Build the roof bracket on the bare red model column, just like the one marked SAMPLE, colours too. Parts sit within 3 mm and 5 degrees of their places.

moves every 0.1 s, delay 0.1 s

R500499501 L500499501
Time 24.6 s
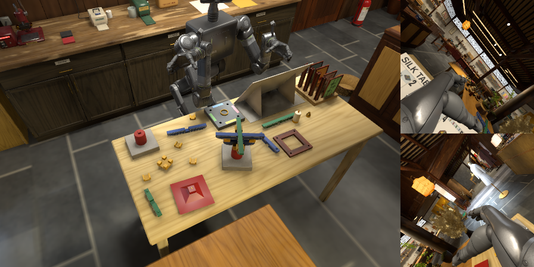C547 R478676514503499400400500497096t515488623i521606624m504606625r487607622l472604602e502755555 L604697578456496410410506544096t515512623i521394624m504394625r487393622l472396602e606772664

R500496501 L500496501e496499497
R499489501e499490502 L499489501e490493493
R499480501e498481503 L499479501e485485490
R499473501e499474503 L499472501e485479489
R499470501e500471502 L500470501e487476488
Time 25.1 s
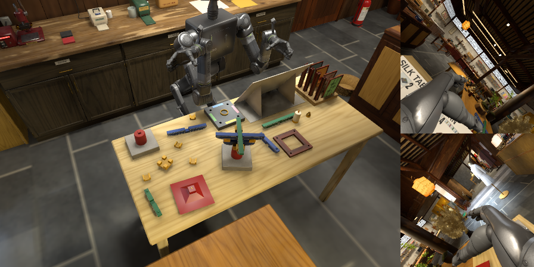C547 R478669514503499400400500497096t515488623i521606624m504606625r487607622l472604602e502748555 L604690578456496410411506544096t515512623i521394624m504394625r487393622l472396602e601767660

R500472501e499474502 L500473500e489477491
R501476500e498477503 L500476500e489478494
R501481500e496482506 L501481500e486481498
R501487500e495489507 L501488500e485487501
R500495500 Le488495501
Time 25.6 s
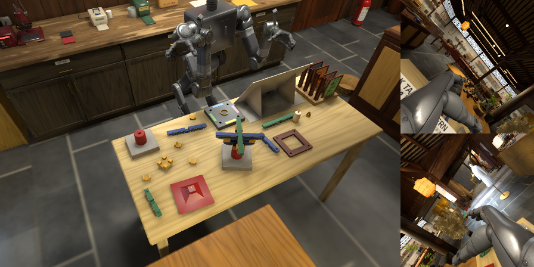C547 R478658514503499400400500497096t515488623i521606624m504606625r487607622l472604602e500737557 L604679578456496410410506544096t515512623i521394624m504394625r487393622l472396602e595757658

hold
hold
hold
hold
hold
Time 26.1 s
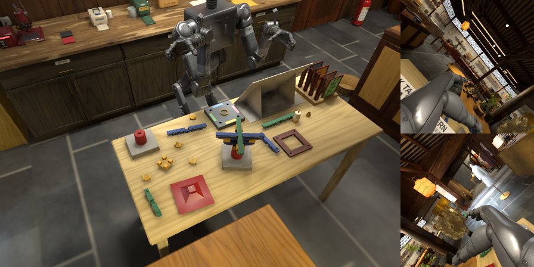C547 R478658513503499400400500497096t515488623i521606624m504606625r487607622l472604602e500738557 L604679578456496410410506544096t515512623i521394624m504394625r487393622l472396602e594757658

Lr500503501
Li501500500m501500500r500525500l501510505
Li502500500m502500500r501555484l504540505
Lr502560458l507563484
Li502500500r502540445l506553458
Lr501514460l502526456
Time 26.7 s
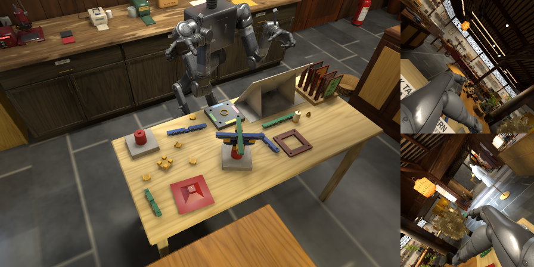C547 R478658513503499400400500497096t515488623i521606624m504606625r487607622l472604602e500738557 L604679578456496410410506544096t515512623i523395624m506394625r489458584l478458589e594757658

Lr501502483l501504471
Lr501500496
L499500499501500500500t500497501i500506501m500503500l501499495
R500501499e494502499 L498504490504500498500t500495501i500508501m500505500e511495500
R499503496e489503498 L497508480508499496500i500507501e522490499
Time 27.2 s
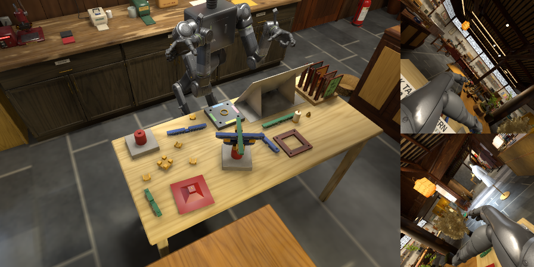C547 R478658513503499400400500497096t515488623i521606624m504606625r487607622l472604602e499738557 L603680577456498410411506544096t515510624i524400625m506396625r490460566l479461560e595757658

R499505493e488505500 L496510474513499494500t500495501i500504500m500505500e533481496
R499506492 L496509474516498493500t500495500m500505500e536475489
R498506491 L497509475518498492500t500497501i500501500m500501500e531472481
R498506491 L497509475519498492500t500490501i500504500m500504500r500500498l500500499e523472474
R498507489 L496509475519498492500t499500500i499500500m501500500r499500500l500501500
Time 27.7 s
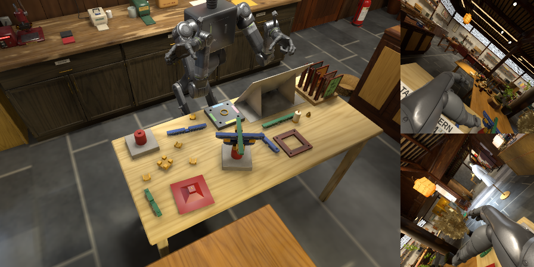C547 R478661509503499400400500497096t515488623i521606624m504606625r487607622l472604602e495741558 L602686564459527413410505543085t515503625i524405626m506402625r490460566l479460559e609746651

R498508488 L495508474519498492500t500493500i500503500m500505500r500500499l500500499
R497509487 L495509474519498492500t500503499i500498500m500501500r500500501l500500501
R497509487 L494508474519498493500e514465473
R498509488 L495509475519498493500m500499500e517461477
R498508489 L496509475519498493500t500502500i500499500e516458478
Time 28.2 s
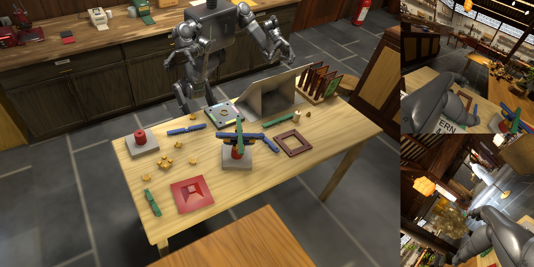C547 R476666502503499400400500497096t515488623i521606624m504606625r487607622l472604602e491745561 L599692551468558425409503542082t515502624i524404626m506404625r490460566l478461560e615730638

R498506491 L496510475520498493500e511458477
R498505492 L495509474519498493500e506456476
R498504495 L495509473519498493500e502456476
R499502497 L495509473518499494500e497459476
R500501499 L495509477513499496500e497466482
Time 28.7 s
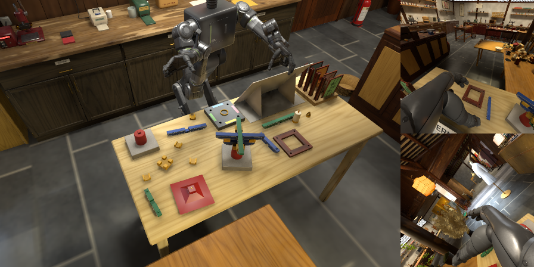C547 R476669498503499400400500497096t515488623i521606624m504606625r487607622l472604602e489746563 L598699538478582447408501540084t515502625i524404626m506404625r490460566l478461560e618709626

L497508482508499497500e498476489
L499504491e499487495
hold
R500498502
hold
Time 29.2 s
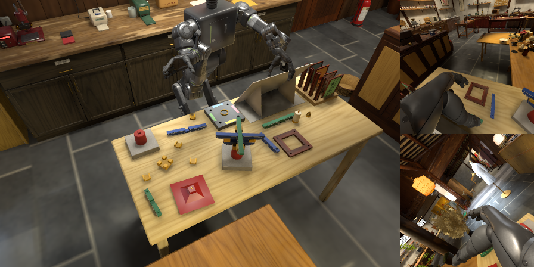C547 R476669498503499400400500497096t515488623i521606624m504606625r487607622l472604602e489747563 L597701533480586453408500539084t515502625i524404626m506404625r490460566l478461560e617703623

R500499501 L500499501
hold
hold
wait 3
R500498503 L500498503
R500497504
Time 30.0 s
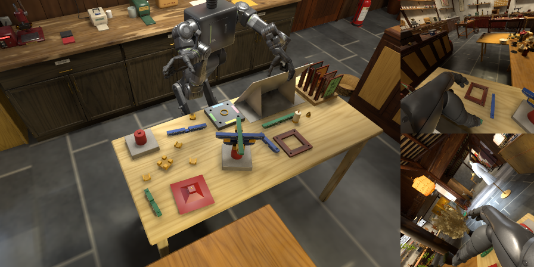C547 R476669498503499400400500497096t515488623i521606624m504606625r487607622l472604602e489747563 L597701533480586453408500539084t515502625i524404626m506404625r490460566l478461560e617703623

L501498503
hold
hold
hold
B500499500
B500496499
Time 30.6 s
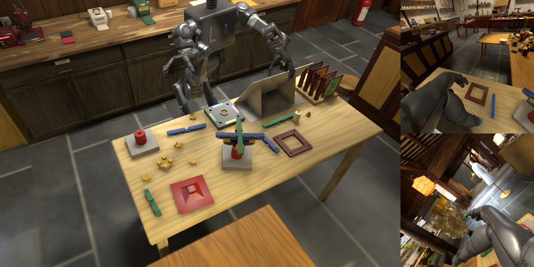C547 R476669498503499400400500497096t515488623i521606624m504606625r487607622l472604602e489746563 L597701533480586453408500539084t515502625i524404626m506404625r490460566l478461560e617703623

B499490498
B498482497
L497498500 B498475495
R496500499 B498470494
B497464493
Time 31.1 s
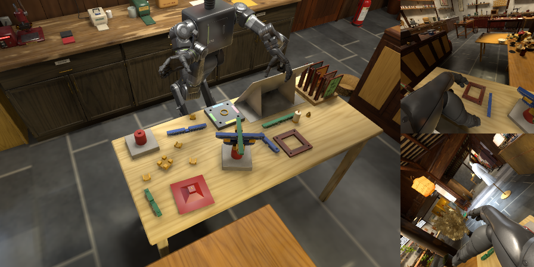C547 R468669495502499400400500498096t515488623i521606624m504606625r487607622l472604602e480746558 L590701529480586453408500540084t515502625i524404626m506404625r490460566l478461560e609703617

B496459492
B496453491
B496449490
B495445490
B494442489
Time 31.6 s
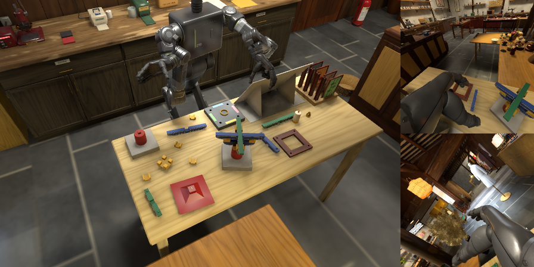C547 R443669484498499400400500502096t515488623i521606624m504606625r487607622l472604602e456746546 L566701514478586454410500543084t515502625i524404626m506404625r490460566l478461560e587703601

L499499501 B494438488
B495436487
B494433487
B494433487
B494433487
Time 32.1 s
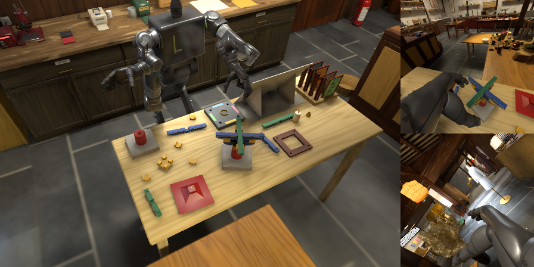C547 R408669470494499400400500506096t515488623i521606624m504606625r487607622l472604602e423746532 L531701495476586455411500547084t515502625i524404626m506404625r490460566l478461560e556703581

B494433487
B494434487
B494435487
B495437488
B495441489
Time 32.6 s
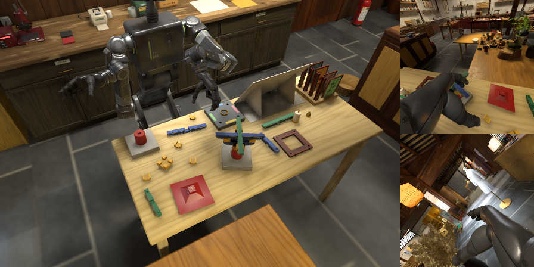C547 R370669458490499401401500510096t515488623i521606624m504606625r487607622l472604602e389746519 L495701477474586456414500551084t515502625i524404626m506404625r490460566l478461560e524703561

B495445490
B495448490
B496452491
B496457491
B497463493
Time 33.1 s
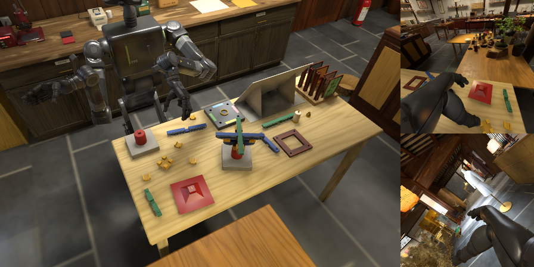C547 R340669449486499401401500514096t515488623i521606624m504606625r487607622l472604602e363746510 L466701464473586457416500554084t515502625i524404626m506404625r490460566l478461560e499703548

B497469494
B498475495
B498481496
B499488498
hold
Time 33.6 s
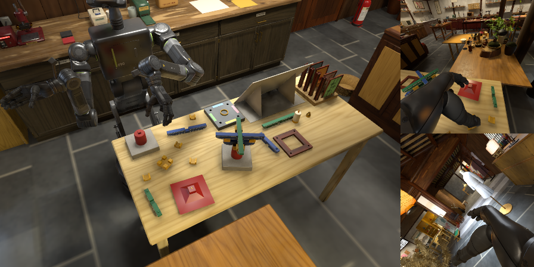C547 R325669445484499401401500516096t515488623i521606624m504606625r487607622l472604602e350746506 L450701457472586457417500555084t515502625i524404626m506404625r490460566l478461560e487703542

hold
hold
hold
hold
hold
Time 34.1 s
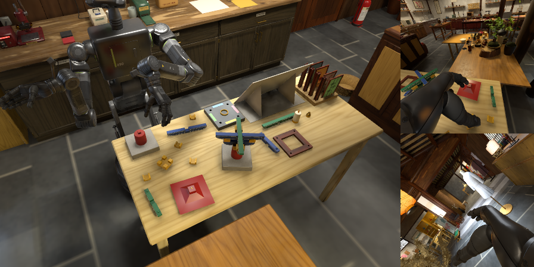C547 R325669445484499401401500516096t515488623i521606624m504606625r487607622l472604602e350746506 L451701457472586457417500555084t515502625i524404626m506404625r490460566l478461560e487703541

hold
hold
hold
L501513502e507501505
L501528501e510507509
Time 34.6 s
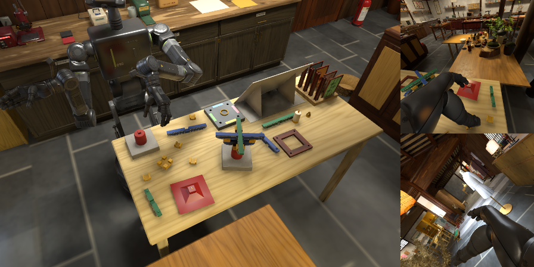C547 R324669445484499401401500516096t515488623i521606624m504606625r487607622l472604602e350746506 L450701457472586457417500555084t515502625i524404626m506404625r490460566l478461560e487703542

L501545501e509519512
L502551501e505528513
L501557501e502532514
L501557501e498535515
L501558501
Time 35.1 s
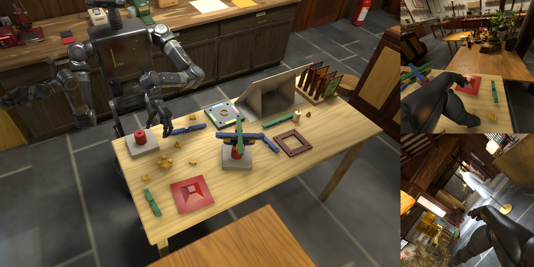C547 R324669445484499401401500516096t515488623i521606624m504606625r487607622l472604602e350746506 L450724457472586457417500555084t515502625i524404626m506404625r490460566l478461560e490715548

L501556501
L501552501
L501548502
L501543502
L501538501e497514508
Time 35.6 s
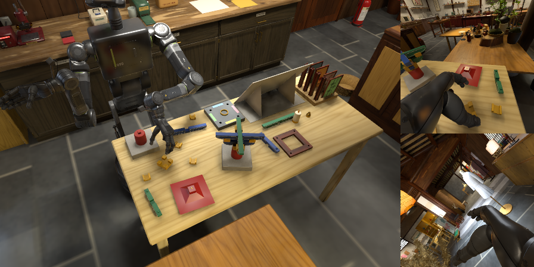C547 R324669445484499401401500516096t515488623i521606624m504606625r487607622l472604602e350746506 L451751457472586457417500555084t515502625i524404626m506404625r490460566l478461560e487729555

L501533501500499500500e497510506
L501527501
L501519501
L500510501
L500503501
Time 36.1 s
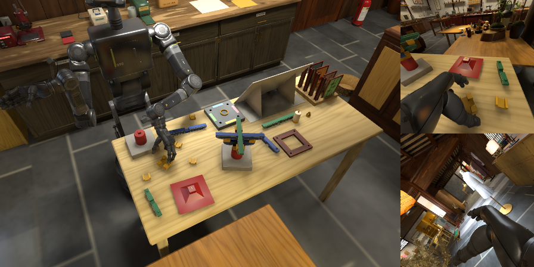C547 R324669445484499401401500516096t515488623i521606624m504606625r487607622l472604602e350746506 L451765456472586457416500555084t515502625i524404626m506404625r490460566l478461560e486733557

L500501502
hold
hold
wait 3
L503508498t500496500i500504500m500505500
L504518496
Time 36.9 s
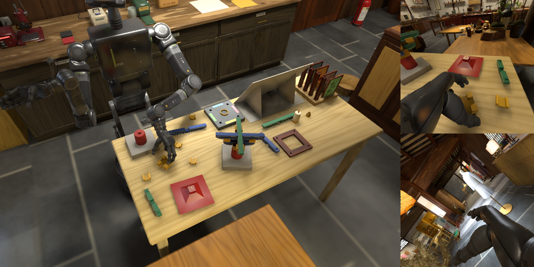C547 R324669445484499401401500516096t515488623i521606624m504606625r487607622l472604602e350746506 L451766457472586457416500555084t515502625i524404626m506404625r490460566l478461560e486733558

L504524497i500504500m500505500
L502521499t500497500i500504500m500504500
L501515501t500497500i500504500
L500509502t500497500
L500503501t500497500m500502500r500500499l500500499
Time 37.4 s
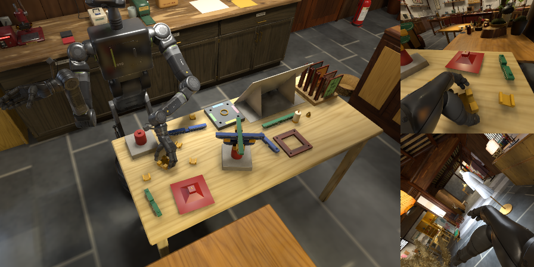C547 R324669445484499401401500516096t515488623i521606624m504606625r487607622l472604602e350746506 L452776455472586458416500555071t515497625i524411625m506411625r490460566l478461560e483736559

L500501501500499500500t500499500m500501500r499500500l501500500
Lt500499500i500501500m500502500
Lt500494500i500504500m500503500r500500498l500500499
Lt500499500i501500500m500499500r501500500l500501500
Lt500501500i500499500
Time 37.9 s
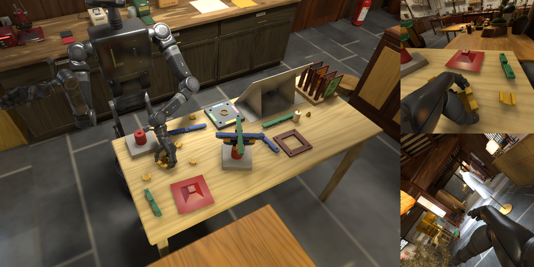C547 R324669445484499401401500516096t515488623i521606624m504606625r487607622l472604602e350746506 L452777455473586457416500554064t515493625i524414625m506414625r490460565l479461559e483737559

Lr500500501l500500501
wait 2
Lt500499500i500502500m500503500
Lt500493500i500508500m500508500
Lt500500499i501500500m500501500
Lt500494500i500502500m500502500r500500499l501500499
Lt500500499i500502500m500502500r500499500l501500500
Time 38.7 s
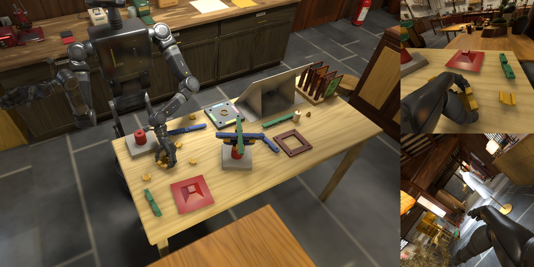C547 R324669445484499401401500516096t515488623i521606624m504606625r487607622l472604602e350746506 L452776455473586457416500554062t515492624i524415626m506415625r490460566l478461560e483737559

Lt500495500m500505500r500500501
Lt500496500i500505500m500505500r500500501
Lt500495500i500505500m500504500
Lt500493500i500503500m500503499r500500499l500500499
Lt501485498i499506499m500506498r500500497l500500497
L501497501t501478497i499509499m500509498
L501488501r500500497e505494498
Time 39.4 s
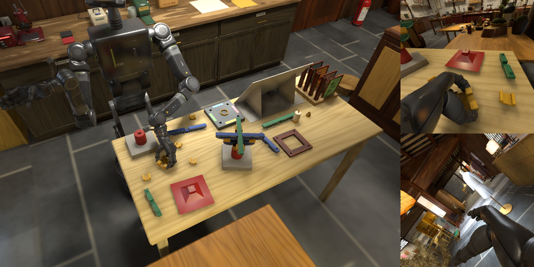C547 R324669445484499401401500516096t515488623i521606624m504606625r487607622l472604602e350746506 L452776455473586457416500554054t515488624i524419625m506419625r490460565l479461558e483736559

L500475502t501479497i499511499m500511498r500500497l501499497e508490496
L498460503500503500500r500500497e512486495
L495449506500506500500t502480497i499513498r500500497e514483495
L489444512500510500500r500500497l500500498e517481498
L482447520500514500500e517482501
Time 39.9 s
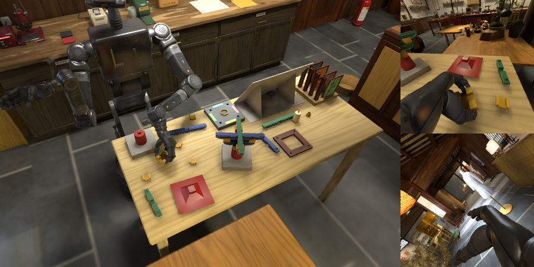C547 R324669445484499401401500516096t515488623i521606624m504606625r487607622l472604602e350746506 L451760456471586458419500558051t515486624i524419625m506422625r490460560l479460555e489730557

L472457528500517500500t502480497i499512499m500508499r500499497l500500498e515488504
L466466534500517500500e512493505
L461477539501517500500t502482498i499511499m500507499l500499498e508497505
L460482540501517500500t502483498r499499499e506499504
L461487539500517501500i499511499m500506499e503501504
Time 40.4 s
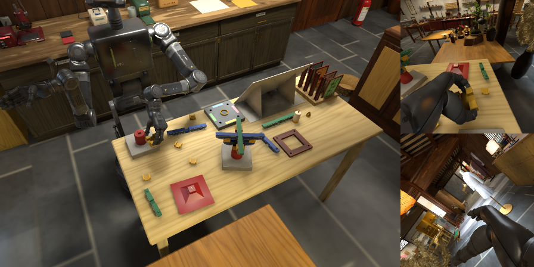C547 R324669445484499401401500516096t515488623i521606624m504606625r487607622l472604602e350746506 L435743472461586468437500578051t515486624i524419626m506422625r491459557l479459552e494726559

L463489536500515501500t502484498i499510499r499499499l500499499e501502502
L467494533500513500500r500499499e498503501
L471500529501510500500t502485498m500505499r500498499e496505500
L478510522501506500500e496509503
L486516515
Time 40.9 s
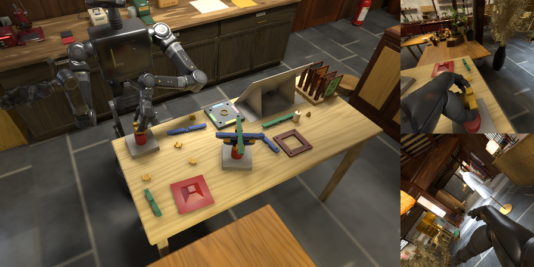C547 R324669445484499401401500516096t515488623i521606624m504606625r487607622l472604602e350746506 L419740488455586477455500589051t515486624i524419626m506422625r490457556l478458551e493728560

L493516508500501500500
L498510503
L501505501
L501502501
hold
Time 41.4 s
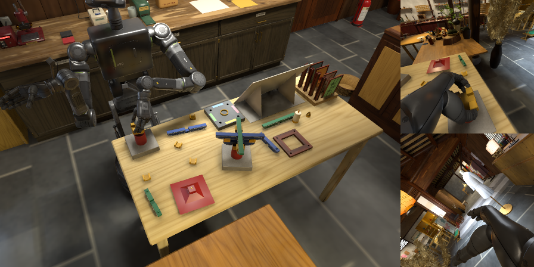C547 R324669445484499401401500516096t515488623i521606624m504606625r487607622l472604602e350746506 L416746490455586478456500590051t515486624i524419626m506422625r490457556l478458551e492731562

hold
hold
L500499501501498495500
L500498501503497489500
L499498501504496487500
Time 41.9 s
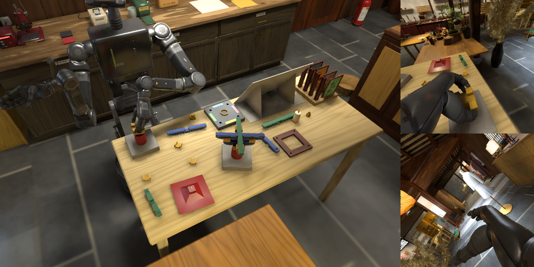C547 R325669445484499401401500516096t515488623i521606624m504606625r487607622l472604602e350746506 L416747490461589479455501589051t515486624i524419626m506422625r490457556l478458551e490730559

L499498500503496489500
L500499501502497492500
L501498501501499495500
hold
L500499501500500499500
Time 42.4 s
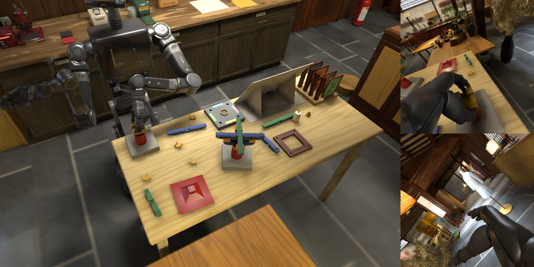C547 R324669445484499401401500516096t515488623i521606624m504606625r487607622l472604602e350746506 L417747490473594480452504587051t515486624i524419626m506422625r490457556l478458551e486727553

hold
hold
hold
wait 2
L501500502501500500500
L501502502
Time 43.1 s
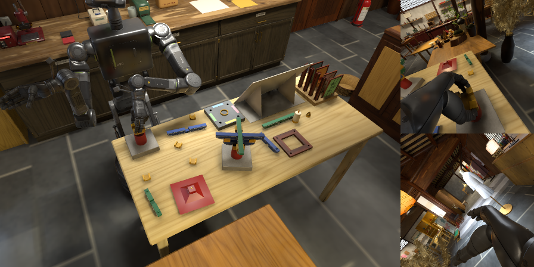C547 R324669445484499401401500516096t515488623i521606624m504606625r487607622l472604602e350746506 L416747490473594481452504587051t515486624i524419626m506422625r490457556l478458551e486727553

L501503501
L500504501500500501500
L500504501
L500505502
L501505501
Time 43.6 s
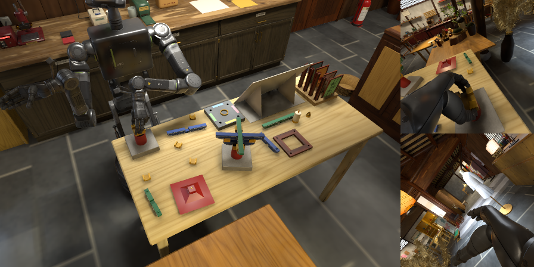C547 R324669445484499401401500516096t515488623i521606624m504606625r487607622l472604602e350746506 L416749490473594481452503587051t515486624i524419626m506422625r490457556l478458551e486729554

L501505501
L501503501
Le502498499
hold
hold
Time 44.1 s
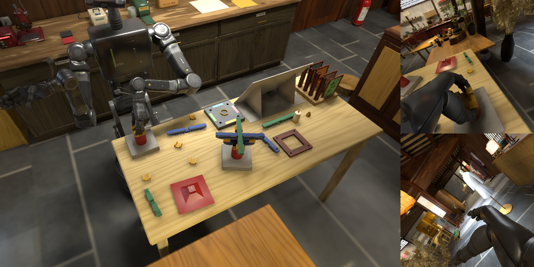C547 R324669445484499401401500516096t515488623i521606624m504606625r487607622l472604602e350746506 L416751490473594481451503587051t516486624i524419626m507422625r490457556l478458551e486729554

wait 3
Lt501492499i499505499m500503499
Lt500501500i500501500m500501500
Li500499500m500499500
Lt500501500i500498500m500498500
Lt500501500i500498500m500497500
Lt500503500i500497500m500496500
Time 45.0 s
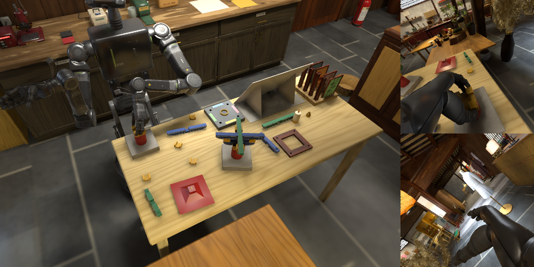C547 R324669445484499401401500516096t515488623i521606624m504606625r487607622l472604602e350746506 L416751490473594481452503587055t516489624i524416625m507421625r490457556l478458551e486729554

L500498501t500508500i500492500m500488500r500502504l500501503
L500495501t500510500i500490500m500486500r500501503
L500487501i500494500m500490500r500502507l501502506
L503480502r500500504l500501504
L514472503499499500500r500500504l500500503
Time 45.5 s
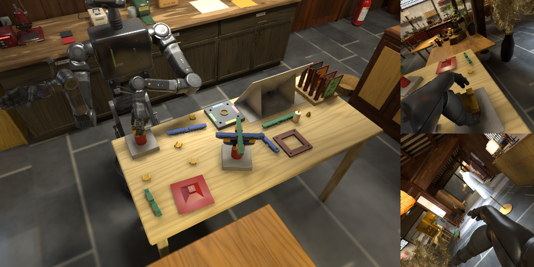C547 R324669445484499401401500516096t515488623i521606624m504606625r487607622l472604602e350746506 L417747490473594481452503587077t515499624i524407625m507407625r490459562l478460556e486727553

L527470505498497499500i499500500r500500502l500500502
L542478507496494498500r500500502e527488516
L551489509494491498500e532493526
L556498510493489498500r500500502l501500501e534498534
L555502511493489497500r500501501e531500537
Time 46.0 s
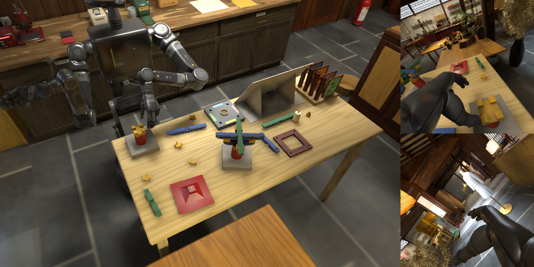C547 R325669445484499401401500516096t515488623i521606624m504606625r487607622l472604602e350746506 L436739493477593472442511581078t515499624i523407625m507407625r490459565l478460558e499723562

L555503510493489496500r500501501e529499539
L554504510493489496500r500501501l500501501e526497540
L554505509494489496500
L553504509494490496500
L554506509494490496500
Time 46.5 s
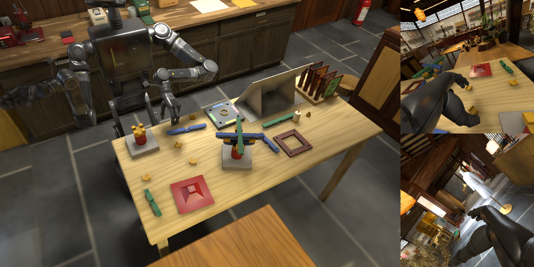C547 R325669445484499401401500516096t515488623i521606624m504606625r487607622l472604602e350746506 L464741496490590459430523568078t515499624i523407625m507407625r490460566l479461559e511722581

L550509509494491496500e516495538
L535512506496493497500e510497527
L518514503
L505510501499499500500
hold
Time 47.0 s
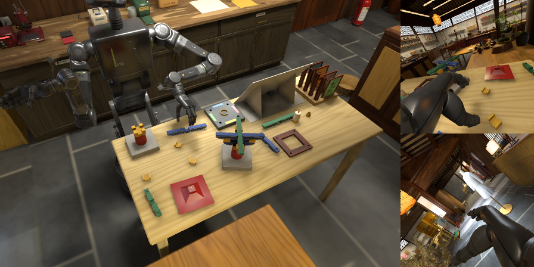C547 R325669445484499401401500516096t515488623i521606624m504606625r487607622l472604602e350746506 L479747498497588453425529559078t515499624i523407625m507407625r490460566l479461559e516721593

hold
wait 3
L499499500
L499499499
hold
hold
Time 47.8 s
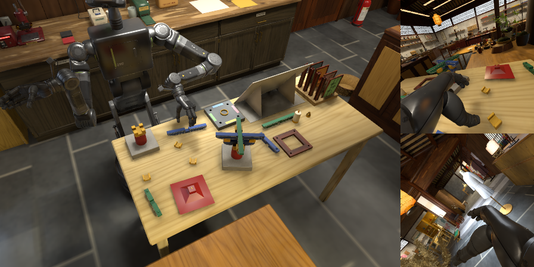C547 R325669445484499401401500516096t515488623i521606624m504606625r487607622l472604602e350746506 L479747498497588452425529559078t515499624i523407625m507407625r490460566l479461559e515722593

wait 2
Ri501500500r500492501l500499501
Ri502500500m501500500r500462496l502480507
Rm502500500r502437471l505448499
Ri502500500m502500500r502445450l507437472
Rr502471450l505457452
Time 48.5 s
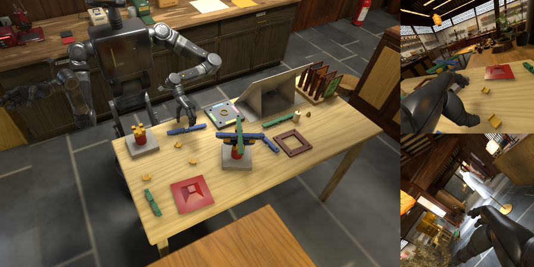C547 R325669445484499401401500516096t515488623i523605624m505606625r488555608l475568608e350746506 L479747498497588452425529559078t515499624i523407625m507407625r490460566l479461559e516722593

Rr501494471
Rl500500480
Rr501501497
R505501496t500505501i500492501m500494500l501500498
R516504487t500511501i500486501m500489500e505499499
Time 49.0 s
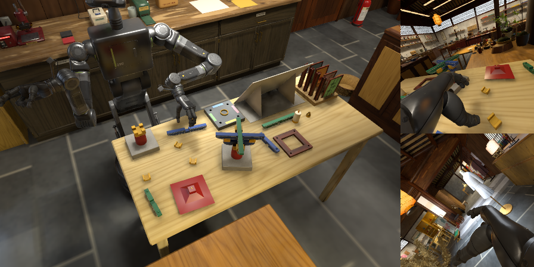C547 R325669445484499401401500516096t515488623i524605624m506606625r490540567l478539560e350746506 L479747498497588452425529559078t515499624i523407625m507407625r490460566l479461559e516722593

R530508476502498500500t500511501i500486501m500488500e500496495
R539511468505497499500t500513500i500489500m500488500e504492492
R544512464507495499500t500512500i500489500m500488500e508488489
R546512463509493499500t500513500i500489500m500488500e510485486
R546512464510492499500t500512500i500491500m500488500e513484486
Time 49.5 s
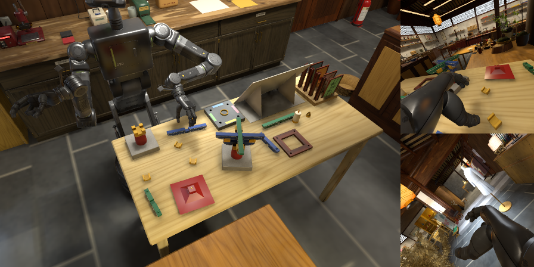C547 R341674431488506401401500512065t515506624i524585626m506588625r491541566l479539560e353742502 L479747498497588452425529559078t515499624i523407625m507407625r490460566l479461559e516722593

R546511465511492499500t500505500m500495500e512481485
R547512466511492499500t500503500m500495500e512480486 L499498501
R547513467511492500500i500498500m500498500e516480487
R548514468511492500500t500510499i499494499m500494499r499500498l500500498e523482491
R549514470511491501500t499500500i500499500m500499500r499500500l500500499
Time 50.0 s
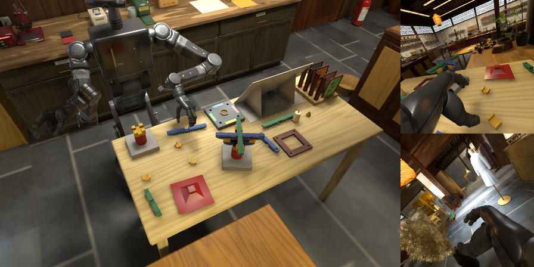C547 R365681413501524403400500499048t515514624i524577626m506578625r491541566l479539560e361733495 L479747498497588453425529559078t515499624i523407625m507407625r490460566l479461559e515722593

R551514473511491501500t500501500i500501500
R551515475511491501500r500500501l500500501e527478495
R553516478511492501500e520475492
R553517481511492501500e519473493
R553518488511492501500e523476498
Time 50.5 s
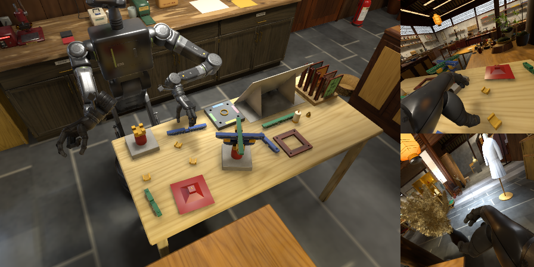C547 R391690400513541410401499486045t515517624i524577625m506577625r490540566l479539560e373722492 L479747498497588452425529559078t515499624i523407625m507407625r490460566l479461559e516722593

R554519494511492502500
R556521505511491502500e525482504
R553520515510491502500e517486502
R549522523510492503500e509489500
R544525526511492503500e506491499
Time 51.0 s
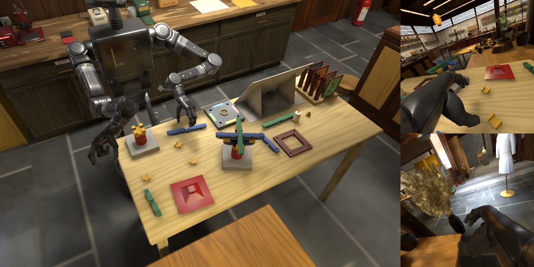C547 R418701401522557421404500473045t515517624i524577625m506577625r490540566l479539560e382713493 L479747498497588452425529559078t515499624i523407625m507407625r490460566l479461559e515722593

R538532525511492503500e503494499
R533541521511492503500e500497499
R524550515510492504500e498505501
R517555511510492504500e498509502
R512558508511492504500e497511504
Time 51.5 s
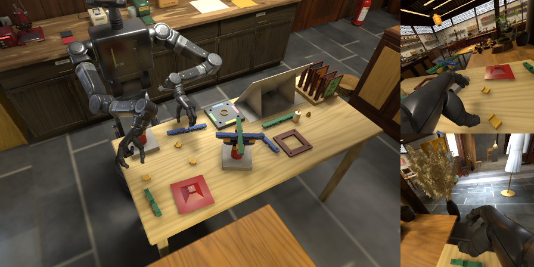C547 R435721412527571435408499461045t515517624i524577625m506577625r490540566l479539560e383714494 L479747498497588452425529559078t515499624i523407625m507407625r490460566l479461559e516722593

R508558506511492504500e499511504
R505557504510492504500e498509503
R503554503508493504500e500507504
R501549501505495503500e501503502
R500548502504497502500e503502502
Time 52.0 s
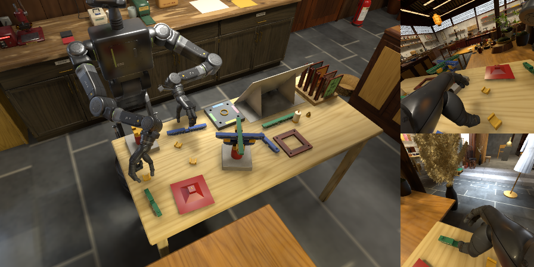C547 R439750414528582451413500450045t515517624i524577625m506577625r490540566l479539560e383718495 L479747498497588452425529559078t515499624i523407625m507407625r490460566l479461559e515722593

R499540501502498501500e504501501
R499533501e505500503
R499524501e506499503
R499516501e506498503
R498508500e504498501
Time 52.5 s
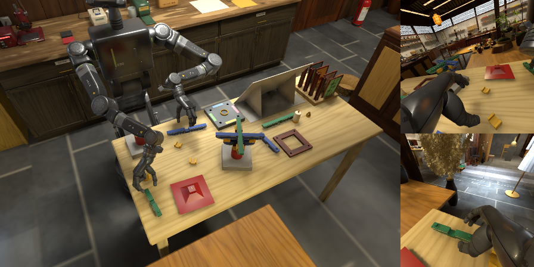C547 R440768415528584453415500448045t515517624i524577625m506577625r490540566l479539560e385718497 L479747498497588452425529559078t515499624i523407625m507407625r490460566l479461559e515722593

R498503500e502497499
hold
hold
hold
hold
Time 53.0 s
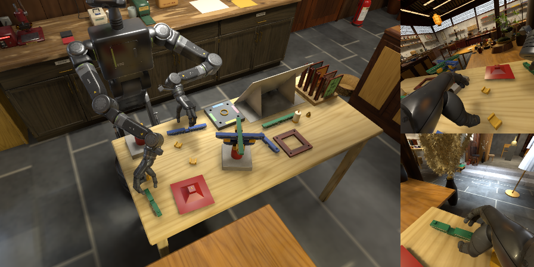C547 R440769415528584453415500448045t515517624i524577625m506577625r490540566l479539560e385717496 L479747498497588452425529559078t515499624i523407625m507407625r490460566l479461559e515722593

hold
R498499500
R497499500
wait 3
R495508499t500504500i500496500m500496500
R492517497t500505500i500495500m500495500e504501501
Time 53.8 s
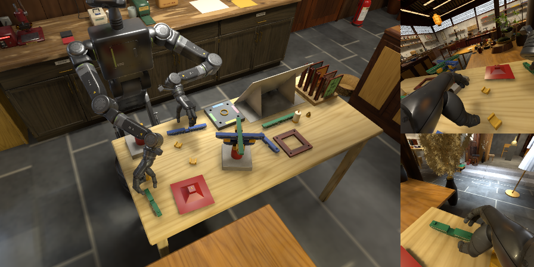C547 R439769414528584453415500448045t515517624i524577625m506577625r490540566l479539560e384717496 L479747498497588452425529559078t515499624i523407625m507407625r490460566l479461559e516722593

R492523497t500505500i500495500m500495500e508499504
R496520498t500504500i500495500m500495500e513497507
R498514500t500501500i500499500m500499500
R499508501t500506499i500497499m500497499r500500499l500500499
R498503501t500499500i500499500m501500500r500499500l501500500
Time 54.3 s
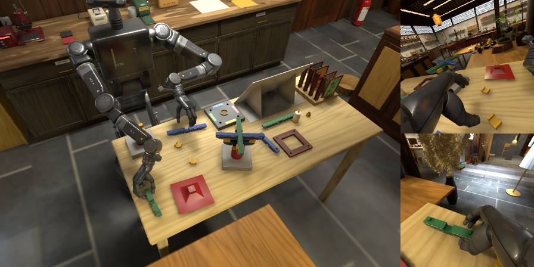C547 R437779413528584453415500448033t515522624i524570625m506571625r490540566l479539560e388717499 L479747498497588452425529559078t515499624i523407625m507407625r490460566l479461559e516722593

Rt500503500i500497500m500497500r500500499
Rt500499500i500500501m500500501r500500501
Rt500504500i500499500m500498500r500501500
Rt500499500i500501500m500501500
R499499501
Rt500498500m500501500
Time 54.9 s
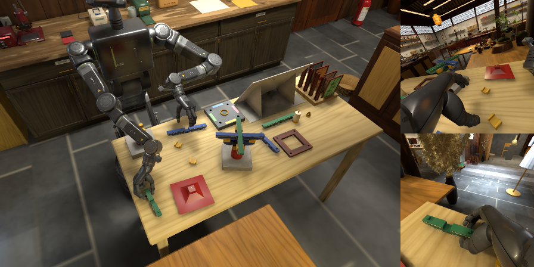C547 R437780413528584453415500448029t515525624i524569625m506569625r490541566l479539560e389717499 L479747498497588452425529559078t515499624i523407625m507407625r490460566l479461559e516722593

Rr500499500
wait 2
Rt500505500i500494500m500494500
Rt500510500i500490500m500489500
Rt500503499i500498499m500498499
Rt501512497i499494498m500495498r500501498l500500498
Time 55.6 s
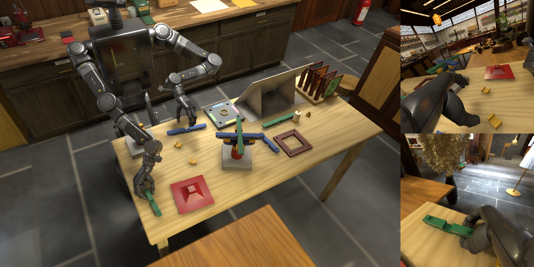C547 R437780413528584453415500448018t515529624i524563626m506563626r490540566l479539560e389717499 L479747498497588452425529559078t515499624i523407625m507407625r490460566l479461559e516722593

Rt500503499i500497499m500497499r500501500l499500500
Rt501512497i499491498m500491498r500501498l500500498
Rt502520494i498487497m499488496r500500497l500500497
Rt502524491i498487496m499488495l501501497
R498493500r500500497l501501497
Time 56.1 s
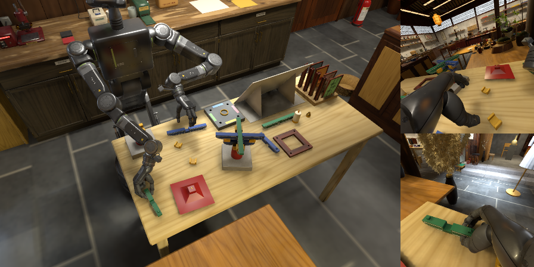C547 R437780413528584453415500448015t515531624i523561625m506561625r490541563l479539557e389717499 L479747498497588452425529559078t515499624i523407625m507407625r490460566l479461559e516722593

R498483500r500500497l501501498
R498469501500499500500l500501498e475494481
R497457504500496500500m500488495r500500497l500500498e465491475
R495451508500492500500e457490473
R492453512500486500500r500501497l500501498
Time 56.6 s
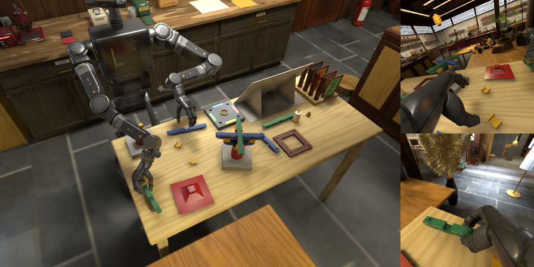C547 R437768414529584454416500445014t515531624i524561625m507561625r490541559l479540553e376715490 L479747498497588452425529559078t515499624i523407625m507407625r490460566l479461559e516722593

R490460517500482500500
R487468522501480500500
R487473526501479499500
R485478529500479500500r499501499l500500499e450496492
R484483532500479500500e451495495
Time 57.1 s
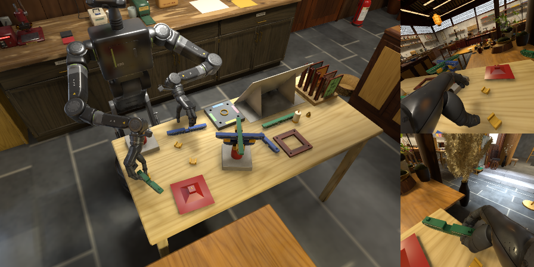C547 R433750424542584465436500423014t515532624i524561625m507561625r490541557l478542552e351713483 L479747498497588452425529559078t515499624i523407625m507407625r490460566l479461559e516722593

R484487534500479500500e454495498
R484490535501479500500e456495500
R484490535501479500500
R484489534501479500500
R485489534500479499500
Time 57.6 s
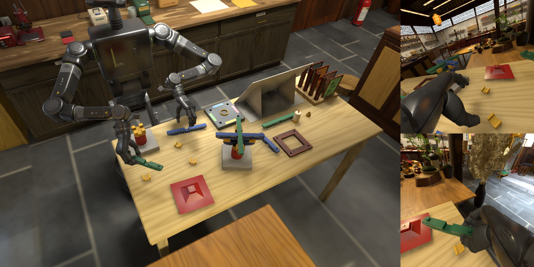C547 R426745441551584482466500406014t515532624i524561625m507561625r490542556l478542551e329710483 L479747498497588453425529559078t515499624i523407625m507407625r490460566l479461559e516722593

R485490534500479499500
R485490534500480500500
R485489534501480500500e466487508
R485489535501479500500e467484509
R485489534500479500500t503523492r500501499
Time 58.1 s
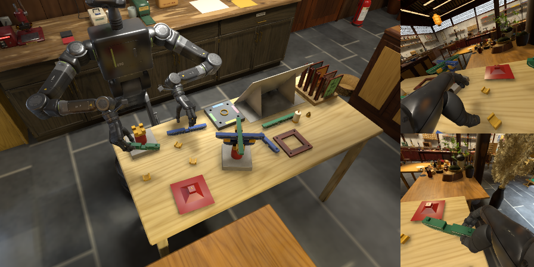C547 R418740458554584500500500400014t515532624i524561625m507561625r490542556l478542551e312706487 L479747498497588453425529559078t515499624i523407625m507407625r490460566l479461559e516722593

R486489533500480500500
R486490532500481500500
R487492531501482500500
R487495531501483500500
R487498532501486499500
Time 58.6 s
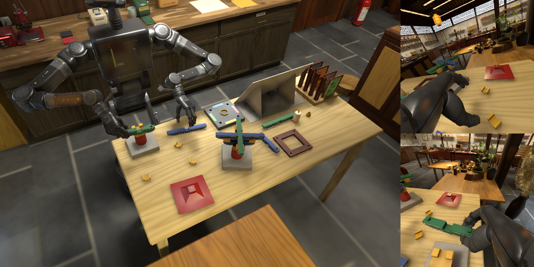C547 R412736474551584518532500405014t515531624i524561625m507561625r490543556l478542551e299700493 L478747498497588452425529559078t515499624i523407625m507407625r490460566l479461559e516722593

R488505530500490499500
R491513522
R495517513500498500500
R498514506
R500508502
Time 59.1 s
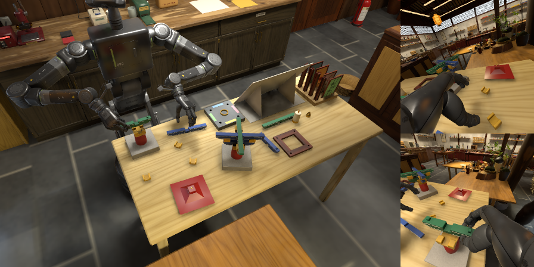C547 R407741485549584523543500410014t515531624i524561625m507561625r490543556l478542551e293701498 L478747498497588452425529559078t515499624i523407625m507407625r490460566l479461559e516722593

R501503500
R501501500
hold
hold
hold
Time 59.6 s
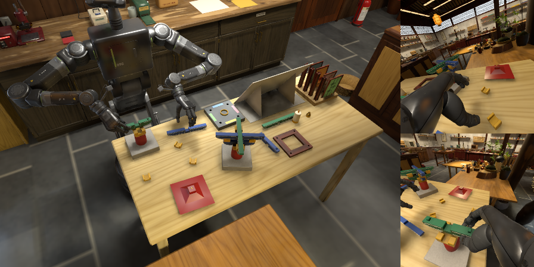C547 R407742485549584524543500410014t515531624i524561625m507561625r490543556l478542551e293702498 L478747498497588452425529559078t515499624i523407625m507407625r490460566l479461559e516722593

hold
hold
R501499500
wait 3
R500499501t504524491
hold
hold
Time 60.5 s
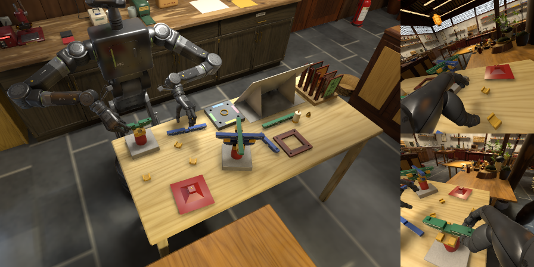C547 R408742485549584524543500410014t516531624i524561625m507561625r490543556l478542551e294702497 L478747498497588452425529559078t515499624i523407625m507407625r490460566l479461559e516722593

hold
hold
R500502501501501497500
R500505502502501494500
R500507502
R500507501
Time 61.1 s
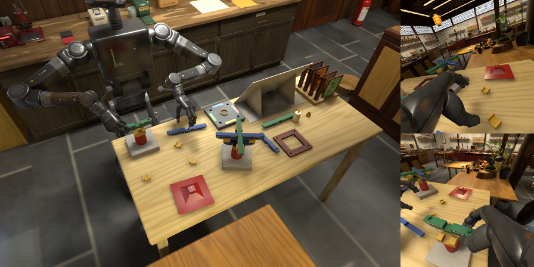C547 R408744486553581524543499410014t516531624i524561625m507560625r490543556l478542551e292703499 L478747498497588452425529559078t515499624i523407625m507407625r490460566l479461559e516722593

R500506501500500499500
R501505501
R501505501499500500500
R501507501499500501500
R500507501499501502500e503500498
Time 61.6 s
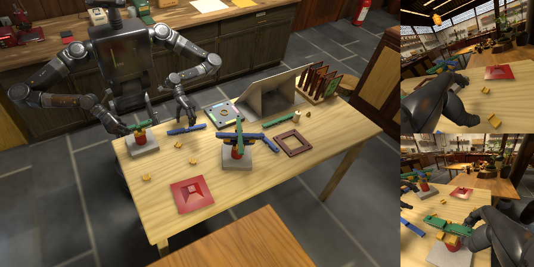C547 R408747486554581524543498410014t516531624i524561625m507560625r490543556l478542551e292705499 L478747498497588452425529559078t515499624i523407625m507407625r490460566l479461559e516722593

R500507501t502524491
R500503500499500501500
R500502500
hold
hold
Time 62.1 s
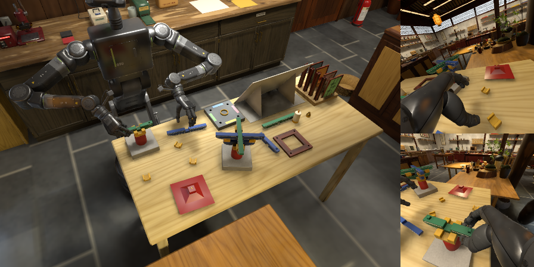C547 R408750486553582523542498409014t516531624i524561625m507560625r490543556l478542551e293705499 L478747498497588452425529559078t515499624i523407625m507407625r490460566l479461559e515722593

hold
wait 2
Rt501512496i499494498m499494497 L500484500500499500500t500494500i500505500m499506500
Rt501500500i500499500m500499500 L502468500500497500500t500488500i500511500m499512500
Rt500499500i500501500m500501500 L510453501500494502500t500488500i500511500m500512500
Rt500499500i500502500m500502500 L522451502501490503500t499489500i500511500m500510500e508478490
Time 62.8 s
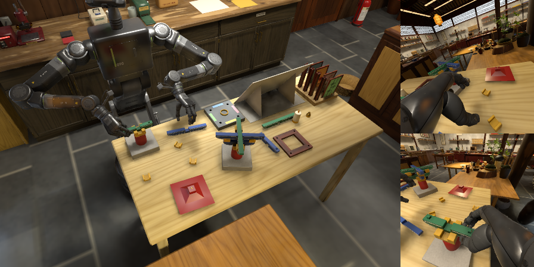C547 R408750486553582523542498409017t517529624i524561625m507561625r490543556l478542551e293705499 L479739498498588452423529557063t516492624i523415626m506415625r490460566l479461559e516719590

R501499501t500499500i500502500m500503500 L537459502501487504500t500495500i500502500m500502500r500500499e511476499
R501498501t500498500i500503500m500503500 L550471503500485504500t500501500i500501500m500501500r500499500
R501496501t499492500i500508500m500509500r500499504l500499503 L558486503500485504500t500502500i500501500r500499500
R500495501t499490500i500511500m500511500r500499503 L561493504500484504500t500494499i500505499m500505499r500500499l500500499
R500493501r500498507l501498506 L562498504499484504500t500498500i500502500m500502500r500501500l501500500
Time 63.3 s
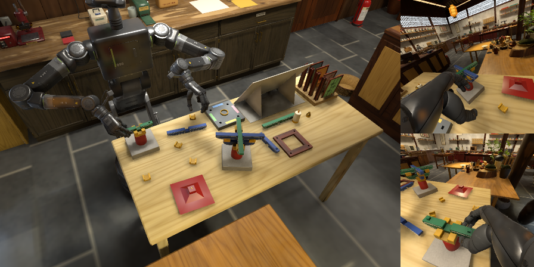C547 R408749486553582523542498409028t516525624i524567625m507568625r490542557l478541552e293705499 L500724499503588453411523539052t515487624i523421626m506420625r490459566l479461559e521711594

R500491501m499505500r500499504l501499504 L561499503499484504500t500496500i500502500m500502500e505492516
R500483501i500502500r500500504l500500503 L562500503499484504500t500501501i500499501r500500501l500500501e505490513
R499476500r500500502l500500502 L561499503498484504500
R498469497r500500502 L560499504498484504500t500501500
R496467494r500500502l501500502 L560499504498484504500
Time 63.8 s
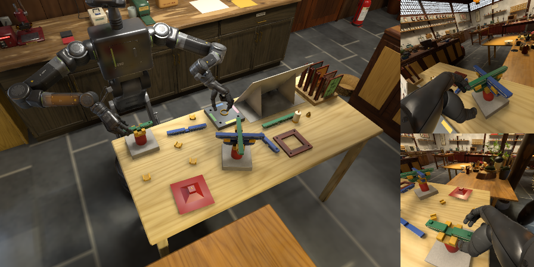C547 R408742486553582523542498409042t515518624i524575625m506575625r490541563l478540557e293701498 L531724500509588453402516513046t515484625i523422626m506423625r490460566l478461560e522707600

R492467489r500500502 L560499503498484504500
R488471484l501500501 L561499503497484503500
R484477478r500499501 L560500503497484503500
R481483474 L560503503497484503500i500500499e499496486
R480488472 L555513502497484503500e497500484
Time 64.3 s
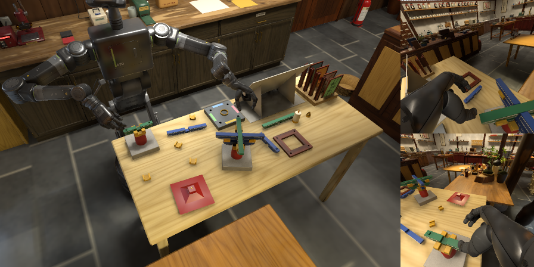C547 R403728478552582523542499409042t515518624i524575625m506575625r490541566l479540559e288694501 L561725501515587453401509486047t515484624i523422626m506423625r490460566l478461560e522706596

R480493471 L549526502497484502500e495504482
R480498471 L537541502497484502500e493511482
R479501471 L527550502496484502500
R479505472 L516555501496485502500
R479508472 L510553500497487501500
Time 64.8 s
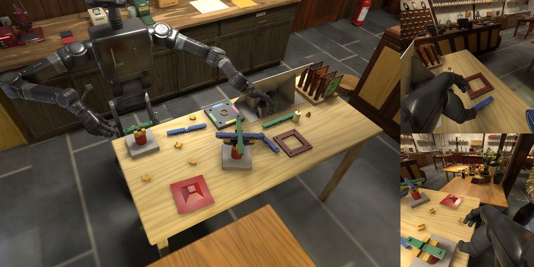C547 R393727464553582523542499409042t515518624i524575625m506575625r490540566l479540559e284691505 L582742502523585453408502460047t515484624i523422625m506423625r490460566l478461560e519711587

R481515475 L504548500498491500500
R483520478 L502544500499494500500
R487527484 L500537501499497500500
R491530488 L500532501
R495531494 L499522501
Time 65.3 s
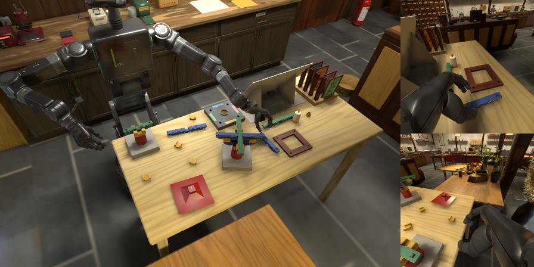C547 R385736453553582523542499409042t515518624i524575625m506575625r490540566l479540559e283693506 L584764502527584454414500450047t515484624i523422625m506423625r490460566l478461560e514719582

R497528498 L499513501
R499520500 L499505501
R499511500 L500501501
R500504501
hold
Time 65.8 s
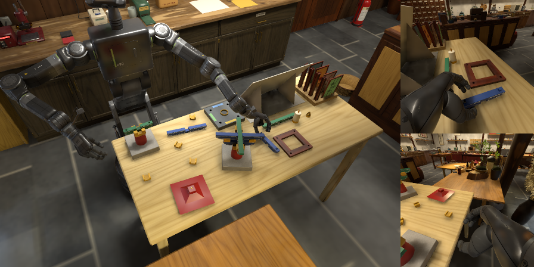C547 R384747451553582523542498409042t515518624i524575625m506575625r490540566l479540559e284696505 L584769502527584454414500450047t515484624i523422625m506423625r490460566l478461560e513720581

hold
hold
L502508503t500497500i500502500m500502500
L505517505t500495500i500504500m500504500
L505524505t500495500m500504500e496503495
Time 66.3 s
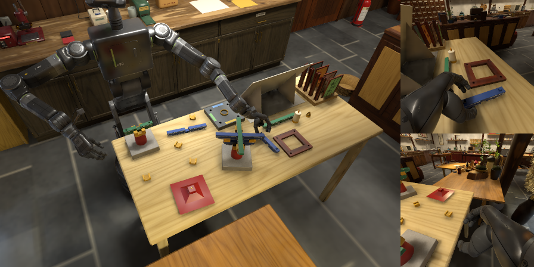C547 R384747451553582523542499409042t515518624i524575625m506575625r490540566l479540559e284696505 L585772502527584454414500450043t515482624i523424625m506425625r490460566l478461560e512721581

L502521503t500495500i500504500m500504500
L500515501t500496500i500504500m500504500
L499509501i500504500
R499499501 Li500500501m500501500
Lt500493499i500502500m500502500r500500498l501499498
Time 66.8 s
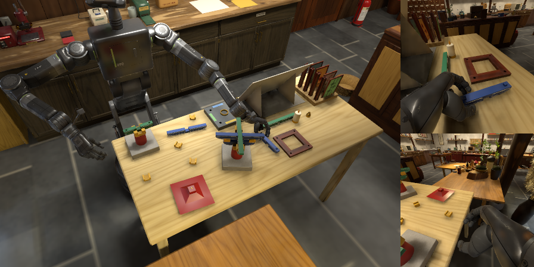C547 R384747451553582523542498409042t515518624i524575625m506575625r490540566l479540559e284696505 L585780503527584454414500450032t515477624i523429625m506430625r490460566l478461560e510722579

L500499501t500499500i500499500m500500501r500500499l501500500
Lt500495499i500503499m500502500l500500499
Lt500503500i500501500m500500501r500500501l500500501
Lm500501500
hold
hold
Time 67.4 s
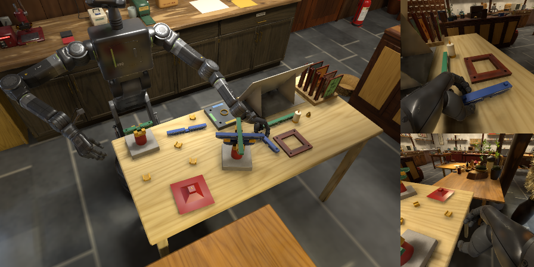C547 R384747451553582523542499409042t515518624i524575625m506575625r490540566l479540559e284696505 L585780503527584454414500450030t515475624i523431625m506431626r490460566l479461560e510722578

hold
Lt500495500i500505500m500505500
Lt500490500i500510500
Lm500505500
Lt500497500i500505500m500506500
Lt500501500i500501500m500501500
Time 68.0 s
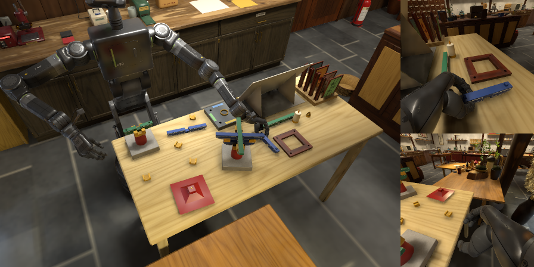C547 R384747451553582523542499409042t515518624i524575625m506575625r490540566l479540559e284696505 L585780503527584454414500450018t515469625i524438626m506437626r490460566l479461560e510722578

Lt501491497i499506498m500504498r500500498l500500499
Lt502480493i499510496m500507496r500500497l500500497
Lt502474490i498513495m500511495l501500497
L499493501t502476491r500500497
L499482501r500500497l501499498
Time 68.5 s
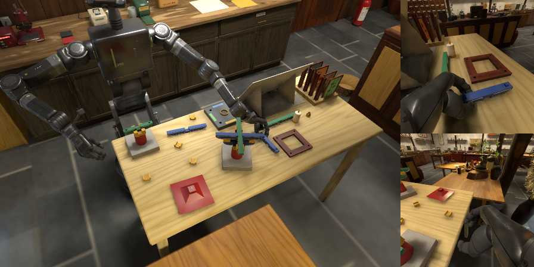C547 R384747451553582523542499409042t515518624i524575625m506575625r490540566l479540559e284696505 L585779503527584454414500450015t515468624i524439625m507438625r490460563l479461557e510722579

L500466501l500500498
L501451501499501500500r500500497l500500498
L500441501499504500500r500500497l500500498
L499438501500508500500
L499437501500513500500t503477491r500499497l500499498e516476521
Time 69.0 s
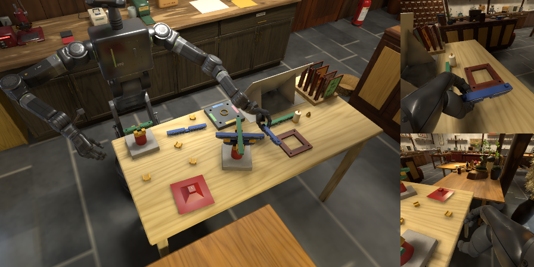C547 R384747451553582523542498409042t515518624i524575625m506575625r490540566l479540559e284696505 L585757503525584452411500454015t515468624i524439625m507438625r490460559l479460554e516716586

L498439501500517500500e515476522
L498441501500520500500e514475522
L497444500500521500500r499499499l500499498
L496446501500521500500
L494447500499521500500
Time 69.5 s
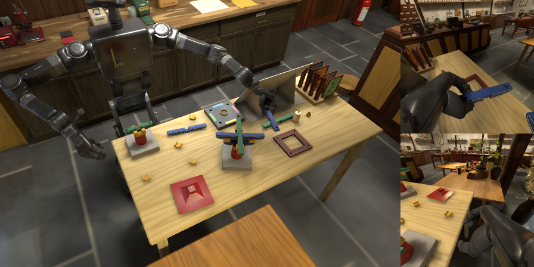C547 R384747451553582523542499409042t515518624i524575625m506575625r490540566l479540559e284696505 L583729502509584447401500484015t515468624i524439625m507438625r490459557l478459551e522705595

L493446500499522500500i498513495r500498499
L491447499500522500500
L488448499500522500500
L483450498500521500500
L477454497500521500500
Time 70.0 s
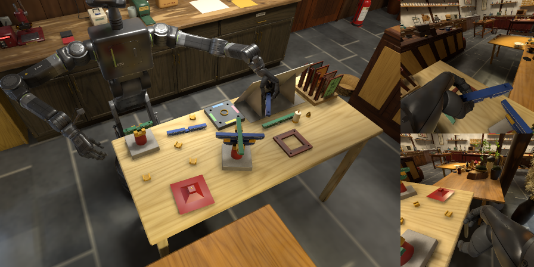C547 R384747451553582523542499409042t515518624i524575625m506575625r490540566l479540559e284696505 L578705502490584447402500520015t515468624i524439625m507438625r490457556l478458551e524696596

L469460496500521500500
L460472494500522500500e501491502
L454485493500522500500
L450495493500522501500
L449498493500521501500
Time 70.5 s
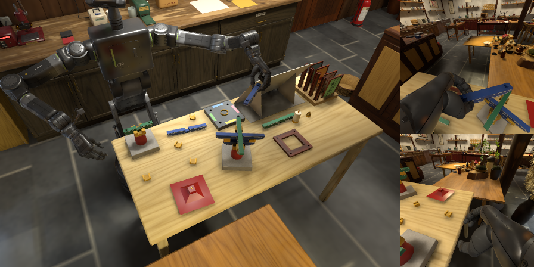C547 R384747451553582523542499409042t515518624i524575625m506575625r490540566l479540559e284696505 L558693499472584455416500554015t515468624i524439625m507438625r490457556l478458551e525693597

L450500493500521501500
L449500492500521500500
L449500492500522500500t504477491
L449499492500522500500
L449498492500521501500
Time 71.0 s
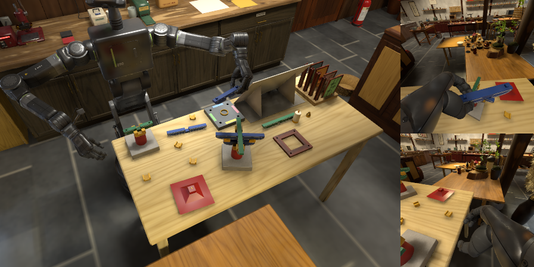C547 R384747451553582523542499409042t515518624i524575625m506575625r490540566l479540559e284696505 L533693495458585468440500580015t516468624i524439625m507438625r490457556l478458551e524696595

L449498492500521501500
L449499492500521501500e496503484
L449499492499522500500e496501483
L449499492500521500500
L448499492500521501500
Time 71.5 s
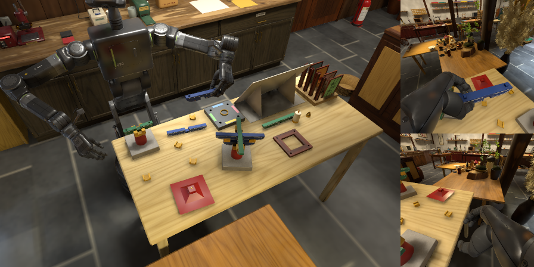C547 R384747451553582523542499409042t515518624i524575625m506575625r490540566l479540559e284696505 L508693492449585485472500596015t516468624i524439625m507438625r490457556l478458551e522698587

L448499491500521501500
L448499491500522500500
L449498492500521500500
L449498492500521500500
L448499492500521501500
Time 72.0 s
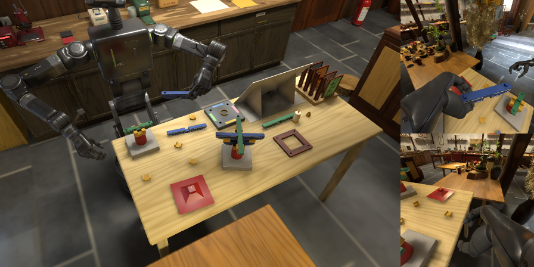C547 R384747451553582523542499409042t515518624i524575625m506575625r490540566l479540559e284696505 L482693488447585504507500600015t516468624i524439625m507438625r490457556l478458551e516699573

L448499492500521501500
L448499492499521501500
L448498493499521500500
L448499493500521500500
L448499493500521500500
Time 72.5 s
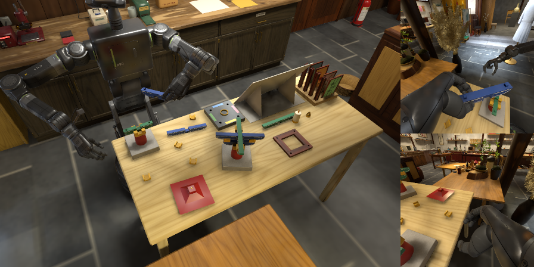C547 R384747451553582523542499409042t515518624i524575625m506575625r490540566l479540559e284696505 L457693484451584523542500591015t516468624i524439625m507438625r490457556l478458551e506698557

L448502492500521500500e470492467
Re500496499 L449506492500521500500
L454514494500521500500
L460526495500521501500
L468539496499521501500
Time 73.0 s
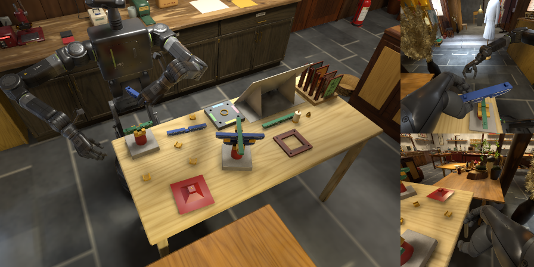C547 R384747451553582523542498409042t515518624i524575625m506575625r490540566l479540559e284695505 L433699481463584539572500570015t516468624i524439625m507438625r490457556l478458551e490697542

L476548497499520501500
L483552498499518500500
L488552499500515500500
L492549500500511500500
L496546501500507500500
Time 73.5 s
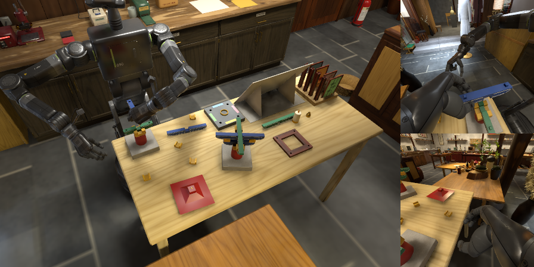C547 R384747451553582523542499409042t515518624i524575625m506575625r490540566l479540559e284695505 L425724480474584548588500547015t516468624i524439625m507438625r490457556l478458551e478706537

L499540502499504500500
L500535502
L500526502
L500517501
L501508501e500499499
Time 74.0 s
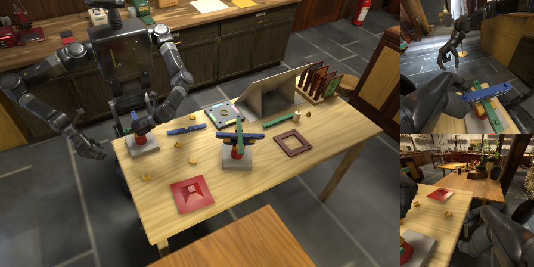C547 R384747451553582523542499409042t515518624i524575625m506575625r490540566l479540559e284695505 L424740480476584548590501543015t516468624i524439625m507438625r490457556l478458551e475713539

hold
L501500501500500499500
hold
hold
hold
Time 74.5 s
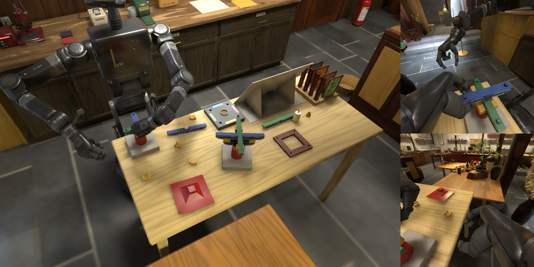C547 R384747451553582523542499409042t515518624i524575625m506575625r490540566l479540559e284695505 L424741480477585548590500543015t516468624i524439625m507438625r490457556l478458551e476712539

hold
hold
L501498503
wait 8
L501502501501499502500
L502504501502497503500
L502507501
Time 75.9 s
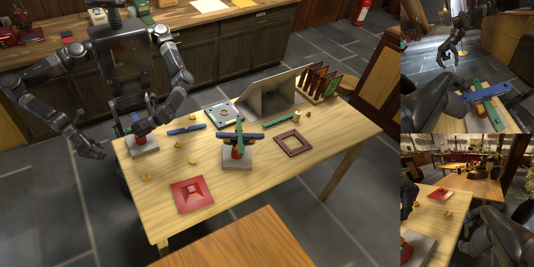C547 R384747451553582523542498409042t515518624i524575625m506575625r490540566l479540559e284695505 L425741480475584549590501544015t516468624i524439625m507438625r490457556l478458551e476713539

L502506501
L501506501
L500506502
L500506502
L500505502
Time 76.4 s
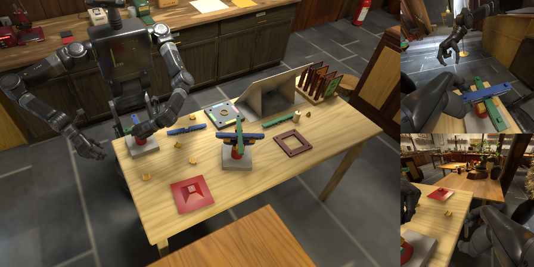C547 R384747451553582523542499409042t515518624i524575625m506575625r490540566l479540559e284695505 L425745480473583549589501546015t516468624i524439625m507438625r490457556l478458551e476715540

L501505501
L500507501
L500507502
L500507502
hold
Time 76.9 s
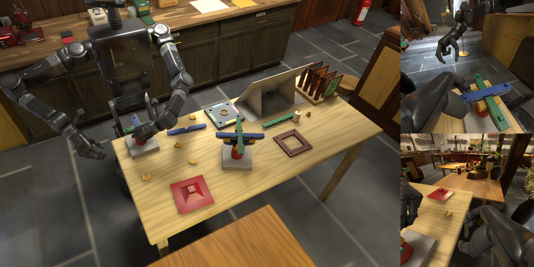C547 R384747451553582523542499409042t515518624i524575625m506575625r490540566l479540559e284695505 L425748480474583549589501546015t516468624i524439625m507438625r490457556l478458551e475716540

hold
L501499501
hold
hold
L500499502
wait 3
R511500498499496502500t500495500i500506500m500506500 Lt502488496i499507498m499505498
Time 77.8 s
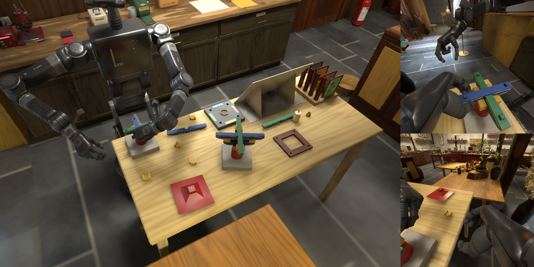C547 R384747451553582523542499409042t515518624i524575625m506575625r490540566l479540559e284695505 L425749480474583549589501546015t516468624i524439625m507438625r490457556l478458551e475717540

R520501495498492504500t500490500i500510500m500510500 Lt500501500i500501500m500501500
R526501494497487506500 Li500499500m500499500
R523501494496485508500 Lt500501500i500498500m500498500
R522501495494483508500 L501498501t500501500i500497500m500497500
R521500496493482508500 Lt500502500i500497500m500497500
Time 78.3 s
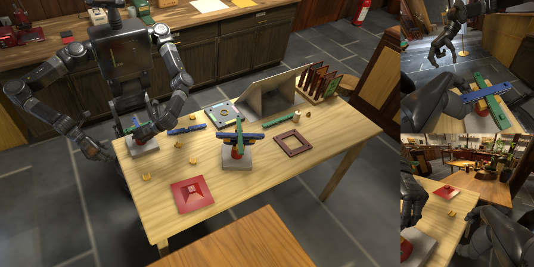C547 R393748448540587528558499418061t515509624i524584625m506585625r490540566l479540559e295698496 L425749480473583549589501546019t516470624i524437625m507436625r490457556l478458551e475717540

R521500496493482507500 L500496502t499509500i500492500m500492500r500502504l500501503
R521500496493482507500 L500495502t499511500i500489500m500489500r500501503
R521501496492482507500 L500492502r500502507l501502506
R521501496492482506500 L501487502i499495500r500500504l500501503
R521501496491482505500 L501477502m499499500r500500504
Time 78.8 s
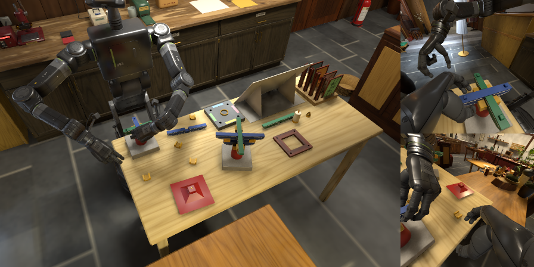C547 R402750446521594527580499440062t515508624i524585625m506585625r490540566l479540559e308701488 L425748480474583549589501546041t515481624i524425626m507425625r490459561l478460555e475716540

R521502497491482505500 L503467503r500500502l500500502
R521501497491483505500 L506462506r500500502
R520501497491483504500 L511462511
R520501497491482503500 L519467517r500500502l501500502e523489508
R520502497490482503500 L526474522r500501501e531488513
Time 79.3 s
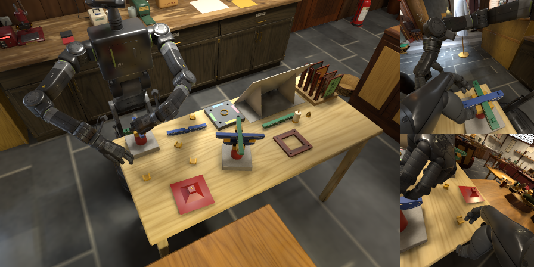C547 R411751443507598517594499467062t515508624i524585625m506585625r490540566l479540559e321702483 L428732482474583549589501546043t515482624i523424626m506424625r490459564l478461558e482711541

R520502497490482503500 L531483525r500501501e533493518
R519503497490482502500 L532489527
R518504497490482501500 L533495528
R518505497490482500500 L533497528
R517507498490483500500 L534499528
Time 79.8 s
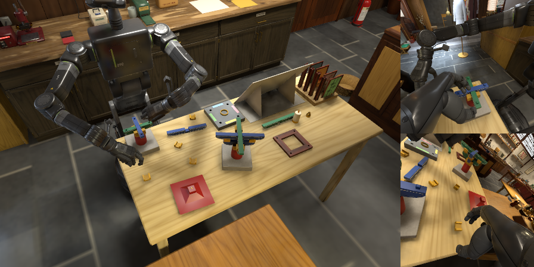C547 R421753440500600501600500498062t515508624i524585625m506585625r490540566l479540559e333704481 L443726494474583549589501546043t515482624i523424626m506424625r490460566l479461559e497711552

R516509498490483499500 L534499528
R514510498490484499500e517503500 L533501528
R512510499491484498500 L533503528
R510512499492486498500 L531509526
R509515499494488498500 L530514525
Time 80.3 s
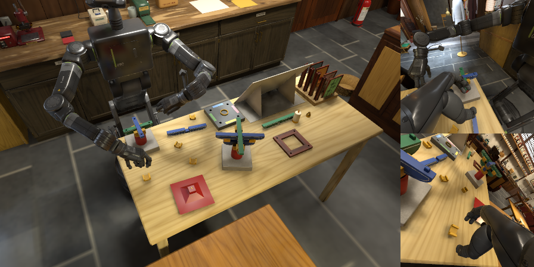C547 R428758438504599486597500526062t515508624i524585625m506585625r490540566l479540559e342706481 L459727507473583549589502546043t515482624i523424626m506424625r490460566l479461559e507714565

R507520499496492499500 L524523521e512507524
R504523499498496499500 L520531516
R502519500 L512536510
R500512501499500500500 L506537507
R500504501 L501527503
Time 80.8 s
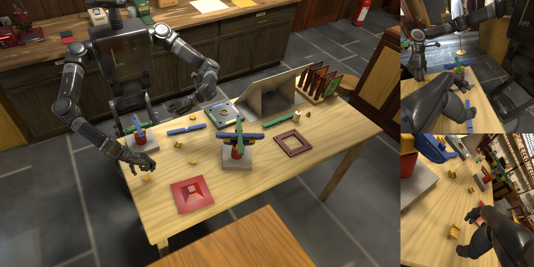C547 R431768437507598482594500535062t515508624i524585625m506585625r490540566l479540559e346711482 L470740515473583549589502546043t515482624i523424626m506424625r490460566l479461559e510719575

L500516502
R499500501 L499506500
hold
hold
hold
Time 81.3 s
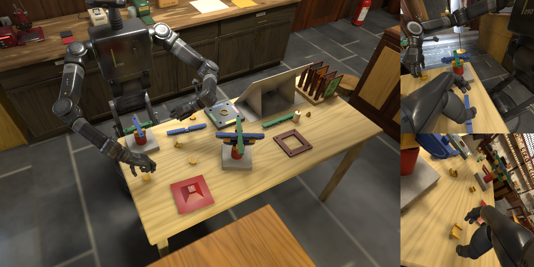C547 R431769437507598481594500535062t515508624i524585625m506585625r490540566l479540559e346711482 L470747515473583549589501546043t515482624i523424626m506424625r490460566l479461559e510721576

hold
hold
R499498501
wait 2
R502508502500499500500t500507500i500495500m500495500
R505517503 L499499501
R505523504i500495500m500495500
R502521502t500501500i500499500m500499500 L499499500
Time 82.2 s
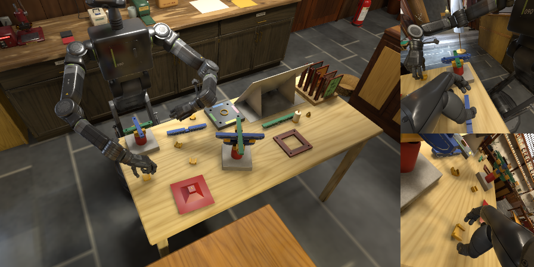C547 R432775438507598482593500536051t515514624i524580625m506580625r490540566l479540559e349714483 L470747515473583549589501546043t515482624i523424626m506424625r490460566l479461559e510721576

R500515501t500505500i500497500m500497500r500500499
R499509500t499501500r500500501
Rt500502500m500498500r501500500
Rt500506499i499496499m500496499r500500499l500500499
Rt500499500i499500500m500499500r499500500l500499500
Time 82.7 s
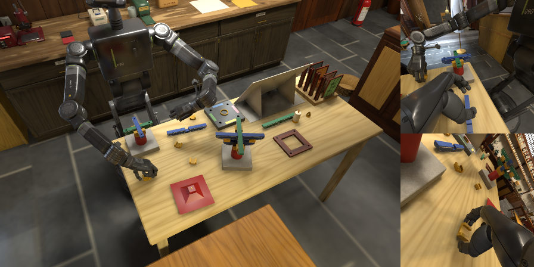C547 R432779438507598481593500536044t515518624i524577625m506577625r491540566l479540559e350716484 L470747515473583549589501546043t515482624i523424626m506424625r490460566l479461559e510721575

Rt500499500i500501500r499500500
R499499501m500502501r500500501l500500501
Rm500501500
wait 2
Rt500505500i500495500m500494500
Rt500510500i500489500m500490500
Rt500504500i500498500m500498500r500500499
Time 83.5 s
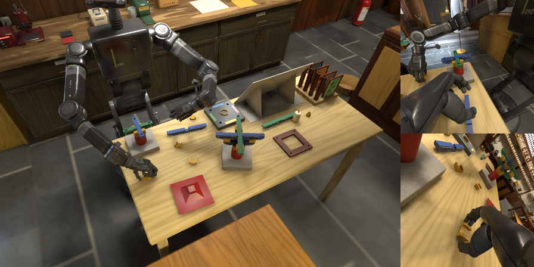C547 R432779438507598481593500536041t515519624i524575625m506574625r490540566l479539560e350716484 L470747515473583549589501546043t515482624i523424626m506424625r490460566l479461559e510721575

Rt500500501i500499500m500499500r500500499
Rt500503499i500498499m500498499
Rt501510498i499493499m500493498r500500498l500500498
Rt501517496i499490498m500491497r500500497l501500497
hold
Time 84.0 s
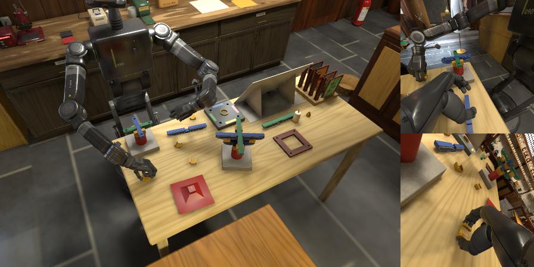C547 R432779438507598481593500536032t515523624i524570625m506570625r490540565l478539559e350716484 L470747515473583549589501546043t515482624i523424626m506424625r490460566l479461559e510721575

R500493501t501516496m500492498r500500497l501501497
R500482501r500500497
R499466501l500500498e492483493
R499451502500499499500r500500497l500500498e489476491
R498442504e488472490
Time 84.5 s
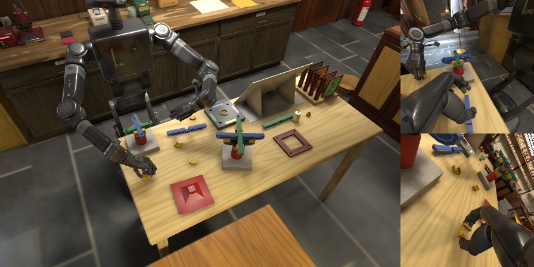C547 R432771438507598481593500536031t515524624i524570625m507570625r490540560l479540555e347711482 L470747515473583549589501546043t515482624i523424626m506424625r490460566l479461559e510721575

R498439506r500501497l500501498
R497439510500499500500
R495439514
R493441521500498501500r500501499l500501498
R490448530e481476497
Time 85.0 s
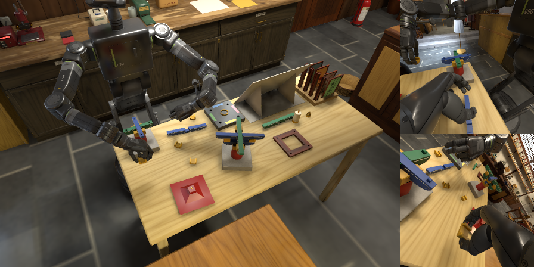C547 R431742442508598481593500537031t515524624i524570625m507570625r490541557l478541552e339698479 L470747515473583549589501546043t515482624i523424626m506424625r490460566l479461559e510721575

R488461541501498500500e474482500
R484476550r499501499
R482488557501498500500
R481496560
R482499560
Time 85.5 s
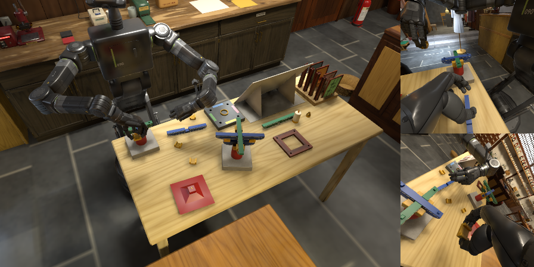C547 R424728464508598481592500540031t515524624i524570625m507570625r490542556l478542551e325693481 L470747515473583549589501546043t515482624i523424626m506424625r490460566l479461559e510721575

R482500561501499500500e475498507
R483500559501498500500e479496506
R483501556
R484504551
R486507545500499500500
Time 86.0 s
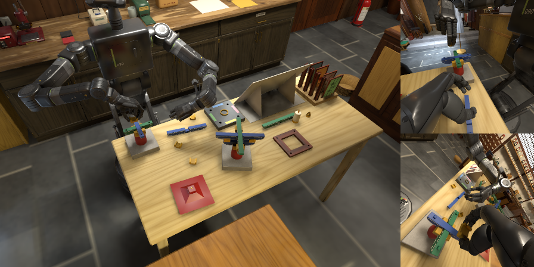C547 R416728492508598481591500542031t515524624i524570625m507570625r490542556l478542551e314693484 L470747515473583549589501546043t515482624i523424626m506424625r490460566l479461559e510721575

R490513535
R493520525
R496520514
R498516507
R499508503
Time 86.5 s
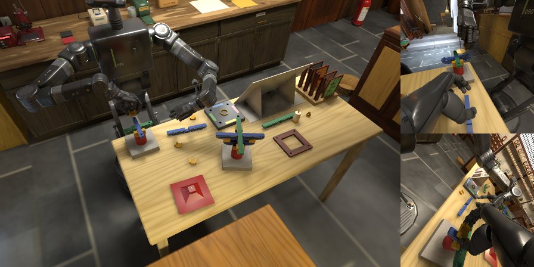C547 R412736505508598482591500542031t515524624i524570625m507570625r490542556l478542551e312697485 L470747515473583549589501546043t515482624i523424626m506424625r490460566l479461559e509721575

R499504501
hold
hold
R500499501
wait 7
R500501501500499500500
R500504501500498500500
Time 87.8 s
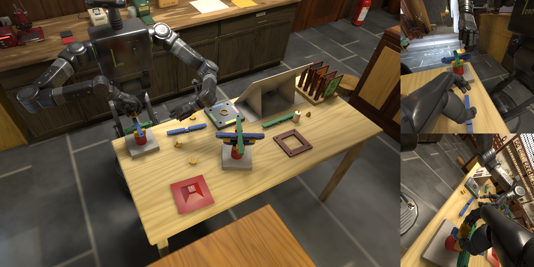C547 R412738505508598482591500543031t515524624i524570625m507570625r490542556l478542551e312697485 L470747515473583549589501546043t515482624i523424626m506424625r490460566l479461559e510721575

R500505501500498500500
R500505501
R500505501
R500506501
R500504501
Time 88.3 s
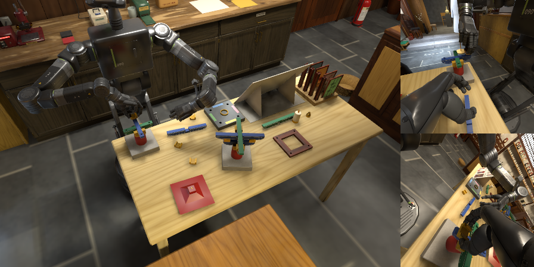C547 R413741505509598482590500544031t515524624i524570625m507570625r490542556l478542551e312699486 L470747515473583549589501546043t515482624i523424626m506424625r490460566l479461559e510721575

hold
R499500501
hold
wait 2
Rt502515496i499492498m499491497r500501500
hold
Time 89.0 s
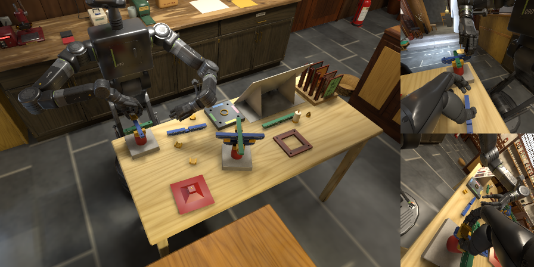C547 R413742505509598482590500544031t515524624i524570625m506570625r490542556l478542551e312699486 L470747515473583549589501546043t515482624i523424626m506424625r490460566l479461559e510721575

hold
Rt501508499i500496500m500496499 L503500493500496500500t500506501i500494500m500494500
Rt499500500i500501500m501500500r500499500 L506501484500491500500t500510501i500490500m500490500
Rt499499500m501502500 L508502481500485500500
Rt500499500i500502500m500502500 L507501483500481500500t500505500
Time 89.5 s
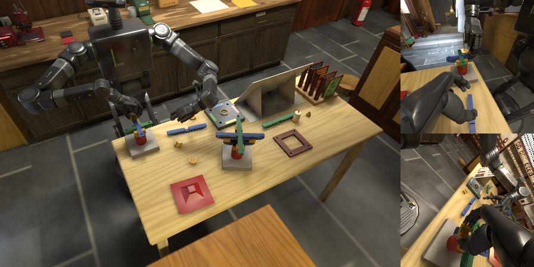C547 R412742505509598482590500544034t515522624i524571625m507570625r490542556l478542551e312699486 L471748510468583546584501555059t515490625i523416626m506416625r490460566l479461559e509721574

R500498501t500499500i500502500m500502500 L507501487500479500500
Rt500498500i500503500m500503500 L506501488499479499500
R500497502t500492500i500508500m500509500r500500503l500499503 L506501489499479499500
R500496501t500489500i500511500m500512500r500499504 L505501488499479499500e506500516
Rr500497505l501498506 L505502488500479500500
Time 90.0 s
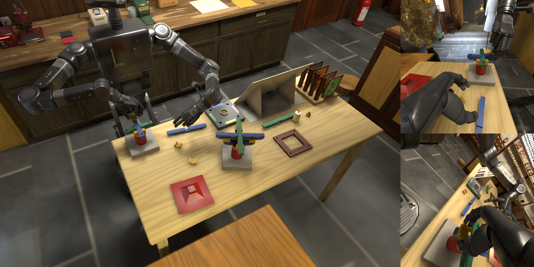C547 R413741505509598482590500544049t515515624i524579625m507579625r490542559l478541553e312699486 L474749503455583532560501580062t515491625i523415626m506415625r490460566l479461559e511722581

Rr500499506l500499504 L505501488500479500500
R499497501i500502500l500500503 L505501489500479500500
R499493501t500499500r500501503l500500502 L505500489499479500500
R499490501r500500502 L505500489499479499500
R499489501 L504501489500479499500
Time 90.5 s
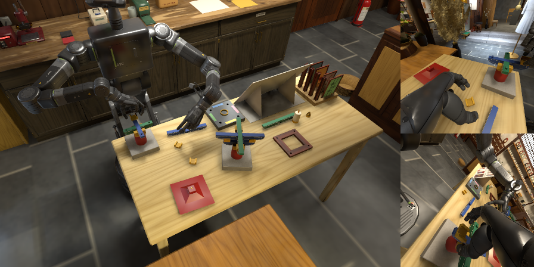C547 R413739505509598482590500544059t515510624i524584625m507584625r490540565l478540558e312698485 L476749496447583515528501596062t515491625i523415626m506415625r490460566l479461559e513723588

R499487501l501500501 L504501488500479500500
R499486501r500500501 L504501488500479500500
R498484501 L504501489499479500500
R497484501l500499501 L504501489499479499500
R495483500 L504501489500479499500
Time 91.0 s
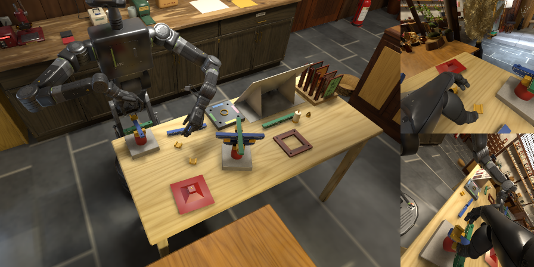C547 R412732505509598482590500544060t515509624i524584625m507584625r490540566l479540559e312695485 L479751489445584495492501600062t515491625i523415626m506415625r490460566l479461559e514724592

R494484500 L504501488500479500500
R493484500 L503501488500479500500
R493484500 L503501488500479500500
R492484500 L503500488500479499500
R491484499 L503501489500479499500
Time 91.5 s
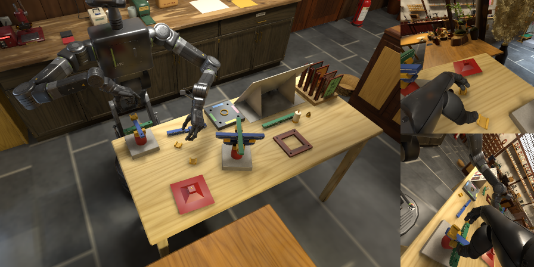C547 R409725505509598482590500544060t515509624i524584625m507584625r490540566l478539560e310691486 L481751482451584477458501591062t515491625i523415626m506415625r490460566l479461559e513726591

R491485499e492490503 L503501488500479500500
R491485499 L503502488500479500500e491509487
R491485500 L503502488501479500500
R490485500 L503502488501479499500
R490485500 L503503488500479500500
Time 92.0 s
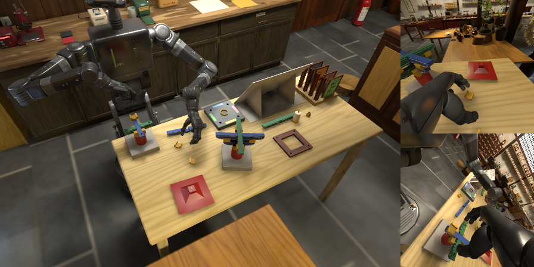C547 R405718504509598482590500544060t515509624i524584625m507584625r490540566l478539560e306687487 L483753475462584462429500571062t515491625i523415626m506415625r490460566l479461559e507731585

R490486500 L503504489500479500500
R490485500 L503505489500479500500
R490486500 L503505489500479499500
R490486500 L502507489500479499500
R490486499 L502507489501479500500
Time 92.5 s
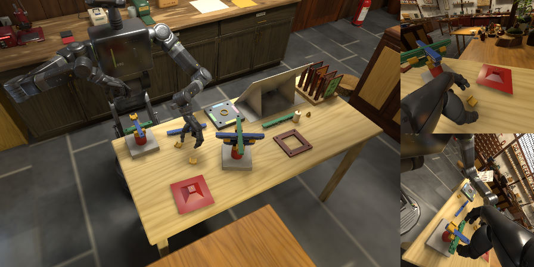C547 R400711504509598482590500544060t515509624i524584625m507584625r490540566l478539560e302685490 L485756469478584451409500542062t515491625i523415626m506415625r490460566l479461559e498737575

R490486499 L502507490501480500500
R491486500 L502508492500481500500
R491486500 L501511493500483499500e483502483
R491486500 L501514493500486499500
R492488500 L502518494500490500500
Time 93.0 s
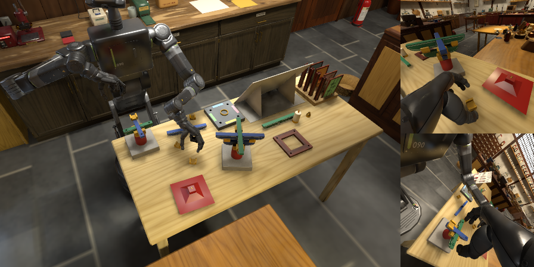C547 R395705503509598482590500544060t515509624i524584625m507584625r490540566l478539560e298683492 L486761464494585447401500513062t515491625i523415626m506415625r490460566l479461559e489738566

R494491501 L502523496500494500500
R496493502 L501520499
R498494502 L501512501
R499496501 L501504501
R499497501 L501502501
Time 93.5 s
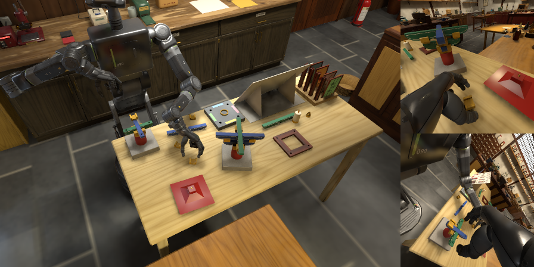C547 R393702503509598482590500544060t515509624i524584625m507584625r490540566l478539560e297682493 L487769463496585447400500507062t515491625i523415626m506415625r490460566l479461559e485741565

hold
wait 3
R501499502
R502500503 L501499502
hold
hold
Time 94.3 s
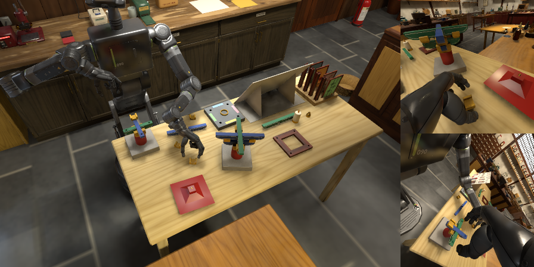C547 R393702503509598482590500544060t515509624i524584625m507584625r490540566l478539560e297682493 L487769463496585447400500508062t515491625i523415626m506415625r490460566l479461559e485741565

hold
L504508501t500497500i500502500m500503500
L508517501t500495500i500505500m500505500
L507523501
L504521501500501500500t500496500i500505500m500505500
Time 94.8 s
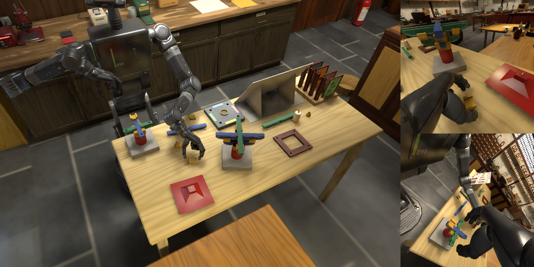C547 R393702503509598482590500544060t515509624i524584625m507584625r490540566l478539560e297682493 L489775463496585447400500507054t515487625i523419626m506419625r490460566l479461559e485742567

L500515501t500497500i500504500m500504500
L500509501i500501500m500501500
Lt500493499i500503499m500503499r500500498l500500499
Lt500500499i500501500m500501500r500500501l500500501
L501499502t500496500i500503500m500503500r499500500l500501500
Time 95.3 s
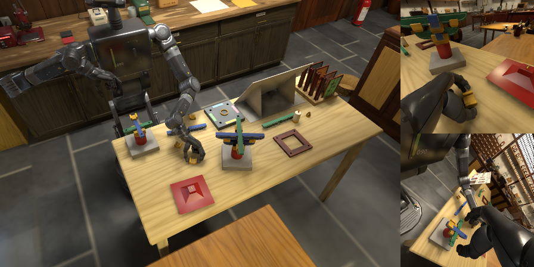C547 R393702503509598482590500544060t515509624i524584625m507584625r490540566l478539560e297682493 L489780462496585447400501508044t515482624i523423625m506423625r490460565l479461559e484743567

Lt500502500i500500501m500500501r500500501l500500501e503498500
hold
Lt500502500i500499500
L500499501
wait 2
Lt500494500i500506500m500506500
Lt500490500i500510500
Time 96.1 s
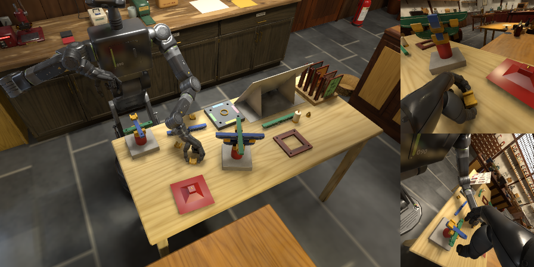C547 R393702503509598482590500544060t515509624i524584625m507584625r490540566l478539560e297682493 L489780463496585447400501508046t515484624i523423626m506423626r490460566l479461560e484743567

Lt500495500i500505500
Lt500496500i500506500m500506500
Li500503499m500502499
Lt501490498i500506499m500504498r500500498l500500498
Lt502483496i499507498m500506497r500500497l501500497
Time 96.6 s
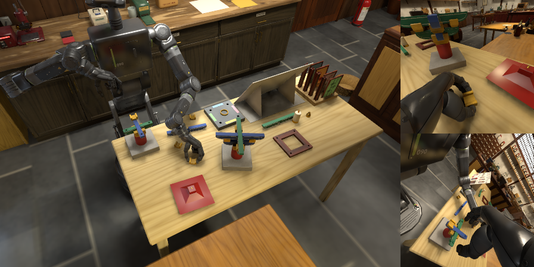C547 R393702503509598482590500544060t515509624i524584625m507584625r490540566l478539560e297682493 L489780463496585447400500508034t515479625i524431626m506430626r490460566l479461560e484743567

Lt502482496i499507498
L501494501t501482496i499509498m500508498r500500497l501499497
L500485501i499510498r500500497
L501471501l500500498
L500458501r500500497l500500498
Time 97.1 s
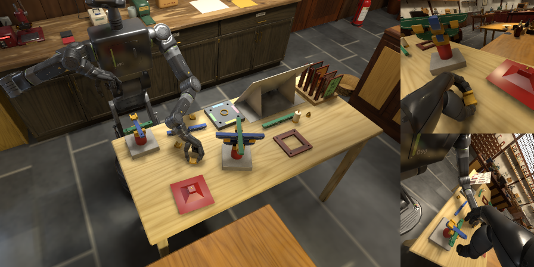C547 R393702503509598482590500544060t515509624i524584625m507584625r490540566l478539560e297682493 L489776462496585447400500508031t515476624i524431625m506430625r490460561l479460555e485742567

L501448501e511485491
L500444501t502483496r500499497l500499498e511482489
L501443501e510480487
L500443501e507480486
L500443501r499499498l500499498e506479485
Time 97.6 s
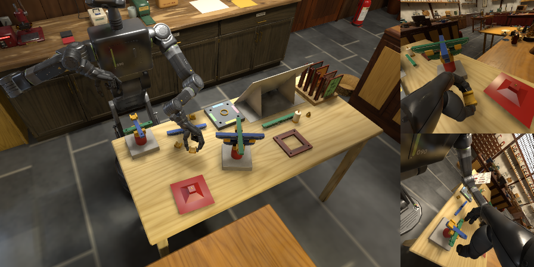C547 R393702503509598482590500544060t515509624i524584625m507584625r490540566l478539560e297682493 L489751462496585447400501508031t515476624i524431626m506430625r490459558l479459553e490733561

L500444501e505477484
L500443501e504475483
L500443501e503473482
L500450501
L501463502
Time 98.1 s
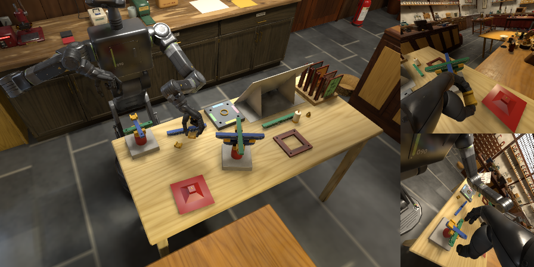C547 R393702503509598482590500544060t515509624i524584625m507584625r490540566l478539560e297682493 L489724462496585447400501508031t515476624i524431626m506430625r490458556l478458551e492722553

L501479502
hold
hold
hold
hold
L500498502 B496495505
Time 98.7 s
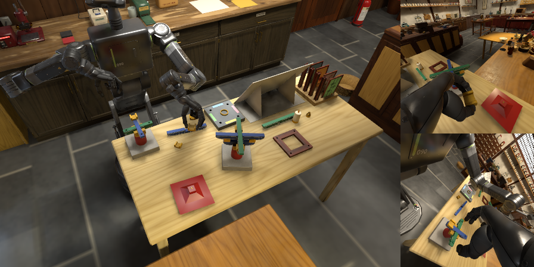C547 R393702503509598482590500544060t515509624i524584625m507584625r490540566l478539560e297682493 L489717462496585447400500508031t515476624i524431626m506430625r490458556l478458551e492719552

B488486514
B478476525
R494498503 B471466534
L493496502 B465459541
B460453547
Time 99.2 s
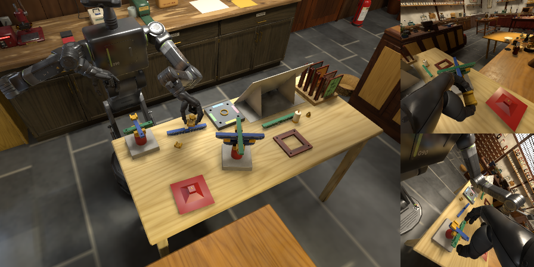C547 R386702507510598482586500551060t515509624i524584625m507584625r490540566l478539560e289682489 L485717474500585447400500501031t515476624i524431626m506430625r490458556l478458551e478719565

R500500498 Lt503483496r500499500 B457449551
B457447552
B458449551
B461453547
B466459542
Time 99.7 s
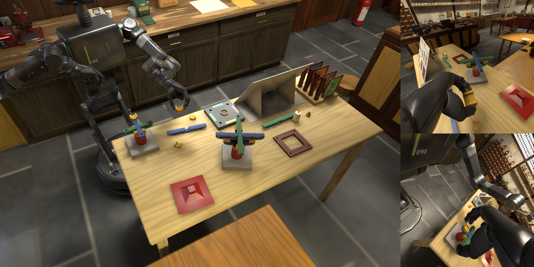C547 R367702513513598485575500566060t515509624i524584625m507584625r490540566l478539560e276682478 L470717498509585448401501483031t516477624i524431626m506431625r490458556l478458551e447719587

B472467533
B479476525
B488486514
L504501501
hold
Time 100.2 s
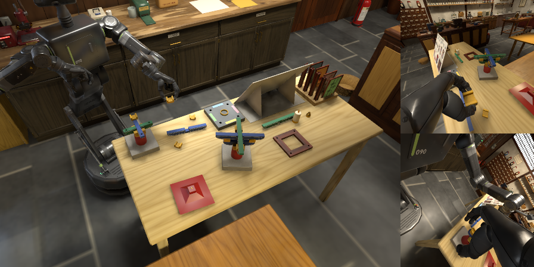C547 R356702515515598486569500572060t515509624i524584625m507584625r490540566l478539560e271682472 L461716510515585449403501474031t516477624i524431626m506431625r490457556l478458551e434719595

hold
hold
hold
hold
Lt501482495
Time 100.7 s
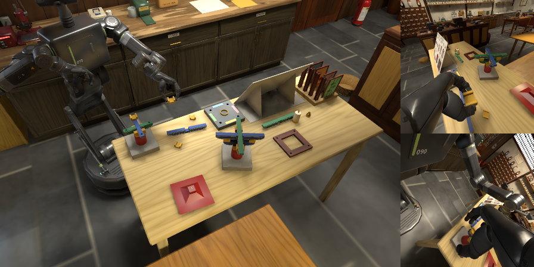C547 R358702515514598486569500572060t515509624i524584625m507584625r490540566l478539560e270682473 L462717510514585449403500474031t516477624i524431626m506431625r490457556l478458551e434719594

hold
hold
L494502488500499500500
L486505473500498500500
L476508459500496500500
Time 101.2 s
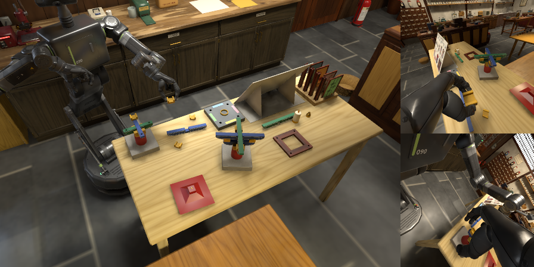C547 R358702515514598486569500572060t515509624i524584625m507584625r490540566l478539560e271682473 L461718507514585449404500473031t516476624i524431626m506430625r490457556l478458551e431718590

L471511454500494500500
R499499501 L463512452500493500500e470484457
L459513456499493500500e474477462
L456512468499493500500e479475470
L454513479499494500500e481479476
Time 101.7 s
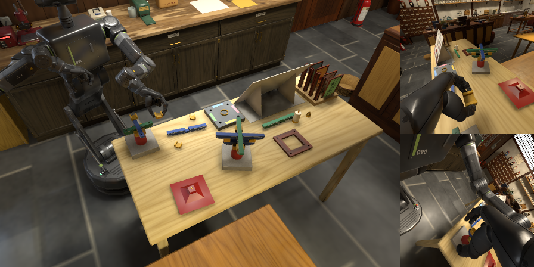C547 R357702514514598486569500572060t515509624i524584625m507584625r490540566l478539560e271682473 L444724484519585451407500464031t516476624i524431626m506430625r490457556l478458551e418710571

L457515488500495500500e483485482
L463519493500496500500e485491486
L474523497500497500500e490496491
L485524499e495500496
L494520501e498501498
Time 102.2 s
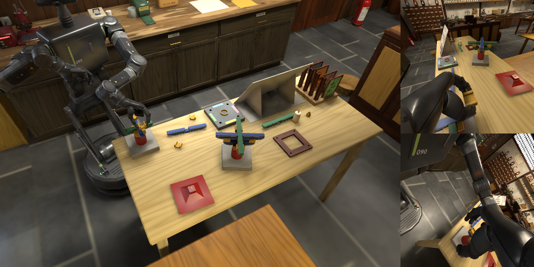C547 R357702515514598486569500572060t515509624i524584625m507584625r490540566l478539560e271682473 L427733479524585453410501456031t516476624i524431626m506430625r490457556l478458551e412706566

L498513502500500501500e500499500
L500506502e501497500
Le501495499
hold
Lt500483495m500507498e501494498
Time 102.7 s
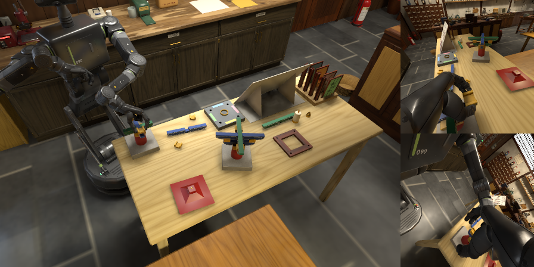C547 R357702515514598486569500572060t515509624i524584625m507584625r490540566l478539560e271682473 L426739479523585453410500456031t516476624i524431626m506430625r490457556l478458551e413705566

hold
hold
hold
hold
hold
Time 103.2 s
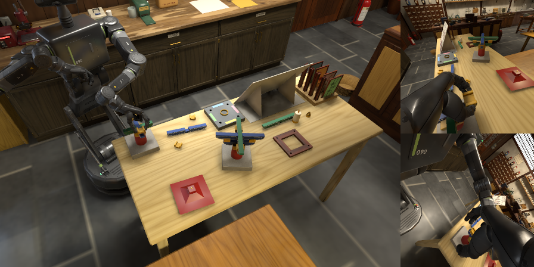C547 R357702515514598486569500572060t515509624i524584625m507584625r490540566l478539560e271682473 L426738479523585453410500456031t514476624i524431626m507430625r490457556l478458551e414704566

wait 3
Lt502483496
L499499501500499500500
L498500501500497500500
L498501501500497500500e495494495
Le498493496
L500501502499499500500
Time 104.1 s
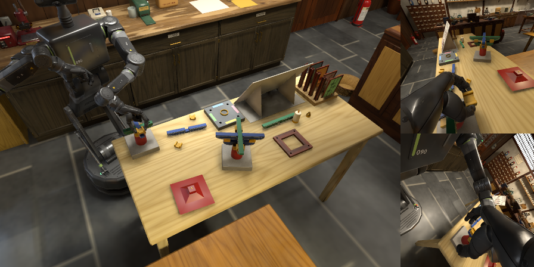C547 R357702515515598486569500572060t515509624i524584625m507584625r490540566l478539560e271682473 L425739479525585454411501454031t515476624i524431626m507430625r490457556l478458551e412703565

L501503502e500497498
L500504502e501494499
L501504501t503483496e500494498
L500505502e499498498
hold
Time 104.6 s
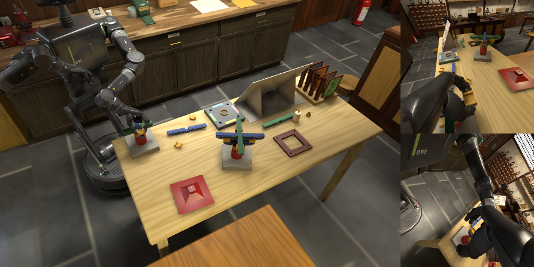C547 R357702515514598486569500572060t515509624i524584625m507584625r490540566l478539560e271682473 L426742479525585453412500453031t515476624i524431626m507430625r490457556l478458551e413701565

hold
L500500501
hold
hold
hold
L500498502
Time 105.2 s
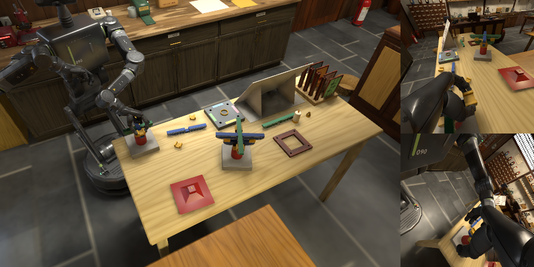C547 R357702515514598486569500572060t515509624i524584625m507584625r490540566l478539560e271682473 L426742479525585453412500453031t516476624i524431626m507430625r490457556l478458551e413701565

hold
hold
hold
Lt501490498i499505499m499504499
Lt500499500i500501500m500501500
Lt500501500i500499500m500499500
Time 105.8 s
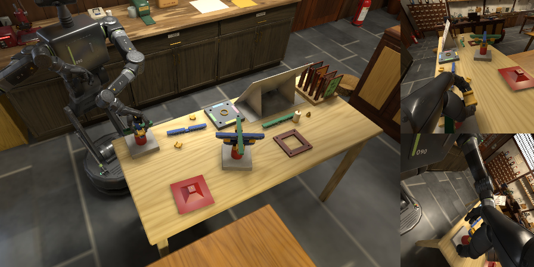C547 R357702515514598486569500572060t515509624i524584625m507584625r490540566l478539560e271682473 L425742479525585453412500453032t516477624i524430626m506430626r490457556l478458551e413701565

Lt500501500i500498500m501498500
Lt500501500i500498500m500497500
L500498501t500502500i500497500m500497500
L500497501t500508500i500492500m500493500r500502502l500501501
L500494502t500513500i500487500m500488500r500501504l501502505
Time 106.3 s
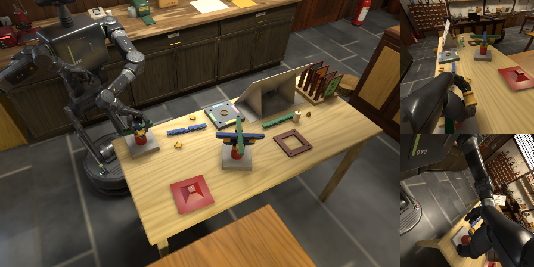C547 R357702515514598486569500572060t515509624i524584625m507584625r490540566l478539560e271682473 L426742479525585453412500453040t515481624i524426626m507425626r490458556l478459551e413701564

L500486502t500511500l500501504
L502477504r500501506l500501503e505483499
L512471515500501500500l500500502e520477509
L524473529501502500500r500501505e535481524
L536485541501503501500r500500502l501500502e545493538
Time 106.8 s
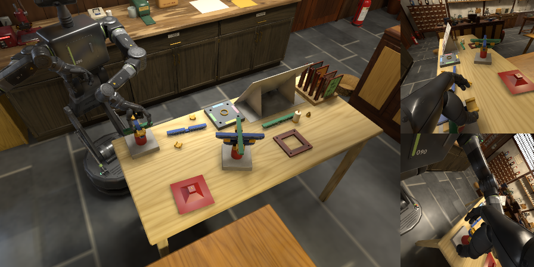C547 R357702514515598486569500572060t515509624i524584625m507584625r490540566l478539560e271682473 L430732483525585453411501454062t515492624i524415626m507415626r490460564l478460556e420694569

L541497546501505501500r500500502e546501546
L542505547501506501500l500500502e543503550
L541507547502507501500e538503553
L541508547502507501500e533502554
L541508547501506501500l501500501e528502555
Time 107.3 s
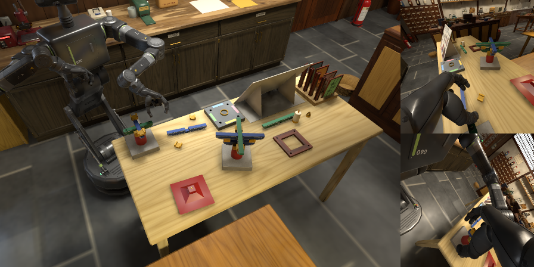C547 R357702515515598486569500572060t515509624i524584625m507584625r490540566l478539560e271682473 L450734505519586453407500463062t515492624i524415626m507415626r490460566l478460558e441695593

L542508547501506501500e524505559
L542508547501506500500e518507557
L542507547502507500500l500501501e514505558
L541509547502507500500e510501557
L539515545501506501500e506500554
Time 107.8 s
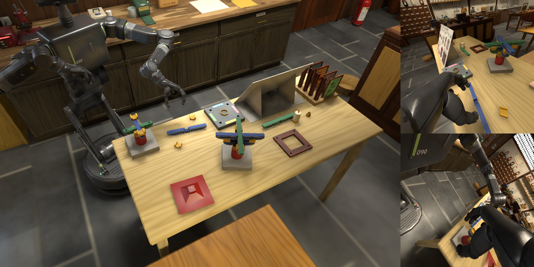C547 R357702515514598486569500572060t515509624i524584625m507584625r490540566l478539560e270682473 L470738528513587453403500474062t515492624i524415626m507415626r490460566l479461560e450697622

L537523542501506501500
L529533534501506500500
L523539526501506500500
L514542516501504500500
L509541510501503500500
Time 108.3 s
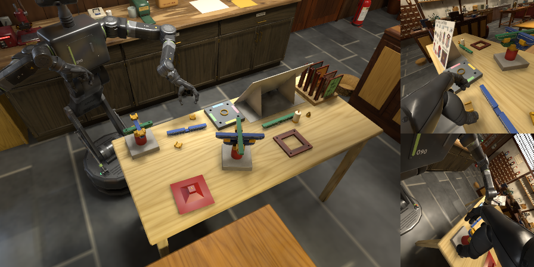C547 R358702515514598486569500572060t515509624i524584625m507584625r490540566l478539560e271682473 L484754543507588454401500483062t515492624i524415626m507415626r490460566l479461560e450701639

L503537504e497512500
L501531502
L499521501
L499513501
L499505501
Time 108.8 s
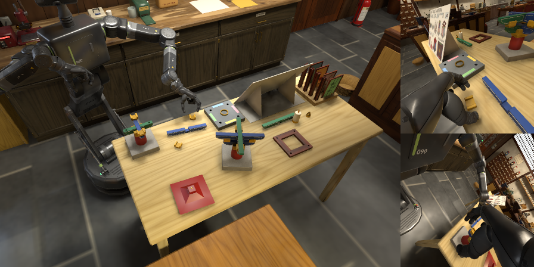C547 R358702515514598486569500572060t515509624i524584625m507584625r490540566l478539560e270682473 L485768544507589454401500485062t515492624i524415626m507415626r490460566l479461560e448706638

L500501501
hold
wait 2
L503508501t500494500i500503499m500505499
L506517502
L505523502i500504500m500505500
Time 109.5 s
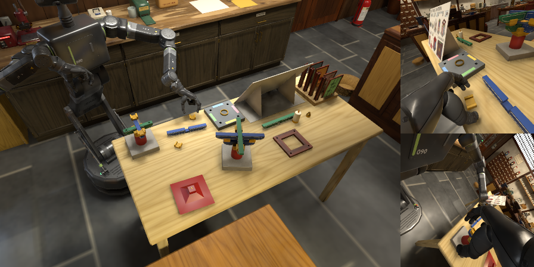C547 R357702515514598486569500572060t515509624i524584625m507584625r490540566l478539560e270682473 L486771544507589454401500485058t515489624i524417625m507417625r490460566l479461560e448708638

L502521501t500496500i500505500m500504500
L500516500t500497500i500503500m500501500l500500499
L500509501t500499500m500502500l501500500
L499503500t500499500i500501500
Lt500494500i500503500m500504500r500500499l500500499
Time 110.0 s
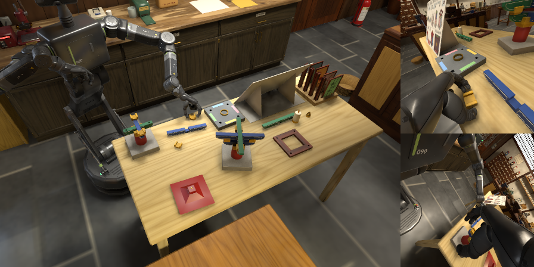C547 R358702515514598486569500572060t515509624i524584625m507584625r490540566l478539560e270682473 L487779544507589454401500485048t515484624i524421625m507422625r490460566l479461560e447712636

Lt500498500i500501500m500501500r500499500l500499500
Lt499500500
Lm500498500r500500501l500500501
Lt500502500
Lt500501500
hold
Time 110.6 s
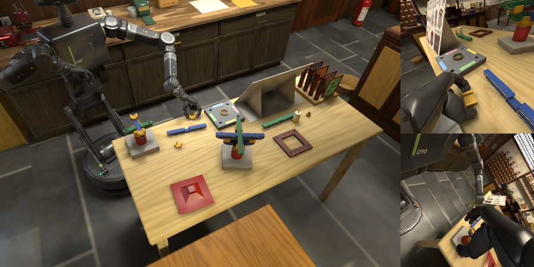C547 R358702515514598486569500572060t515509624i524584625m507584625r490540566l478539560e270682473 L487780544507589454401500485046t515484624i524422625m507422625r490460566l478461560e447712636

hold
hold
hold
L499499500
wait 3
Lt500494500i500505500m500505500
Lt500490500i500511500m500511500
Lt500496500i500501500m500501500r500500499l500500499
Lt501491499i499503500m499503499r500500498l500500498
Lt501485497i499505499m499505498r500500497l501500497
Lt501483496i499509499m499509498r500500497
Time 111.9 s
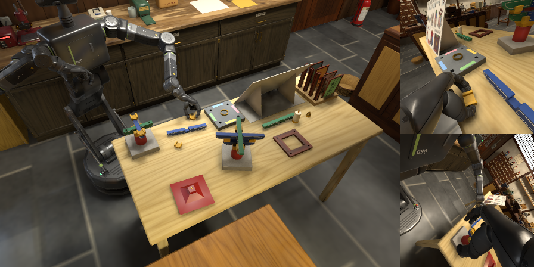C547 R358702515514598486569500572060t515509624i524584625m507584625r490540566l478539560e270682473 L487780544507589454401500485034t515476624i523427625m506427625r490460565l478461559e447712636

L500493501i499509498m500509498r500500497l501499497e502494501
L500483501t501484496i499509498m500509498r500500497e503490503
L500468500500501500500r500500497l501500498e505483506
L498454499500502500500r500500497l500500498
L498445499500506500500
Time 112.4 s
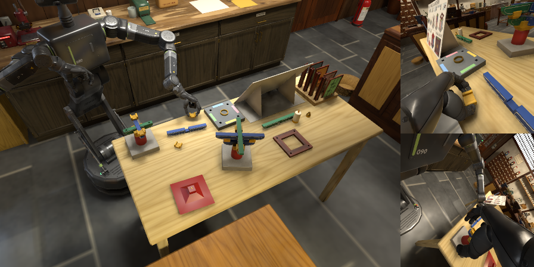C547 R358702515514598486569500572060t515509624i524584625m507584625r490540566l478539560e271682473 L487772544507589454401500485031t515475624i523429625m506429625r490460561l479460555e448706638

L496440498500510500500r500499497l500500498
L494440497500515500500e504471514
L491440494500517500500l500499498
L486444490500519500500
L479447484500519500500r499499499
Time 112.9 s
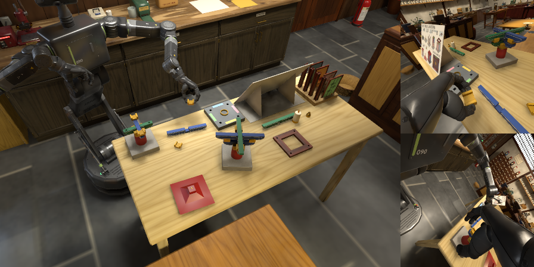C547 R358702515514598486569500572060t515509624i524584625m507584625r490540566l478539560e271682473 L484744542497589454400500506031t515475624i523429625m506429625r490459558l479460552e450694644

L471457478500519500500
L462470471500519500500l500499499
L456484467500519500500r500499499e503492479
L453493465500519500500
L452498464500519501500
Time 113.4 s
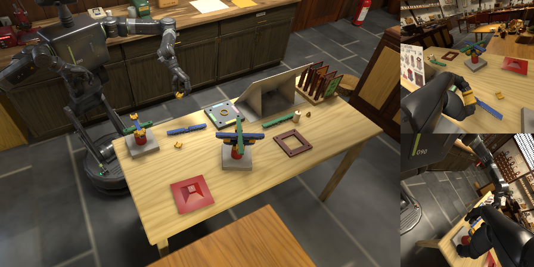C547 R358702515514598486569500572060t515509624i524584625m507584625r490540566l478539560e271682473 L467728529483589457407500537031t515475624i523429625m506429625r490458556l478458551e451689637

L452499465500518501500
L453499465499518500500
L453499465499518500500e498501467
L453499465500519500500e497497466
L452499465500519500500
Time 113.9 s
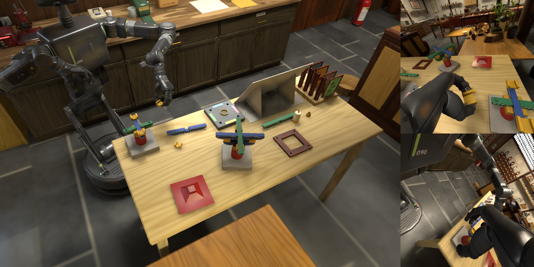C547 R358702515514598486569500572060t515509624i524584625m507584625r490540566l478539560e271682473 L443728512470589465423500564031t515475624i523429625m506429625r490458556l478458551e451690622

L452499465500519500500
L453499465499518500500
L454499466499517500500
L457501469500515500500e487501462
L461503472500512500500e486501465
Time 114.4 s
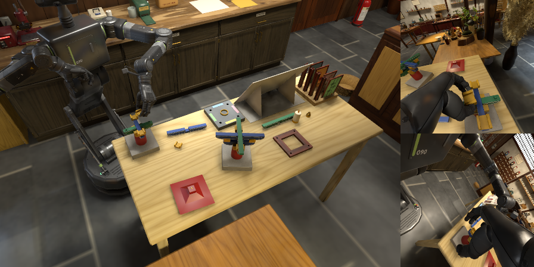C547 R357702515514598486569500572060t515509624i524584625m507584625r490540566l478539560e271682473 L420728495461589475447500585031t515475624i523429625m506429625r490458556l478458551e446691603

L466508476499509500500e486503469
L474514482499505500500
L483519489
L491519496
L497514499
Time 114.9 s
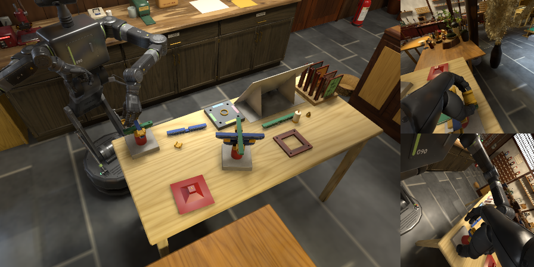C547 R357702515514598486569500572060t515509624i524584625m507584625r490540566l478539560e271682473 L406735485459589480456500590031t515475624i523429625m506429625r490458556l478458551e441694593

L499507501
L500503501
hold
hold
Lt500484496r500499500
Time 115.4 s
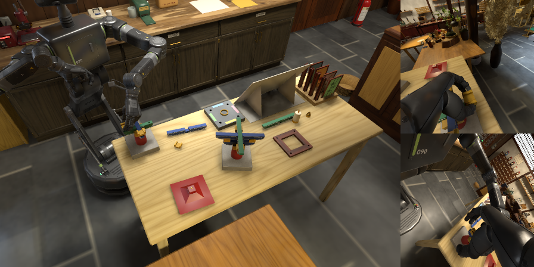C547 R357702515514598486569500572060t515509624i524584625m507584625r490540566l478539560e270682473 L406738485459589480456500590031t515475624i523429625m506429625r490458556l478458551e440696592

hold
hold
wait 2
L500498503
hold
hold
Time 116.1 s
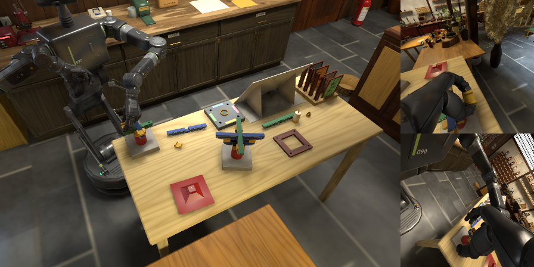C547 R357702515514598486569500572060t515509624i524584625m507584625r490540566l478539560e271682473 L406738485459589480456500590031t514475624i523429625m506429625r490457556l478458551e440695593

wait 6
L500501502
L500504502500499501500
L501505502
L501505502
L500505502
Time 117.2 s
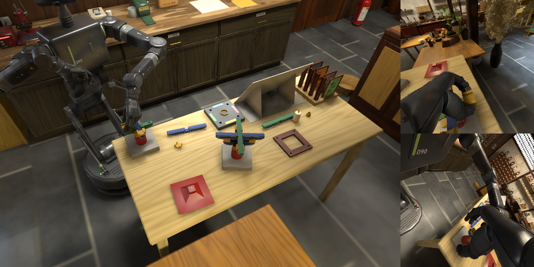C547 R357702515514598486569500572060t515509624i524584625m507584625r490540566l478539560e271682473 L406740485458589479455500589031t514475624i523429625m506429625r490457556l478458551e440697593

L499505502
L500503501
L500501501
hold
hold
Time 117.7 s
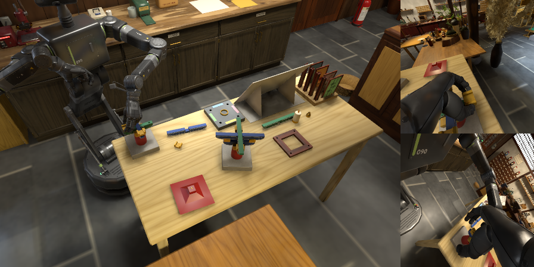C547 R357702515514598486569500572060t515509624i524584625m507584625r490540566l478539560e271682473 L406742485458589479455500589031t514475624i523429625m506429625r490457556l478458551e440698593

L500499502
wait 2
Lt501492498i500504499m500505498
L500499501500500499500t499500500i500501500m500501500
Lt500501500i500499500m500499500
L500498501500500500500t500501500i500498500m500498500
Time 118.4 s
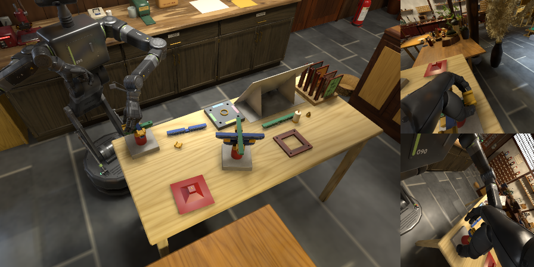C547 R357702515514598486569500572060t515509624i524584625m507584625r490540566l478539560e270682473 L406742485459589480455500589034t514477624i523429625m506428625r490457556l478458551e440698593

Lt500501500i500497500m500497500
L500498502500500500500t500502500i500497500m500497500
L500497502t500509500i500492500m500492500r500502503l500501503
L500494502t501514500i500487500m500488500r500503504
L500486501i500490500m500491500r500502506l501502506
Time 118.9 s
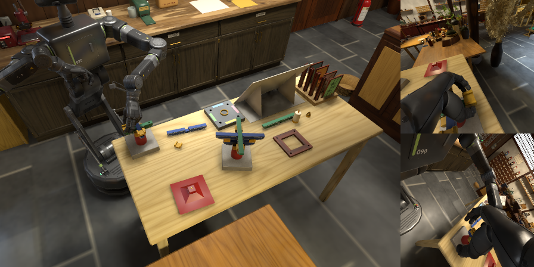C547 R357702515514598486569500572060t515509624i524584625m507584625r490540566l478539560e271682473 L406741485459589480455500589050t514485625i523420625m506420625r490459559l478459553e440697593

L502478501i500495500m500495500l500501503
L515471503499498500500l500500503e505484505
L532469505500495501500r500500502l500500502e507482509
L548476506499491501500r500500502e509485515
L556486507499487501500r500500502e508493515
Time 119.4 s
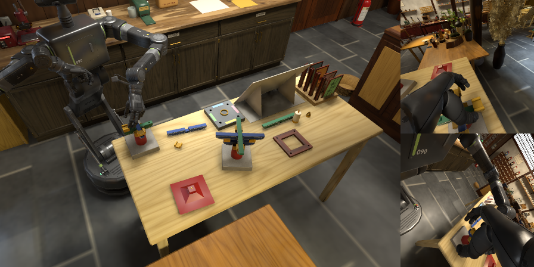C547 R357702515515598486569500572060t515509624i524584625m507584625r490540566l478539560e271682473 L416729486459588477450500587062t515492624i523415625m506415625r490460564l478460558e443691596

L559495508499484501500r500500502l501500501e507498514
L558497508499484501500r500500502e506500514
L559499508499484501500e504501509
L558502508499484501500l500501501e503502508
L556509507499483500500e502502505
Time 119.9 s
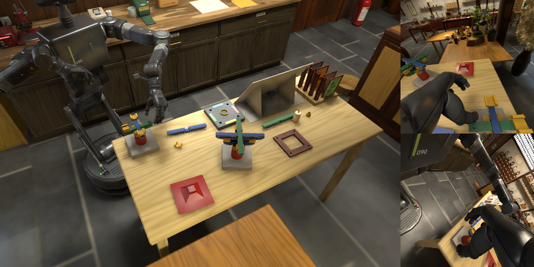C547 R357702515515598486569500572060t515509624i524584625m507584625r490540566l478539560e270681473 L446728489465587465429500570062t515492624i523415625m506415625r490460566l479460559e446690602

L551522507499483500500
L542535506499483500500
L531545505499484501500
L518550503499485500500
L511550502499486500500
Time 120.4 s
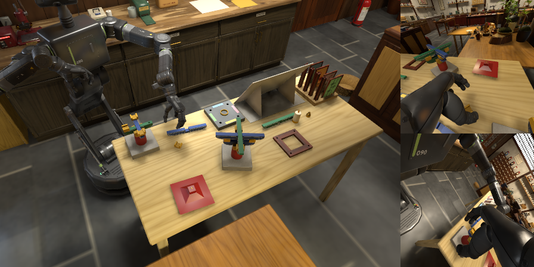C547 R357702515514598486569500572060t515509624i524584625m507584625r490540566l478539560e271682473 L465746490475586456412499548062t515492624i523415625m506415625r490460566l478461559e445699602

L505545502499489500500
L503541502499492500500e492520494
L501534501e492516494
L500529501500498500500e492514494
L500521502500499500500e495510496
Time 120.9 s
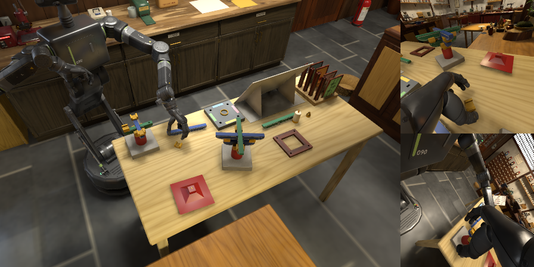C547 R357702515514598486569500572060t515509624i524584625m507584625r490540566l478539560e270682473 L467766490480586453407499538062t515492624i523415625m506415625r490460566l478461559e441708599

L499512501
hold
L500501501
hold
hold
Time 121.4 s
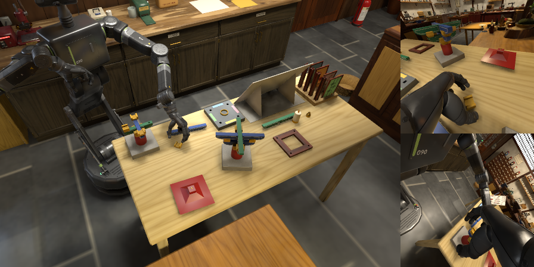C547 R357702515514598486569500572060t515509624i524584625m507584625r490540566l478539560e270682473 L467769490481586453407500537062t515492624i523415625m506415625r490460566l478461559e440710599

hold
L503507500t500497500i500503500m500503500
L506516499t500495500i500505500m500505500
L505523499t500495500i500505500m500505500
L502521500t500495500i500505500m500505500
L501515501t500496500i500504500m500504500
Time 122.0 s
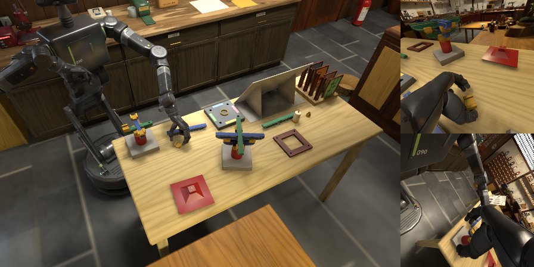C547 R357702515514598486569500572060t515509624i524584625m507584625r490540566l478539560e271682473 L469776490480586453407499537053t515488624i523419625m506419625r490460566l478461559e437714596

L500508501i500502500m500502500
L500503501t500493499i500504500m500504499r500500498l501499498
Lt500499500i500501500m500501500r500501500l501500500
Lr500500501
Lm500499500r500500501l500500501
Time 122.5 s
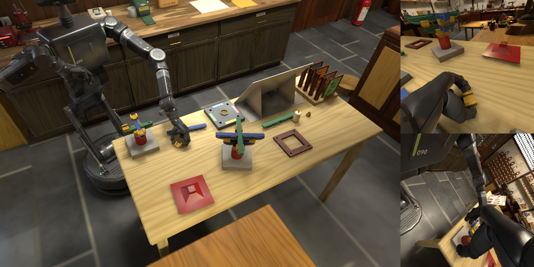C547 R357702515514598486569500572060t515509624i524584625m507584625r490540566l478539560e270682473 L469779490481586453407500537046t515483624i523423625m506423625r490460566l479461559e436715595

Lm500499500
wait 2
Lt500494500i500505500m500505500
Lt500490500i500510500m500510500
Lt500495500i500502500m500502500r500500499
Lt500499500i500501500m500501500r499500500
Lt500496499i500502499m500502499
Lt501490498i500507499m500507499r500500498l500500498
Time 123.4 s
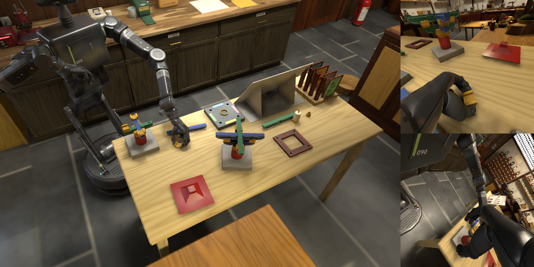C547 R357702515514598486569500572060t515509624i524584625m507584625r490540566l478539560e270682473 L469779490481586453407500537035t515478624i523428625m506428625r490460566l479461559e436715595

Lt501483496i499510498m500509497r501500497
Ll501500497
L499494502t501483496m500508498r500500497
L499485502r500500497l501499498
L500470501500501500500t502483496l501500498
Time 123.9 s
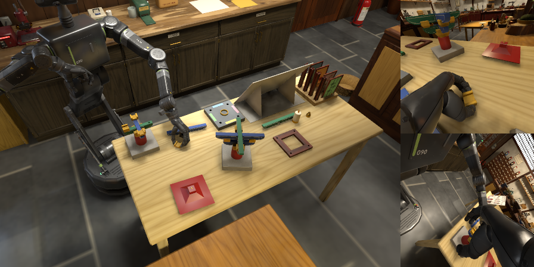C547 R357702515514598486569500572060t515509624i524584625m507584625r490540566l478539560e270682473 L469777490481586453407500537031t515476624i523430625m507430625r490460562l479460556e437714596

L499457501500504500500r500500497l500500498e513476509
L497448501500509500500e515471511
L495447503500514500500m499508497r500500497l500500498e514471512
L492448503500518500500e512474512
L488450504500520500500e510476510
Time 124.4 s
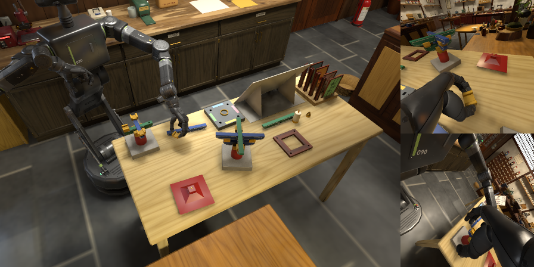C547 R357702515514598486569500572060t515509624i524584625m507584625r490540566l478539560e270682473 L467755490474586456415500552031t515476624i523430625m506430625r491460558l479460553e443702601

L481454505500520500500r499499499l500499499
L475456506500520501500
L468464508500520501500
L463471509500519500500t501483496r500499499l500499499
L459479510500518500500
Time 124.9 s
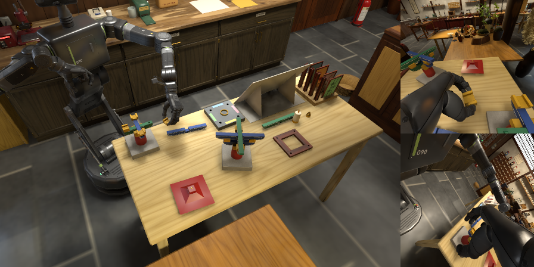C547 R357702515514598486569500572060t515509624i524584625m507584625r490540566l478539560e270682473 L454736493461586468436500577031t515476624i523430625m506430625r490459557l478459552e447695607

L460484510500517500500
L462491509500515501500r500498499e502497505
L465498509500512501500
L471505508500508501500
L481514506
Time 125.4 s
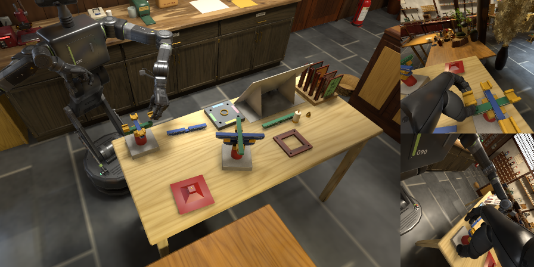C547 R357702515514598486569500572060t515509624i524584625m507584625r490540566l478539560e271682473 L436733498454586477455500589031t515476624i523430625m506430625r490457556l478459551e448694610

L490516503500502500500
L496513502
L499506501
L500502501
L500500501
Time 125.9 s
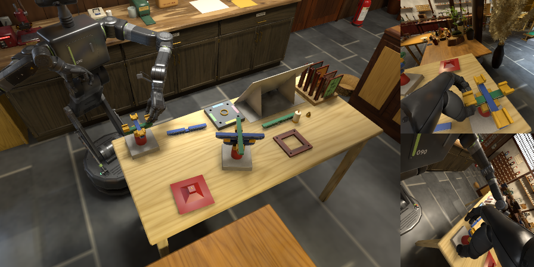C547 R357702515514598486569500572060t515509624i524584625m507584625r490540566l478539560e271682473 L433738498454586478457500590031t515476624i523430625m506430625r490457556l478459551e447697610

hold
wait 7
L499501501
L499503501
L499505501
L500504501
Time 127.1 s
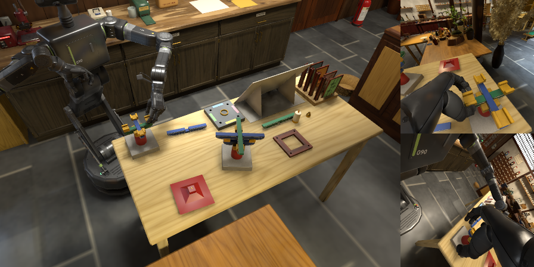C547 R357702515514598486569500572060t515509624i524584625m507584625r490540566l478539560e271682473 L433739498454586478457500590031t515476624i523430625m506430625r490457556l478459551e447698610

L500505501
L500505502t500483496
L499504502
hold
L500500501
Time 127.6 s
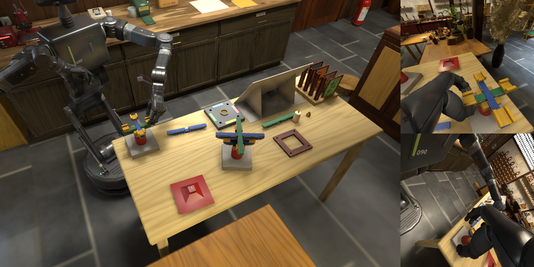C547 R357702515514598486569500572060t515509624i524584625m507584625r490540566l478539560e271682473 L433742498454586478457500590031t514476624i523430625m506430625r490457556l478459551e447699610

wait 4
Lt500491498i500504499m500504499
Lt499500500i500501500m500501500
Lt500501500i500499500m500499500
Lt500501500i500498500m500498500
L499498501t500501500i500497500m500497500
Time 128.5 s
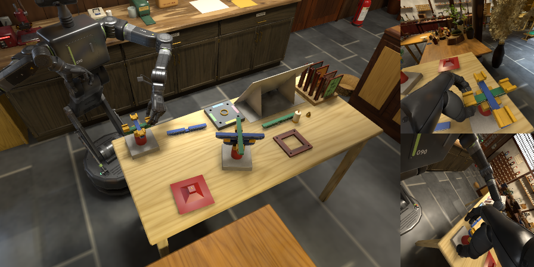C547 R357702515514598486569500572060t515509624i524584625m507584625r490540566l478539560e271682473 L433742498454586478457500590035t514478624i523429625m506429625r490457556l478459551e447699610

Lt500502500i500497500m500497500
L500496501t500508500i500493500m500493500r500500503l500501502
L500494501t501507500r500501504l501502505
L500487501i500495500r500503505
L502481503m500498500r500502506l500501503
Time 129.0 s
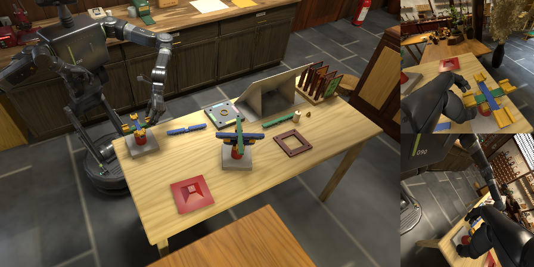C547 R357702515514598486569500572060t515509624i524584625m507584625r490540566l478539560e271682473 L433740498454586478457499590049t515485624i523421625m506421625r490458560l479461555e447698610

L513477508501500497500r500500504l500500502
L526480513503501494500r500499503l500500502
L533490515505502489500r500500502e503484505
L533502516507503485500l500500502
L531510515508503482500
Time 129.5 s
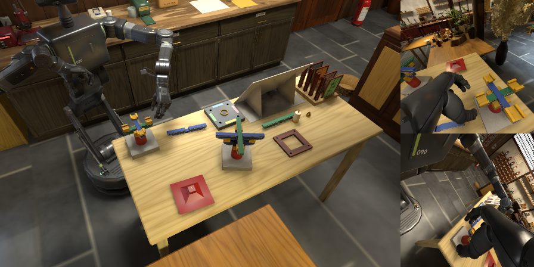C547 R357702515514598486569500572060t515509624i524584625m507584625r490540566l478539560e270682473 L445734503465592484459500591051t515486624i523421625m506420625r490459565l478461558e449692612

L530513514508503481500r500500501
L530514514508503481500l501500501
L529514514508503482500
L530515515508503482500
L529514514507504482500
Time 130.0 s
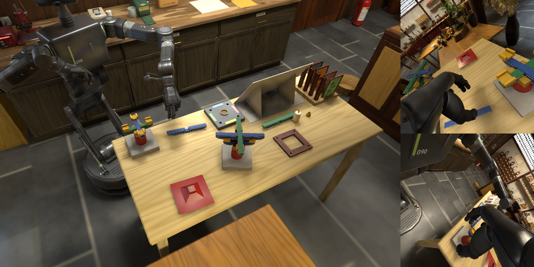C547 R357702515514598486569500572060t515509624i524584625m507584625r490540566l478539560e270682473 L461742510495600498463499593051t515486624i523421625m506420625r490459566l479461560e449690612

L529515514507504481500e500496503
L529516514506503481500e501497501
L528517514506503481500
L525521514506503482500
L522519511505503482500
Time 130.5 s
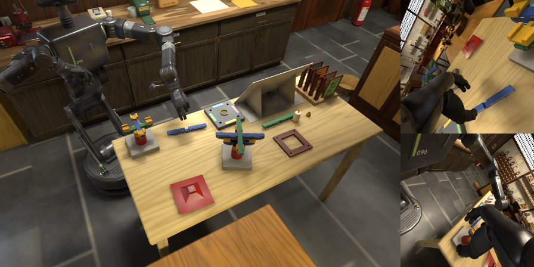C547 R357702515515598486569500572060t515509624i524584625m507584625r490540566l478539560e271682473 L476750517526596509469500595051t515486624i523421625m506420625r490459566l479461560e449690613

L519523510505503484500
L515526508504502486500
L512529507503502489500
L508528505502501493500
L505525504
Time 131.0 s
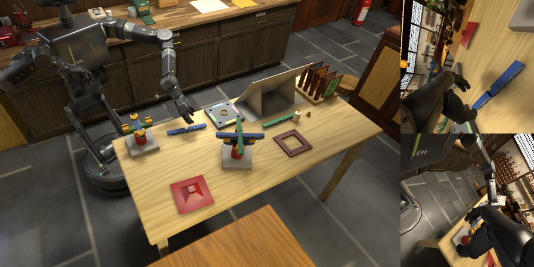C547 R357702515514598486569500572060t515509624i524584625m507584625r490540566l478539560e271682473 L484763521546588513472500596051t515486624i523421625m506420625r490459566l479461560e448696612

L501517502500500499500
L500510501
L500504500
hold
L499500501
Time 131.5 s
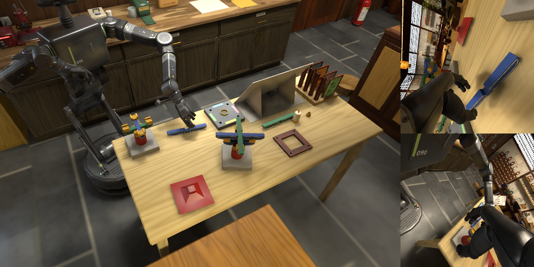C547 R357702515514598486569500572060t515509624i524584625m507584625r490540566l478539560e271682473 L485768521547588513472500596051t515486624i523421625m506420625r490459566l479461560e448699611

Le500497498
hold
hold
hold
hold
L501508498t500497500i500503500m500503500
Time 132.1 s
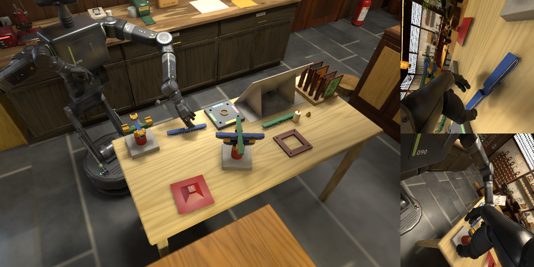C547 R357702515514598486569500572060t515509624i524584625m507584625r490540566l478539560e271682473 L485769521546588513472500596051t515486624i523421625m506420625r490459566l479461560e448698611

L502517495t500491500i500508500m500508500
L501523495t500498500i500501500m500501500
L500521497t500493499i500503500m500503499r500500499l500500499
L500514500t500498500i500503500m500504500r500501500l500501500
L499508501t500496500m500505500l500501500
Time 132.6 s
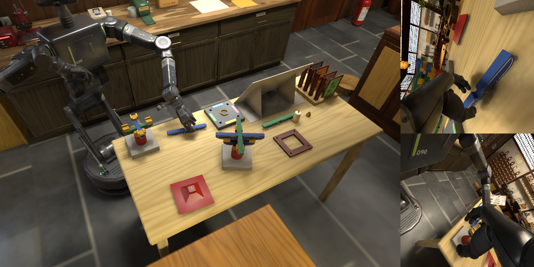C547 R357702515514598486569500572060t515509624i524584625m507584625r490540566l478539560e271682473 L485778519546588514472500596038t515479624i523426625m506426625r490460565l479461559e445704607

L500503502t500497500i500505500m500504500r500500501l500500501
Lt500498500i500501500m500501500l500499500
Lt500494499i500503499m500503499r500499498l500499499
Lt500501500i500501500m501500500r499500500l501500500
Lt500497500i500503500m500502500r500500499l500500499
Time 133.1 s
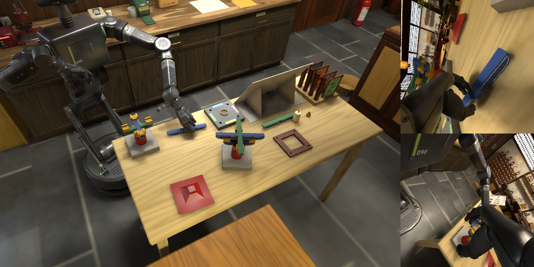C547 R357702515514598486569500572060t515509624i524584625m507584625r490540566l478539560e271682473 L485779519546588513472500596030t515475624i523431625m507430625r490460566l479461559e445705607

Lt500502501i500500501m500500501r500500501l500500501
Lt500497500m500501500
Lt500501500
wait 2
Lt500495500i500506499m500505500
Lt500490500m500510500
Lt500493500i500506499m500504500
Li500504500m500505500
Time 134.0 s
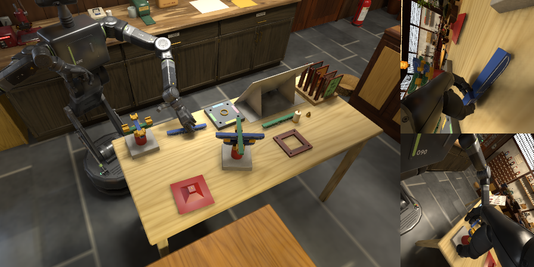C547 R357702515514598486569500572060t515509624i524584625m507584625r490540566l478539560e271682473 L485779519546588513472500596018t515470624i523436625m507437625r490459566l479461560e445705607

Lt500502500m500499500
Lt501491497i500502499m499505498r500500499l500500499
Lt502481494i499506498m499509496r500500497l500500497
Lt503473490i498509497m499513495l501500497
L500493501t502475491i498510497r500500497
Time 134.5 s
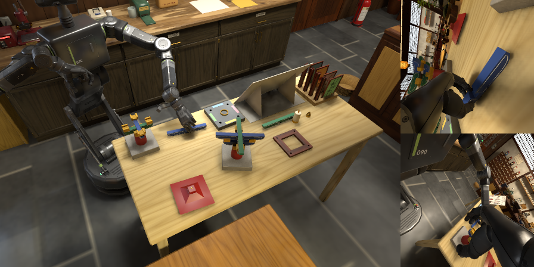C547 R357702515514598486569500572060t515509624i524584625m507584625r490540566l478539560e271682473 L485779519546588513472500596015t516467624i523437625m506438625r490459564l478461557e445705607

L499482501i498511496r500500497l501499498
L499465500500501500500i499512496m500513494l501500498
L499450500500504500500r500500497l500500498e508471511
L498442500500509500500r500500497l500500498e509465514
L497442501500515500500e508465519
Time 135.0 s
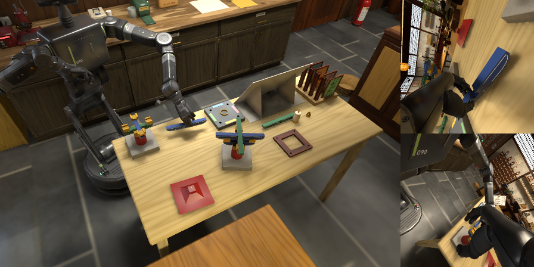C547 R357702515514598486569500572060t515509624i524584625m507584625r490540566l478539560e270682473 L485762519548587511478500597015t516467624i524438625m507438625r490460560l479460554e448695611

L494446500500519500500i498511496r500499497l500499498e507471518
L493447499500521500500e505473516
L490450498500521501500e503476514
Re500498499 L488449496500521501500r499499498l500499498e501477511
L482453493500522501500e501482506
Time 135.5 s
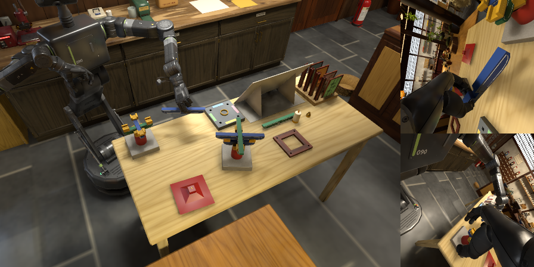C547 R358702515514598486569500572060t515509624i524584625m507584625r490540566l478539560e270682473 L481737517548587495511500599015t516467624i523438625m507438625r490459557l479459552e450682619

L476458490500522500500
L470466486500521500500
L463476482500521500500
L458488480500522501500
L456495479500522501500
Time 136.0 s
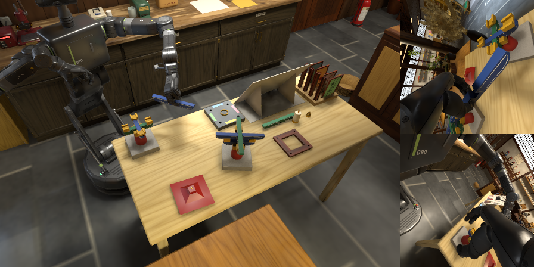C547 R357702515514598486569500572060t515509624i524584625m507584625r490540566l478539560e271682473 L466723509543587478546500589015t516467624i523438625m507438625r490458556l478458551e450679617

L456499479500522500500e496505481
L456499479500521500500
L456499479500521500500
L456500479500521501500
L457499479500521501500
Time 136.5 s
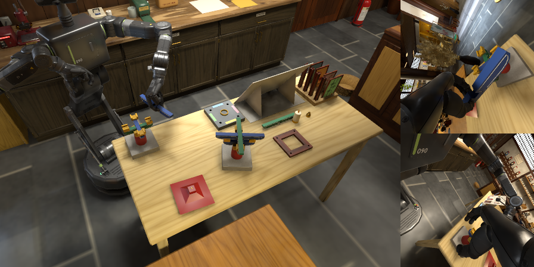C547 R357702515514598486569500572060t515509624i524584625m507584625r490540566l478539560e270681473 L444723497532588464575500566015t516467624i523438625m507438625r490458556l478458551e447682606

L460500480500520500500e489506471
L462503481500517500500e489505474
L464507483499513500500e489507474
L469513486500509501500e490509481
L478516490e492510485
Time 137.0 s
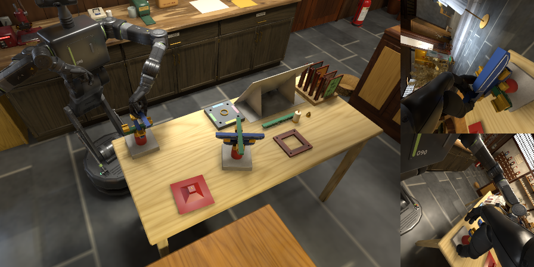C547 R357701515515598486569500572060t515509624i524584625m507584625r490540566l478539560e271681473 L425725487521588457590500544015t516467624i523438625m507438625r490458556l478458551e442686593

L488521495500502500500e495512491
L495515499
L499507501
hold
L500500502
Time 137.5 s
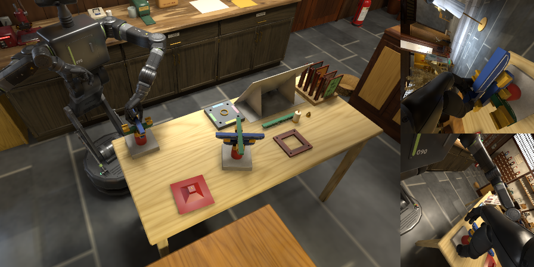C547 R357702515514598486569500572060t515509624i524584625m507584625r490540566l478539560e271682473 L422733486520588456590500543015t516467624i523438625m507438625r490458556l478458551e440689592

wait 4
L500499502
hold
Lt501477491r500499500
L500500501
L500502501501502501500
L500503501501502502500
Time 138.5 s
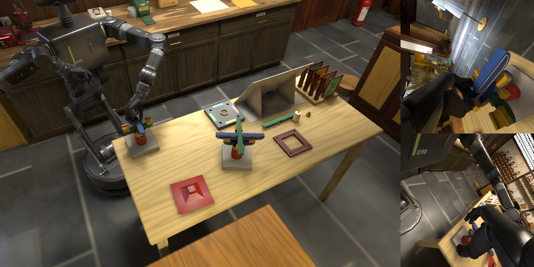C547 R357702515514598486569500572060t515509624i524584625m507584625r490540566l478539560e270682473 L422733486520588457591500542015t516467624i523438625m507438625r490457556l478458551e440690591

L500503501501502501500
L500503501
L500503502
L500504502
L500504502
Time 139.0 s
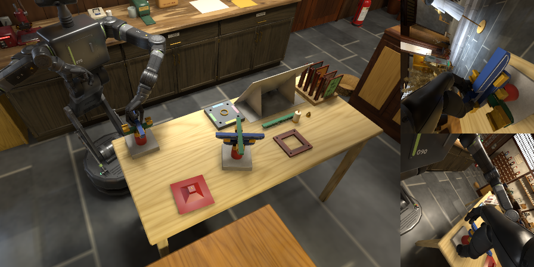C547 R357702515514598486569500572060t515509624i524584625m507584625r490540566l478539560e271682473 L422736486518588457591501541015t516467624i523438625m507438625r490457556l478458551e440692591

L500504501
L500504501
L500503501
hold
L500499502
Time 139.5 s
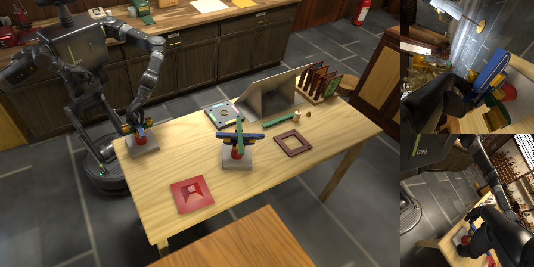C547 R357702515514598486569500572060t515509624i524584625m507584625r490540566l478539560e271682473 L422738486518588457591501541015t516467624i523438625m507438625r490457556l478458551e440693590

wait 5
Lt500487496i499506498m499507497
Lt500499500i500501500m500501500
Lt500501500i500499500m500499500
Lt500501500i500498500m500498500
Lt500501500i500498500m500498500
L500498501t500502500i500497500m500498500
L500497501t500509500i500492500m500492500r500502502l500501501
L500494501t500512500i500489500m500489500r500502506l501502505
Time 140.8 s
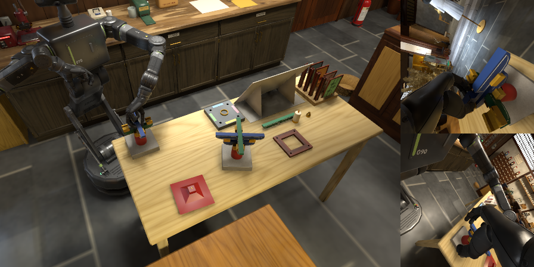C547 R357702515514598486569500572060t515509624i524584625m507584625r490540566l478539560e271682473 L422738486518588457591501541024t515472625i524433625m507434626r490458556l478459551e440693591

L500486502i500492500m499491500r500500505l500501504
L500476504r500501504l500501503
L504465514r500500502l500500502e508479513
L508458528r500500502
L514459542r500500502l501500502
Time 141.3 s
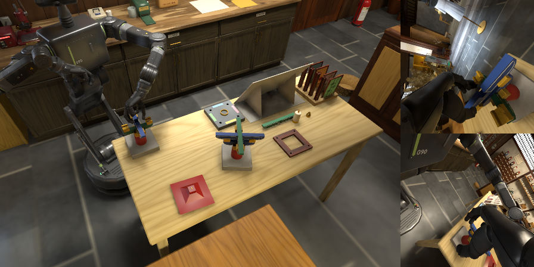C547 R357702514515598486569500572060t515509624i524584625m507584625r490540566l478539560e271682473 L424726490519588457591501541042t515482624i524425625m506425626r490459562l478460556e443686595

L516466550r500500502
L518473555r500500502l500500502
Re500500499 L518475555r500500502l500500502e513490551
L517476556e511489551
L517476555
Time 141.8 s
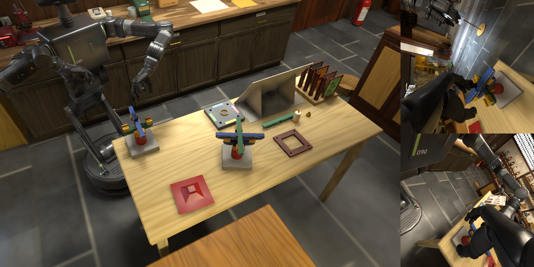C547 R357702515515598486569500572060t515509624i524584625m507584625r490540566l478539560e271682473 L432711515519588456591501541043t515482624i524425625m506425626r490459565l478460559e450680619

L517477556
L517476554
L514481545
L510487531e498496527
L505494516
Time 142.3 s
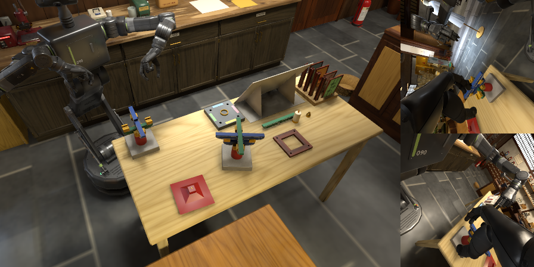C547 R358702515514598486569500572060t515509624i524584625m507584625r490540566l478539560e271682473 L439702538519588456591501541043t515482624i524425625m506425626r490459566l478460559e451679639

hold
hold
hold
hold
hold
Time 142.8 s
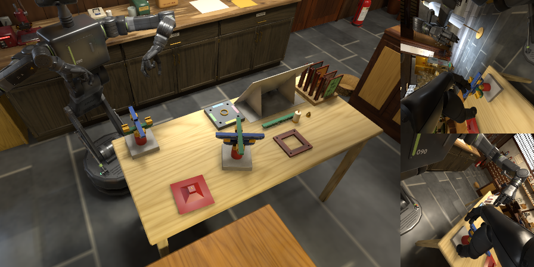C547 R357702515514598486569500572060t515509624i524584625m507584625r490540566l478539560e271682473 L440702539518588457591501541043t515482624i524425625m506425626r490459566l478460559e451678641

hold
hold
L499499500
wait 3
B501501500
B504504500
B508509501
B512514501
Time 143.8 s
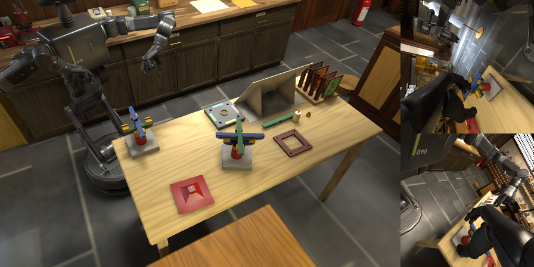C547 R359702515515598486569500572060t515509624i524584625m507584625r490540566l478539560e273682473 L441701539519588457591500541043t515482624i524425625m506425626r490459566l478460559e453678641

B516519502
B520523502
B524528503
B528532503
B532536503
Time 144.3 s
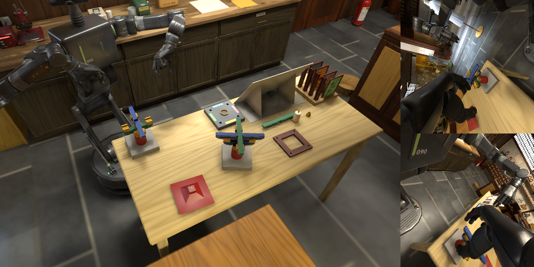C547 R376702517515598486568500573060t515509624i524584625m507584625r490540566l478539560e291682474 L458702542519588457591501541043t515482624i524425625m506425626r490459566l478460559e469678643

B535540503
B538543504
B541547505
B543549505
B545552504
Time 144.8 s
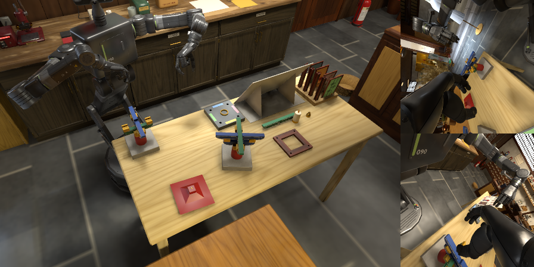C547 R408702520515598486567500574060t515509624i524584625m507584625r490540566l478539560e322682476 L489702546519588458590501543043t515482624i524425625m506425626r490459566l478460559e498678648

B548555504
B549556505
B550557506
B550558506
B551559505
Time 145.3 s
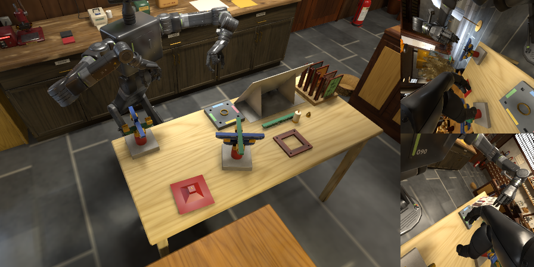C547 R447702525515598487566500575060t515509624i524584625m507584625r490540566l478539560e362682479 L529702553520588458590501544043t515482624i524425625m506425626r490459566l478460559e535678655

B552560505
B550558505
B550557505
B550557505
B549556505
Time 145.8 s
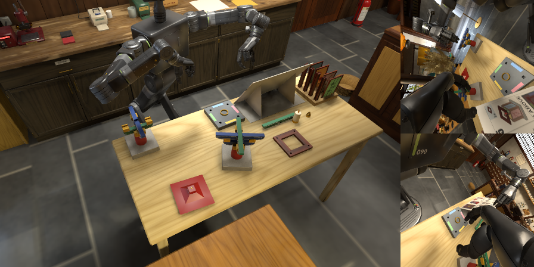C547 R488702531515598487565500576060t515509624i524584625m507584625r490540566l478539560e404682484 L569702560521588458589501546043t515482624i524425625m506425626r490459566l478460559e574678662

B546553505
B545552505
B541548504
B540546504
B536541504
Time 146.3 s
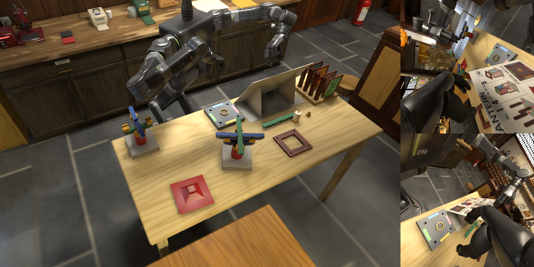C547 R523702537515598487564500577060t515509624i524584625m507584625r490540566l478539560e439682488 L604702568521588458588501547043t515482624i524425625m506425626r490459566l478460559e606678670

B534538504
B530534503
B526530503
B523526502
B518521502
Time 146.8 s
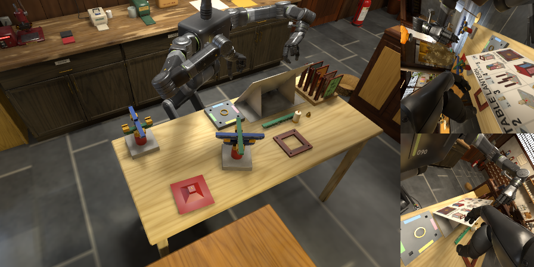C547 R547702542515598487563500578060t515509624i524584625m507584625r490540566l478539560e463682492 L627702573522588459587501548043t515482624i524425625m506425626r490459566l478460559e628678675

B514517501
B510512501
B506507501
hold
hold
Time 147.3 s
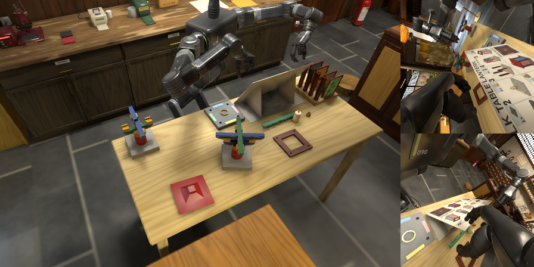C547 R554702543515598487562500578060t515509624i524584625m507584625r490540566l478539560e471682493 L634702575522588459587501549043t515482624i524425625m506425626r490459566l478460559e635678676

hold
hold
hold
hold
hold
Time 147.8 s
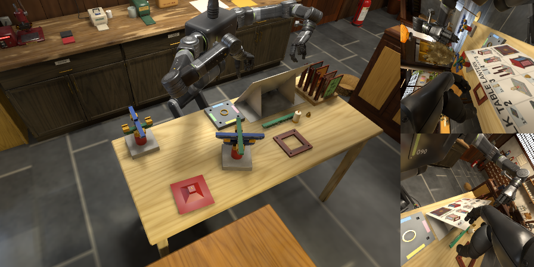C547 R554702543516598487562500578060t515509624i524584625m507584625r490540566l478539560e471682493 L633702574522588459587501549043t515482624i524425625m506425626r490459566l478460559e635678676

hold
hold
R513499500500499500500t500505500i500495500m500496500
R529499498499497499500t500506500m500495500
R546500497499492498500i500495500
R554500496498488497500t500501500i500499500m500499500
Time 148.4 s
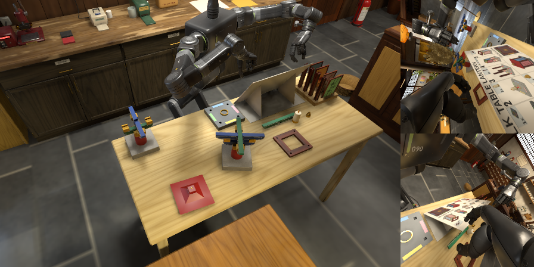C547 R560702542517598487560500580051t515514624i524580625m507580625r490540566l478539560e481683492 L633702575522588459587501549043t515482624i524425625m506425626r490459566l478460559e635678676

R558500496497484496500t500505500i500497500m500498500r500500499l501500499
R557499496497483495500t500501500i500498500r500501500l501500500e554501506
R557499496497482494500t500504500i500497500m500498500r500500499
R557498495498482493500t501510499i499494500m500494499r500500497l500501498
R557500495498481494500t500499500i500501500m500499500r500499500l500501500
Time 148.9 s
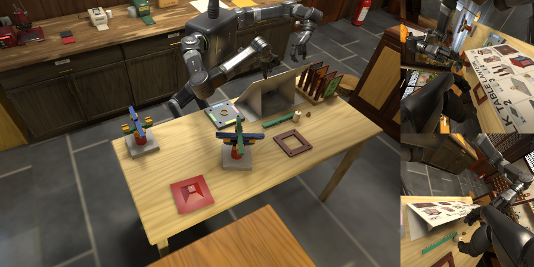C547 R589702540526596489536500593045t515517624i524576625m507578625r490540566l479539559e508684495 L633702574522588459587501549043t515482624i524425625m506425626r490459566l478460559e635678676

R556504495498482494500t500497500i500502500r500500501l500500501
R550517496499482494500
R543531496499482493500
R531544496499482493500e526521516
R522551496499482493500e519523514
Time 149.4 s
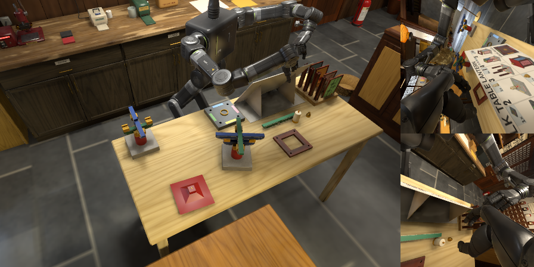C547 R615710538537593498505500600046t515516624i524577625m507577625r490540566l479539560e529691504 L634702575522588459587501549043t515482624i524425625m506425626r490459566l478460559e635678676

R514555497500482494500e515525513
R510557498501482494500
R507558498501482494500
R505557498501482494500
R503554498501484495500
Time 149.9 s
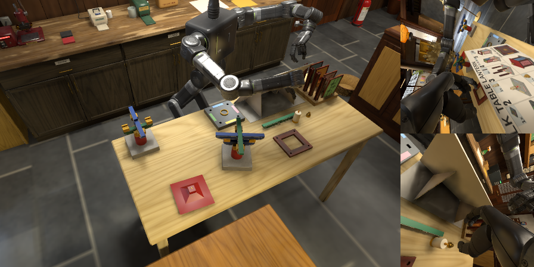C547 R622738537545589512475499597046t515516624i524577625m507577625r490540566l479539560e535704511 L633702575522588459587501549043t515482624i524425625m506425626r490459566l478460559e635678677

R501550499501486496500
R500545499501489497500
R499540499500492497500
R499534499
R498528499e505507508
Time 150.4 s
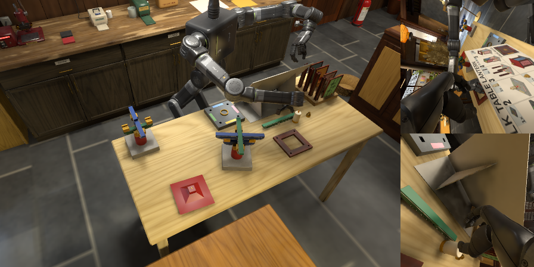C547 R623761537546586523456500590046t515516624i524577625m507577625r490540566l479539560e540713519 L634702575522588459587501549043t515482624i524425625m506425626r490459566l478460559e635678677

R499518500500500500500
R498511500
hold
R499501500
R499499500
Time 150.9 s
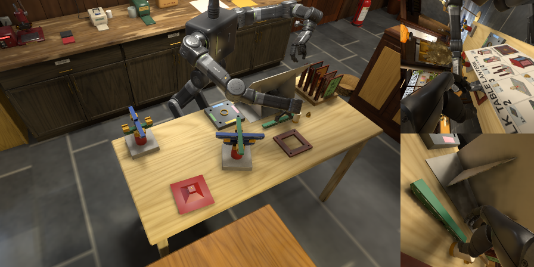C547 R623769537546586523456500590046t515516624i524577625m507577625r490540566l479539560e542714521 L633702575522588459587501549043t515482624i524425625m506425626r490459566l478460559e635678677

hold
hold
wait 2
R497499498
hold
hold
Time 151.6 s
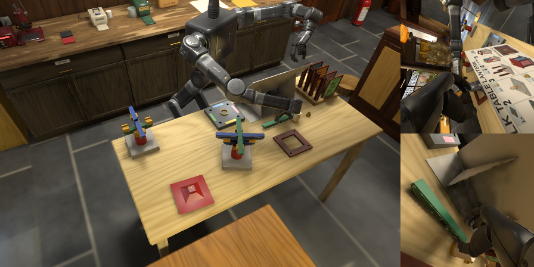C547 R623769536546586522456500590046t515516624i524577625m507577625r490540566l479539560e541714521 L633702575522588459587501549043t515482624i524425625m506425626r490459566l478460559e635678676

hold
R497508503t500505500i500496500m500496500
R495517506i500495500m500495500
R495523506t500505500i500495500
R497520503t500504500i500495500m500495500
R498514501t500504500
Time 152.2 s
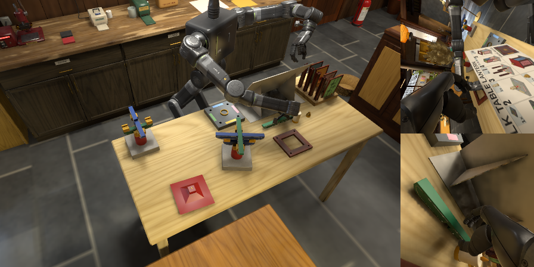C547 R622775538546586523456500590036t515521624i524572625m507572625r490540566l479539560e541717523 L633702575522588459587501549043t515482624i524425625m506425626r490459566l478460559e635678676

R499508500i500498500m500498500r500500499l500500499
R499504500t499500500i500499500r499500500
Rt500501500i500498500m500499500r500500499
R498499500t500506499i500496499m500496499r500500498l500500499
Rt500502500i500499500m500499500r501500500l500500501
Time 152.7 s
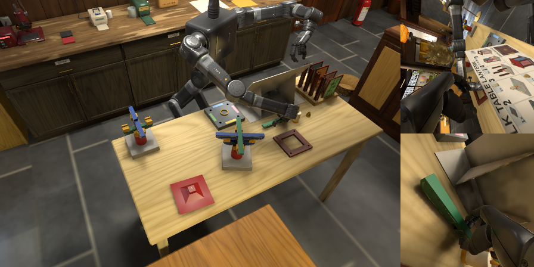C547 R622779538546586523456500590030t515524624i524569625m506569625r490540566l479539559e542718525 L633702575522588459587501549043t515482624i524425625m506425626r490459566l478460559e635678676

Rt500499500i500501500m500501500r500500501l500500501
hold
hold
hold
hold
Rt500505500i500495500m500495500
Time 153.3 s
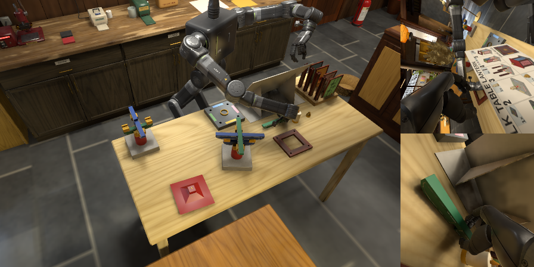C547 R622779538546586523456500590030t515524624i524569625m507569625r490540566l478539560e542718524 L633702575522588459587501549043t515482624i524425625m506425626r490459566l478460559e635678676

Rt500511500i500490500m500490500
Rt500505499i500498499m500498499r500500499l501500499
Rt500499500i500499500m500499500r500501500l501500500
Rt500504499i499497499m500498499
Rt501514496i499491498m499492498r500500498l500500498
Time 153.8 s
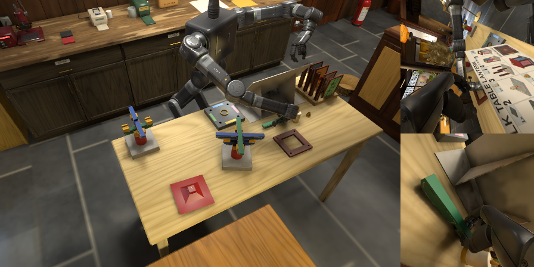C547 R622779538546586523456500590020t515529624i524564625m507564625r490541566l479539560e542718524 L633702575522588459587501549043t515482624i524425625m506425626r490459566l478460559e635678676

Rt502524492i498487496m499488496r500500497
Rt503524491i498488496m499489495l501500497
R499493500r500500497l501501497
R498482500r500500497
R499467500i499488496l500500498
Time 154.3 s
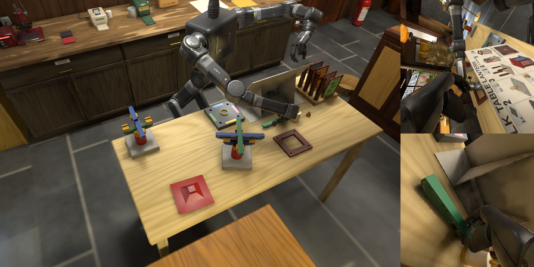C547 R622777538546586523456500590015t515532624i523562625m506561624r490540562l479540556e541718523 L634702575522588459587501549043t515482624i524425625m506425626r490459566l478460559e635678676

R498452499t502522492m500490496r500500497l500500498e492483481
R497442499500501500500e491478479
R493438497500503500500r500501497l500501498e487477477
R488443494501508500500e479483475
R481451489501514500500e468489471
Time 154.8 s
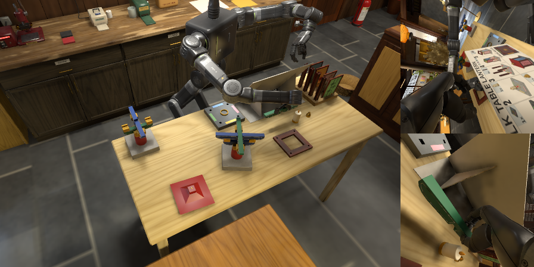C547 R620751537547586520460500592015t515532624i524561625m507562624r490541558l479541553e535709513 L634702575522588459587501549043t515482624i524425625m506425626r490459566l478460559e635678677

R475459485500519500500r499501498l500501498e457492468
R470465482500521500500
R466470480501521500500
R464474479501520500500r500502499
R463476478500520500500
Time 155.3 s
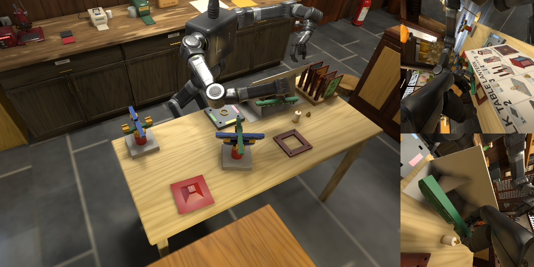C547 R606735528551586503493500600015t515532624i524561625m507562624r490542556l478542551e511706499 L633702575522588459587501549043t515482624i524425625m506425626r490459566l478460559e635678677

R464477478500521500500
R464478478501521500500
R464478478501521500500e450485490
R464477478500521500500
R465477478500520500500
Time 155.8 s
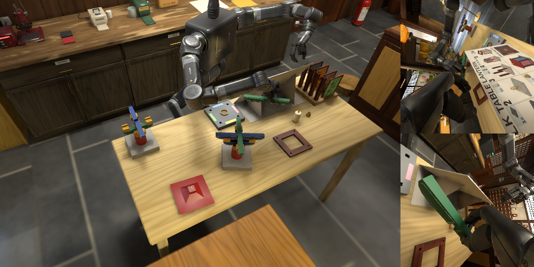C547 R589724516550586485529500596015t515532624i524561625m507562624r490543556l478542551e487700493 L633702574522588459587501549043t515482624i524425625m506425626r490459566l478460559e635678676

R464477478500520500500
R463477477500520501500
R466478479500517500500
R473482483500510500500
R482488489500504500500
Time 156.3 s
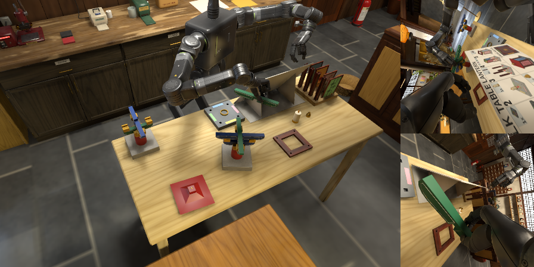C547 R572714505544585472555500583015t515532624i524561625m507562624r490543556l478542551e467693494 L633702574522588459587501549043t515482624i524425625m506425626r490459566l478460559e635678676

hold
hold
hold
hold
hold
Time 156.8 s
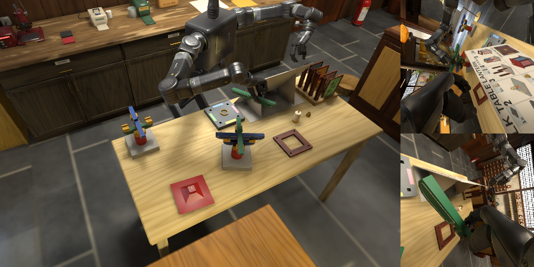C547 R570713504543586471556500583015t515532624i524561625m507562624r490543556l478542551e465693494 L633702574522588459587501549043t515482624i524425625m506425626r490459566l478460559e635678676

hold
hold
R500498502
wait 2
R499499501500501500500
hold
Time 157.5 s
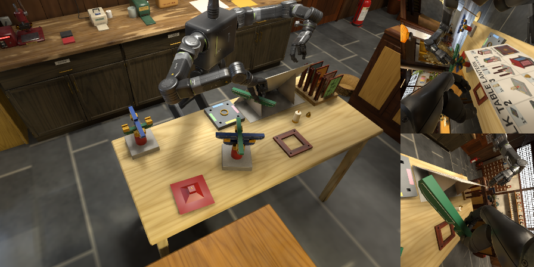C547 R571713504543586471556500583015t515532624i524561625m507562624r490543556l478542551e466693494 L633702574522588459587501549043t515482624i524425625m506425626r490459566l478460559e635678676

hold
Re503506500
Re506517501
Re510522501
R500499501e512525502
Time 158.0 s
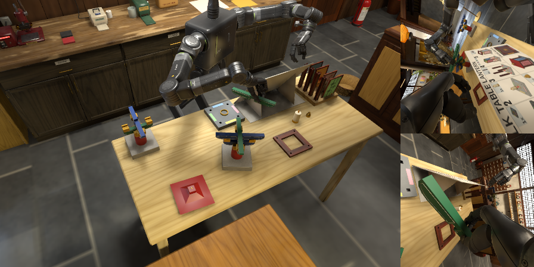C547 R571713504543586471556500583015t515532624i524561625m507562624r490543556l478542551e467698495 L633702574522588459587501549043t515482624i524425625m506425626r490459566l478460559e635678676

Re514528503
Re516530504
Re518529505
Re521531507
Re524532509
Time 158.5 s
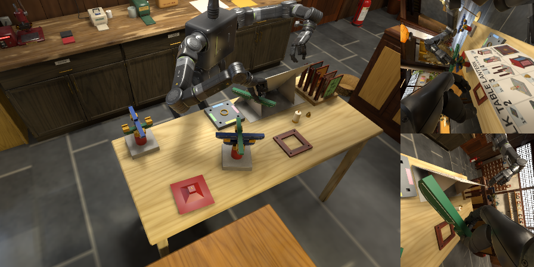C547 R571713504543586471556500583015t515532624i524561625m507562624r490543556l478542551e475712497 L633702574522588459587501549043t515482624i524425625m506425626r490459566l478460559e635678676

Re527533511
Re530532513
Re533530515
Re532525516
hold
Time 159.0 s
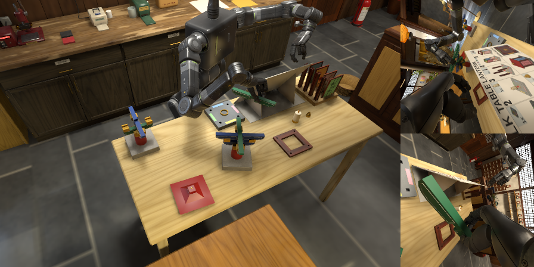C547 R571713504543586471556499583015t515532624i524561625m507562624r490543556l478542551e489727503 L633702574522588459587501549043t515482624i524425625m506425626r490459566l478460559e635678676

hold
hold
hold
R485499495500501500500e481496496
R472500488500503500500e464494495
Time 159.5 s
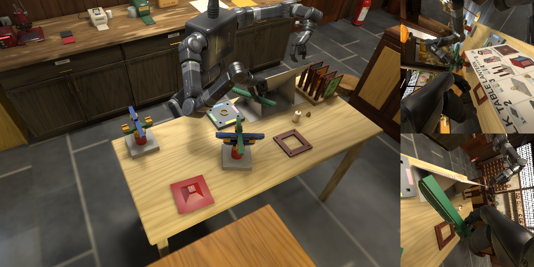C547 R570713504543586471557500582015t515532624i524561625m507562624r490543556l478542551e489728504 L633702575522588459587501549043t515482624i524425625m506425626r490459566l478460559e635678676

R457501481500508500500
R451501480500512500500
R448501480500517500500
R452501481500519501500e456504512
R454501482500521501500e463507515
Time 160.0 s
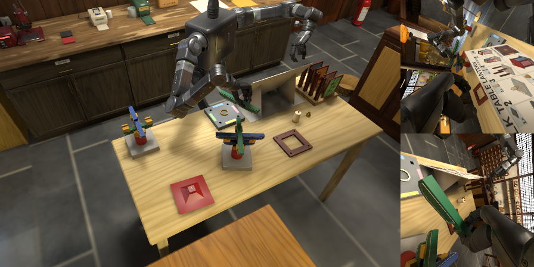C547 R547714494536585462573500568015t515532624i524561625m507562624r490543556l478542551e465727506 L633702574522588459587501549043t515482624i524425625m506425626r490459566l478460559e635678676

R455502483500521501500e469510518
R455501485500521501500e473512519
R454501485500521501500e471508520
R453502485500521501500e470506521
R453502486500521501500e473506521
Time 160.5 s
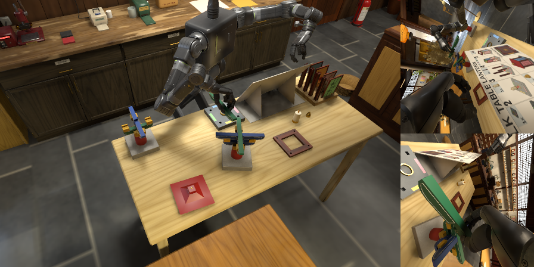C547 R524715485520586452592500539015t515532624i524561625m507562624r490543556l478542551e450732516 L633702574522588459587501549043t515482624i524425625m506425626r490459566l478460559e635678676

R453502487500521500500e474505522
R454501488500521500500e477505522
R453501488500521501500e475502523
R453501490501521501500e479503522
R453502491501521501500e476501524
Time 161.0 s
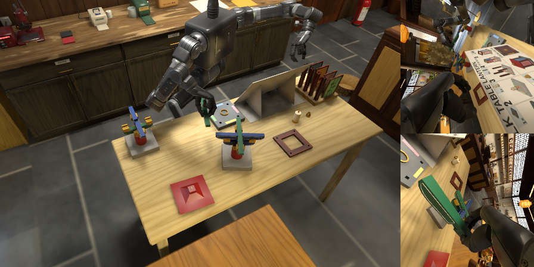C547 R500716479503586448600500505015t515532624i524561625m507562624r490543556l478542551e439734527 L633702574522588459587501549043t515482624i524425625m506425626r490459566l478460559e635678676

R453502492500521500500e482503523
R453502494500521501500e481502524
R452502495500522501500e483502525
R452501497500521501500e484501524
R452501499500521500500e482499527
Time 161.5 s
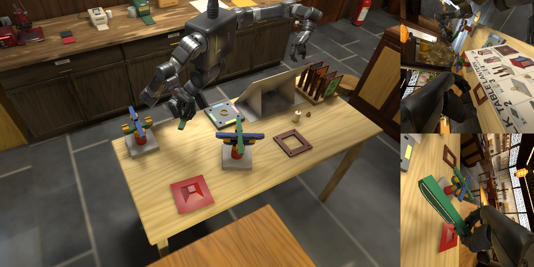C547 R475717476485586451595500470015t515532624i524561625m507562624r490543556l478542551e430735539 L633702575522588459587501549043t515482624i524425625m506425626r490459566l478460559e635678676

R452501502500521500500e485500526
R452501503500521501500e490502524
R452502506500521501500e490501526
R453502508500521501500e487497529
R454501510500521500500e489498527
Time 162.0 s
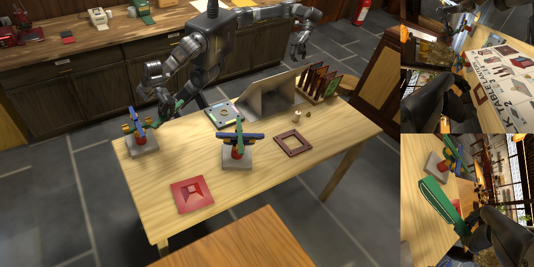C547 R451718478469586459579500439015t515532624i524561625m507562624r490543556l478542551e424735553 L633702575522588459587501549043t515482624i524425625m506425626r490459566l478460559e635678676

R454500510500521500500
R454501510500521500500
R454502510501520501500
R454503510501518501500
R455504509500516501500
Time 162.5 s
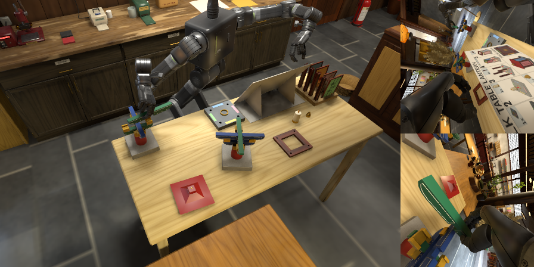C547 R427720484457586472555500416015t515532624i524561625m507562624r490543556l478542551e422736562 L633702575522588459587501549043t515482624i524425625m506425626r490459566l478460559e635678676

R458508509500512501500
R464512508500508500500
R475517506500504500500
R485520504
R495517502
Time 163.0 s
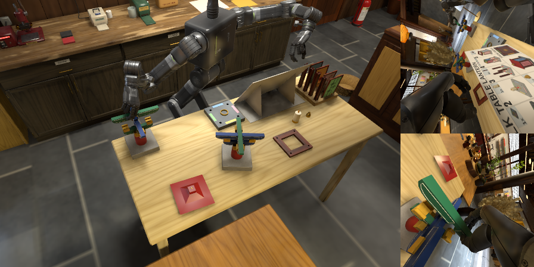C547 R411727488454586478543500410015t515532624i524561625m507562624r490543556l478542551e424740570 L633702575522588459587501549043t515482624i524425625m506425626r490459566l478460559e635678676

R500511500
R502504499
R502502500
hold
R501499500
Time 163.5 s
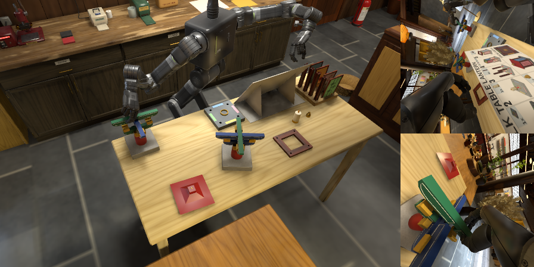C547 R411730488454586478543500410015t515532624i524561625m507562624r490543556l478542551e426742572 L633702575522588459587501549043t515482624i524425625m506425626r490459566l478460559e635678676

hold
hold
hold
hold
hold
R504498499
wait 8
R501500499501500498500
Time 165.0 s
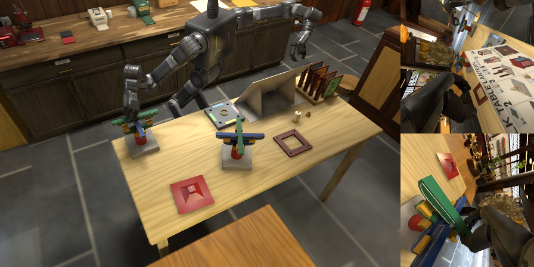C547 R411730488454586478543500410015t515532624i524561625m507562624r490543556l478542551e426741572 L633702575522588459587501549043t515482624i524425625m506425626r490459566l478460559e635678676

R501501499501500496500
R501503499500500496500
R501506500
R501507500
R501506500
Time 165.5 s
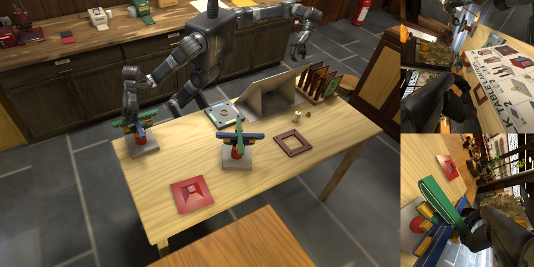C547 R411733487457588478543498410015t515532624i524561625m507562624r490543556l478542551e427743572 L633702575522588459587501549043t515482624i524425625m506425626r490459566l478460559e635678676

R501506500
R502506500
R502506500
R502506500
R501507500
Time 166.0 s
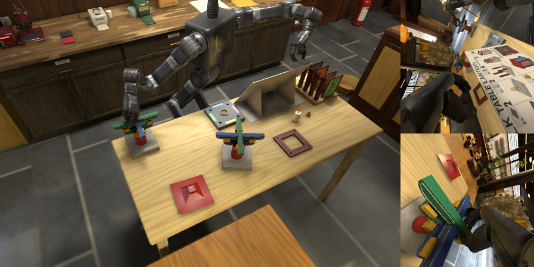C547 R411736487457588478543498410015t515532624i524561625m507562624r490543556l478542551e428744574 L633702575522588459587501549043t515482624i524425625m506425626r490459566l478460559e635678676

R501506500
R501504500
hold
hold
hold
hold
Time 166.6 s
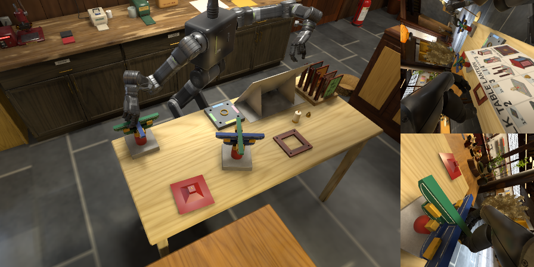C547 R411738487457588478543498410017t515530624i524562625m507562625r490543556l478542551e429745575 L633702575522588459587501549043t515482624i524425625m506425626r490459566l478460559e635678676

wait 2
Rt501512497i499493498m500495498
Rt499500500i500499500m500499500
Rt500499500i500501500m500501500
Rt500499500i500502500m500502500
Rt500499500i500502500m500502500
R501498500t500498500i500503500m500503500
R501497500t500491500i500508500m500508500r500498504l500500502
R502495500t500487500i500513500m500513500l500499503
R502487499r500498507l501498506
R501478502r500500504
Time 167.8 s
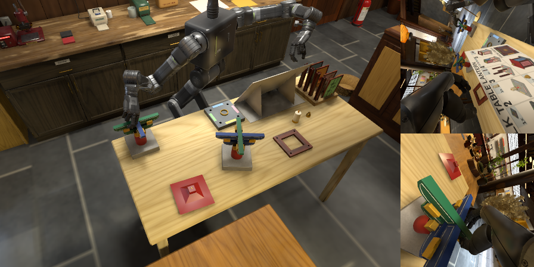C547 R411737488458588478543498410038t515520624i524573625m507573625r490541559l478541553e428744574 L633702575522588459587501549043t515482624i524425625m506425626r490459566l478460559e635678676

R496468513r500500504l500500503
R492463527r500500502l500500502e487487501
R488467541r500500502l500500502e490488514
R486476548r500500502e490486533
R484484550e494487542
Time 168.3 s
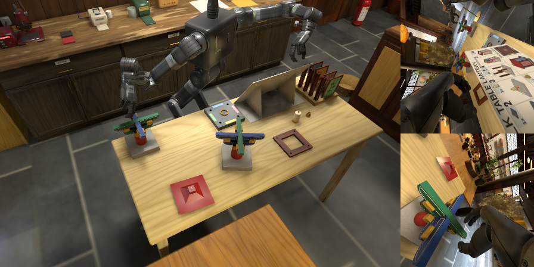C547 R408723499457588477544498410046t515516624i524577625m507577625r490541564l478540558e423738579 L633702575522588459587501549043t515482624i524425625m506425626r490459566l478460559e635678676

R485488548r500499501l500499501e499492537
R487490543r500499501e502494533
R489491538501500500500e502493531
R490492532e502492527
R492493527e503491526
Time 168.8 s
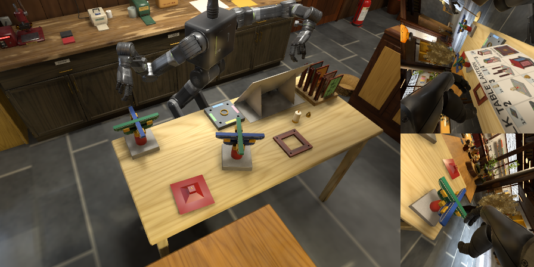C547 R401717521457588478544498410046t515516624i524577625m507577625r490540566l478539560e423734595 L633702575522588459587501549043t515482624i524425625m506425626r490459566l478460559e635678676

R494495519e502493520
R497497511
R499499505
hold
hold
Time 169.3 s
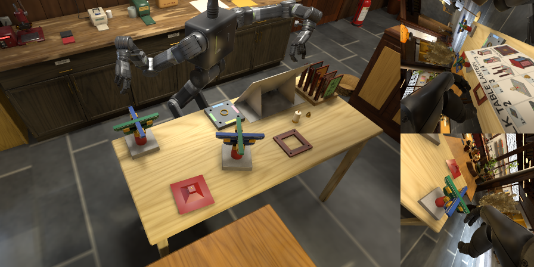C547 R398716528457588478544499410046t515516624i524577625m507577625r490540566l478539560e424733601 L633702575522588459587501549043t515482624i524425625m506425626r490459566l478460559e635678676

R501499499
hold
hold
hold
hold
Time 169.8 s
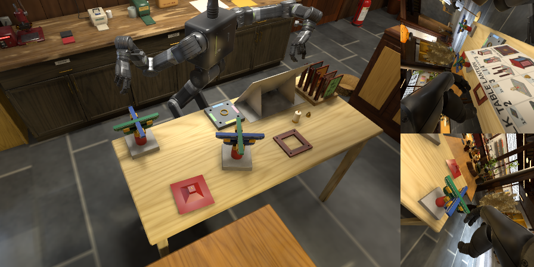C547 R398716528457588478544499410046t515516624i524577625m507577625r490540566l478539560e424732601 L633702575522588459587501549043t515482624i524425625m506425626r490459566l478460559e635678676

hold
hold
hold
hold
hold
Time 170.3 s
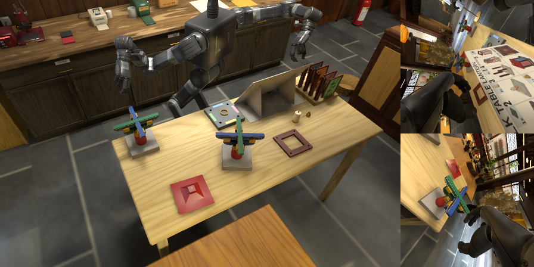C547 R398716528457588478544499410046t515516624i524577625m507577625r490540566l478539560e424732601 L633702575522588459587501549043t515482624i524425625m506425626r490459566l478460559e635678676

done
